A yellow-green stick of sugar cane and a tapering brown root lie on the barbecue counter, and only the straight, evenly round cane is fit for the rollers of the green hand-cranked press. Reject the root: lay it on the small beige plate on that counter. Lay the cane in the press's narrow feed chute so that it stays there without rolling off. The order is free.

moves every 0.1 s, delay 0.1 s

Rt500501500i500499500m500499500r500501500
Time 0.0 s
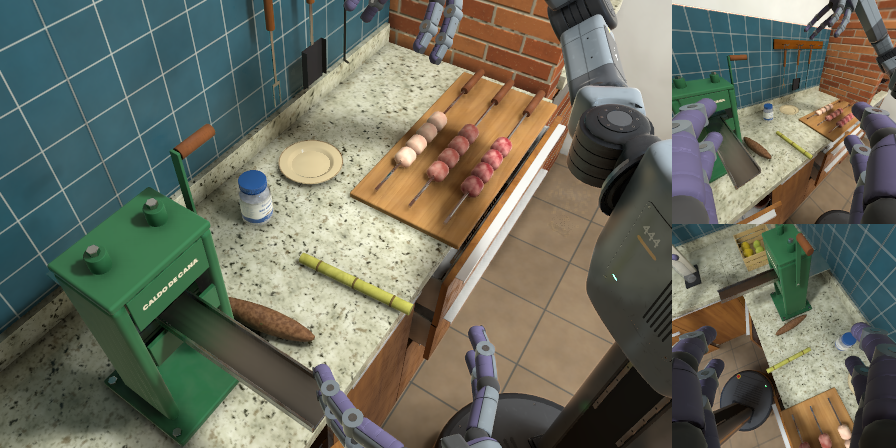C549 R525611449448575459446508584151t522413676i522587676m478587676r478413676e626639507 L520641320477516596597496523151t522588676i522412676m478412676r478588676e609706251

R499504498t500509500i500491500m500491500r500509500
R497511495500502500500t500512500i500488500m500488500r500512500
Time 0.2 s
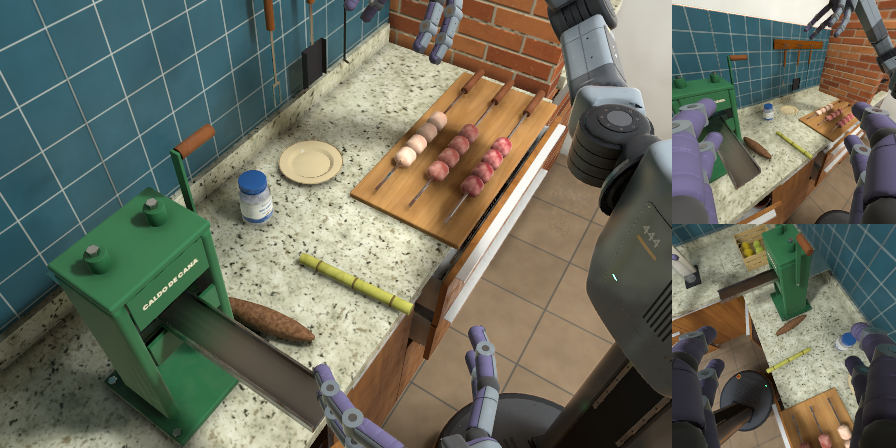C549 R525611449448575459446508584151t522413676i522587676m478587676r478413676e626639507 L520641320477516596597496523151t522588676i522412676m478412676r478588676e609706251

R493521490500504499500t500511500i500489500m500489500r500511500
R490530485501505499500t500508499i500490499m500490499r500510499
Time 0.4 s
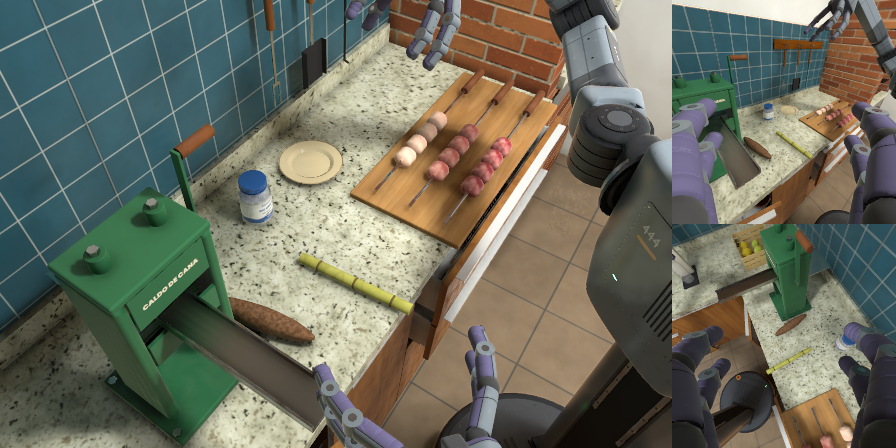C549 R525614448448575460447508584139t522421676i522579676m478579676r478421676e627639507 L520641320477516596597496523151t522588676i522412676m478412676r478588676e609706251

R487538482501507498500t500505500i500489500m500489500r500511500
R486543480501509498500t500505500i500489500m500489500r500511500
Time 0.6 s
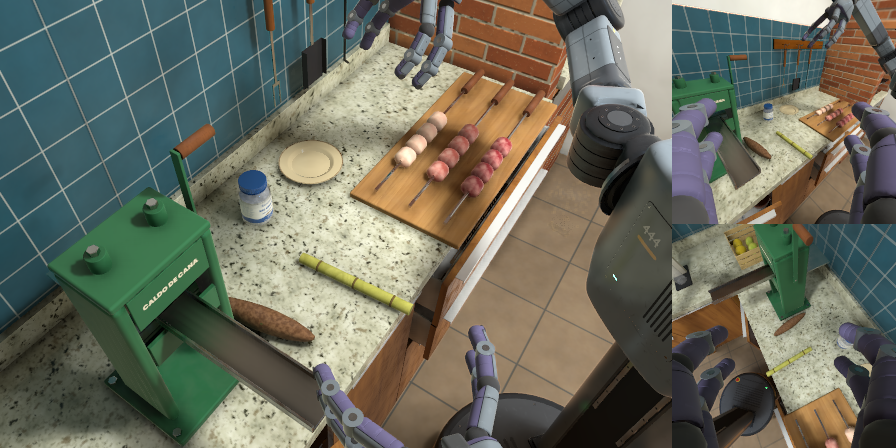C549 R522623444447576463451508587125t522428676i522571676m478571676r478429676e629639507 L520641320477516596597496523151t522588676i522412676m478412676r478588676e609706251

R486546479501510498500t500506500i500488500m500488500r500512500
R486546478501511498500t500508500i500489500m500489500r500511500
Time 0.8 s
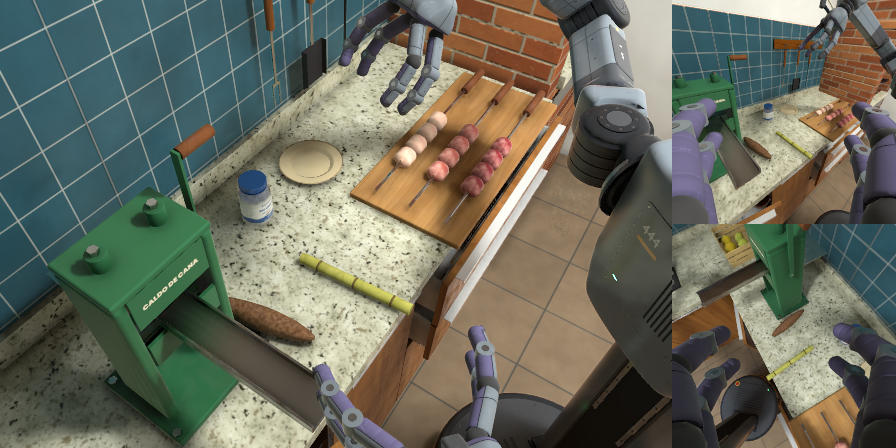C549 R518633439446578468458508590115t522430676i522565676m478565676r478436676e631639506 L520641320477516596597496523151t522588676i522412676m478412676r478588676e609706251

R485546478501512497500t500508500i500489500m500489500r500511500
R485546478501512497500t500508500i500488500m500488500r500512500
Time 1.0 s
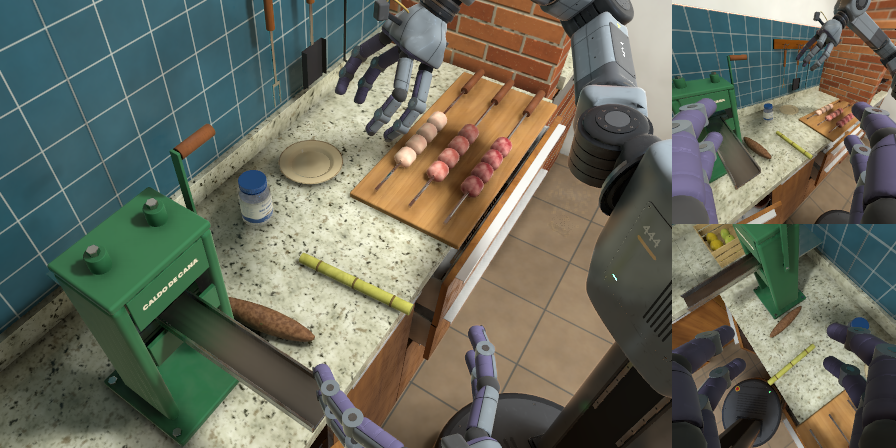C549 R515643435445579474467508594103t522435676i522558676m478558676r478442676e631637506 L520641320477516596597496523151t522588676i522412676m478412676r478588676e609706251

R485546478501512497500t500509500i500488500m500488500r500512500e478491502
R485546478501513497500t500509500i500495500m500495500r500505500
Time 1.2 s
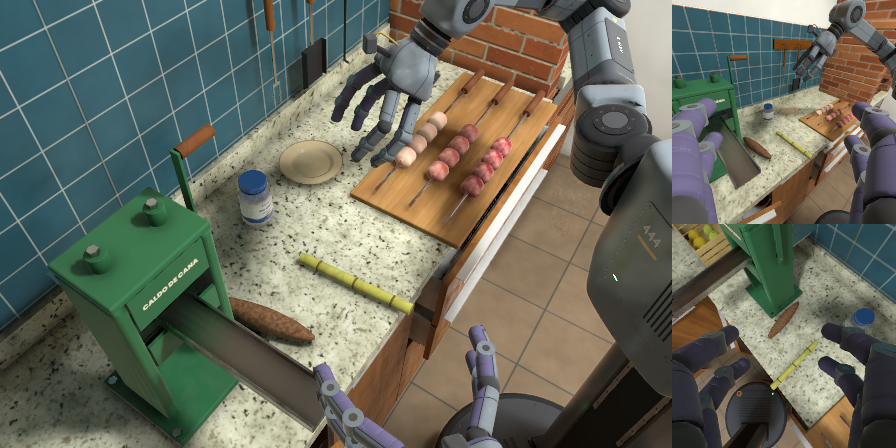C549 R512654430445581479476508597091t522440676i522551676m478551676r478449676e629634506 L520641320477516596597496523151t522588676i522412676m478412676r478588676e609706251

R484546478501513497500t500509500i500495500m500495500r500505500
R484546478502513498500t500509500
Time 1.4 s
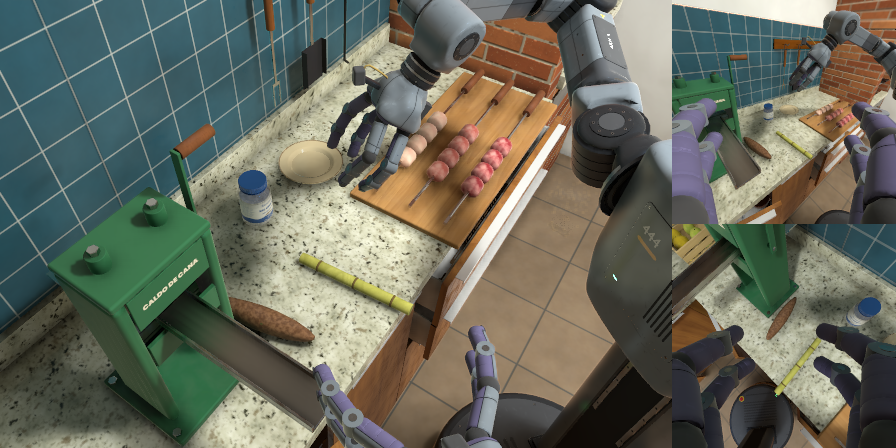C549 R508664426445582486486508599081t522446676i522547676m478547676r478453676e622632507 L520641320477516596597496523151t522588676i522412676m478412676r478588676e609706251

R484546478502514498500t500502500i500495500m500495500r500505500
R484546478501514497500t500511499i500481497m500481497r500519497
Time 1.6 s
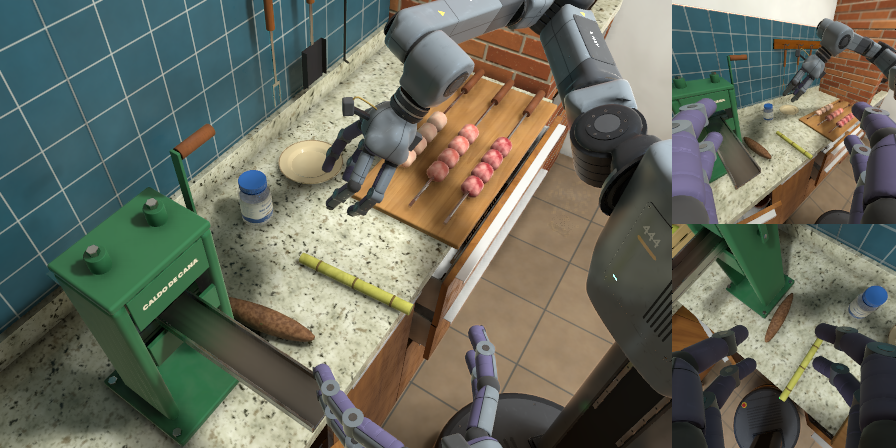C549 R505674421446584492496506600074t522452676i522545676m478545676r478455676e611632507 L520641320477516596597496523151t522588676i522412676m478412676r478588676e609706251

R484546478501513497500t500502500i500497500m500497500r500503500
R484546479502513497500t500512499i500489498m500489498r500511498
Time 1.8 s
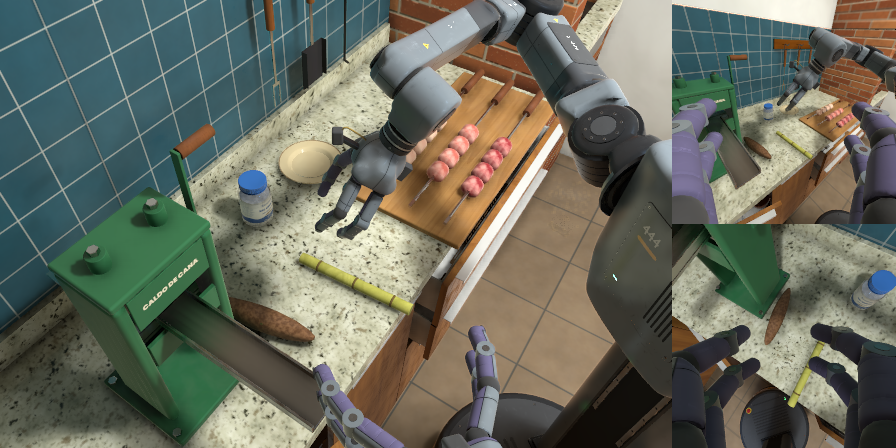C549 R501685416447585498506506600061t522456676i522536675m478536675r478464675e597637506 L520641320477516596597496523151t522588676i522412676m478412676r478588676e609706251

R483546480502513498500t500499500i500510501m500510501r500490501
R483547480501512498500
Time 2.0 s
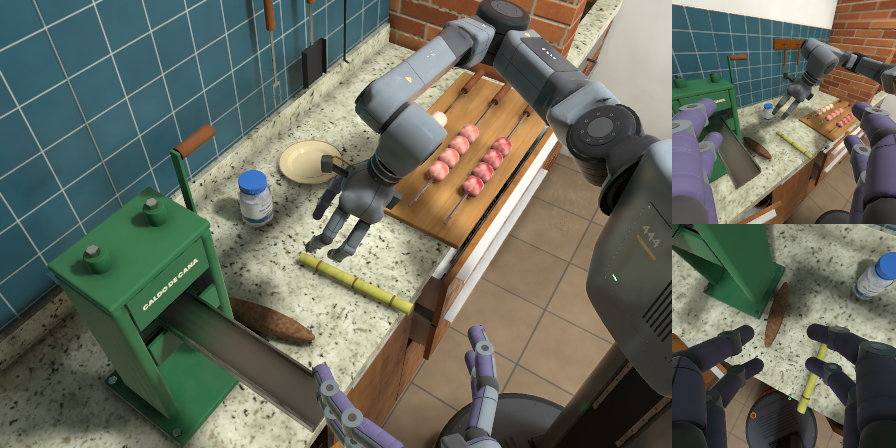C549 R498695412450586504516505599056t522460676i522534675m478534675r478466675e584646503 L520641320477516596597496523151t522588676i522412676m478412676r478588676e609706251

R484547481501512497500e460537476
R483547482502511498500
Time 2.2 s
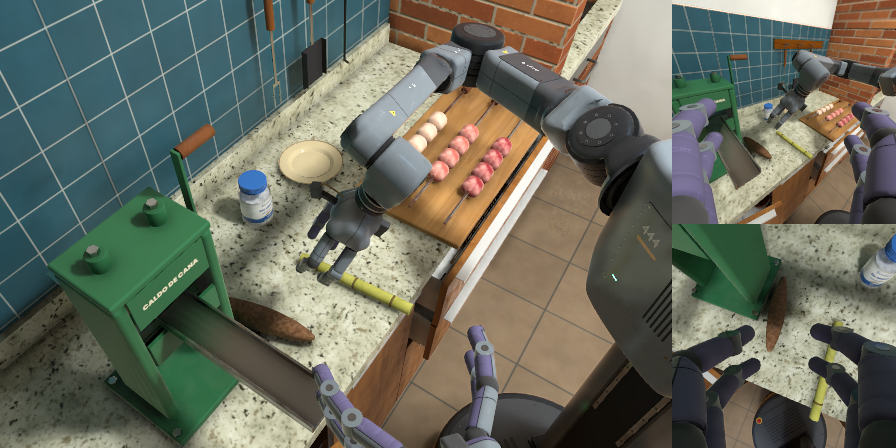C549 R494706408452587509525504597065t522457676i522541676m478541676r478459676e574655499 L520641320477516596597496523151t522588676i522412676m478412676r478588676e609706251

R482548483502510498500
R483549485501509498500
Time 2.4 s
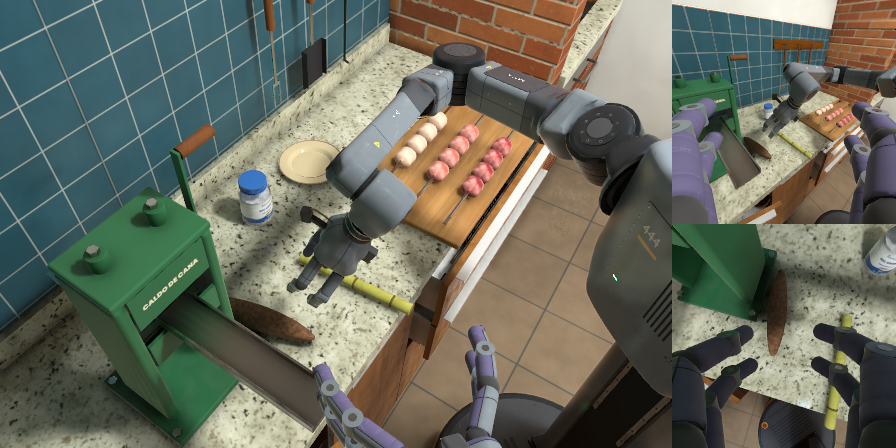C549 R491713405454588513531502595068t522456676i522543676m478543676r478457676e565663493 L520641320477516596597496523151t522588676i522412676m478412676r478588676e609706251

R483545489501507499500
R484541493501504500500
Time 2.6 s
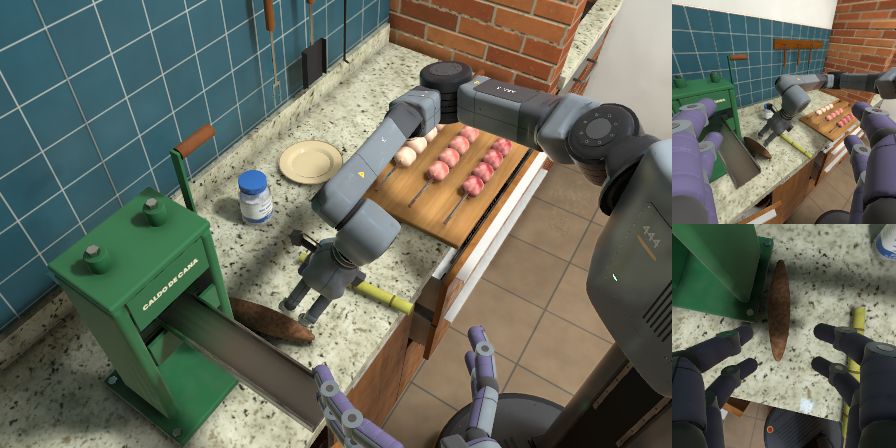C549 R486727401457589518539500592068t522456676i522544676m478544676r478456676e560670487 L520641320477516596597496523151t522588676i522412676m478412676r478588676e609706251

R487532497500502500500
R491521500
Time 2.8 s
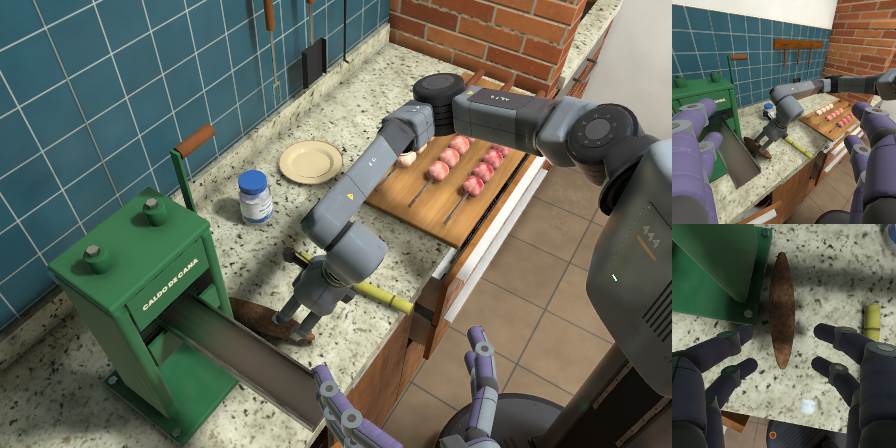C549 R483736400458589519541499591068t522456676i522544676m478544676r478456676e557674483 L520641320477516596597496523151t522588676i522412676m478412676r478588676e609706251

R495511502
R498504501
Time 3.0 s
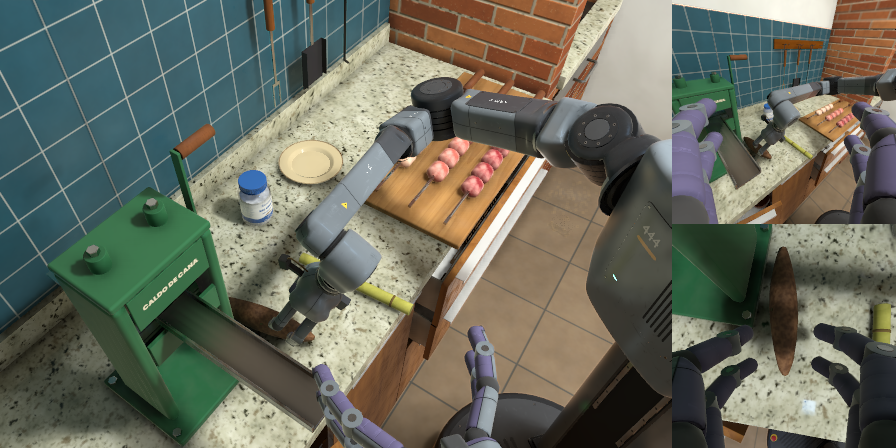C549 R481739400459589519542500591068t522456676i522544676m478544676r478456676e557676482 L520641320477516596597496523151t522588676i522412676m478412676r478588676e609706251

hold
hold
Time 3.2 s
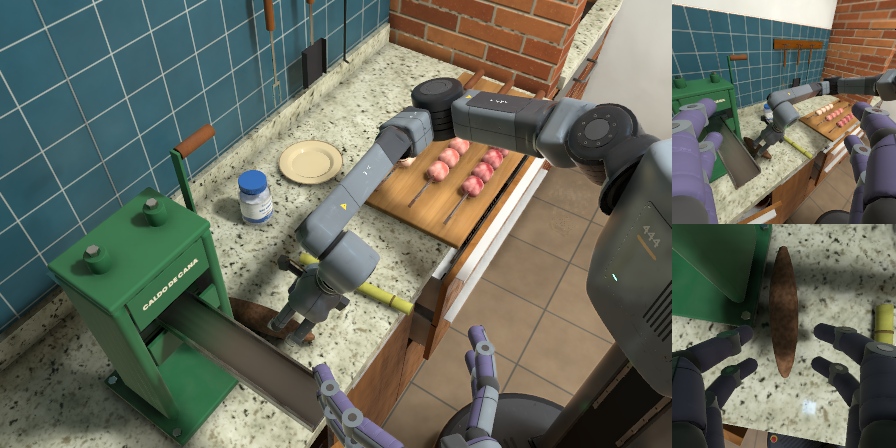C549 R481740400458589519542500591068t522456676i522544676m478544676r478456676e557676482 L520641320477516596597496523151t522588676i522412676m478412676r478588676e609706251

R500501501
R497506502
R494513503
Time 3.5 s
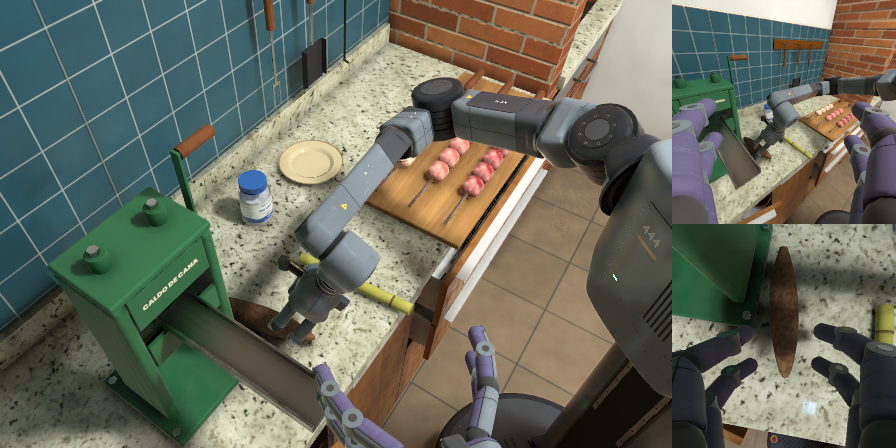C549 R481740400458589519542500591068t522456676i522544676m478544676r478456676e557676482 L520641320477516596597496523151t522588676i522412676m478412676r478588676e609706251

R490521505
R487527507
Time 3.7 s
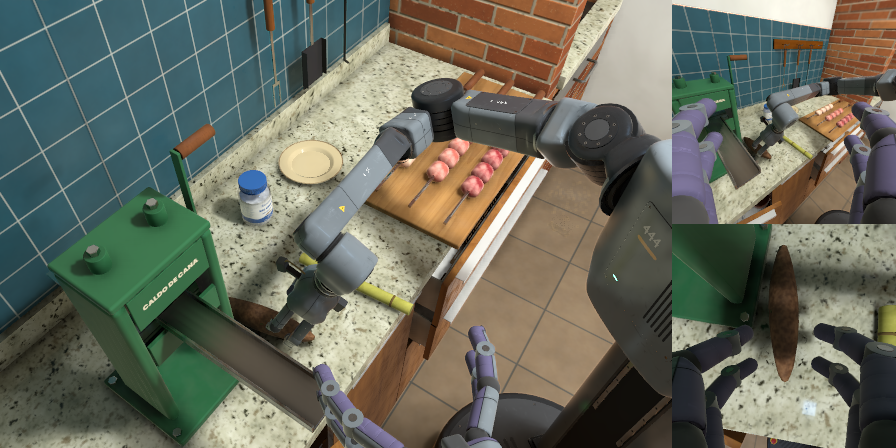C549 R480743401458589519542500591068t522456676i522544676m478544676r478456676e557677482 L520641320477516596597496523151t522588676i522412676m478412676r478588676e609706251

R487527506
R489523505
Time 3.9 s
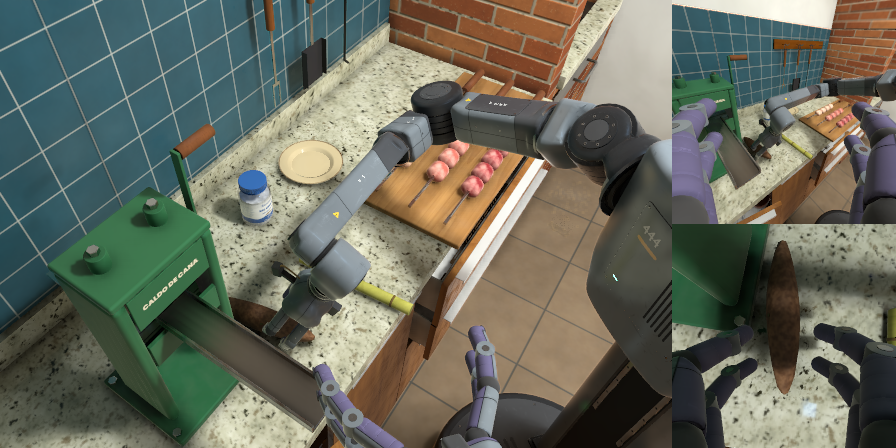C549 R477747402458589519542500591068t522456676i522544676m478544676r478456676e557679481 L520641320477516596597496523151t522588676i522412676m478412676r478588676e609706251

R492517504
R495512503
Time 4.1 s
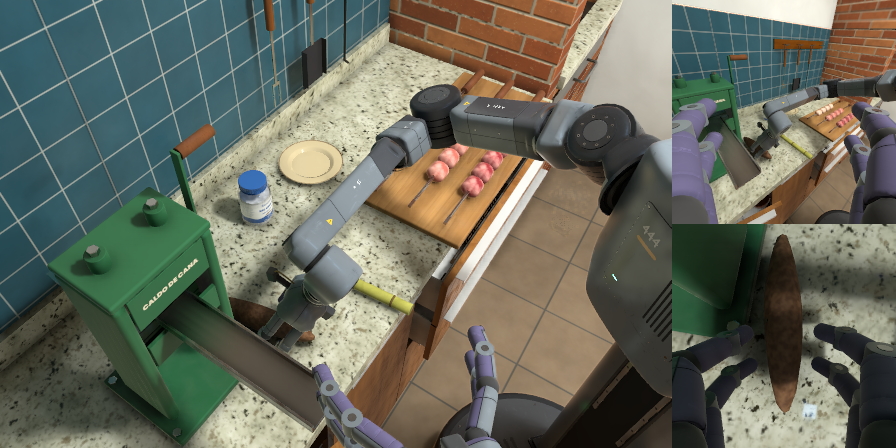C549 R474754404458589519542500591068t522456676i522544676m478544676r478456676e557680480 L520641320477516596597496523151t522588676i522412676m478412676r478588676e609706251

R497506502
hold
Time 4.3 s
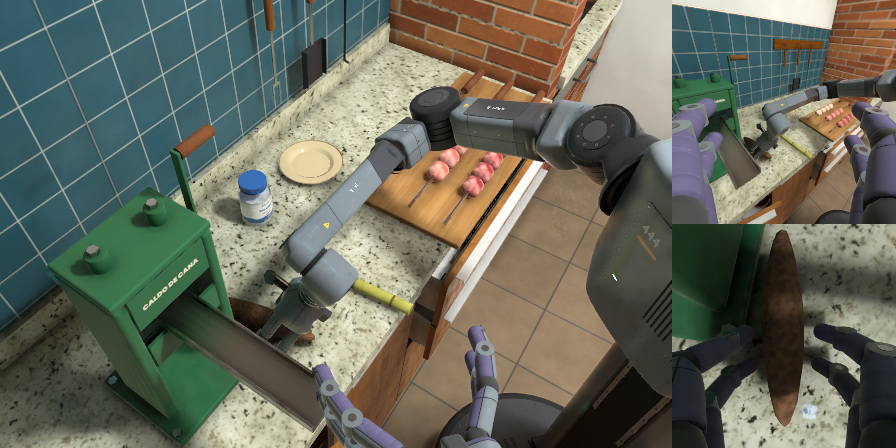C549 R473757404458589519542500591068t522456676i522544676m478544676r478456676e557681480 L520641320477516596597496523151t522588676i522412676m478412676r478588676e609706251

hold
hold
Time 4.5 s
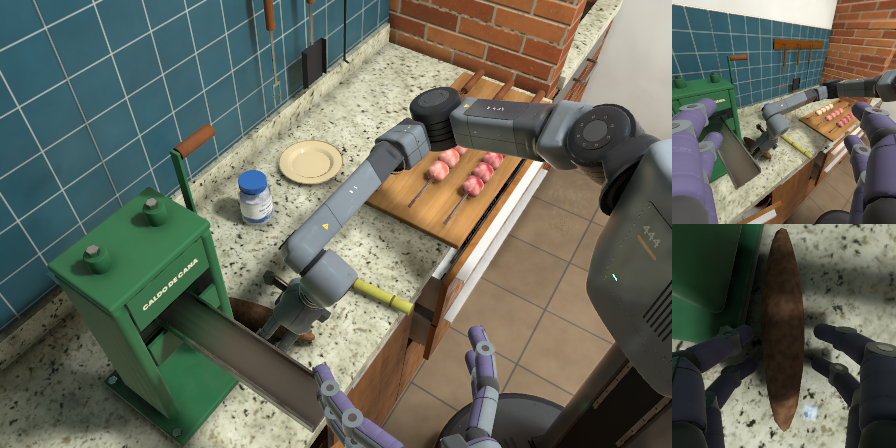C549 R472758405458589519542500591068t522456676i522544676m478544676r478456676e557681480 L520641320477516596597496523151t522588676i522412676m478412676r478588676e609706251

Rt500505500i500495500m500495500r500505500
hold
Ri500495500m500495500r500505500
Rt500504500i500495500m500495500r500505500
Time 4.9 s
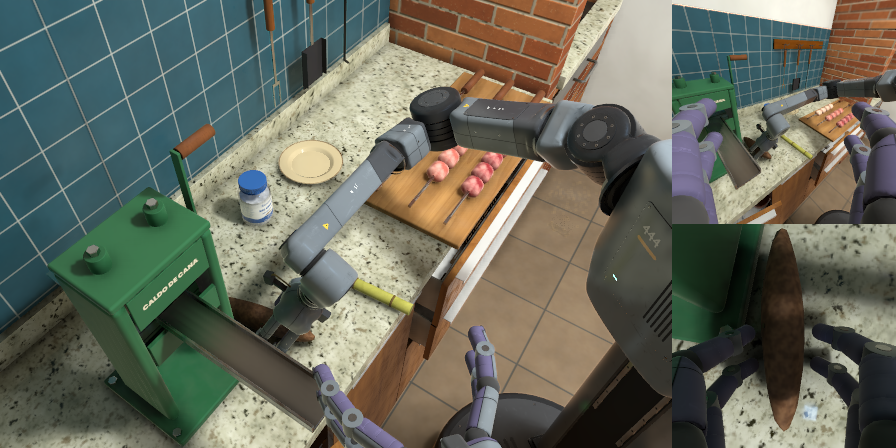C549 R472758405458589519542500591062t522460676i522541676m478541676r478459676e557681480 L520641320477516596597496523151t522588676i522412676m478412676r478588676e609706251

Rt500504500i500495500m500495500r500505500
Rt500504500i500495500m500495500r500505500
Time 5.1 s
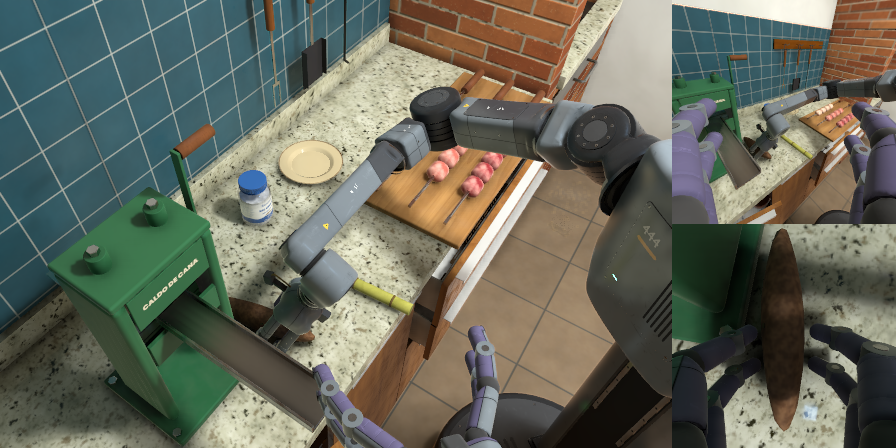C549 R472758405458589519542500591059t522461676i522539676m478539676r478461676e557681480 L520641320477516596597496523151t522588676i522412676m478412676r478588676e609706251

Rt500504500i500495500m500495500r500505500
Rt500504500i500495500m500495500r500505500
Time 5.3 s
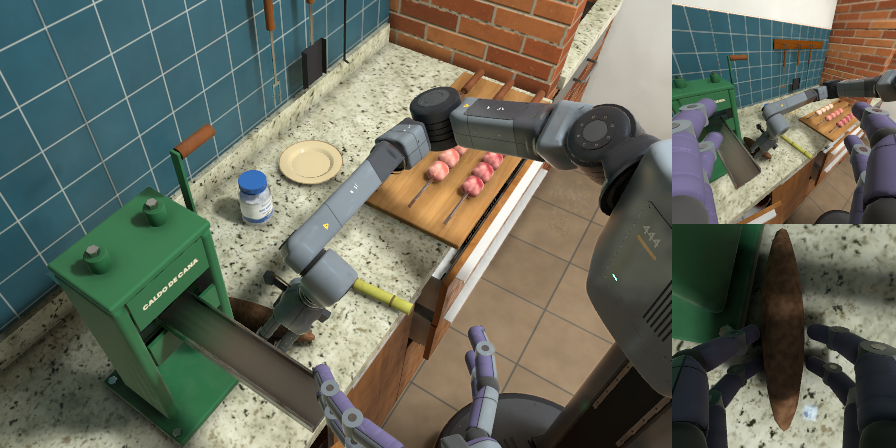C549 R472758405458589519542500591053t522464676i522536676m478536676r478464676e557681480 L520641320477516596597496523151t522588676i522412676m478412676r478588676e609706251

Rt500504500i500495500m500495500r500505500
Rt500504500i500495500m500495500r500505500
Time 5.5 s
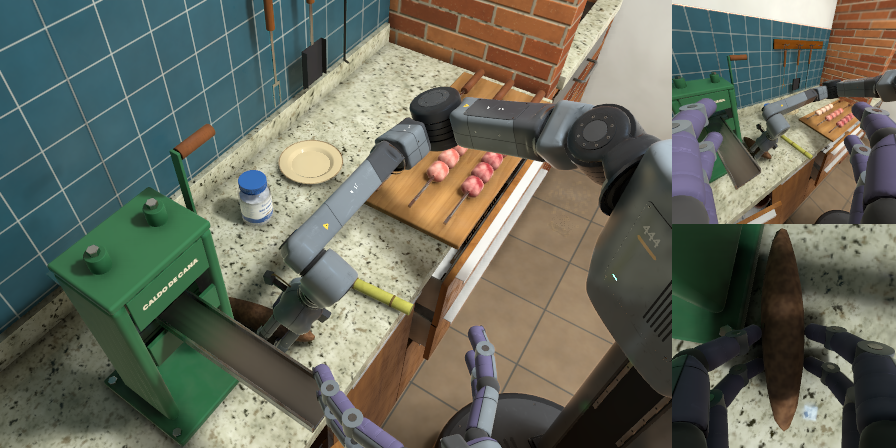C549 R472758405458589519542500591047t522466676i522533676m478533676r478468676e557681480 L520641320477516596597496523151t522588676i522412676m478412676r478588676e609706251

Rt500499500i500499500m500495500r500505500
Rm500495500r500505500
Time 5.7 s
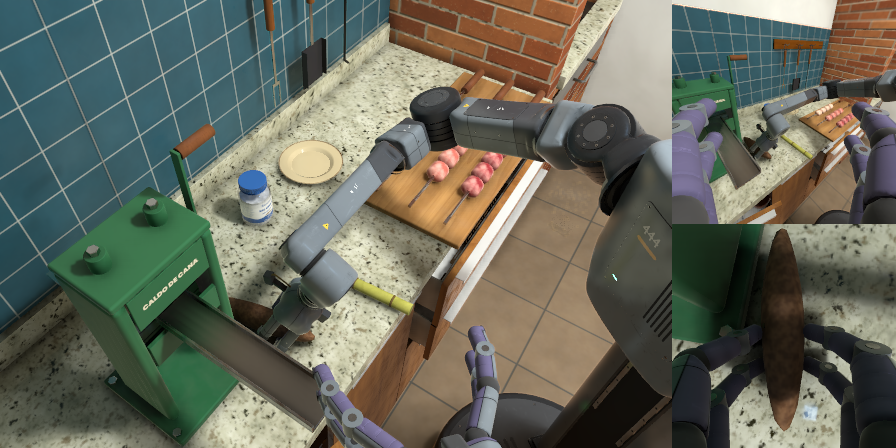C549 R472758405458589519542500591044t522468676i522531676m478530676r478470676e557681480 L520641320477516596597496523151t522588676i522412676m478412676r478588676e609706251

Rt500501500i500498500m500499500r500501500
Rt500512497i500484495m500485495r500515495
Rt500522493i500469488m500471488r500529488
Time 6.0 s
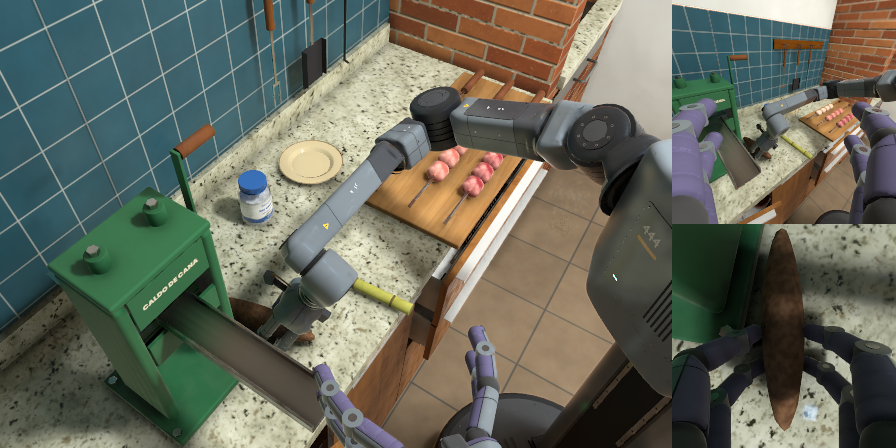C549 R472757405458589519542500591046t522467676i522531676m478528676r478472676e557681480 L520641320477516596597496523151t522588676i522412676m478412676r478588676e609706251

Rt500528489i500460482m500462482r500539482
Ri500461483m500463483
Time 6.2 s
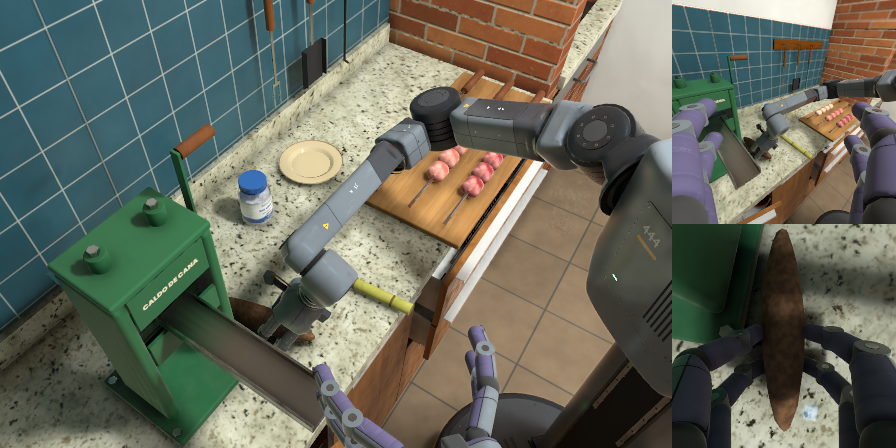C549 R472758405458589519542500591041t522469675i522529675m478526675r478473675e557681480 L520641320477516596597496523151t522588676i522412676m478412676r478588676e609706251

Rt500527490m500465484
R501496500
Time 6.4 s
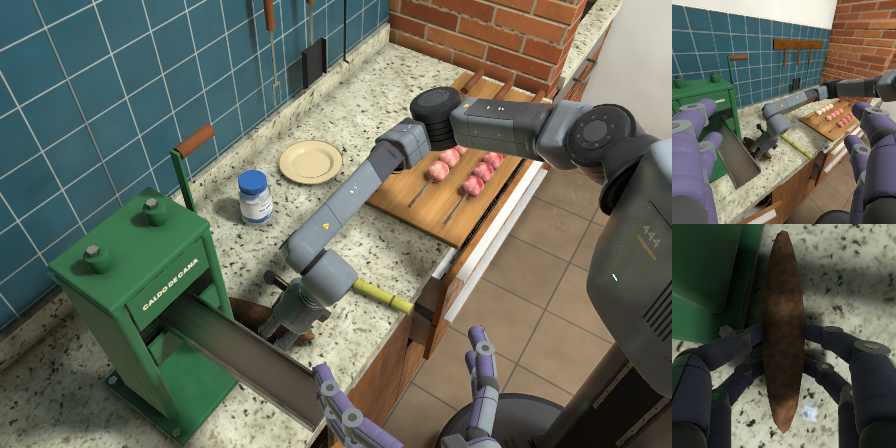C549 R472758405458589519542500591040t522470675i522529675m478525675r478474675e557681480 L520641320477516596597496523151t522588676i522412676m478412676r478588676e609706251

R501489501
R504480507
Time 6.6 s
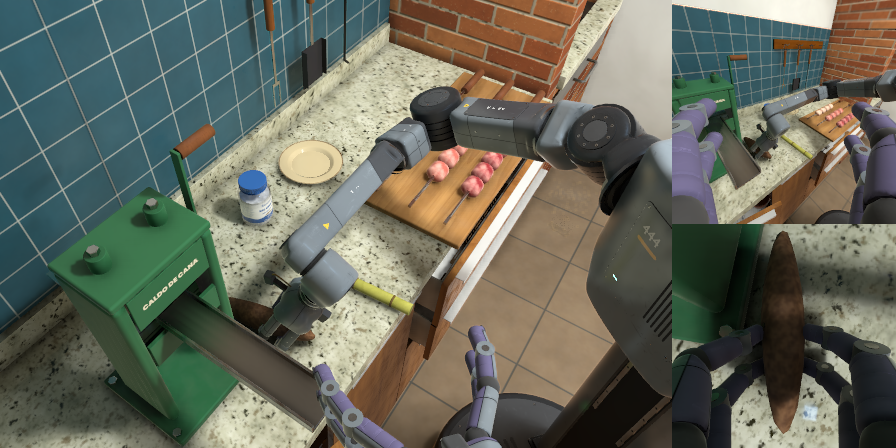C549 R473757405458589519542500591040t522470675i522529675m478525675r478474675e557681480 L520641320477516596597496523151t522588676i522412676m478412676r478588676e609706251

R510472516
R517470525
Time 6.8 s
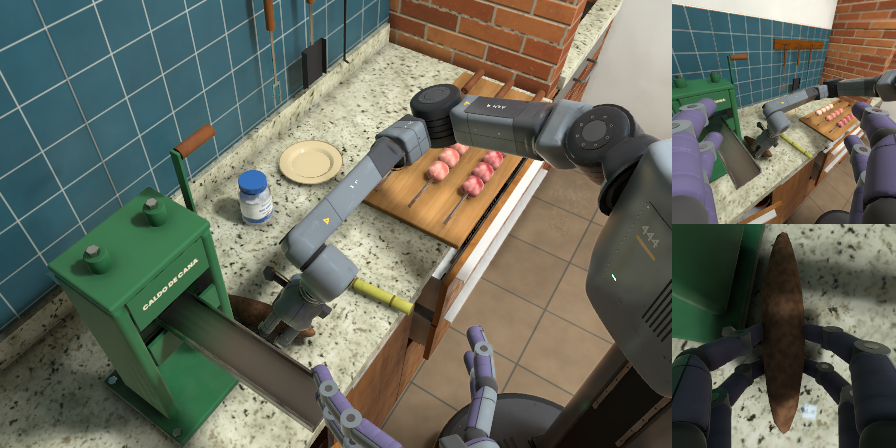C549 R473754406458589519542500591040t522470675i522529675m478525675r478474675e558679482 L520641320477516596597496523151t522588676i522412676m478412676r478588676e609706251

R523472534
R526478539500502500500
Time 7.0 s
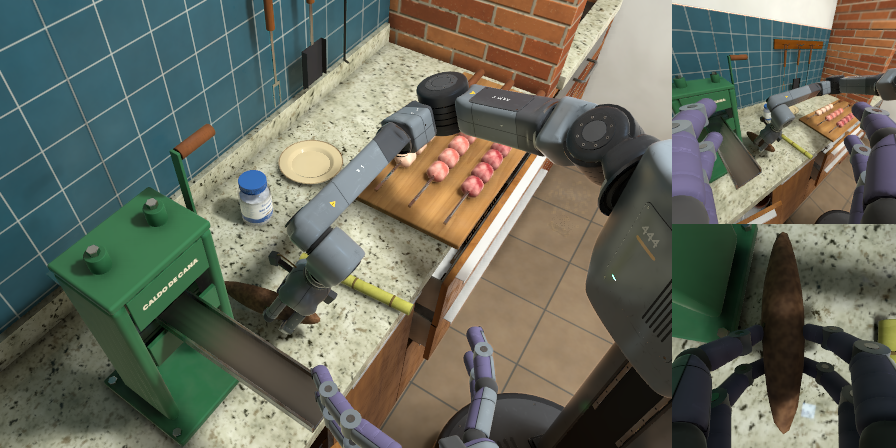C549 R477747411458589519541500591040t522470675i522529675m478525675r478474675e562674487 L520641320477516596597496523151t522588676i522412676m478412676r478588676e609706251

R526482541500505500500
R527485542501506500500
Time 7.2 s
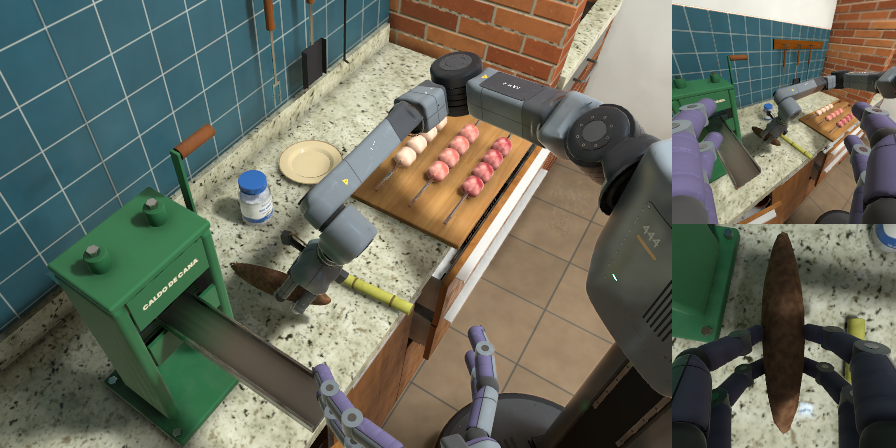C549 R481743418458589519542500591040t522470675i522529675m478525675r478474675e569666494 L520641320478516596597496523151t522588676i522412676m478412676r478588676e609706251

R526487542501506500500
R525488543500507500500
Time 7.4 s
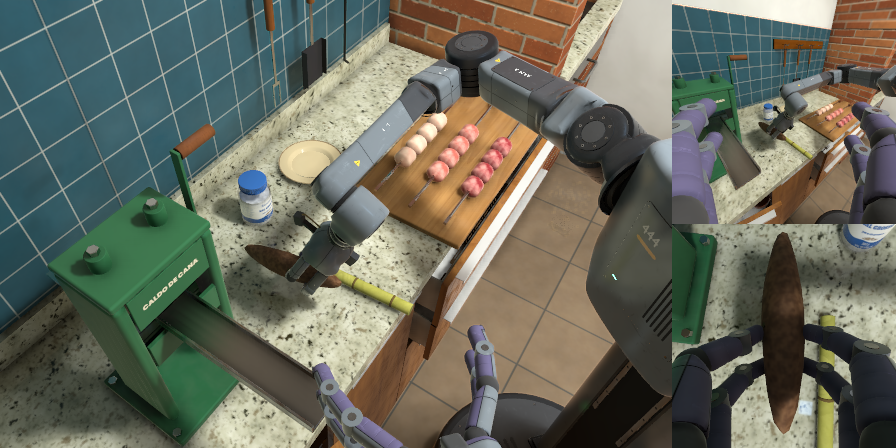C549 R488739429459589521546500589040t522470675i522529675m478525675r478474675e576658500 L520641320477516596597496523151t522588676i522412676m478412676r478588676e609706251

R524489545500508500500
R520490547501509500500
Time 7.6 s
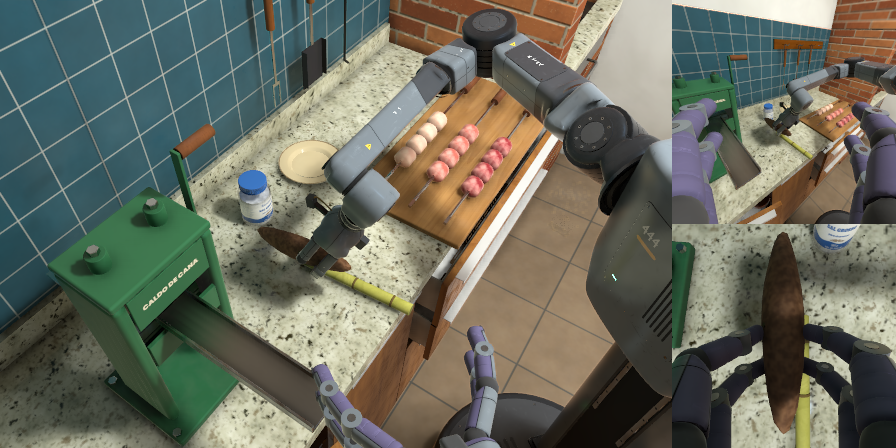C549 R493738436460589523549500587040t522470675i522529675m478525675r478474675e584649503 L520641320477516596597496523151t522588676i522412676m478412676r478588676e609706251

R516492548501508500500
R513493548500507500500e533469502
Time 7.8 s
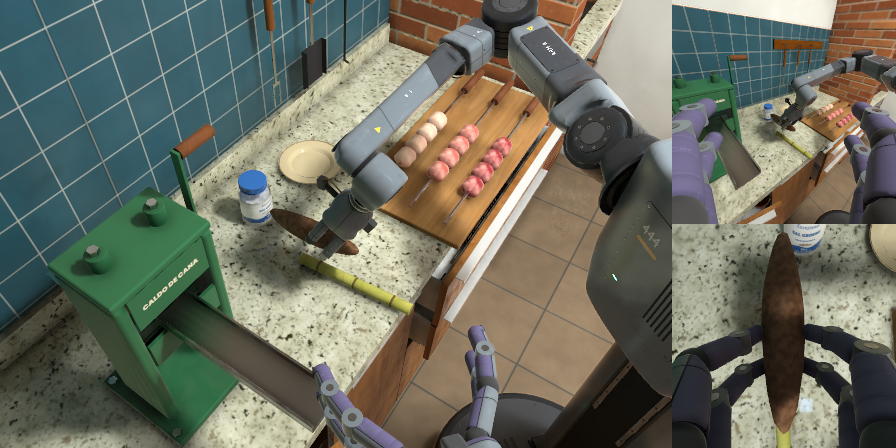C549 R499735449462589526556500583040t522470675i522529675m478525675r478474675e591639505 L520641320477516596597496523151t522588676i522412676m478412676r478588676e609706251

R509494550500507500500
R505495551501507500500
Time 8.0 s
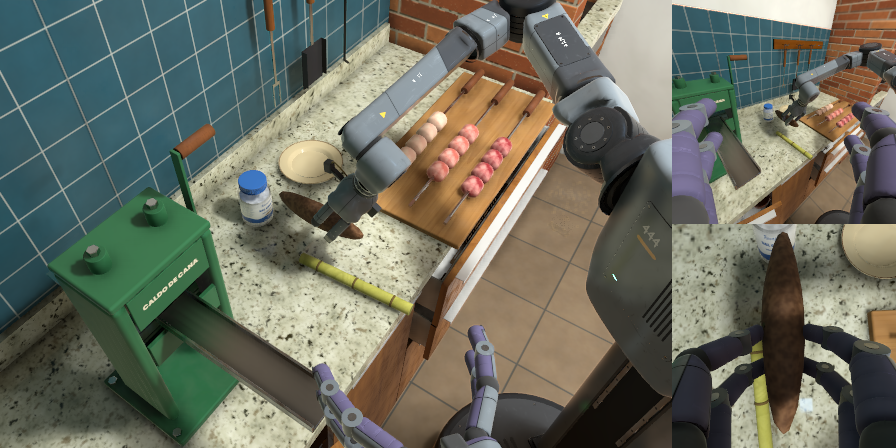C549 R502734460464589527561500580040t522470675i522529675m478525675r478474675e599632506 L520641320478516596597496523151t522588676i522412676m478412676r478588676e609706251

R502496551501505500500
R498497551501503501500
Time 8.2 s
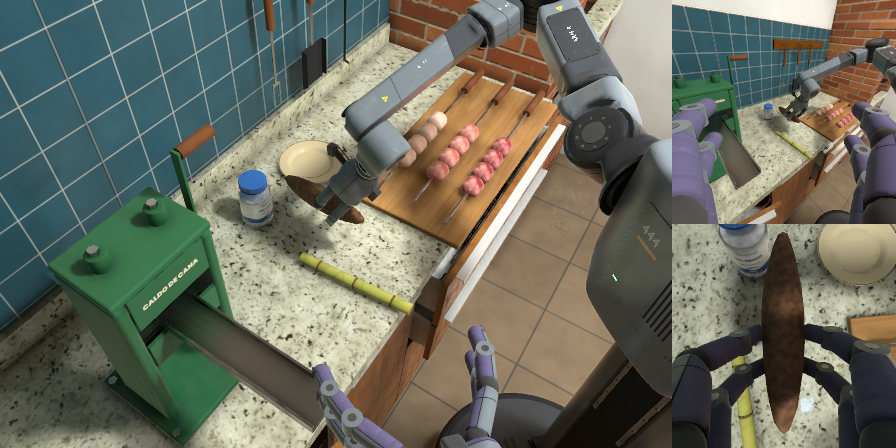C549 R503733472465589530565500576040t522470675i522529675m478525675r478474675e604627505 L520641320477516596597496523151t522588676i522412676m478412676r478588676e609706251

R495498551
R492499550
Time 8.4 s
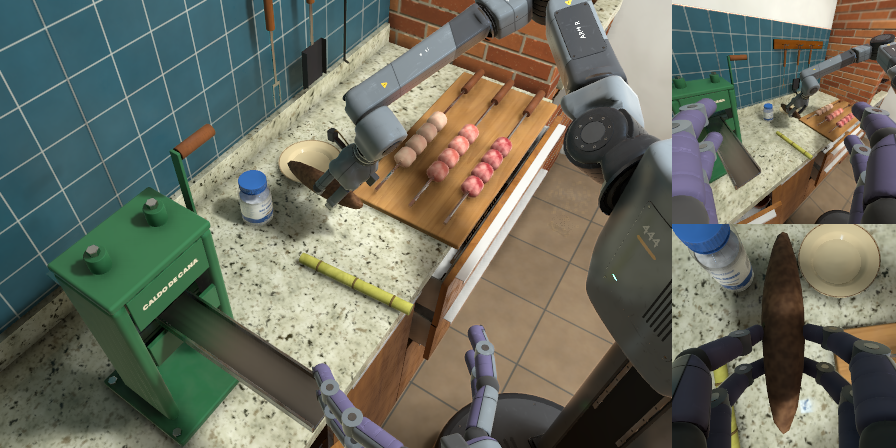C549 R503733483466589531567500575040t522470675i522529675m478525675r478474675e608623505 L520641320477516596597496523151t522588676i522412676m478412676r478588676e609706251

R490501550
R489503549e501504501
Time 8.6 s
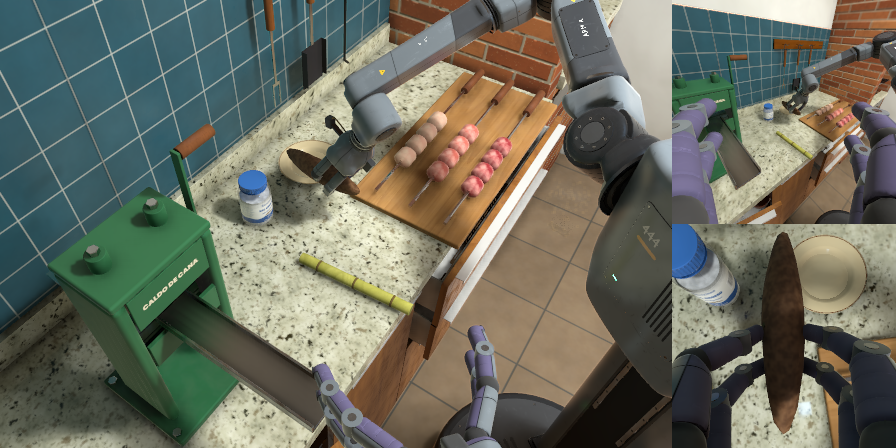C549 R501733494466589531567500574040t522470675i522529675m478525675r478474675e610621504 L520641320477516596597496523151t522588676i522412676m478412676r478588676e609706251

R489505549
R489508548
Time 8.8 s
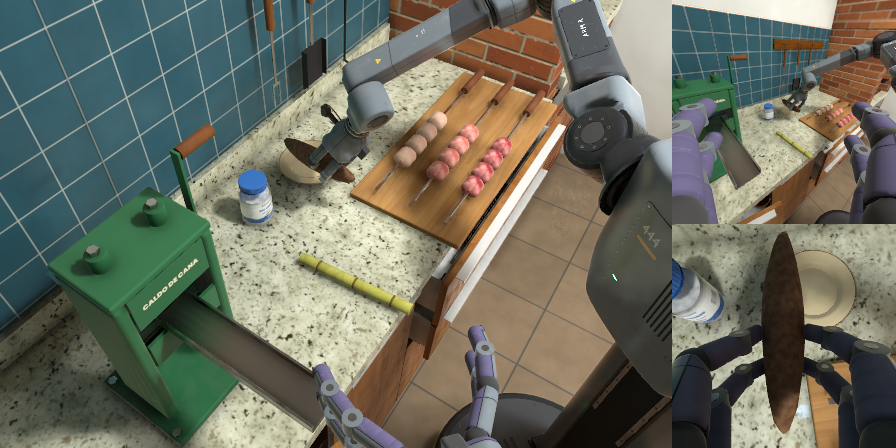C549 R499734506466589531567500574040t522470675i522529675m478525675r478474675e610621504 L520641320477516596597496523151t522588676i522412676m478412676r478588676e609706251

R490513546
R491518539
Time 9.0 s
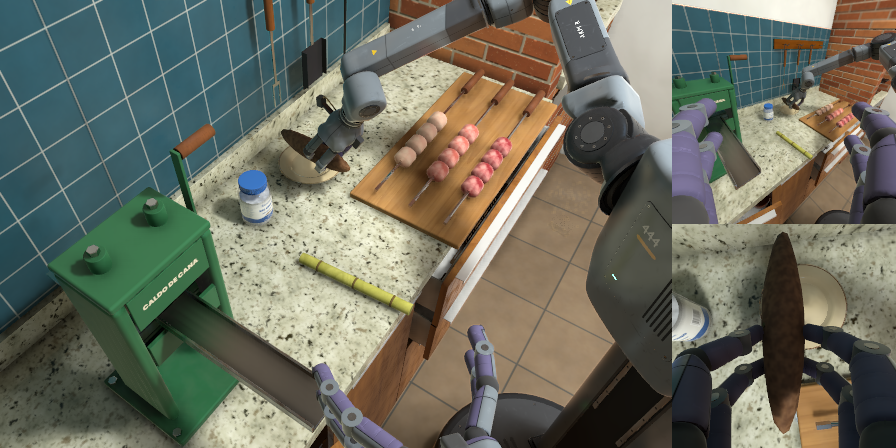C549 R497736514466589531567500574040t522470675i522529675m478525675r478474675e609623505 L520641320477516596597496523151t522588676i522412676m478412676r478588676e609706251

R493523530
R496523518
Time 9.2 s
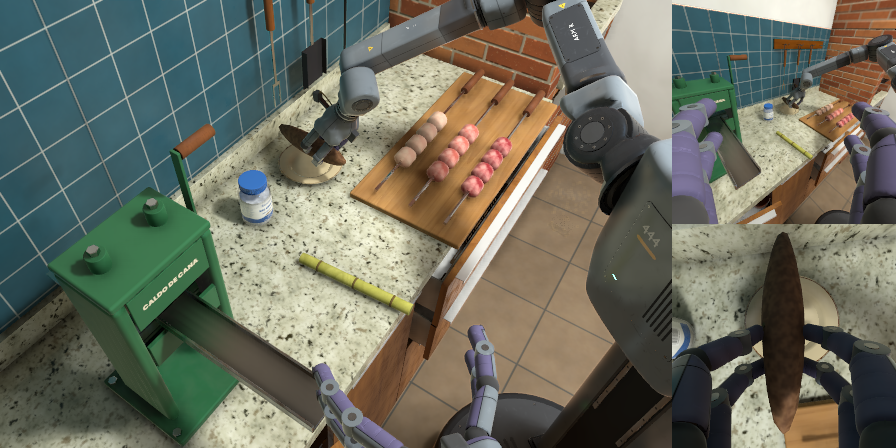C549 R494739524466589530567500574040t522470675i522529675m478525675r478474675e606626505 L520641320477516596597496523151t522588676i522412676m478412676r478588676e609706251

R499519507
R500511500
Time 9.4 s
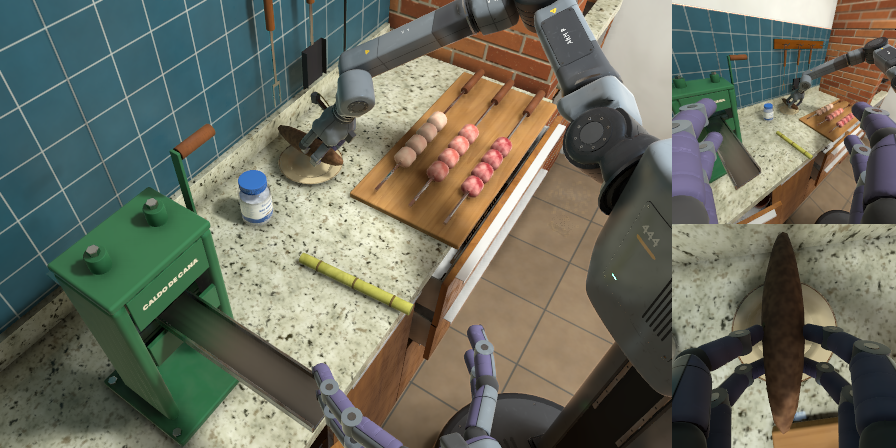C549 R493747531466589530567500574040t522470675i522529675m478525675r478474675e604629506 L520641320477516596597496523151t522588676i522412676m478412676r478588676e609706251

hold
R501498499
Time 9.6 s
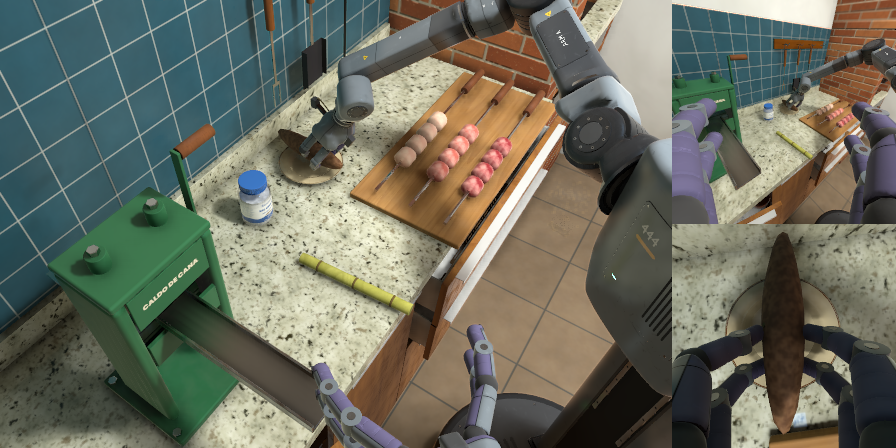C549 R492750531466589531567500574040t522470675i522529675m478525675r478474675e602630506 L520641320477516596597496523151t522588676i522412676m478412676r478588676e609706251

hold
hold
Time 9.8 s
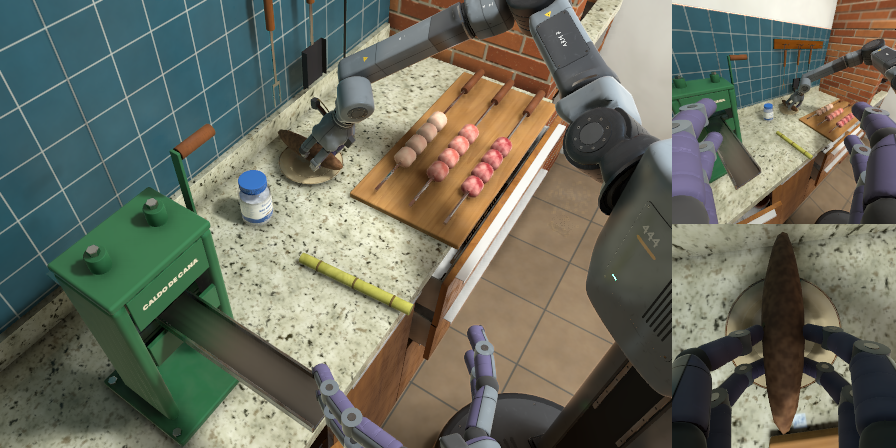C549 R492750531466589531567500574040t522470675i522529675m478525675r478474675e602630506 L520641320477516596597496523151t522588676i522412676m478412676r478588676e609706251

hold
hold
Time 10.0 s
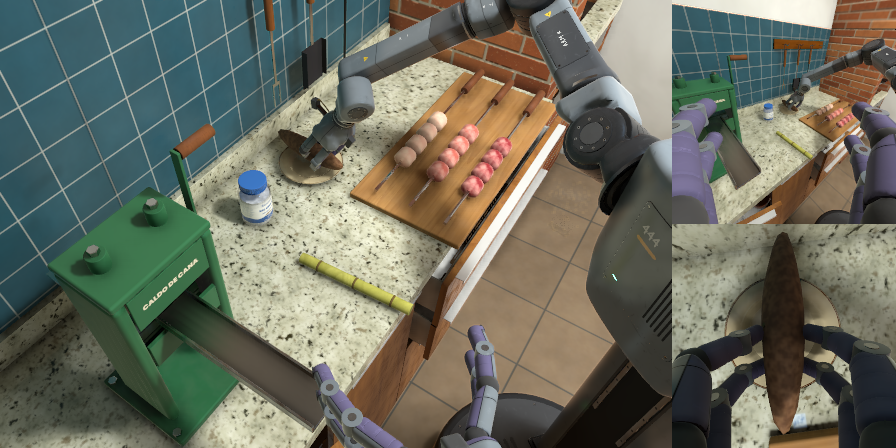C549 R493750531466589531567500574040t522470675i522529675m478525675r478474675e602630506 L520641320477516596597496523151t522588676i522412676m478412676r478588676e609706251

R501497498
hold
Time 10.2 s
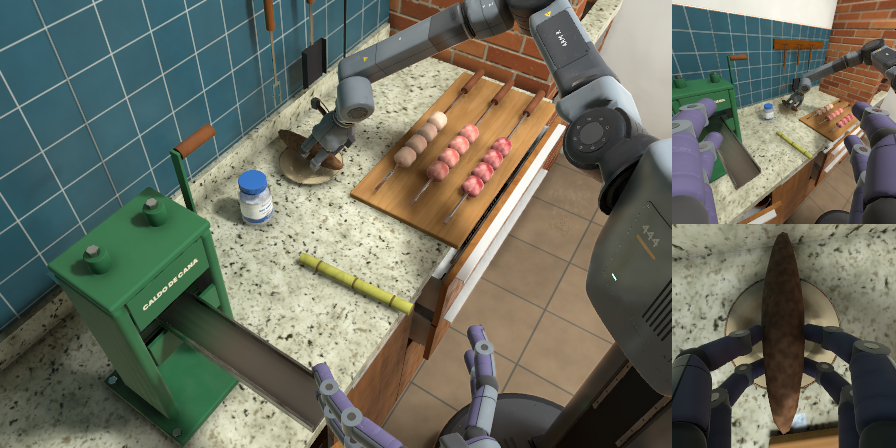C549 R493750531466589531567500574040t522470675i522529675m478525675r478474675e602630506 L520641320477516596597496523151t522588676i522412676m478412676r478588676e609706251

hold
hold
R500502500
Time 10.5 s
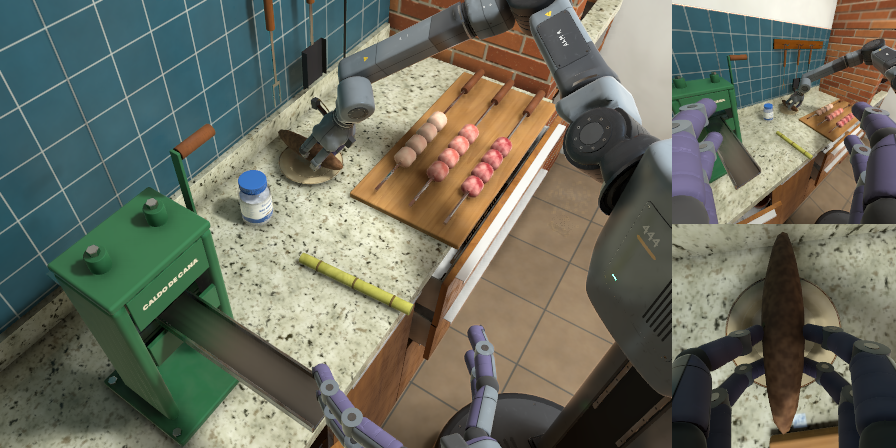C549 R493750531466589531567500574040t522470675i522529675m478525675r478474675e602630506 L520641320477516596597496523151t522588676i522412676m478412676r478588676e609706251

R500506500
R501508499
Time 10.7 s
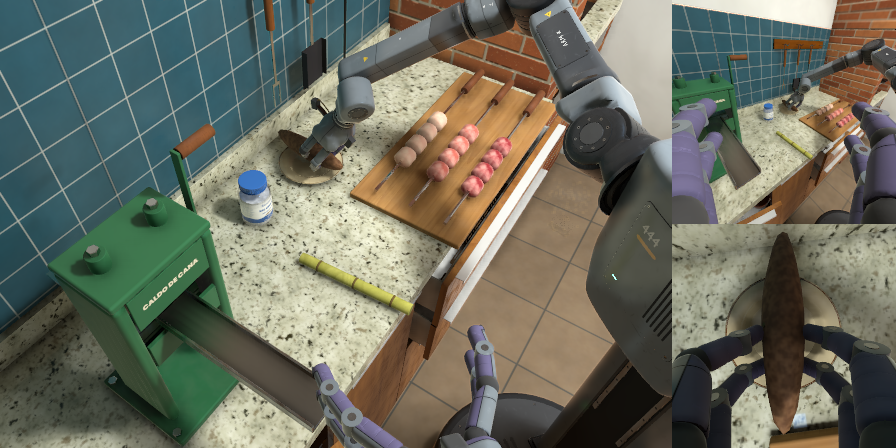C549 R493750531466589531567500574040t522470675i522529675m478525675r478474675e602631506 L520641320477516596597496523151t522588676i522412676m478412676r478588676e609706251

R501507500
R501506500
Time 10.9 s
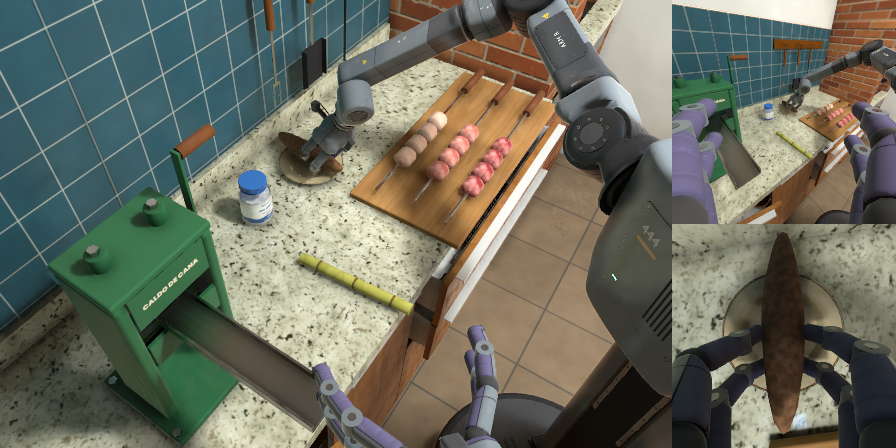C549 R493753531466589531567500574040t522470675i522529675m478525675r478474675e601631506 L520641320477516596597496523151t522588676i522412676m478412676r478588676e609706251

R501505500
hold
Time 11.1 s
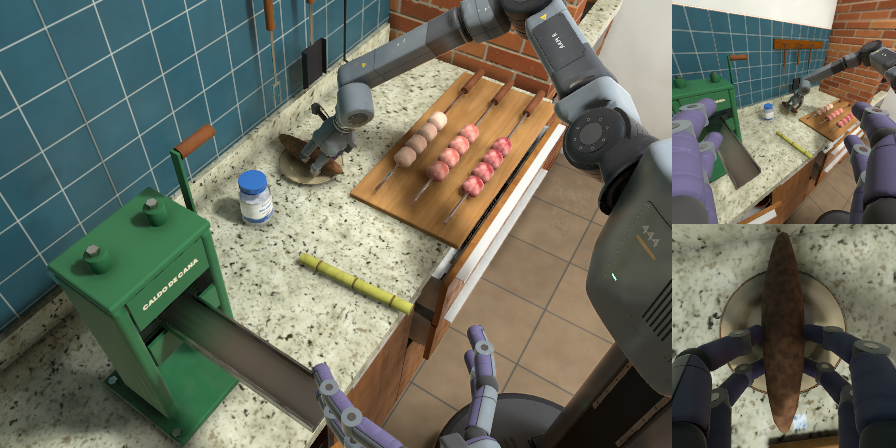C549 R493754531466589531567500574040t522470675i522529675m478525675r478474675e600632506 L520641320477516596597496523151t522588676i522412676m478412676r478588676e609706251

R501501499
hold
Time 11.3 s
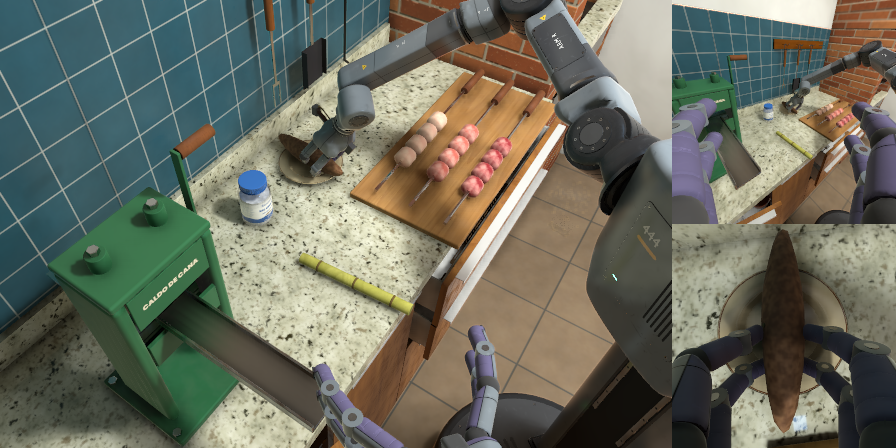C549 R493755531465588531567500575040t522470675i522529675m478525675r478474675e600632506 L520641320477516596597496523151t522588676i522412676m478412676r478588676e609706251

R500500500m500465486r500536484
R500501501t500521493i500470489m500473490r500528489
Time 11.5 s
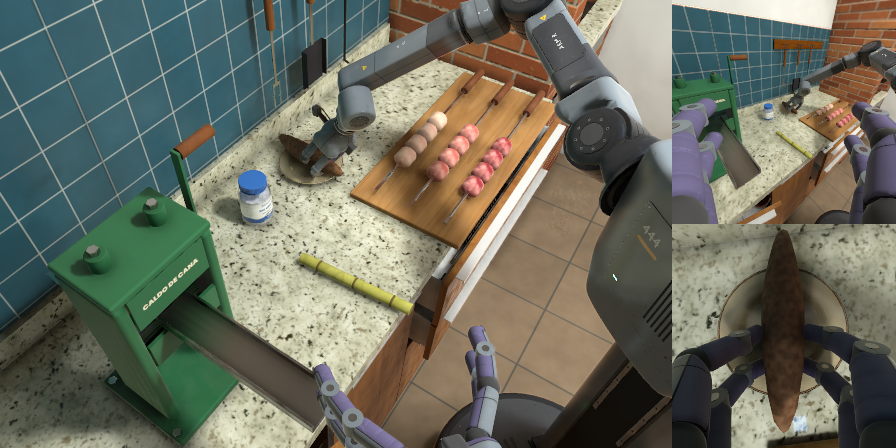C549 R493755531465588531567500574040t522470675i522529675m478525675r478474675e600632506 L520641320477516596597496523151t522588676i522412676m478412676r478588676e609706251

R500500500t500507498i500489497m500490497r500510497
Rt500499500i500501500m500501500r500499500
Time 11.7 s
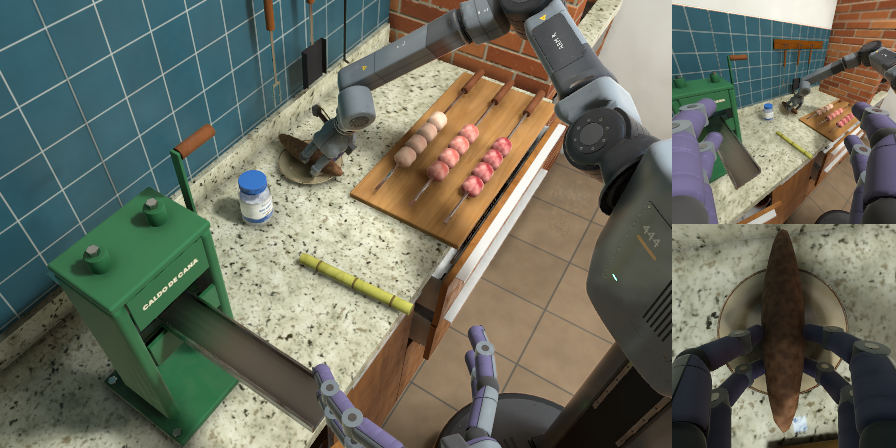C549 R493755531465588532567500574040t522470675i522529675m478525675r478474675e600633506 L520641320477516596597496523151t522588676i522412676m478412676r478588676e609706251

R500498500t500498500i500502500m500502500r500498500
R500497500t500497500i500503500m500503500r500497500
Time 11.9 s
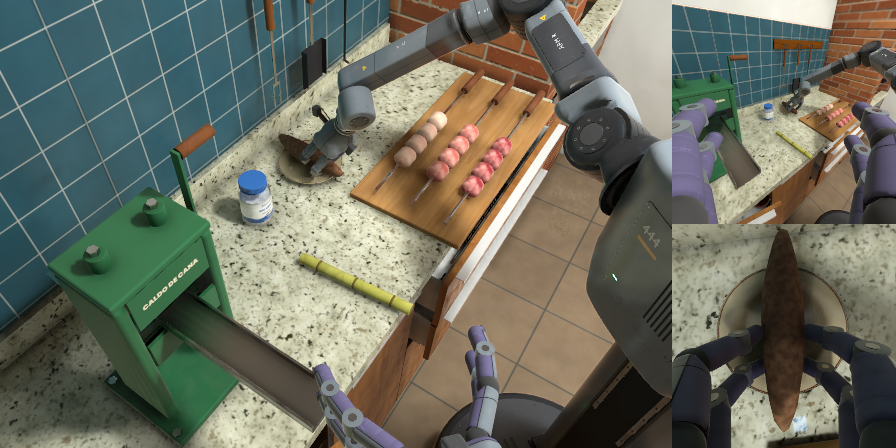C549 R493755531465588531567500574042t522469675i522530675m478527675r478473675e600632506 L520641320477516596597496523151t522588676i522412676m478412676r478588676e609706251

R502492498t500496500i500503500m500503500r500497500
R505485494t500490500i500510500m500513500r500487500
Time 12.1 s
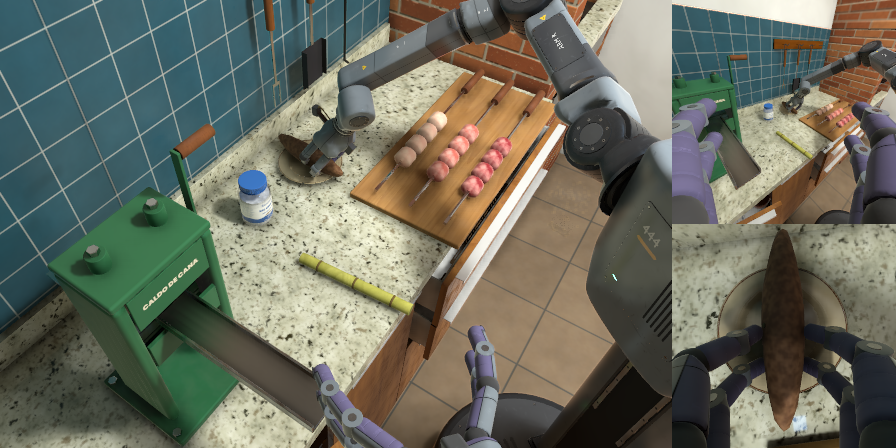C549 R493755531465588531567500574046t522467675i522532675m478529676r478471676e600632506 L520641320477516596597496523151t522588676i522412676m478412676r478588676e609706251

R510478488t500493500m500513500r500487500e514487499
R513473481r500491500e520486499
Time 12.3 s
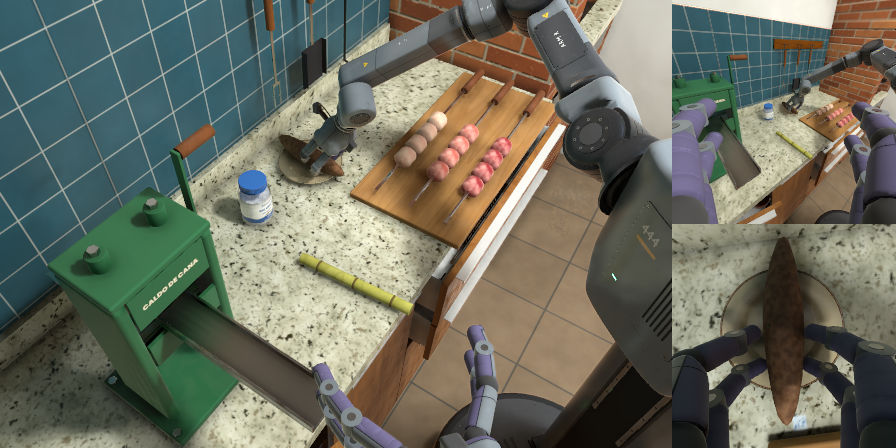C549 R493752530465588531567500574052t522463675i522535675m478532676r478467676e602630506 L520641320477516596597496523151t522588676i522412676m478412676r478588676e609706251

R514475470m500504500e517483497
R514481460e512483496
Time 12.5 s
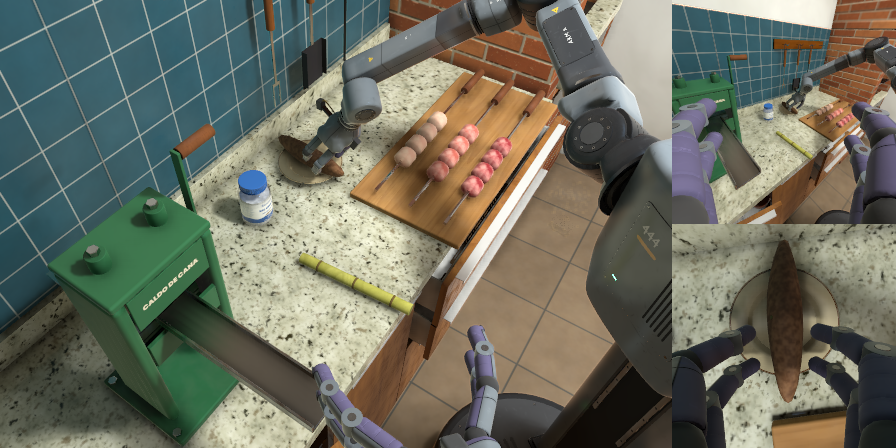C549 R496746526465588531567500574062t522459675i522541675m478541676r478459676e606627506 L520641320477516596597496523151t522588676i522412676m478412676r478588676e609706251

R512491453e506492498
R509498450
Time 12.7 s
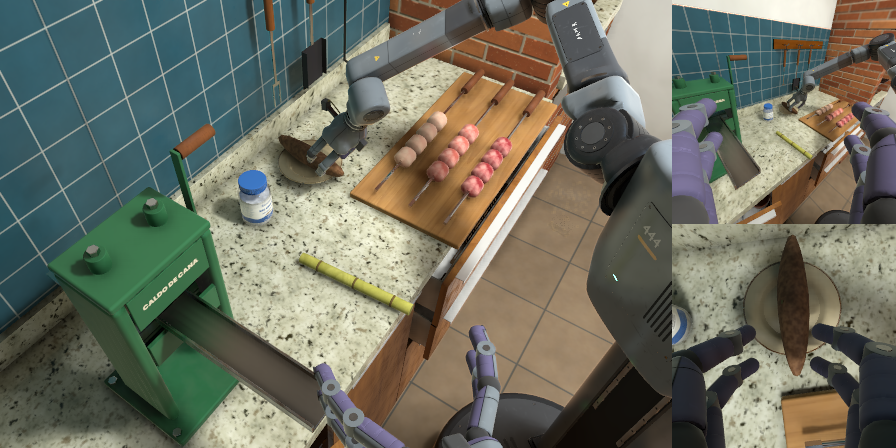C549 R499742520465588531567500574063t522459675i522541675m478542676r478459676e609623505 L520641320477516596597496523151t522588676i522412676m478412676r478588676e609706251

R508499449
R510497450
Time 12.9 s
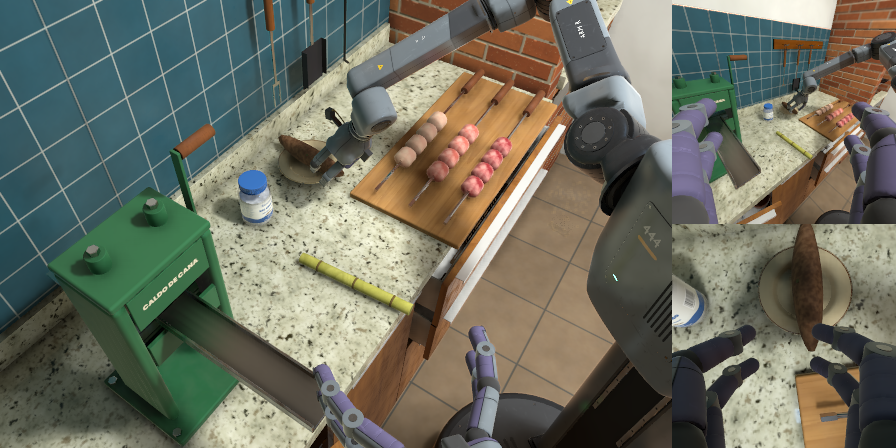C549 R501741509465588531567500574063t522459675i522542675m478542676r478459676e610622504 L520641320477516596597496523151t522588676i522412676m478412676r478588676e609706251

R511495450
R512494450499500499500
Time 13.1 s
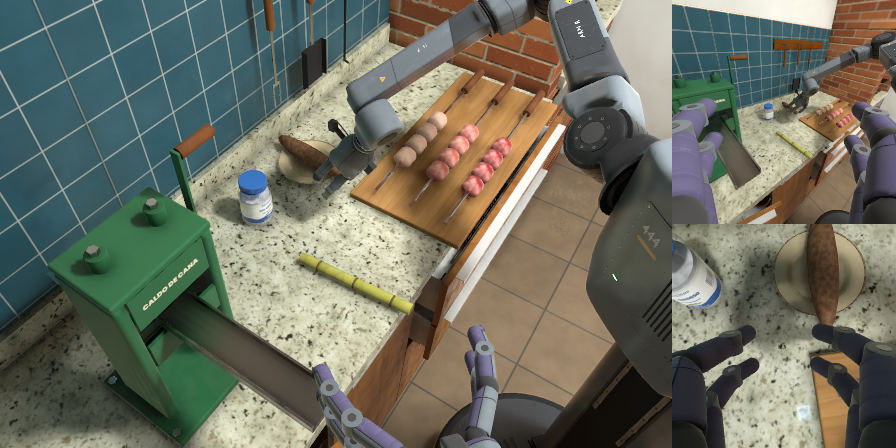C549 R503740498465588531567500574063t522459675i522542675m478542676r478459676e609622504 L520641320477516596597496523151t522588676i522412676m478412676r478588676e609706251

R512492450497498495500
R511492451494496492500e494510502
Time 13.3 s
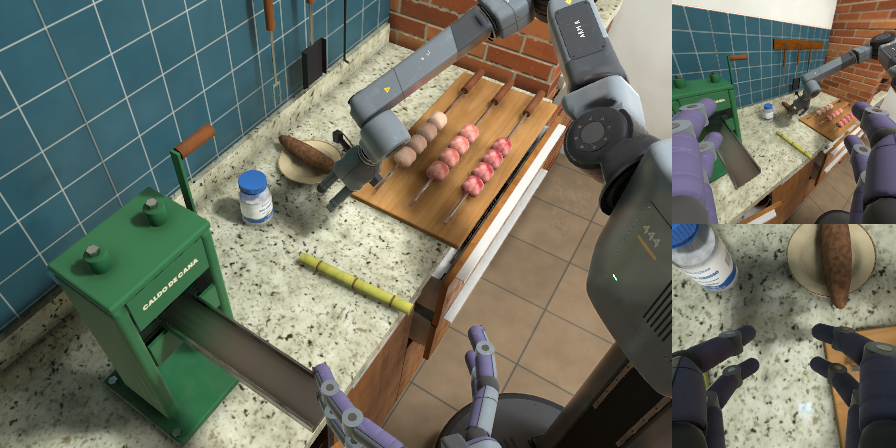C549 R506739484465589531567500574063t522459675i522542675m478542676r478459676e608623505 L520641320477516596597496523151t522588676i522412676m478412676r478588676e609706251

R510492452492495490500
R510491452491494488500
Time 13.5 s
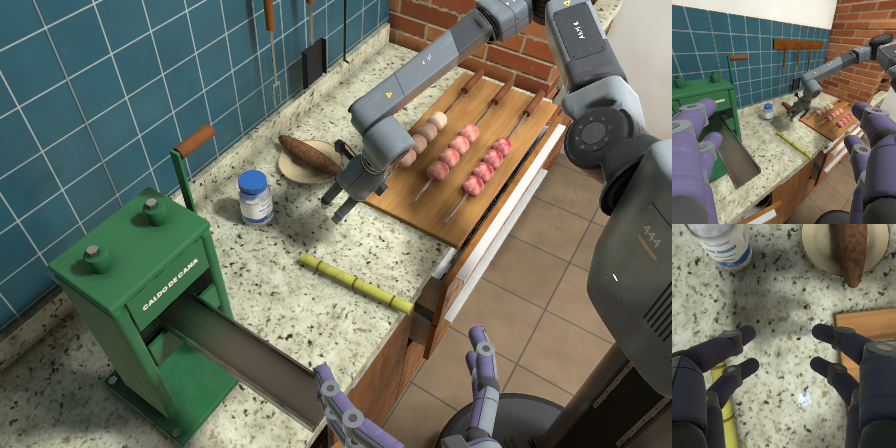C549 R509737473470592527565499576063t522459675i522542675m478542676r478459676e607624505 L520641320477516596597496523151t522588676i522412676m478412676r478588676e609706251

R511492452491494487500
R511495451491494487500
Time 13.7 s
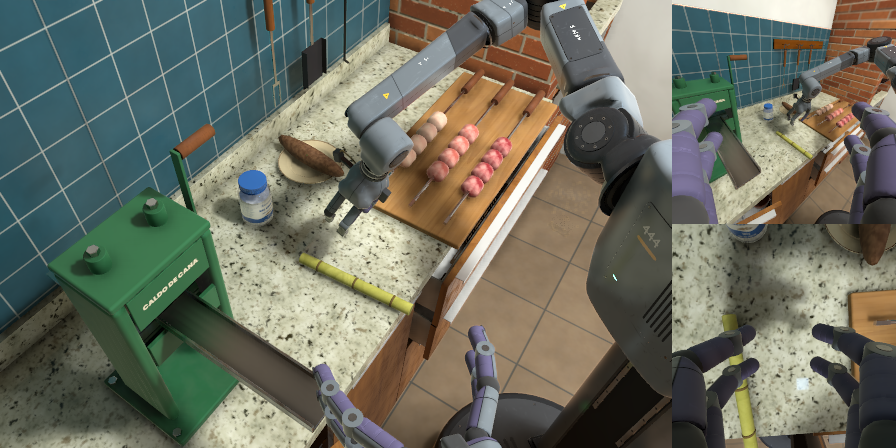C549 R511736464475594521562499578063t522459675i522542675m478542676r478459676e604627505 L520641320477516596597496523151t522588676i522412676m478412676r478588676e609706251

R509500451491494488500
R508505453492494490500
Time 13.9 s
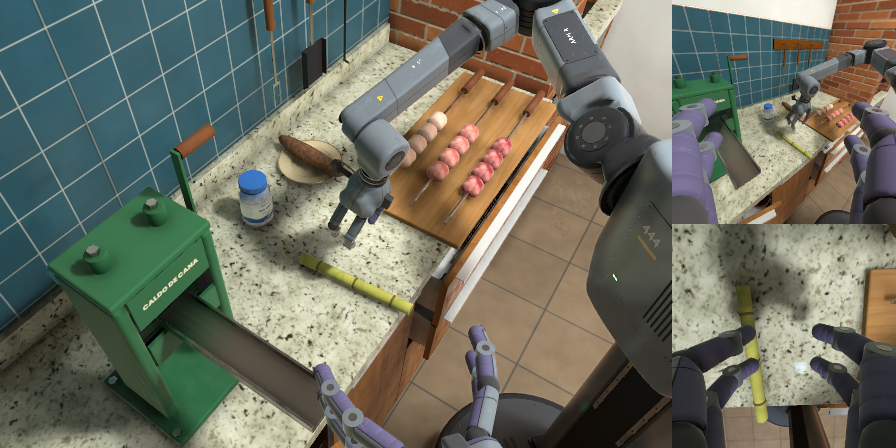C549 R514734451485598512557498582063t522459675i522542675m478542676r478459676e600631506 L520641320477516596597496523151t522588676i522412676m478412676r478588676e609706251

R506514461494496492500
R503521472496498495500
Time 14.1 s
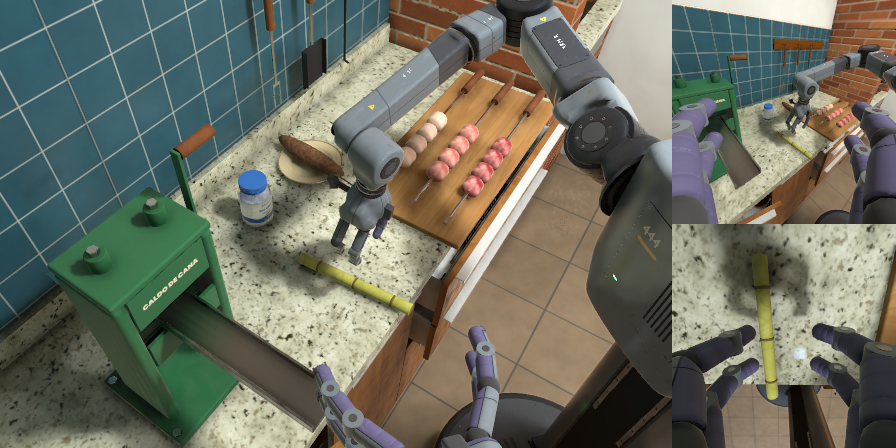C549 R516735440493600506553499584063t522459675i522542675m478542676r478459676e594637506 L520641320477516596597496523151t522588676i522412676m478412676r478588676e609706251

R500521485498499498500
R500516496
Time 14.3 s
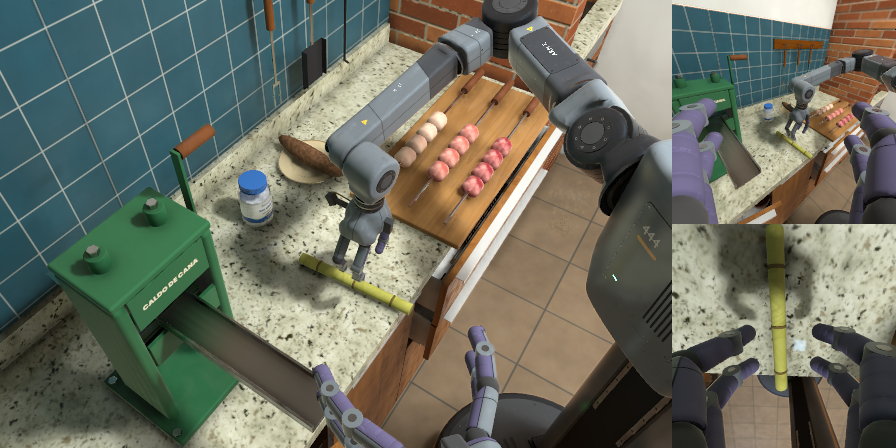C549 R517739433497600503552499585063t522459675i522542675m478542676r478459676e589643505 L520641320477516596597496523151t522588676i522412676m478412676r478588676e609706251

R500508500
R500502500
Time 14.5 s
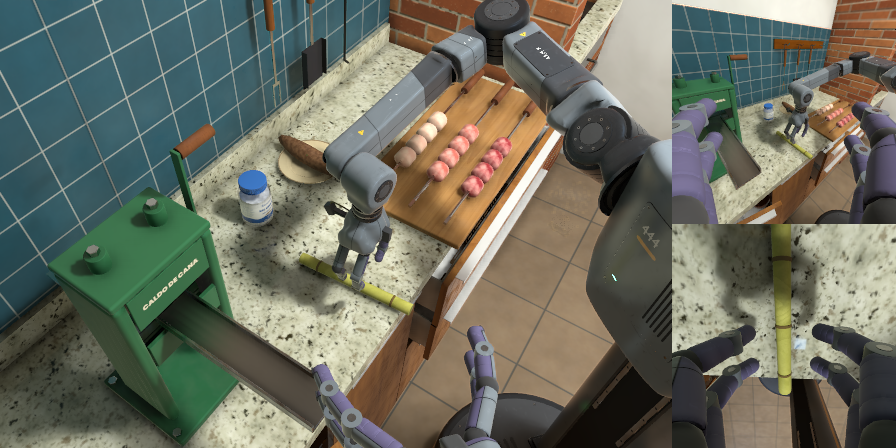C549 R517743432498600502552499586063t522459675i522542675m478542676r478459676e587645505 L520641320477516596597496523151t522588676i522412676m478412676r478588676e609706251

hold
hold
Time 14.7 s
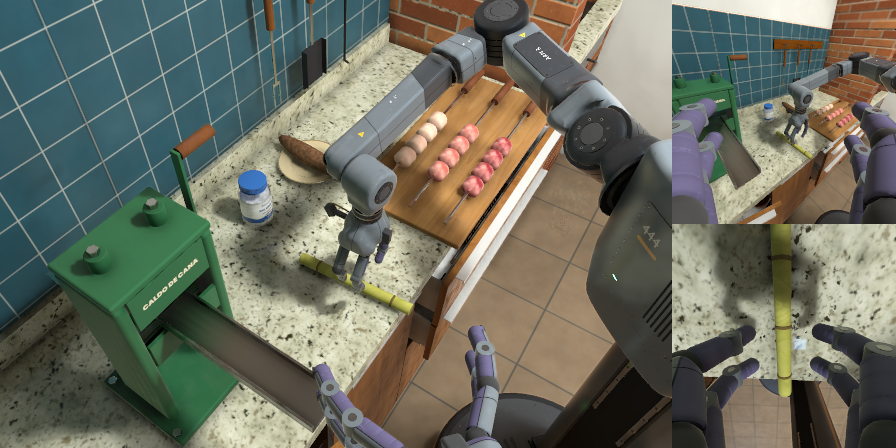C549 R517744432497600502552500586063t522459675i522542675m478542676r478459676e587645504 L520641320477516596597496523151t522588676i522412676m478412676r478588676e609706251

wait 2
R500500501
hold
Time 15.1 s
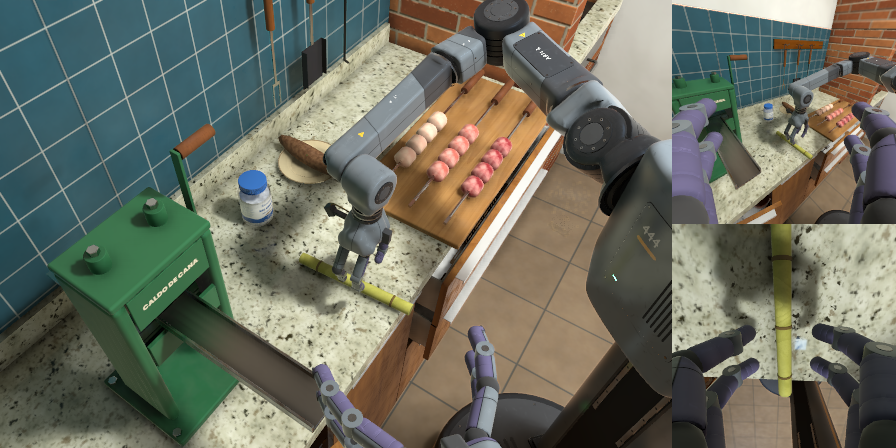C549 R517744432497600502552500586063t522459675i522542675m478542676r478459676e587645505 L520641320477516596597496523151t522588676i522412676m478412676r478588676e609706251

hold
hold
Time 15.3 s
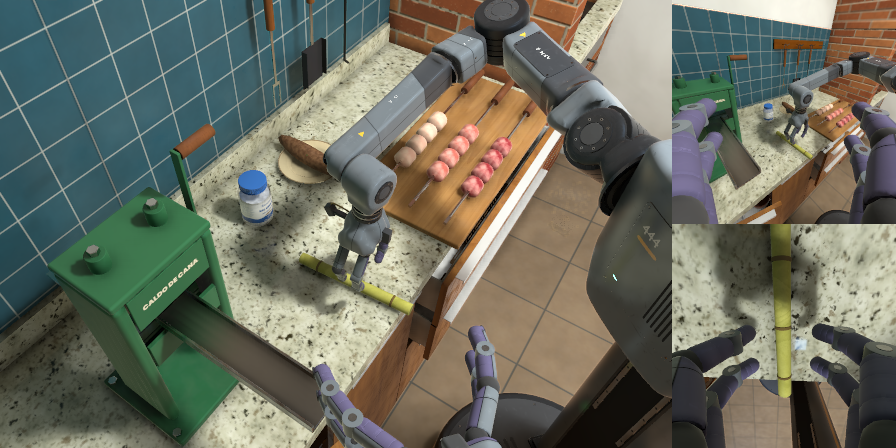C549 R517744432497600502552500586063t522459675i522542675m478542676r478459676e587645505 L520641320477516596597496523151t522588676i522412676m478412676r478588676e609706251

R499506500t500504500i500496500m500495500r500505500
R498512501
R497519502i500496500
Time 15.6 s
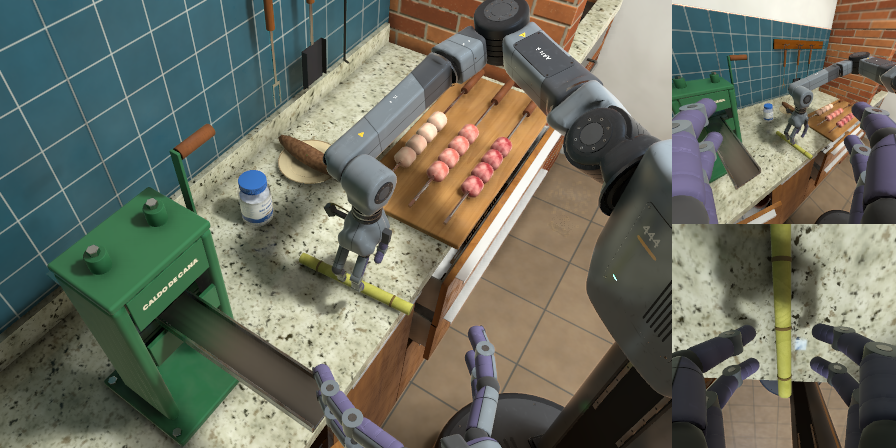C549 R517744432497600502552500586063t522459675i522542675m478542676r478459676e587646504 L520641320477516596597496523151t522588676i522412676m478412676r478588676e609706251

R496524502t500504500i500496500m500495500r500504500
R497524502t500500501i500500501m500499500r500501500
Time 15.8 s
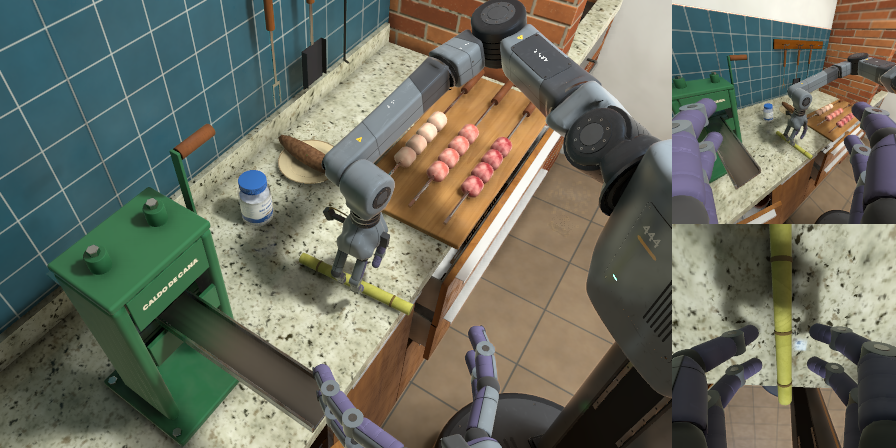C549 R516748432497600502552500586057t522462675i522539675m478538676r478462676e586647504 L520641320477516596597496523151t522588676i522412676m478412676r478588676e609706251

R498520502t500506499i500491498m500490498r500510498
R498516501t500501500i500497500m500499500r500501500
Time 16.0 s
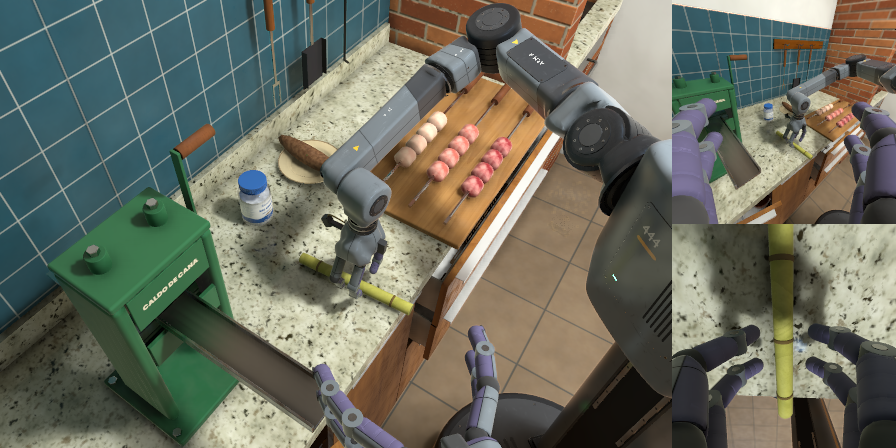C549 R515755433497600502552500586053t522464675i522537676m478536676r478464676e584650504 L520641320477516596597496523151t522588676i522412676m478412676r478588676e609706251

R498511500t500506499i500491499m500491499r500508499
R499505500t500499501i500502501m500503501r500497501
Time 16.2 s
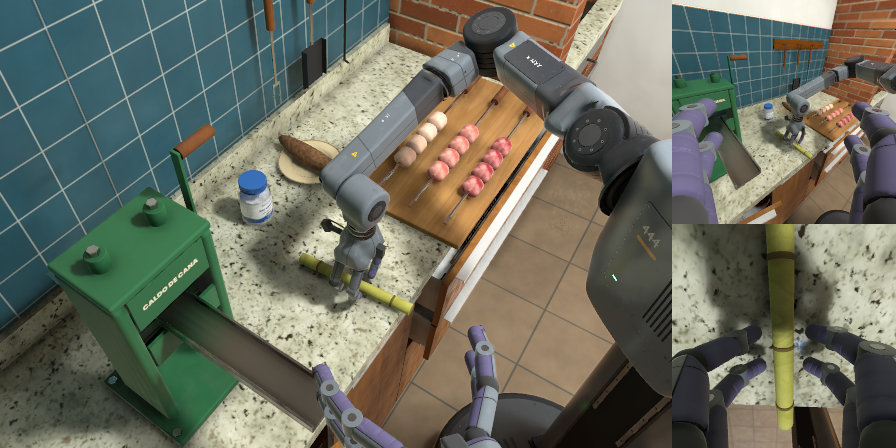C549 R515758433498600502552500586049t522466675i522534675m478533675r478468675e583651503 L520641320477516596597496523151t522588676i522412676m478412676r478588676e609706251

hold
hold
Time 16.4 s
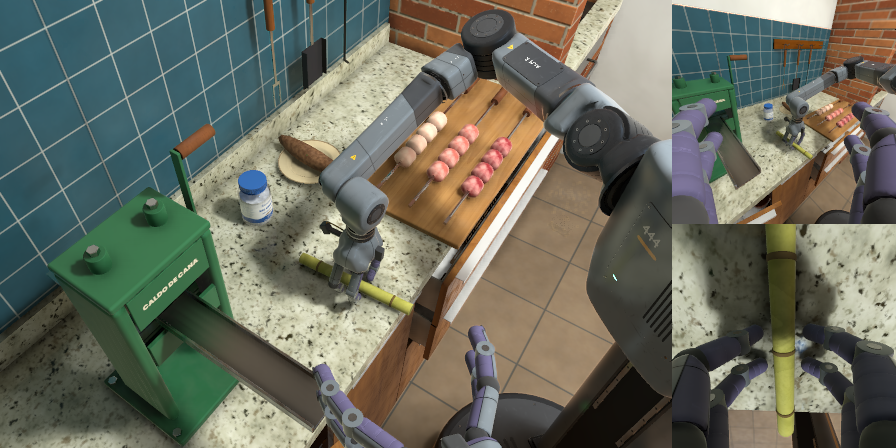C549 R514760433497600502552500586044t522468675i522531675m478530675r478469675e583652503 L520641320477516596597496523151t522588676i522412676m478412676r478588676e609706251

hold
Rt500504500i500496500m500496500r500504500
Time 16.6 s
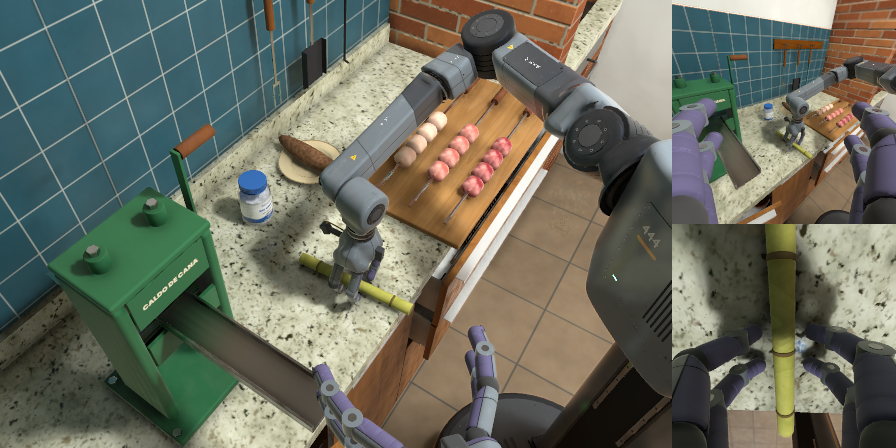C549 R514760433497600502552500586048t522466676i522534676m478534676r478467676e583652503 L520641320477516596597496523151t522588676i522412676m478412676r478588676e609706251

R500500500t500505500
Rt500505500m500495500r500505500
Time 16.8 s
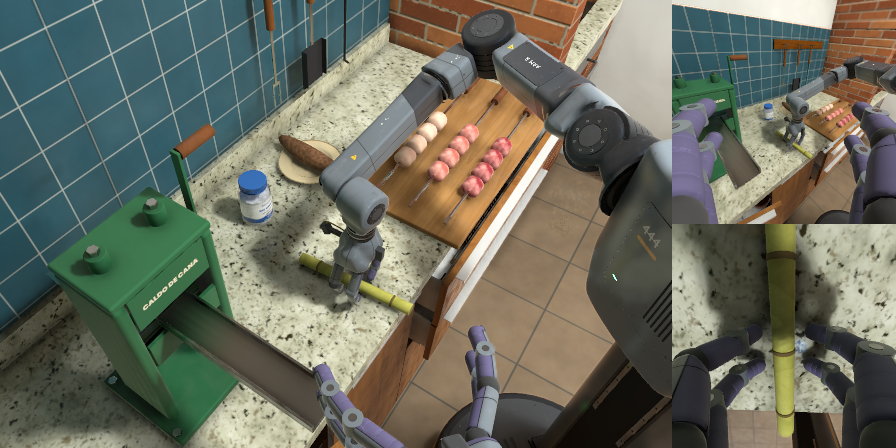C549 R514760433497600502552500586045t522468676i522532676m478532676r478468676e583652503 L520641320477516596597496523151t522588676i522412676m478412676r478588676e609706251

Rt500505500i500496500m500495500r500504500
Rt500505500i500496500m500496500r500504500
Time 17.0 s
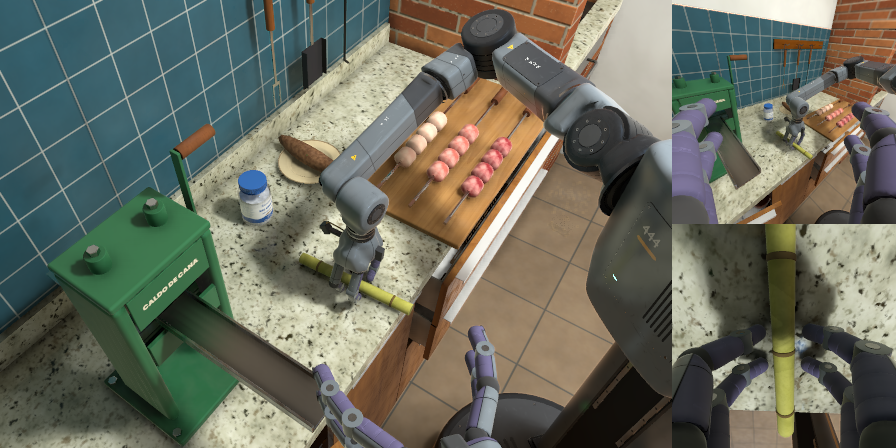C549 R514760433497600502552500586041t522471676i522530676m478530676r478470676e583652503 L520641320477516596597496523151t522588676i522412676m478412676r478588676e609706251

Rt500505500i500496500m500496500r500504500
Rt500505500i500496500m500496500r500504500
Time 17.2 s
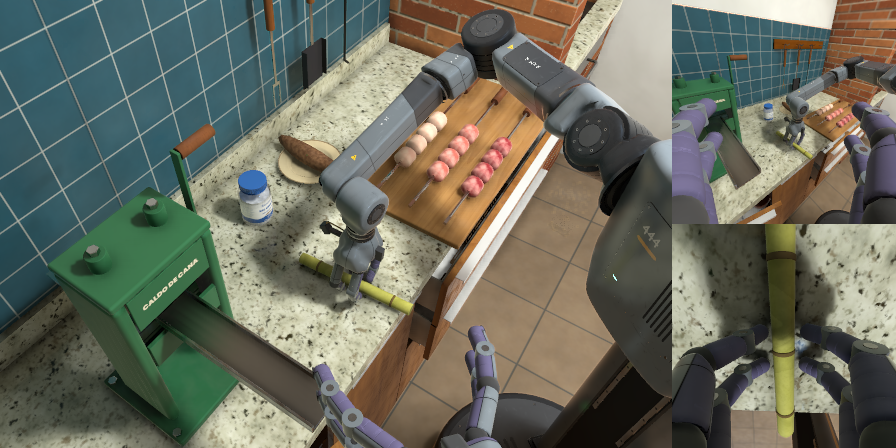C549 R514760433497600502552500586035t522474676i522528676m478527676r478472676e583652503 L520641320477516596597496523151t522588676i522412676m478412676r478588676e609706251

Rt500505500i500496500m500496500r500504500
Rt500505500i500496500m500496500r500504500
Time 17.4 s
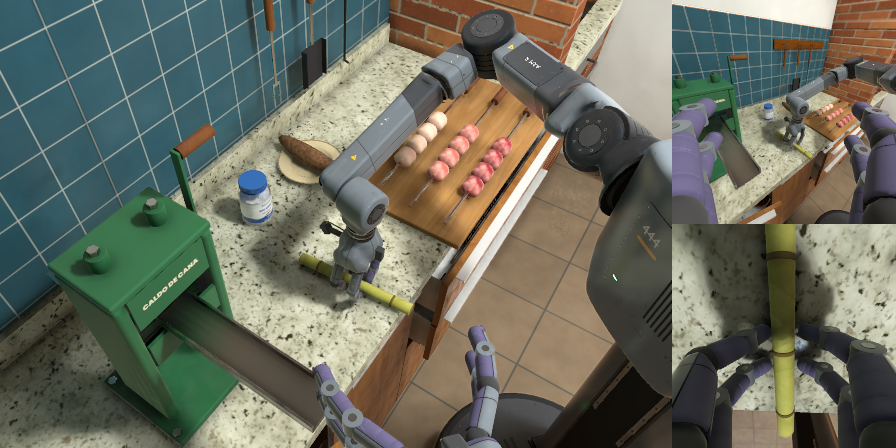C549 R514760433497600502552500586029t522477676i522525675m478525676r478475676e583652503 L520641320477516596597496523151t522588676i522412676m478412676r478588676e609706251

Rt500505500i500496500m500496500r500504500
Rt499500500i500496500m500501500r500504500
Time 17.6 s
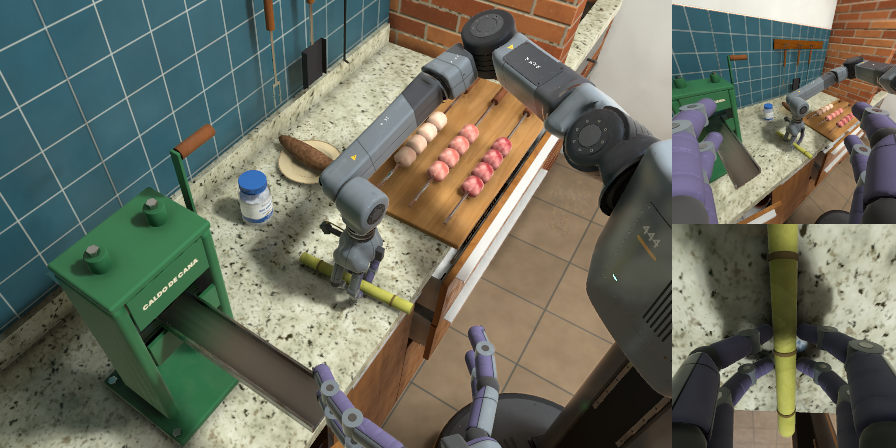C549 R514760433497600502552500586025t522480676i522524676m478523676r478478676e583652503 L520641320477516596597496523151t522588676i522412676m478412676r478588676e609706251

Ri500501500r500504500
Rt500502499i500499500m500499500r500501500
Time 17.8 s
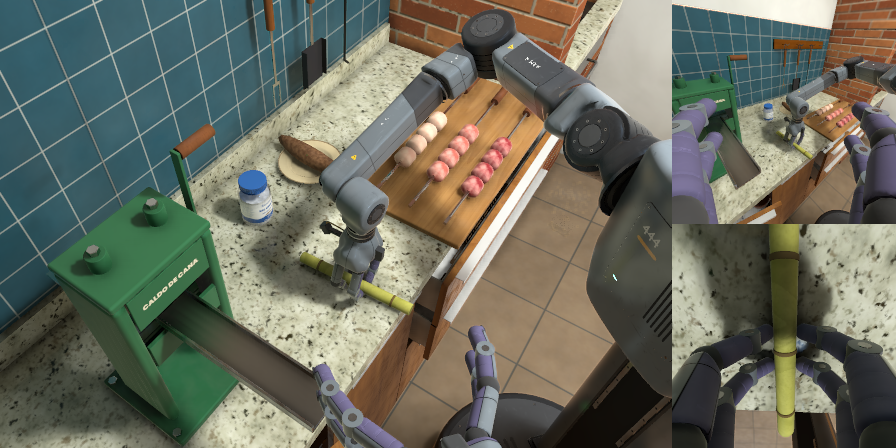C549 R514760433497600502552500586024t522480676i522523676m478523676r478479676e583652503 L520641320477516596597496523151t522588676i522412676m478412676r478588676e609706251

Rt500513496i500485495m500484495r500513495
Rt501522491i500470487m500470487r500527487
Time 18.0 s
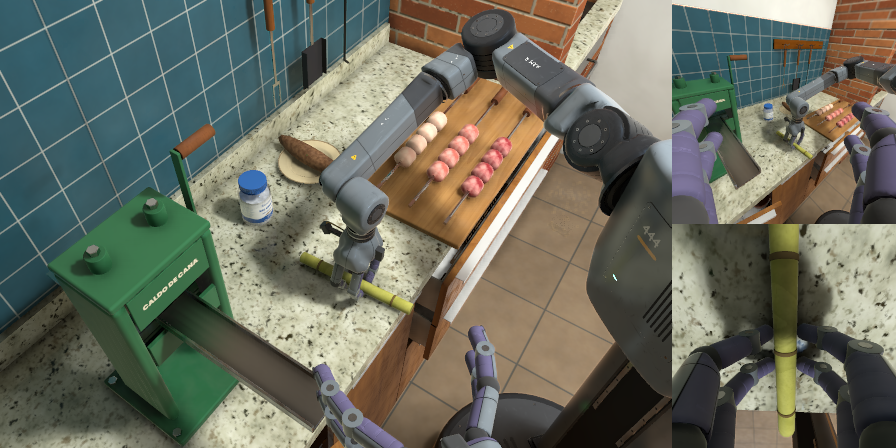C549 R514760433497600502552500586025t522480676i522524676m478524676r478480676e583652503 L520641320477516596597496523151t522588676i522412676m478412676r478588676e609706251

Rt500528486i500461480m500461480r500537480
Ri500462481m500463481r500536481
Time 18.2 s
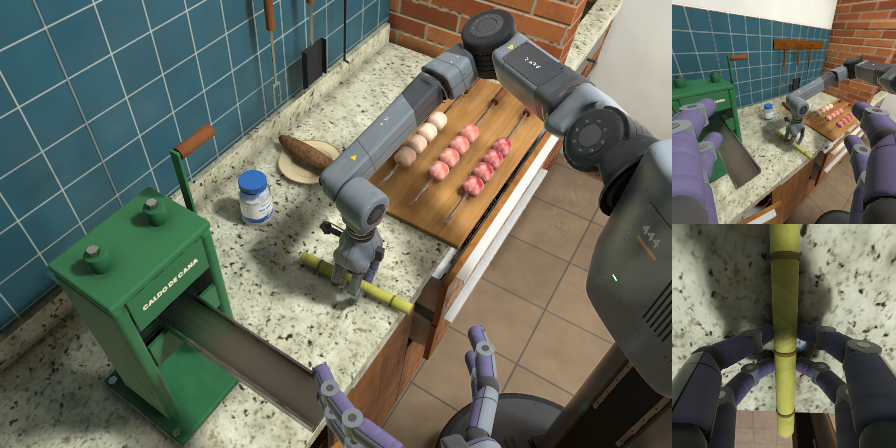C549 R514760433497600502552500586020t522482676i522522675m478521675r478481675e583652503 L520641320477516596597496523151t522588676i522412676m478412676r478588676e609706251

Ri500463482m500464482
R500498500t500526487
R500492499
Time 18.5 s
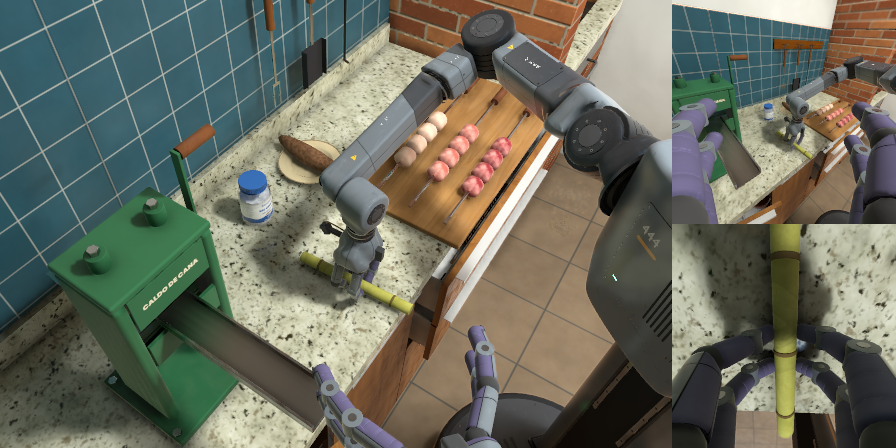C549 R514760433497600502552500586020t522483675i522522675m478521675r478482675e583652503 L520641320477516596597496523151t522588676i522412676m478412676r478588676e609706251

R500483497
R501472492499500502500
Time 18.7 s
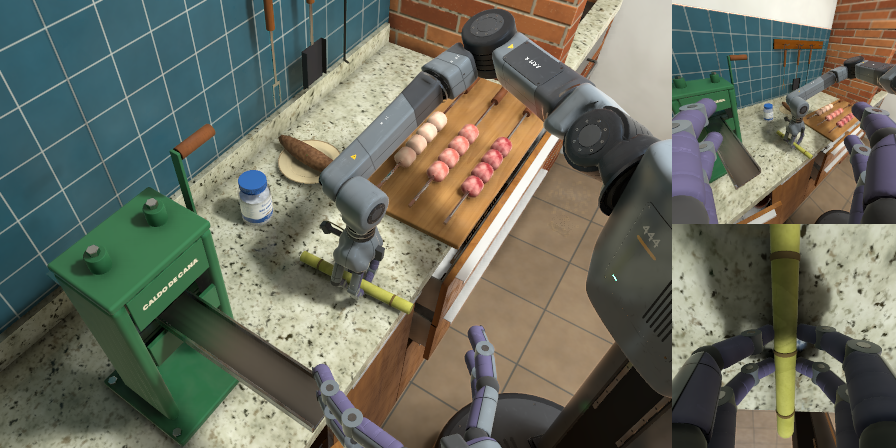C549 R514759433497600502552500586020t522483675i522522675m478521675r478482675e583652503 L520641320477516596597496523151t522588676i522412676m478412676r478588676e609706251

R502464485499500504500
R504459478498501508500
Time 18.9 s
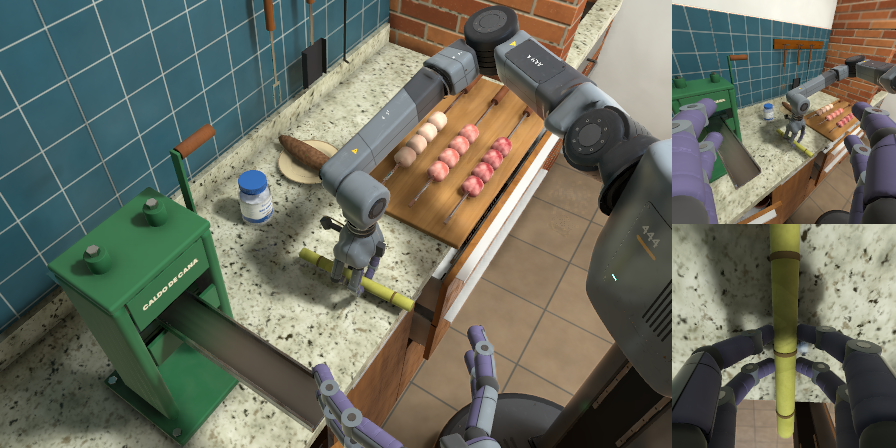C549 R514753432496600501552501586020t522483675i522522675m478521675r478482675e584649504 L520641320477516596597496523151t522588676i522412676m478412676r478588676e609706251

R504457473496501513500
R505459471495501516500
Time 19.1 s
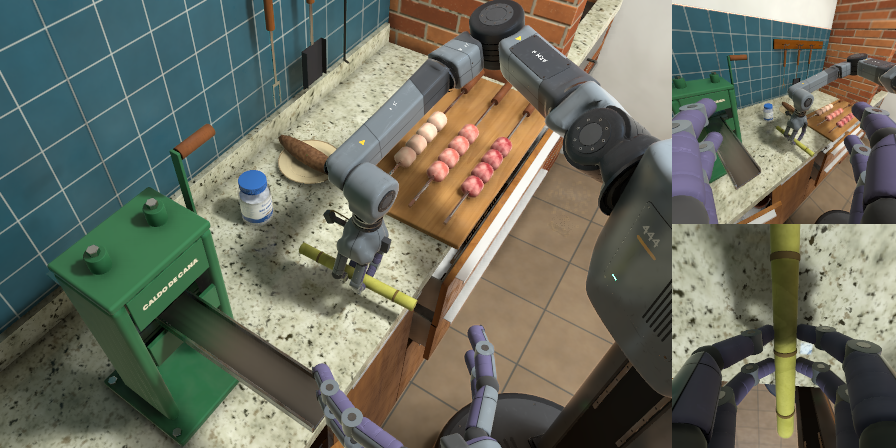C549 R514744427490599500552505585020t522483675i522522675m478521675r478482675e586646504 L520641320477516596597496523151t522588676i522412676m478412676r478588676e609706251

R505462469495501516500
R504462467496500513500
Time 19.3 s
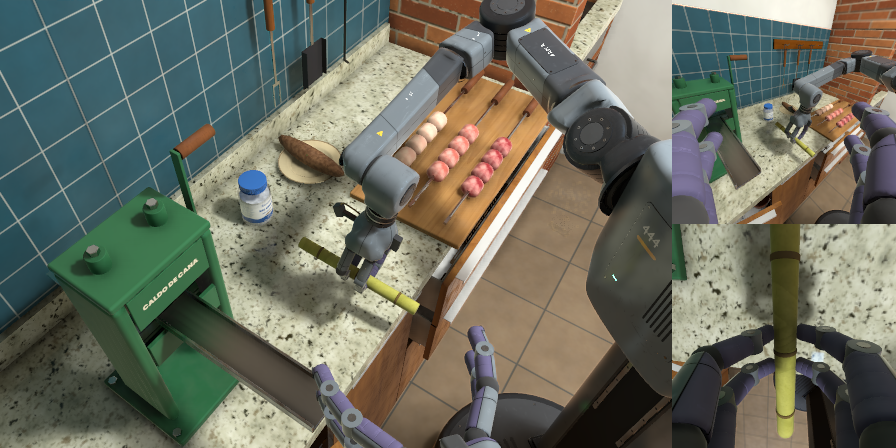C549 R515735420477597497551515584020t522483675i522522675m478521675r478482675e590641505 L520641320478516596597496523151t522588676i522412676m478412676r478588676e609706251

R503462466496500510500
R501463464497501505500
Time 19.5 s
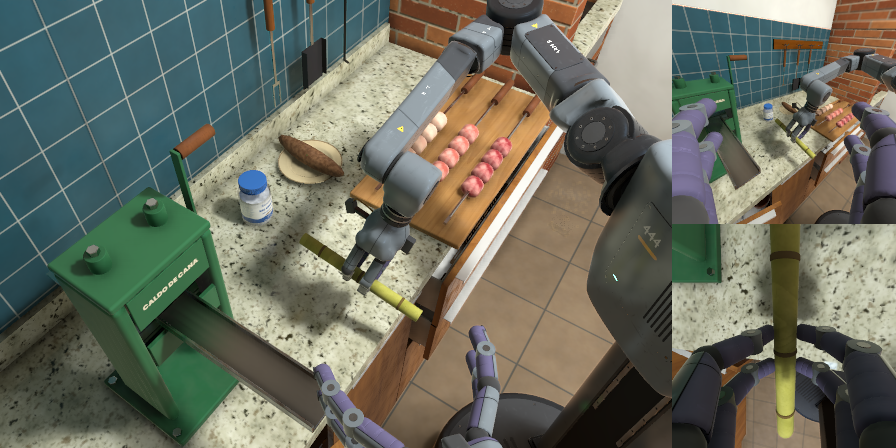C549 R516726413467594494550523584020t522483675i522522675m478521675r478482675e591640505 L520641320478516596597496523151t522588676i522412676m478412676r478588676e609706251

R500463463
R497463462499501499500
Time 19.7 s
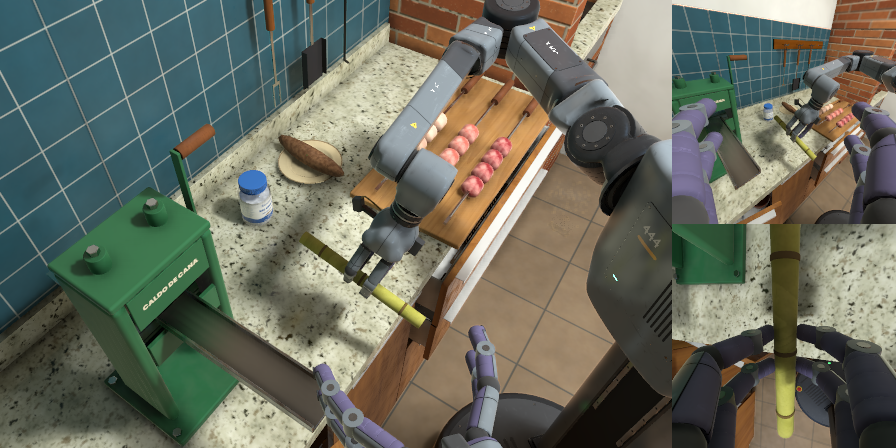C549 R516718405463592492549527583020t522483675i522522675m478521675r478482675e587643504 L520641320477516596597496523151t522588676i522412676m478412676r478588676e609706251

R493464463e452536476
R490466463e449531468
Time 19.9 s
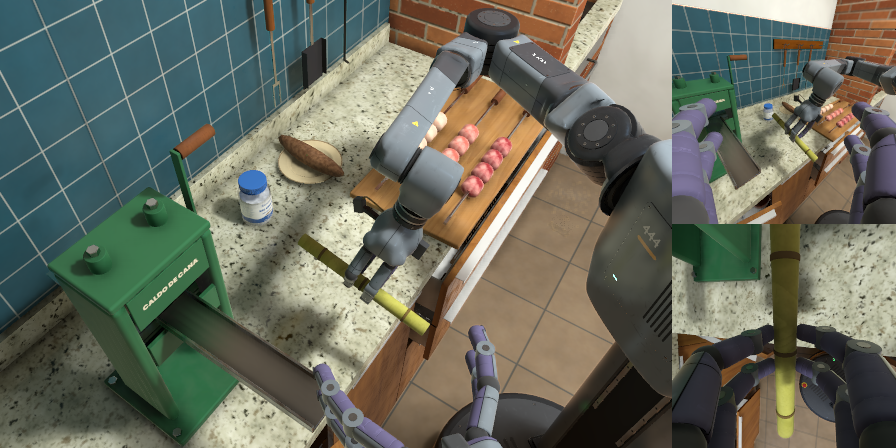C549 R515709397463593492550527582020t522483675i522522675m478521675r478482675e578652501 L520641320477516596597496523151t522588676i522412676m478412676r478588676e609706251

R487468463500500500500e450525464
R482470463e452522458
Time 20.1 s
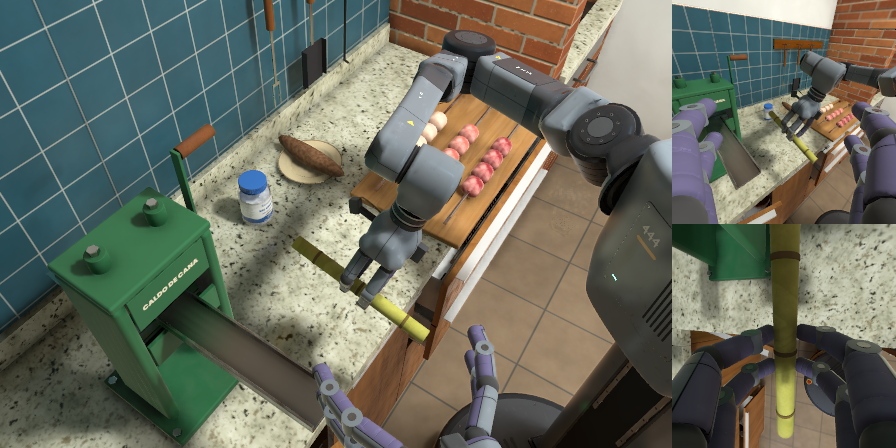C549 R513702389463593491550527582020t522483675i522522675m478521675r478482675e566659494 L520641320477516596597496523151t522588676i522412676m478412676r478588676e609706251

R477471464500501500500e455515455
R472474465501501497500
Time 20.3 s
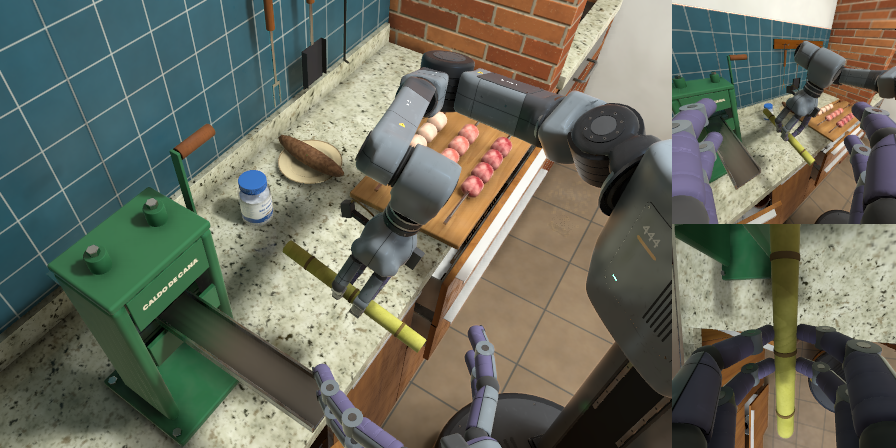C549 R509695380464593491550527582020t522483675i522522675m478521675r478482675e555664485 L520641320477516596597496523151t522588676i522412676m478412676r478588676e609706251

R467477467502500493500
R463481469502499489500e467488454
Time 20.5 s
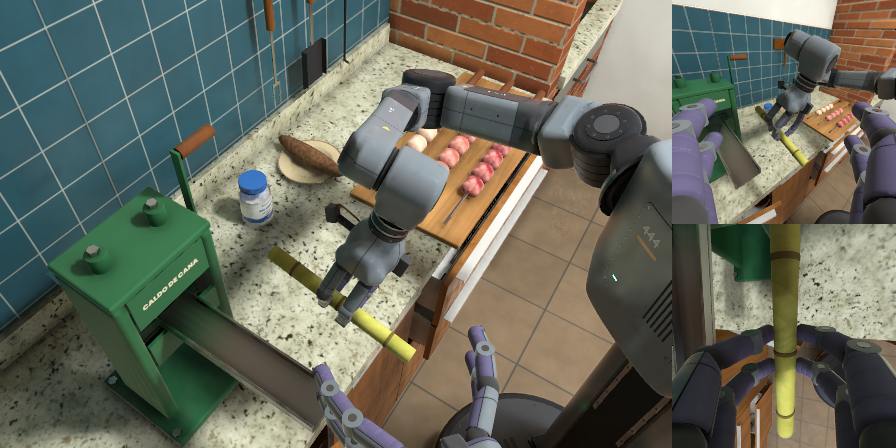C549 R505690375465593492551526582020t522483675i522522675m478521675r478482675e546666474 L520641320477516596597496523151t522588676i522412676m478412676r478588676e609706251

R462485473503500486500e471482453
R463487476503500485500e476478456
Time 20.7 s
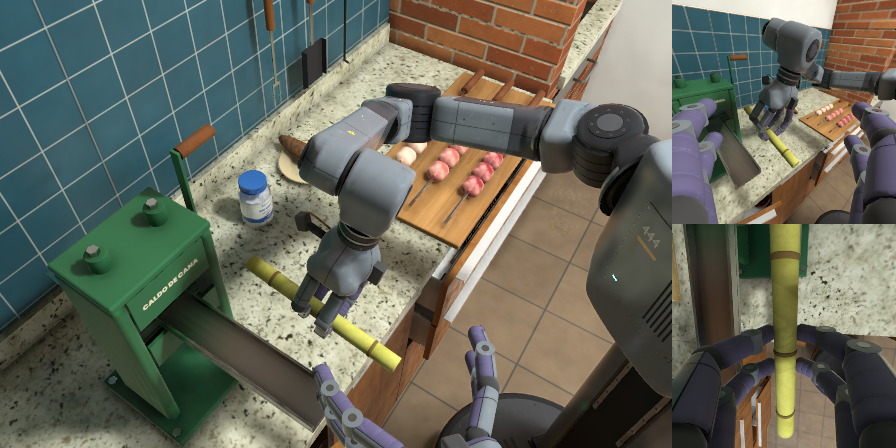C549 R495685366475597494553519583020t522483675i522522675m478521675r478482675e538664463 L520641320477516596597496523151t522588676i522412676m478412676r478588676e609706251

R464490476503500486500e481470460
R464493477503500489500e485467461
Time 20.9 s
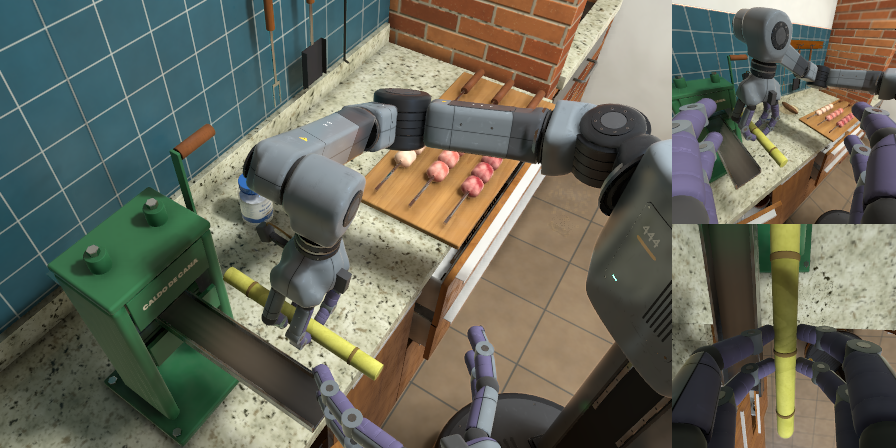C549 R487682360487599497555510583020t522483675i522522675m478521675r478482675e532659453 L520641320477516596597496523151t522588676i522412676m478412676r478588676e609706251

R466497478502500493500e489471465
R473503483500500497500e495477475 Le501499499
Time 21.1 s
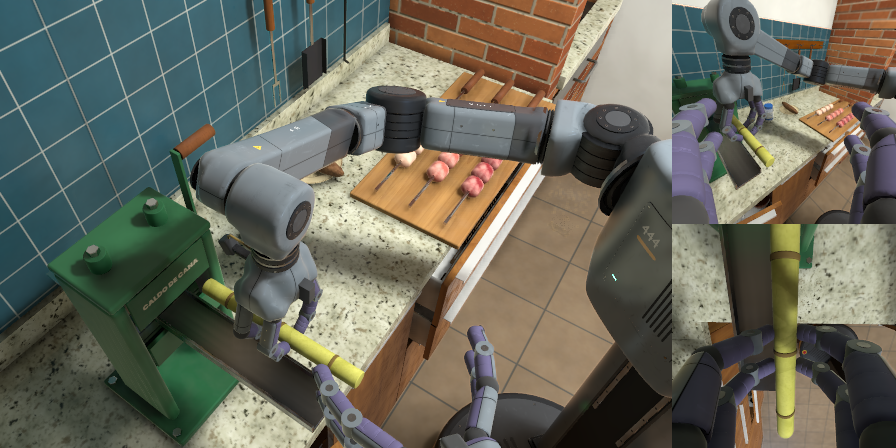C549 R481681356495600499556504583020t522483675i522522675m478521675r478482675e528652443 L520641320477516596597496523151t522588676i522412676m478412676r478588676e609706251

R483508491e498486490
R492510497
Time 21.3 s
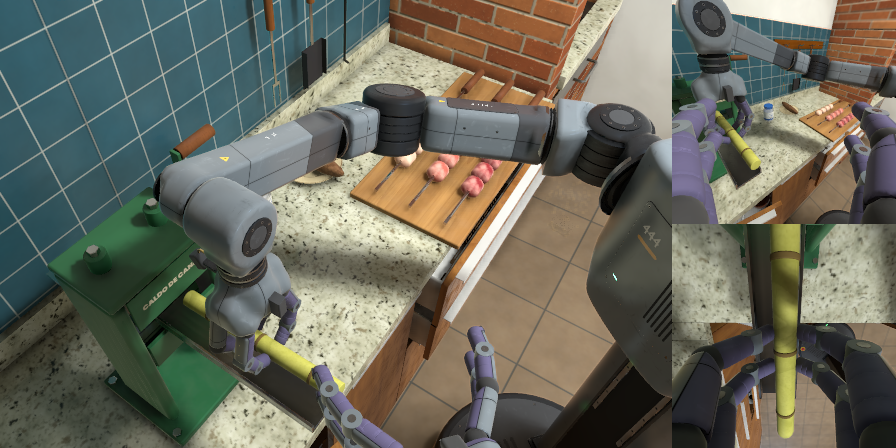C549 R473681351501600501555499583020t522483675i522521675m478521675r478482675e527646436 L520641320477516596597496523151t522588676i522412676m478412676r478588676e610706251

hold
hold
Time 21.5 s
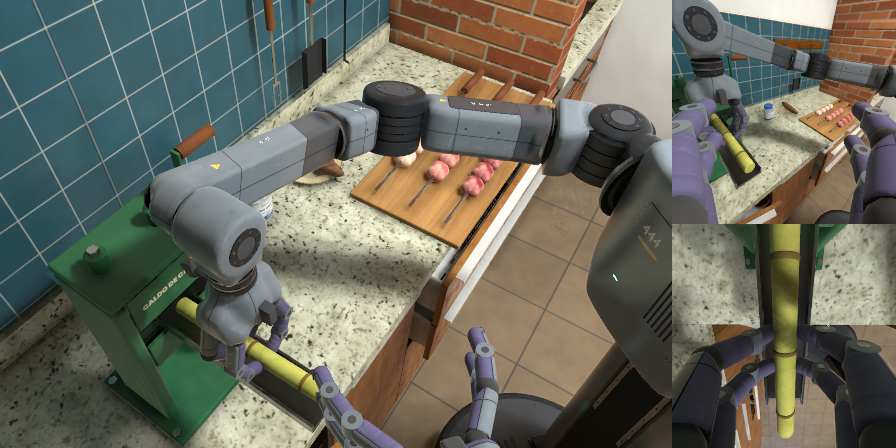C549 R471683350500600500555499583020t522483675i522521675m478521675r478482675e526645435 L520641320477516596597496523151t522588676i522412676m478412676r478588676e610706251

hold
hold
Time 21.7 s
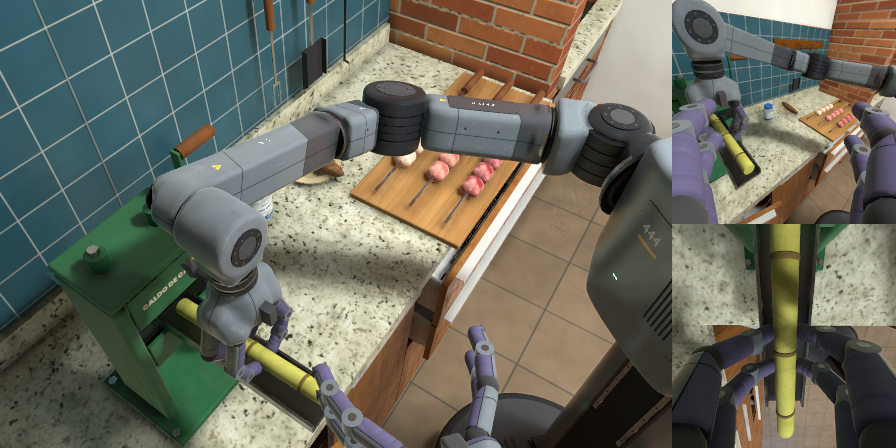C549 R471684350500600500556500583020t522483675i522521675m478521675r478482675e526645436 L520641320477516596597496523151t522588676i522412676m478412676r478588676e610706251

hold
R500504500
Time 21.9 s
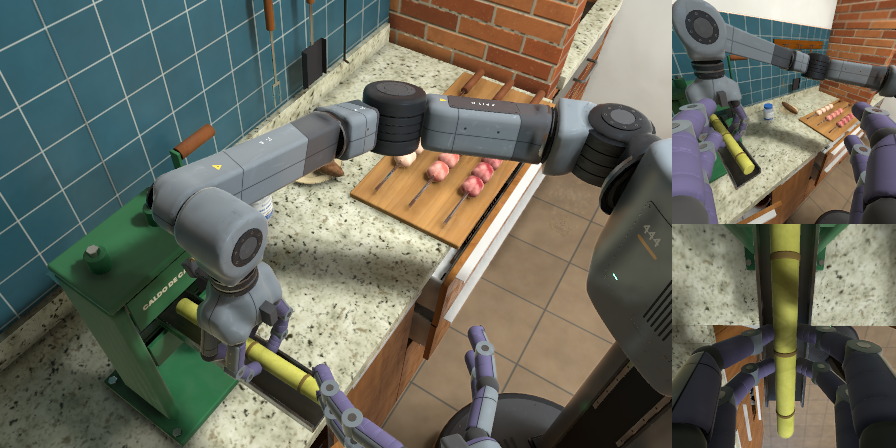C549 R471684350500600500556500583020t522483675i522521675m478521675r478482675e527645436 L520641320477516596597496523151t522588676i522412676m478412676r478588676e610706251

R499508500
R499510500
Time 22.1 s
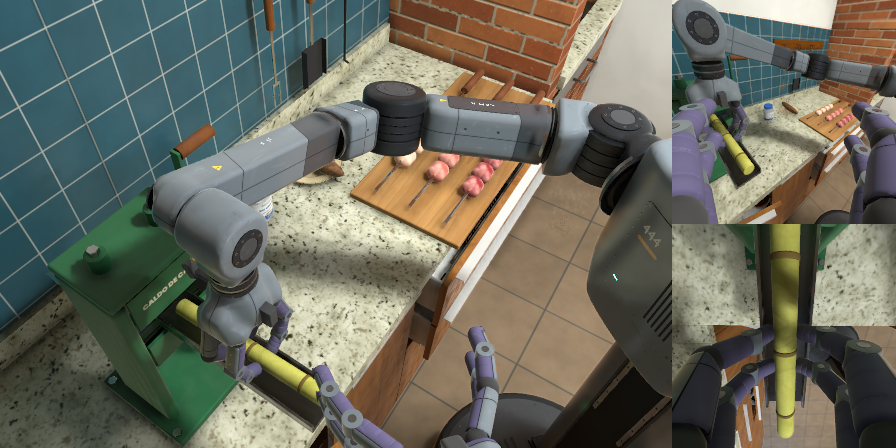C549 R471685350500600500556500583020t522483675i522521675m478521675r478482675e527646436 L520641320477516596597496523151t522588676i522412676m478412676r478588676e610706251

R500508500
R500507499
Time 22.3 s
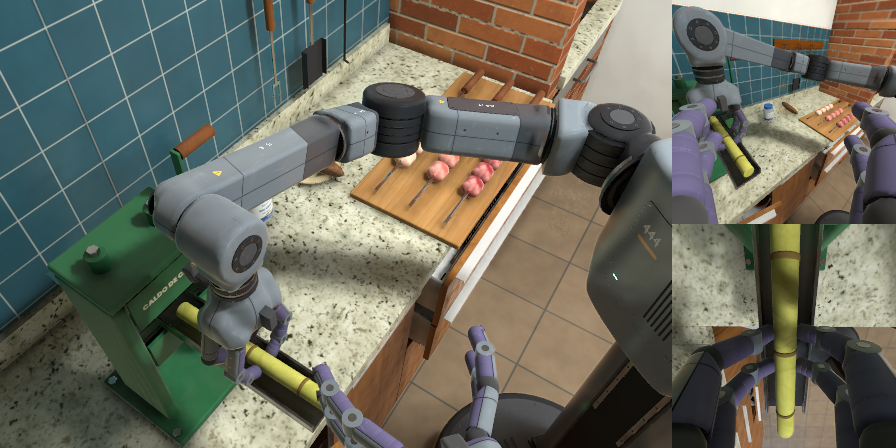C549 R470687350500600500556500583020t522483675i522521675m478521675r478482675e526647436 L520641320477516596597496523151t522588676i522412676m478412676r478588676e610706251

R500506499
R501504500
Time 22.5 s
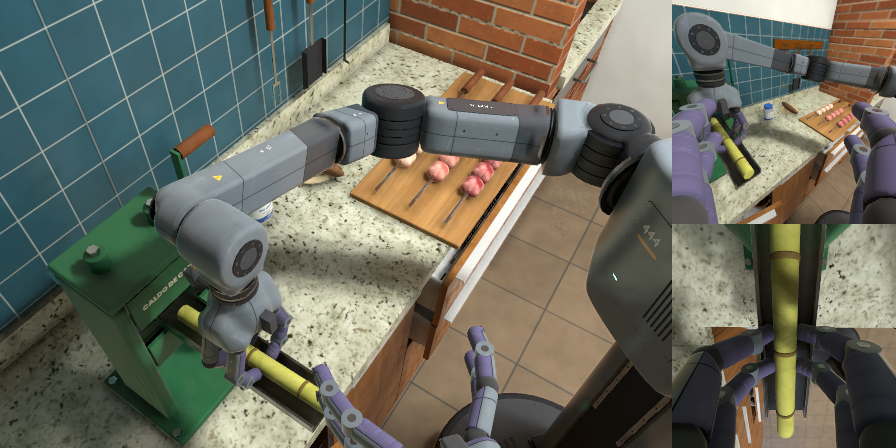C549 R470689350500600500556500583020t522483675i522521675m478521675r478482675e527647436 L520641320477516596597496523151t522588676i522412676m478412676r478588676e610706251

hold
hold
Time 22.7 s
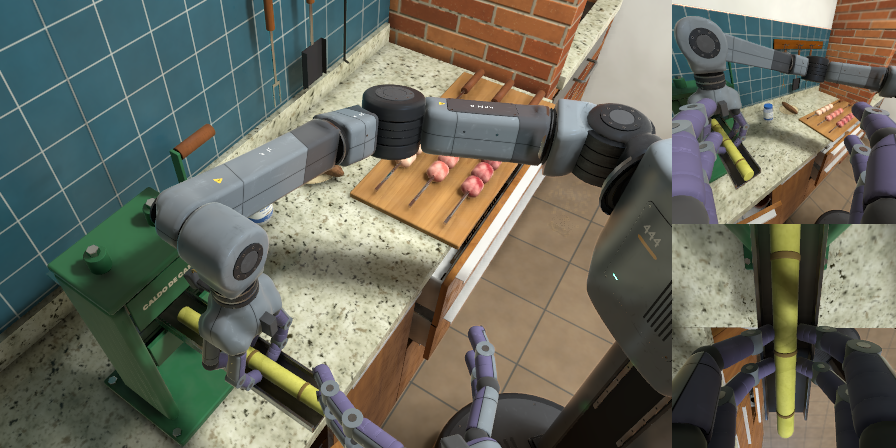C549 R470690350500600500556501583020t522483675i522522675m478521675r478482675e527648437 L520641320477516596597496523151t522588676i522412676m478412676r478588676e610706251

hold
Rt500514494i500480493m500481493r500519493
Rt500499500i500499500m500499500r500501500
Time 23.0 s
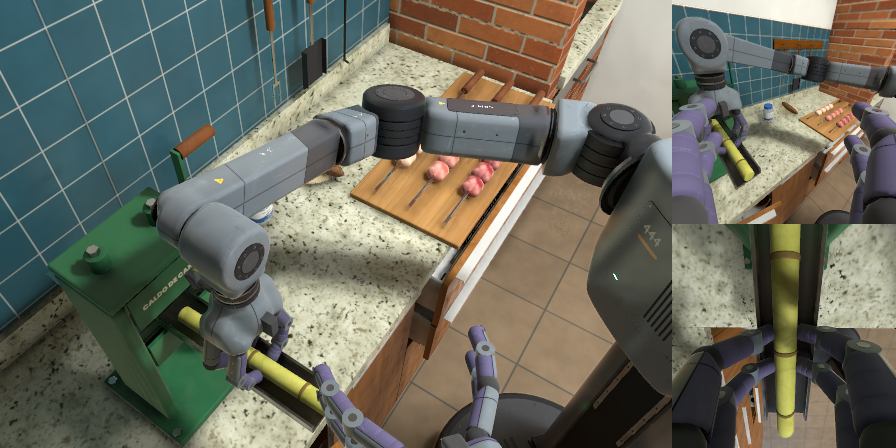C549 R471690350499600500556501583020t522483675i522522675m478521675r478482675e527648437 L520641320477516596597496523151t522588676i522412676m478412676r478588676e610706251

Rt500498500i500501500m500501500r500499500
Rt500497500i500502500m500502500r500497500
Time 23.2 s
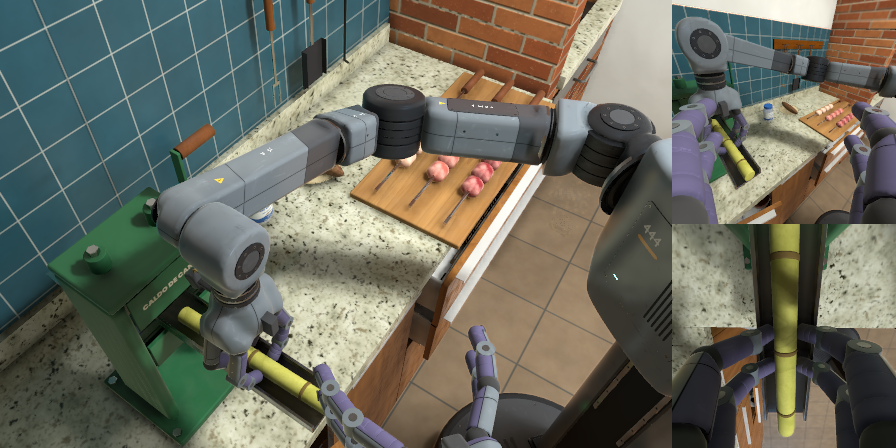C549 R471690350500600500556501583022t522482676i522523676m478522676r478481675e527648437 L520641320477516596597496523151t522588676i522412676m478412676r478588676e610706251

R499500499t500496500i500503500m500503500r500496500
Rt500490500i500508500m500508500r500491500
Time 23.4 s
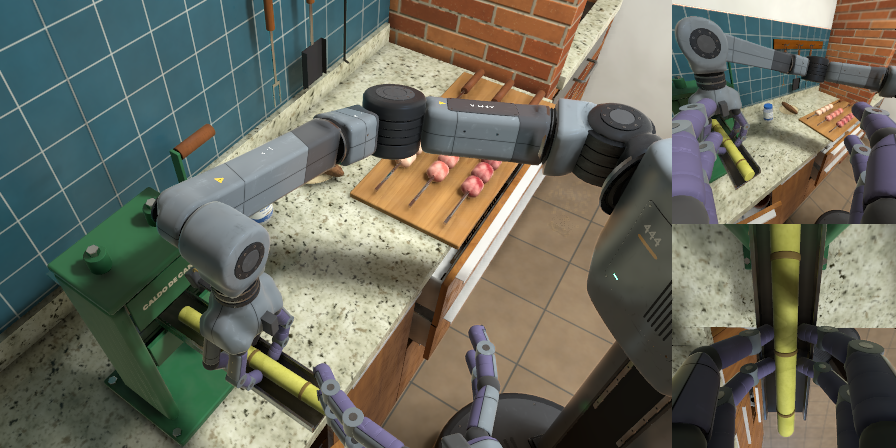C549 R471690350500600500556500583024t522481675i522524676m478523675r478480675e527648437 L520641320477516596597496523151t522588676i522412676m478412676r478588676e610706251

Rt500478501i500518500m500519500r500479501
Rt500467500i500530499m500531499r500467500
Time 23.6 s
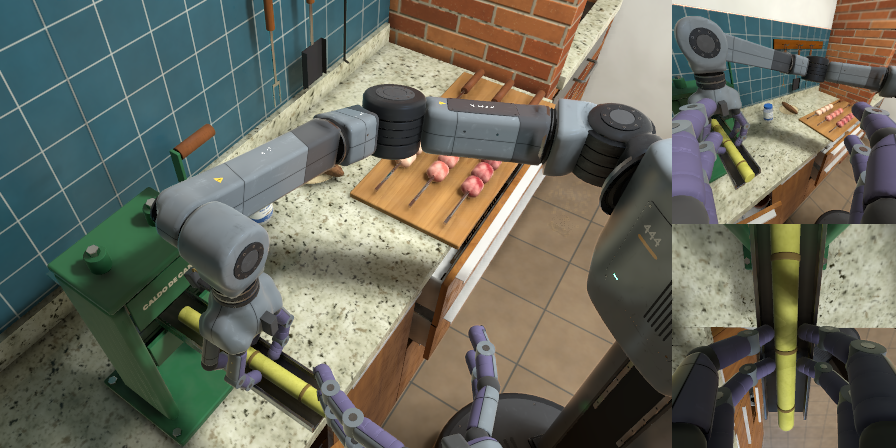C549 R471689350500600500556500583028t522479674i522526675m478525675r478478674e527648437 L520641320477516596597496523151t522588676i522412676m478412676r478588676e610706251

Rt500460500i500536499m500536499r500461500
R499506500501500499500t500474499i500534498m500534498r500466498
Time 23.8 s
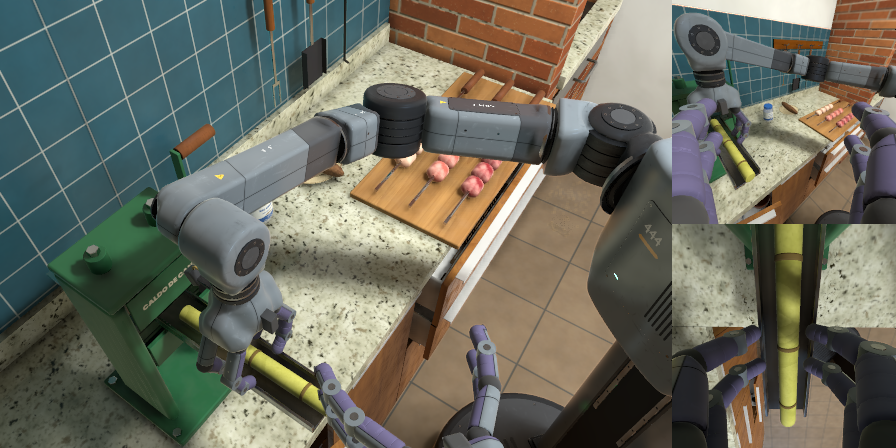C549 R471688350499600499556501583050t522465675i522534675m478533674r478467675e527647436 L520641320477516596597497523151t522588676i522412676m478412676r478588676e610706251

R500505501t500497500i500518499m500515499r500493500
Rt500508501i500494501m500495501r500507501 L500499501
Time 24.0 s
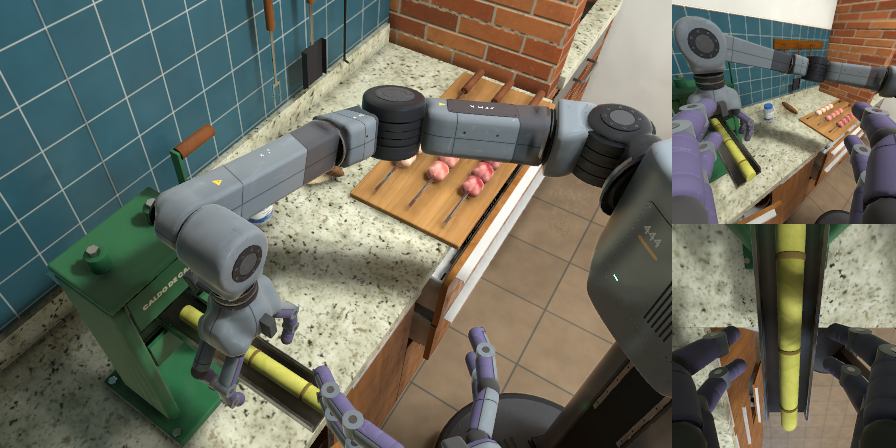C549 R470690349500600500556500583103t522440674i522562674m478561674r478439674e526648436 L520641320477516596597496523151t522588676i522412676m478412676r478588676e610706251

Rt500509501i500487502m500488502r500512502
Rt500505501i500487502m500489502
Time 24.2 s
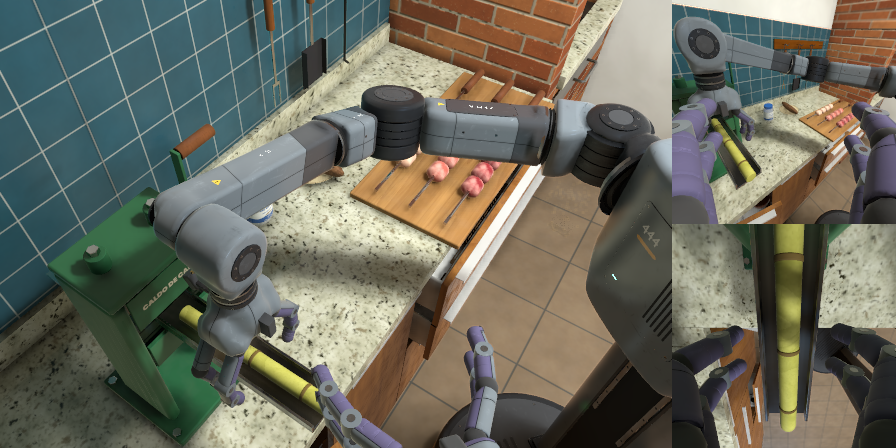C549 R470690350500600500556500583093t522447675i522559675m478559674r478445675e526648436 L520641320478516596597496523151t522588676i522412676m478412676r478588676e610706251

hold
hold
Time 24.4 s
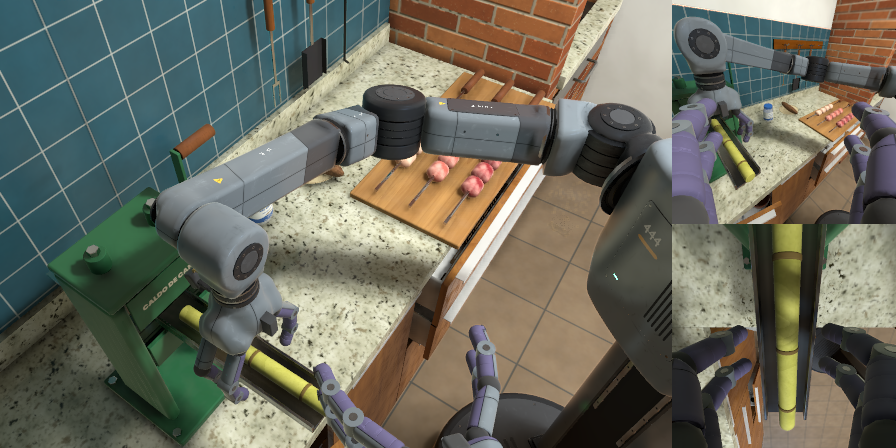C549 R471690350500600500556500583083t522450676i522552676m478552675r478449676e526648436 L520641320477516596597496523151t522588676i522412676m478412676r478588676e610706251

hold
Rm500499500
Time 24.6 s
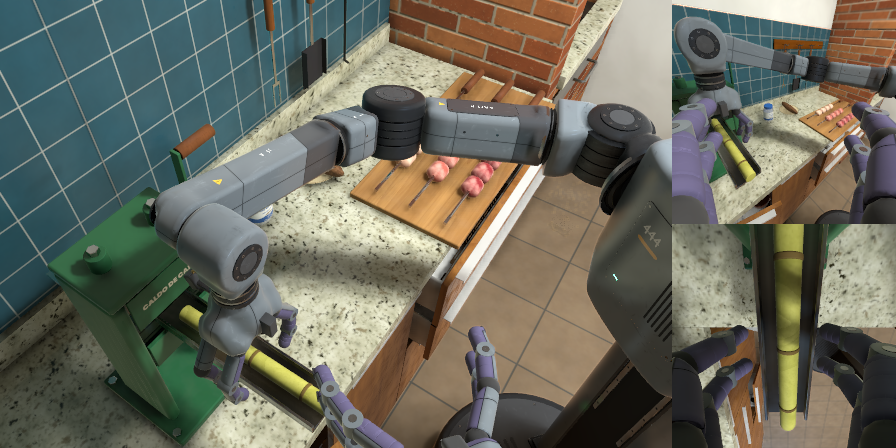C549 R470690349500600500556500583081t522450676i522550676m478550676r478450676e527648436 L520641320477516596597496523151t522588676i522412676m478412676r478588676e610706251

hold
R500498500
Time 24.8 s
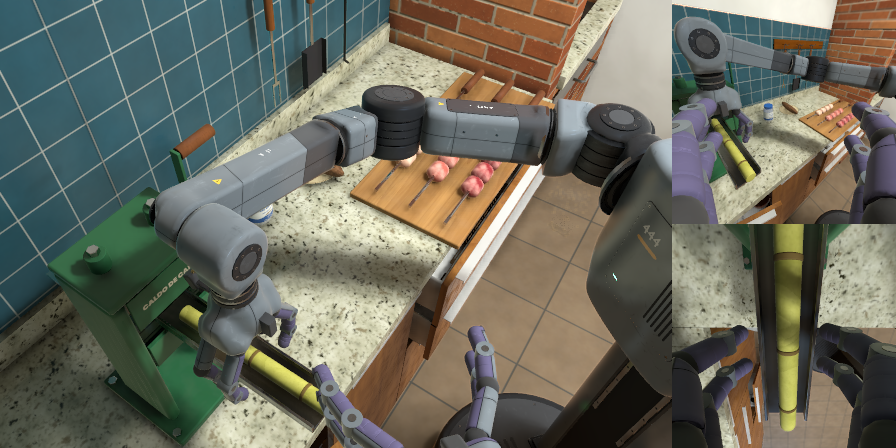C549 R470690350500600500556500583081t522450676i522550676m478550676r478450676e526648436 L520641320477516596597496523151t522588676i522412676m478412676r478588676e610706251

R500494500
R501488500
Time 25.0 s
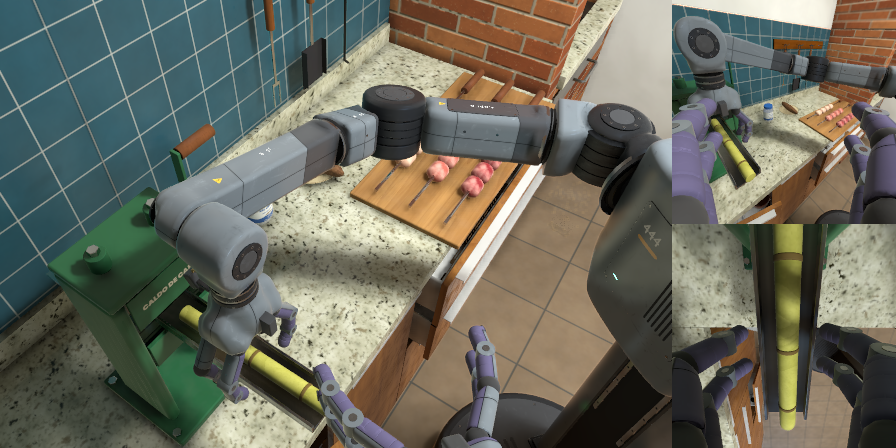C549 R470689350500600500556500583081t522450676i522550676m478550676r478450676e526648436 L520641320477516596597496523151t522588676i522412676m478412676r478588676e610706251

R504480503499500502500
R509471507498500504500
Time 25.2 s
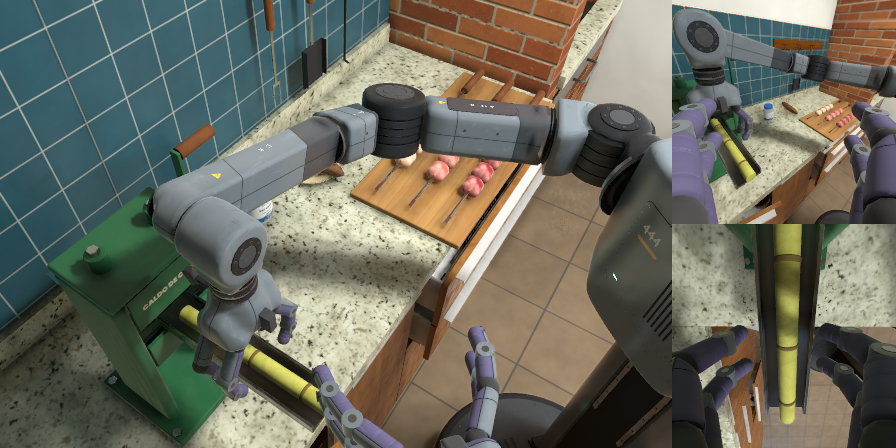C549 R471687350500600500556500583081t522450676i522550676m478550676r478450676e526647436 L520641320477516596597496523151t522588676i522412676m478412676r478588676e610706251

R518468514496500507500
R529472522495500510500
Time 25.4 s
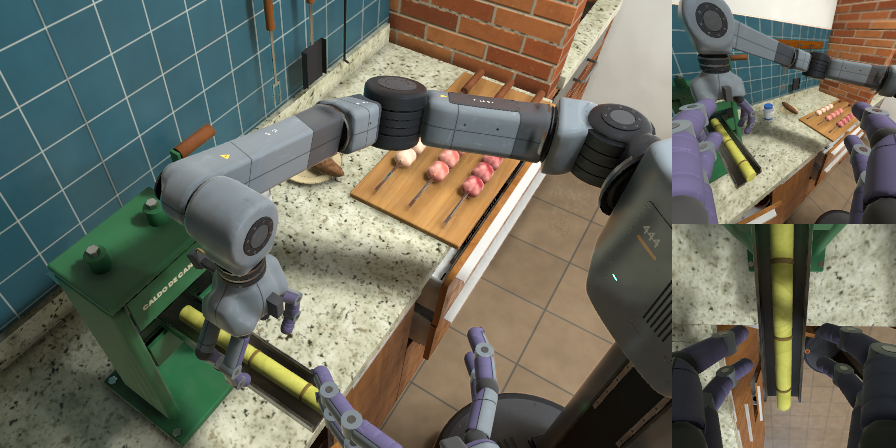C549 R473679351496600498556504583080t522450676i522550676m478550676r478450676e527645439 L520641319477516596597496523151t522588676i522412676m478412676r478588676e610706251

R538477527494500512500
R543482527494500512500
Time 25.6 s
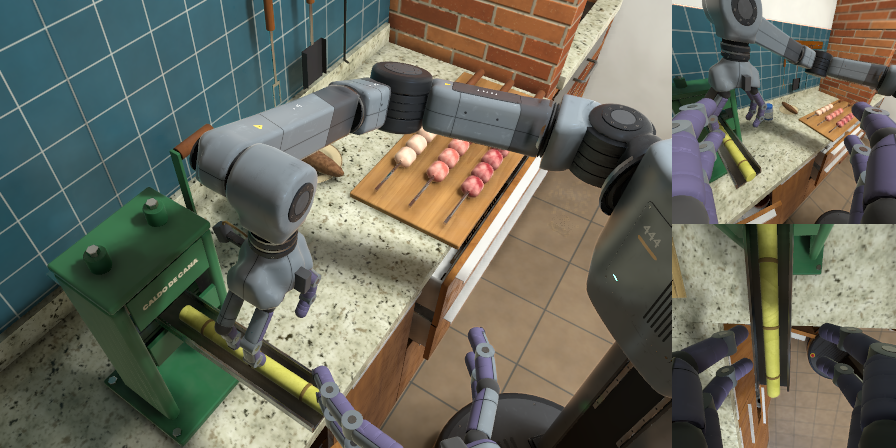C549 R480673356486599493555513583080t522450676i522550676m478550676r478450676e530644448 L520641320478516596597496523151t522588676i522412676m478412676r478588676e610706251

R546486524494500512500
R548489521494500511500
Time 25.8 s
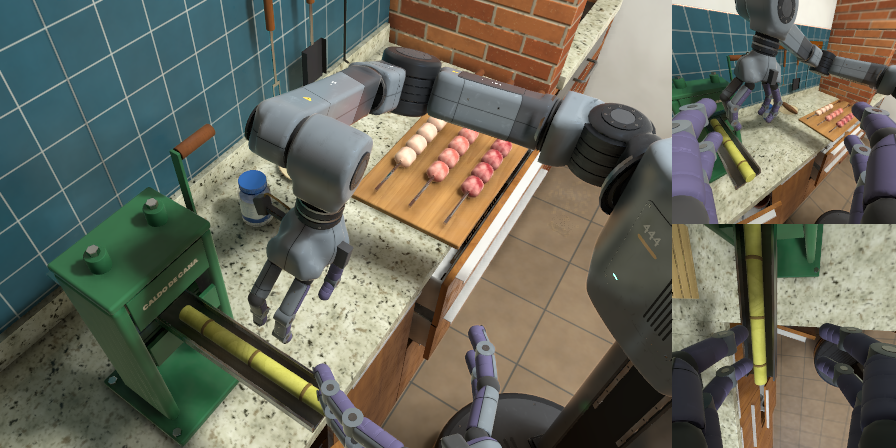C549 R490669362476596489553523582080t522450676i522550676m478550676r478450676e535644460 L520641320478516596597496523151t522588676i522412676m478412676r478588676e610706251

R546491518495500509500
R541491515496500507500
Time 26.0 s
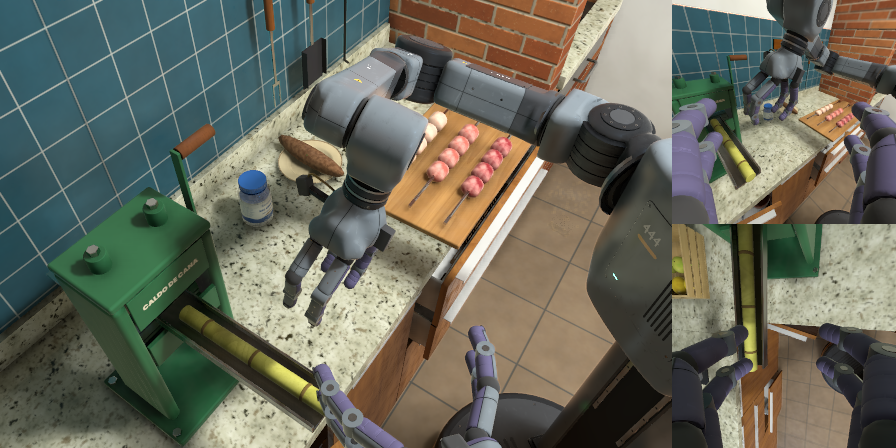C549 R500667366467593484551531580080t522450676i522550676m478550676r478450676e541645471 L520641320478516596597496523151t522588676i522412676m478412676r478588676e610706251

R532493512497500504500
R522496508
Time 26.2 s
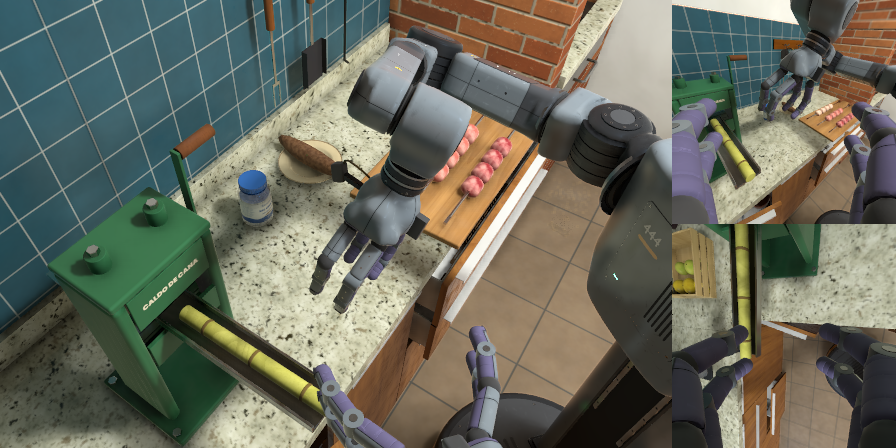C549 R507665369463591482549536580080t522450676i522550676m478550676r478450676e546645477 L520641320477516596597496523151t522588676i522412676m478412676r478588676e610706251

R512498504
R504499500
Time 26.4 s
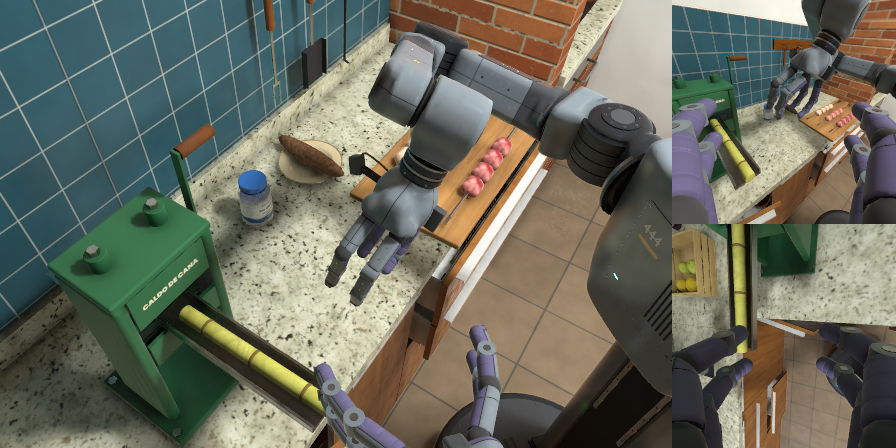C549 R513664371461590481549537579080t522450676i522550676m478550676r478450676e549645481 L520641320477516596597496523151t522588676i522412676m478412676r478588676e610706251

hold
hold
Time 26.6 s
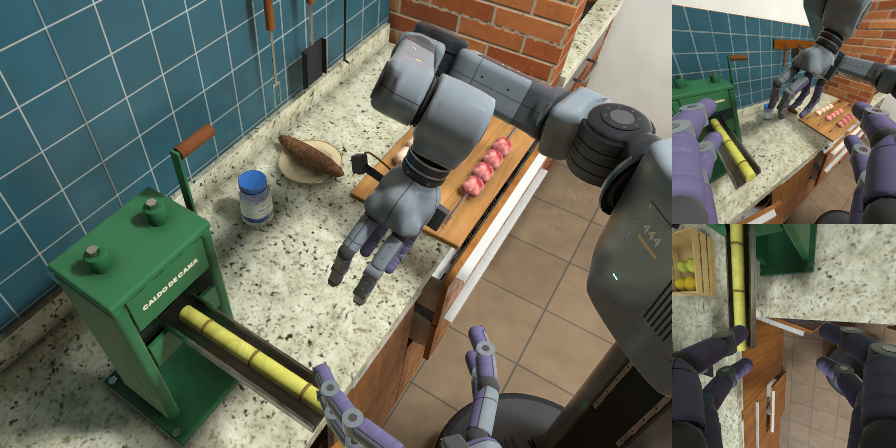C549 R513664371462591481549537579080t522450676i522550676m478550676r478450676e549645481 L520641320477516596597496523151t522588676i522412676m478412676r478588676e610706251

hold
hold
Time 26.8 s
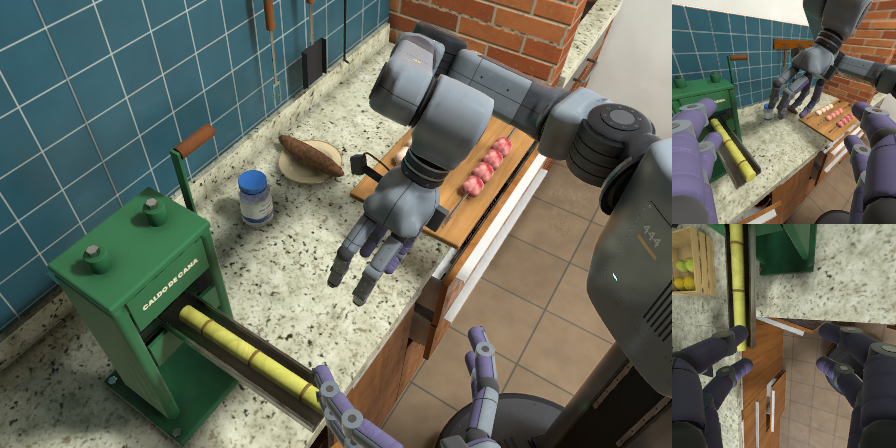C549 R513664371462591481549537579080t522450676i522550676m478550676r478450676e549645481 L520641320477516596597496523151t522588676i522412676m478412676r478588676e610706251

hold
hold
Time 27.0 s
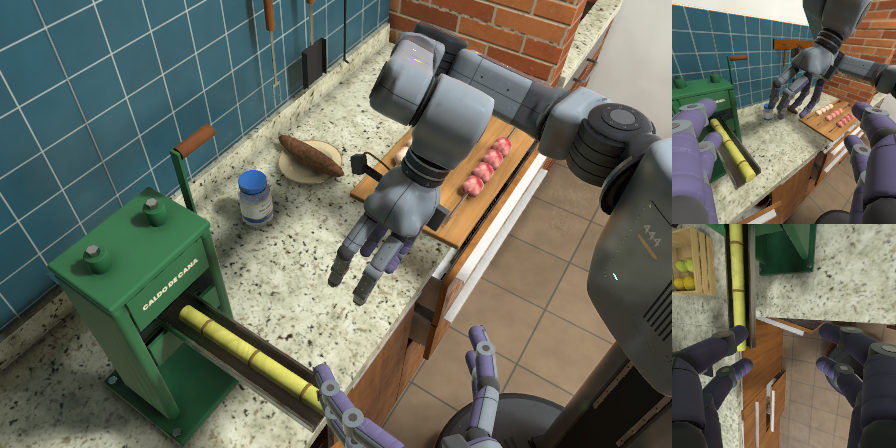C549 R513664371462591481549537579080t522450676i522550676m478550676r478450676e549645481 L520641320477516596597496523151t522588676i522412676m478412676r478588676e610706251

hold
hold
hold
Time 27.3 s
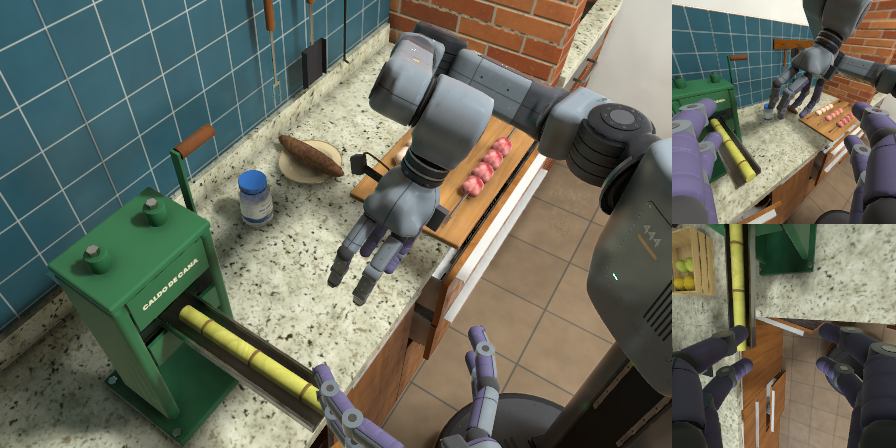C549 R513664371462591481549537579080t522450676i522550676m478550676r478450676e549645481 L520641320477516596597496523151t522588676i522412676m478412676r478588676e610706251

hold
hold
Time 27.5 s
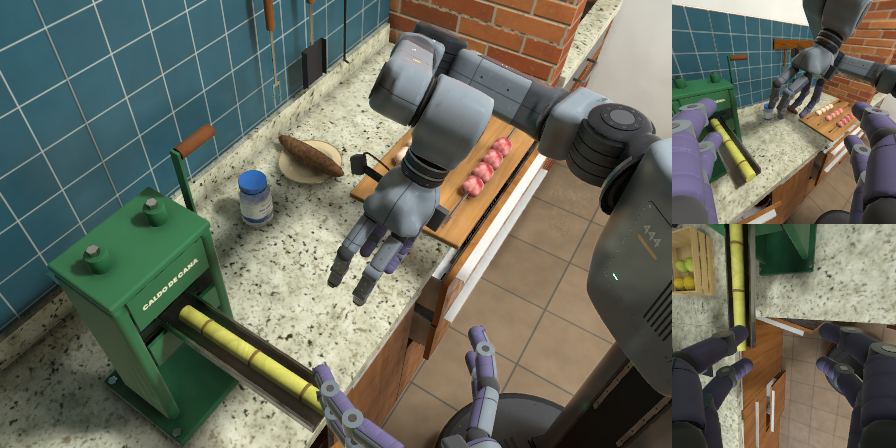C549 R513664371462591481549537579080t522450676i522550676m478550676r478450676e549645481 L520641320477516596597496523151t522588676i522412676m478412676r478588676e610706251

hold
hold
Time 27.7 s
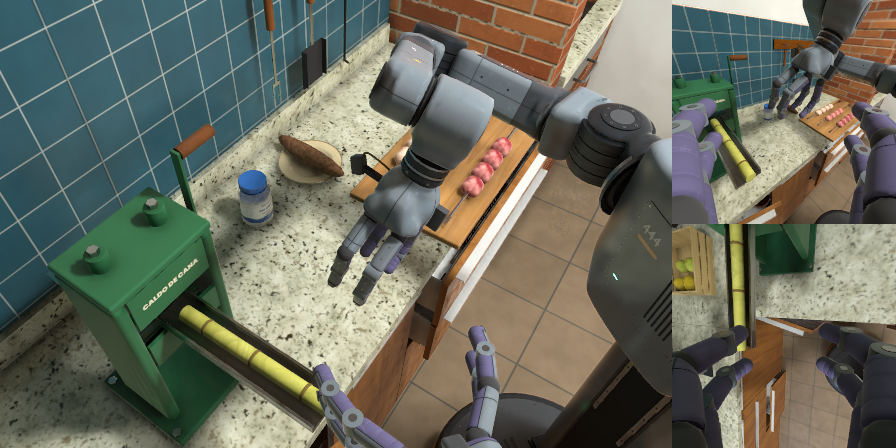C549 R513664371462591481549537579080t522450676i522550676m478550676r478450676e549645481 L520641320477516596597496523151t522588676i522412676m478412676r478588676e610706251

hold
hold
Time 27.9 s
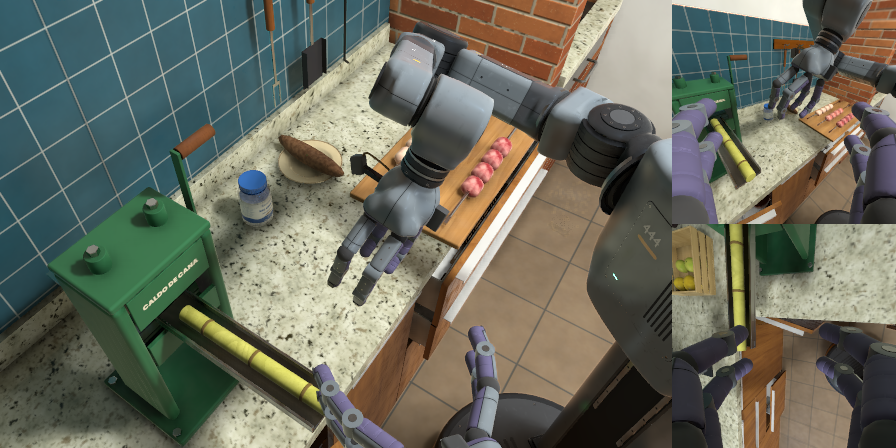C549 R513664371462591481549537579080t522450676i522550676m478550676r478450676e549645481 L520641320477516596597496523151t522588676i522412676m478412676r478588676e610706251

done
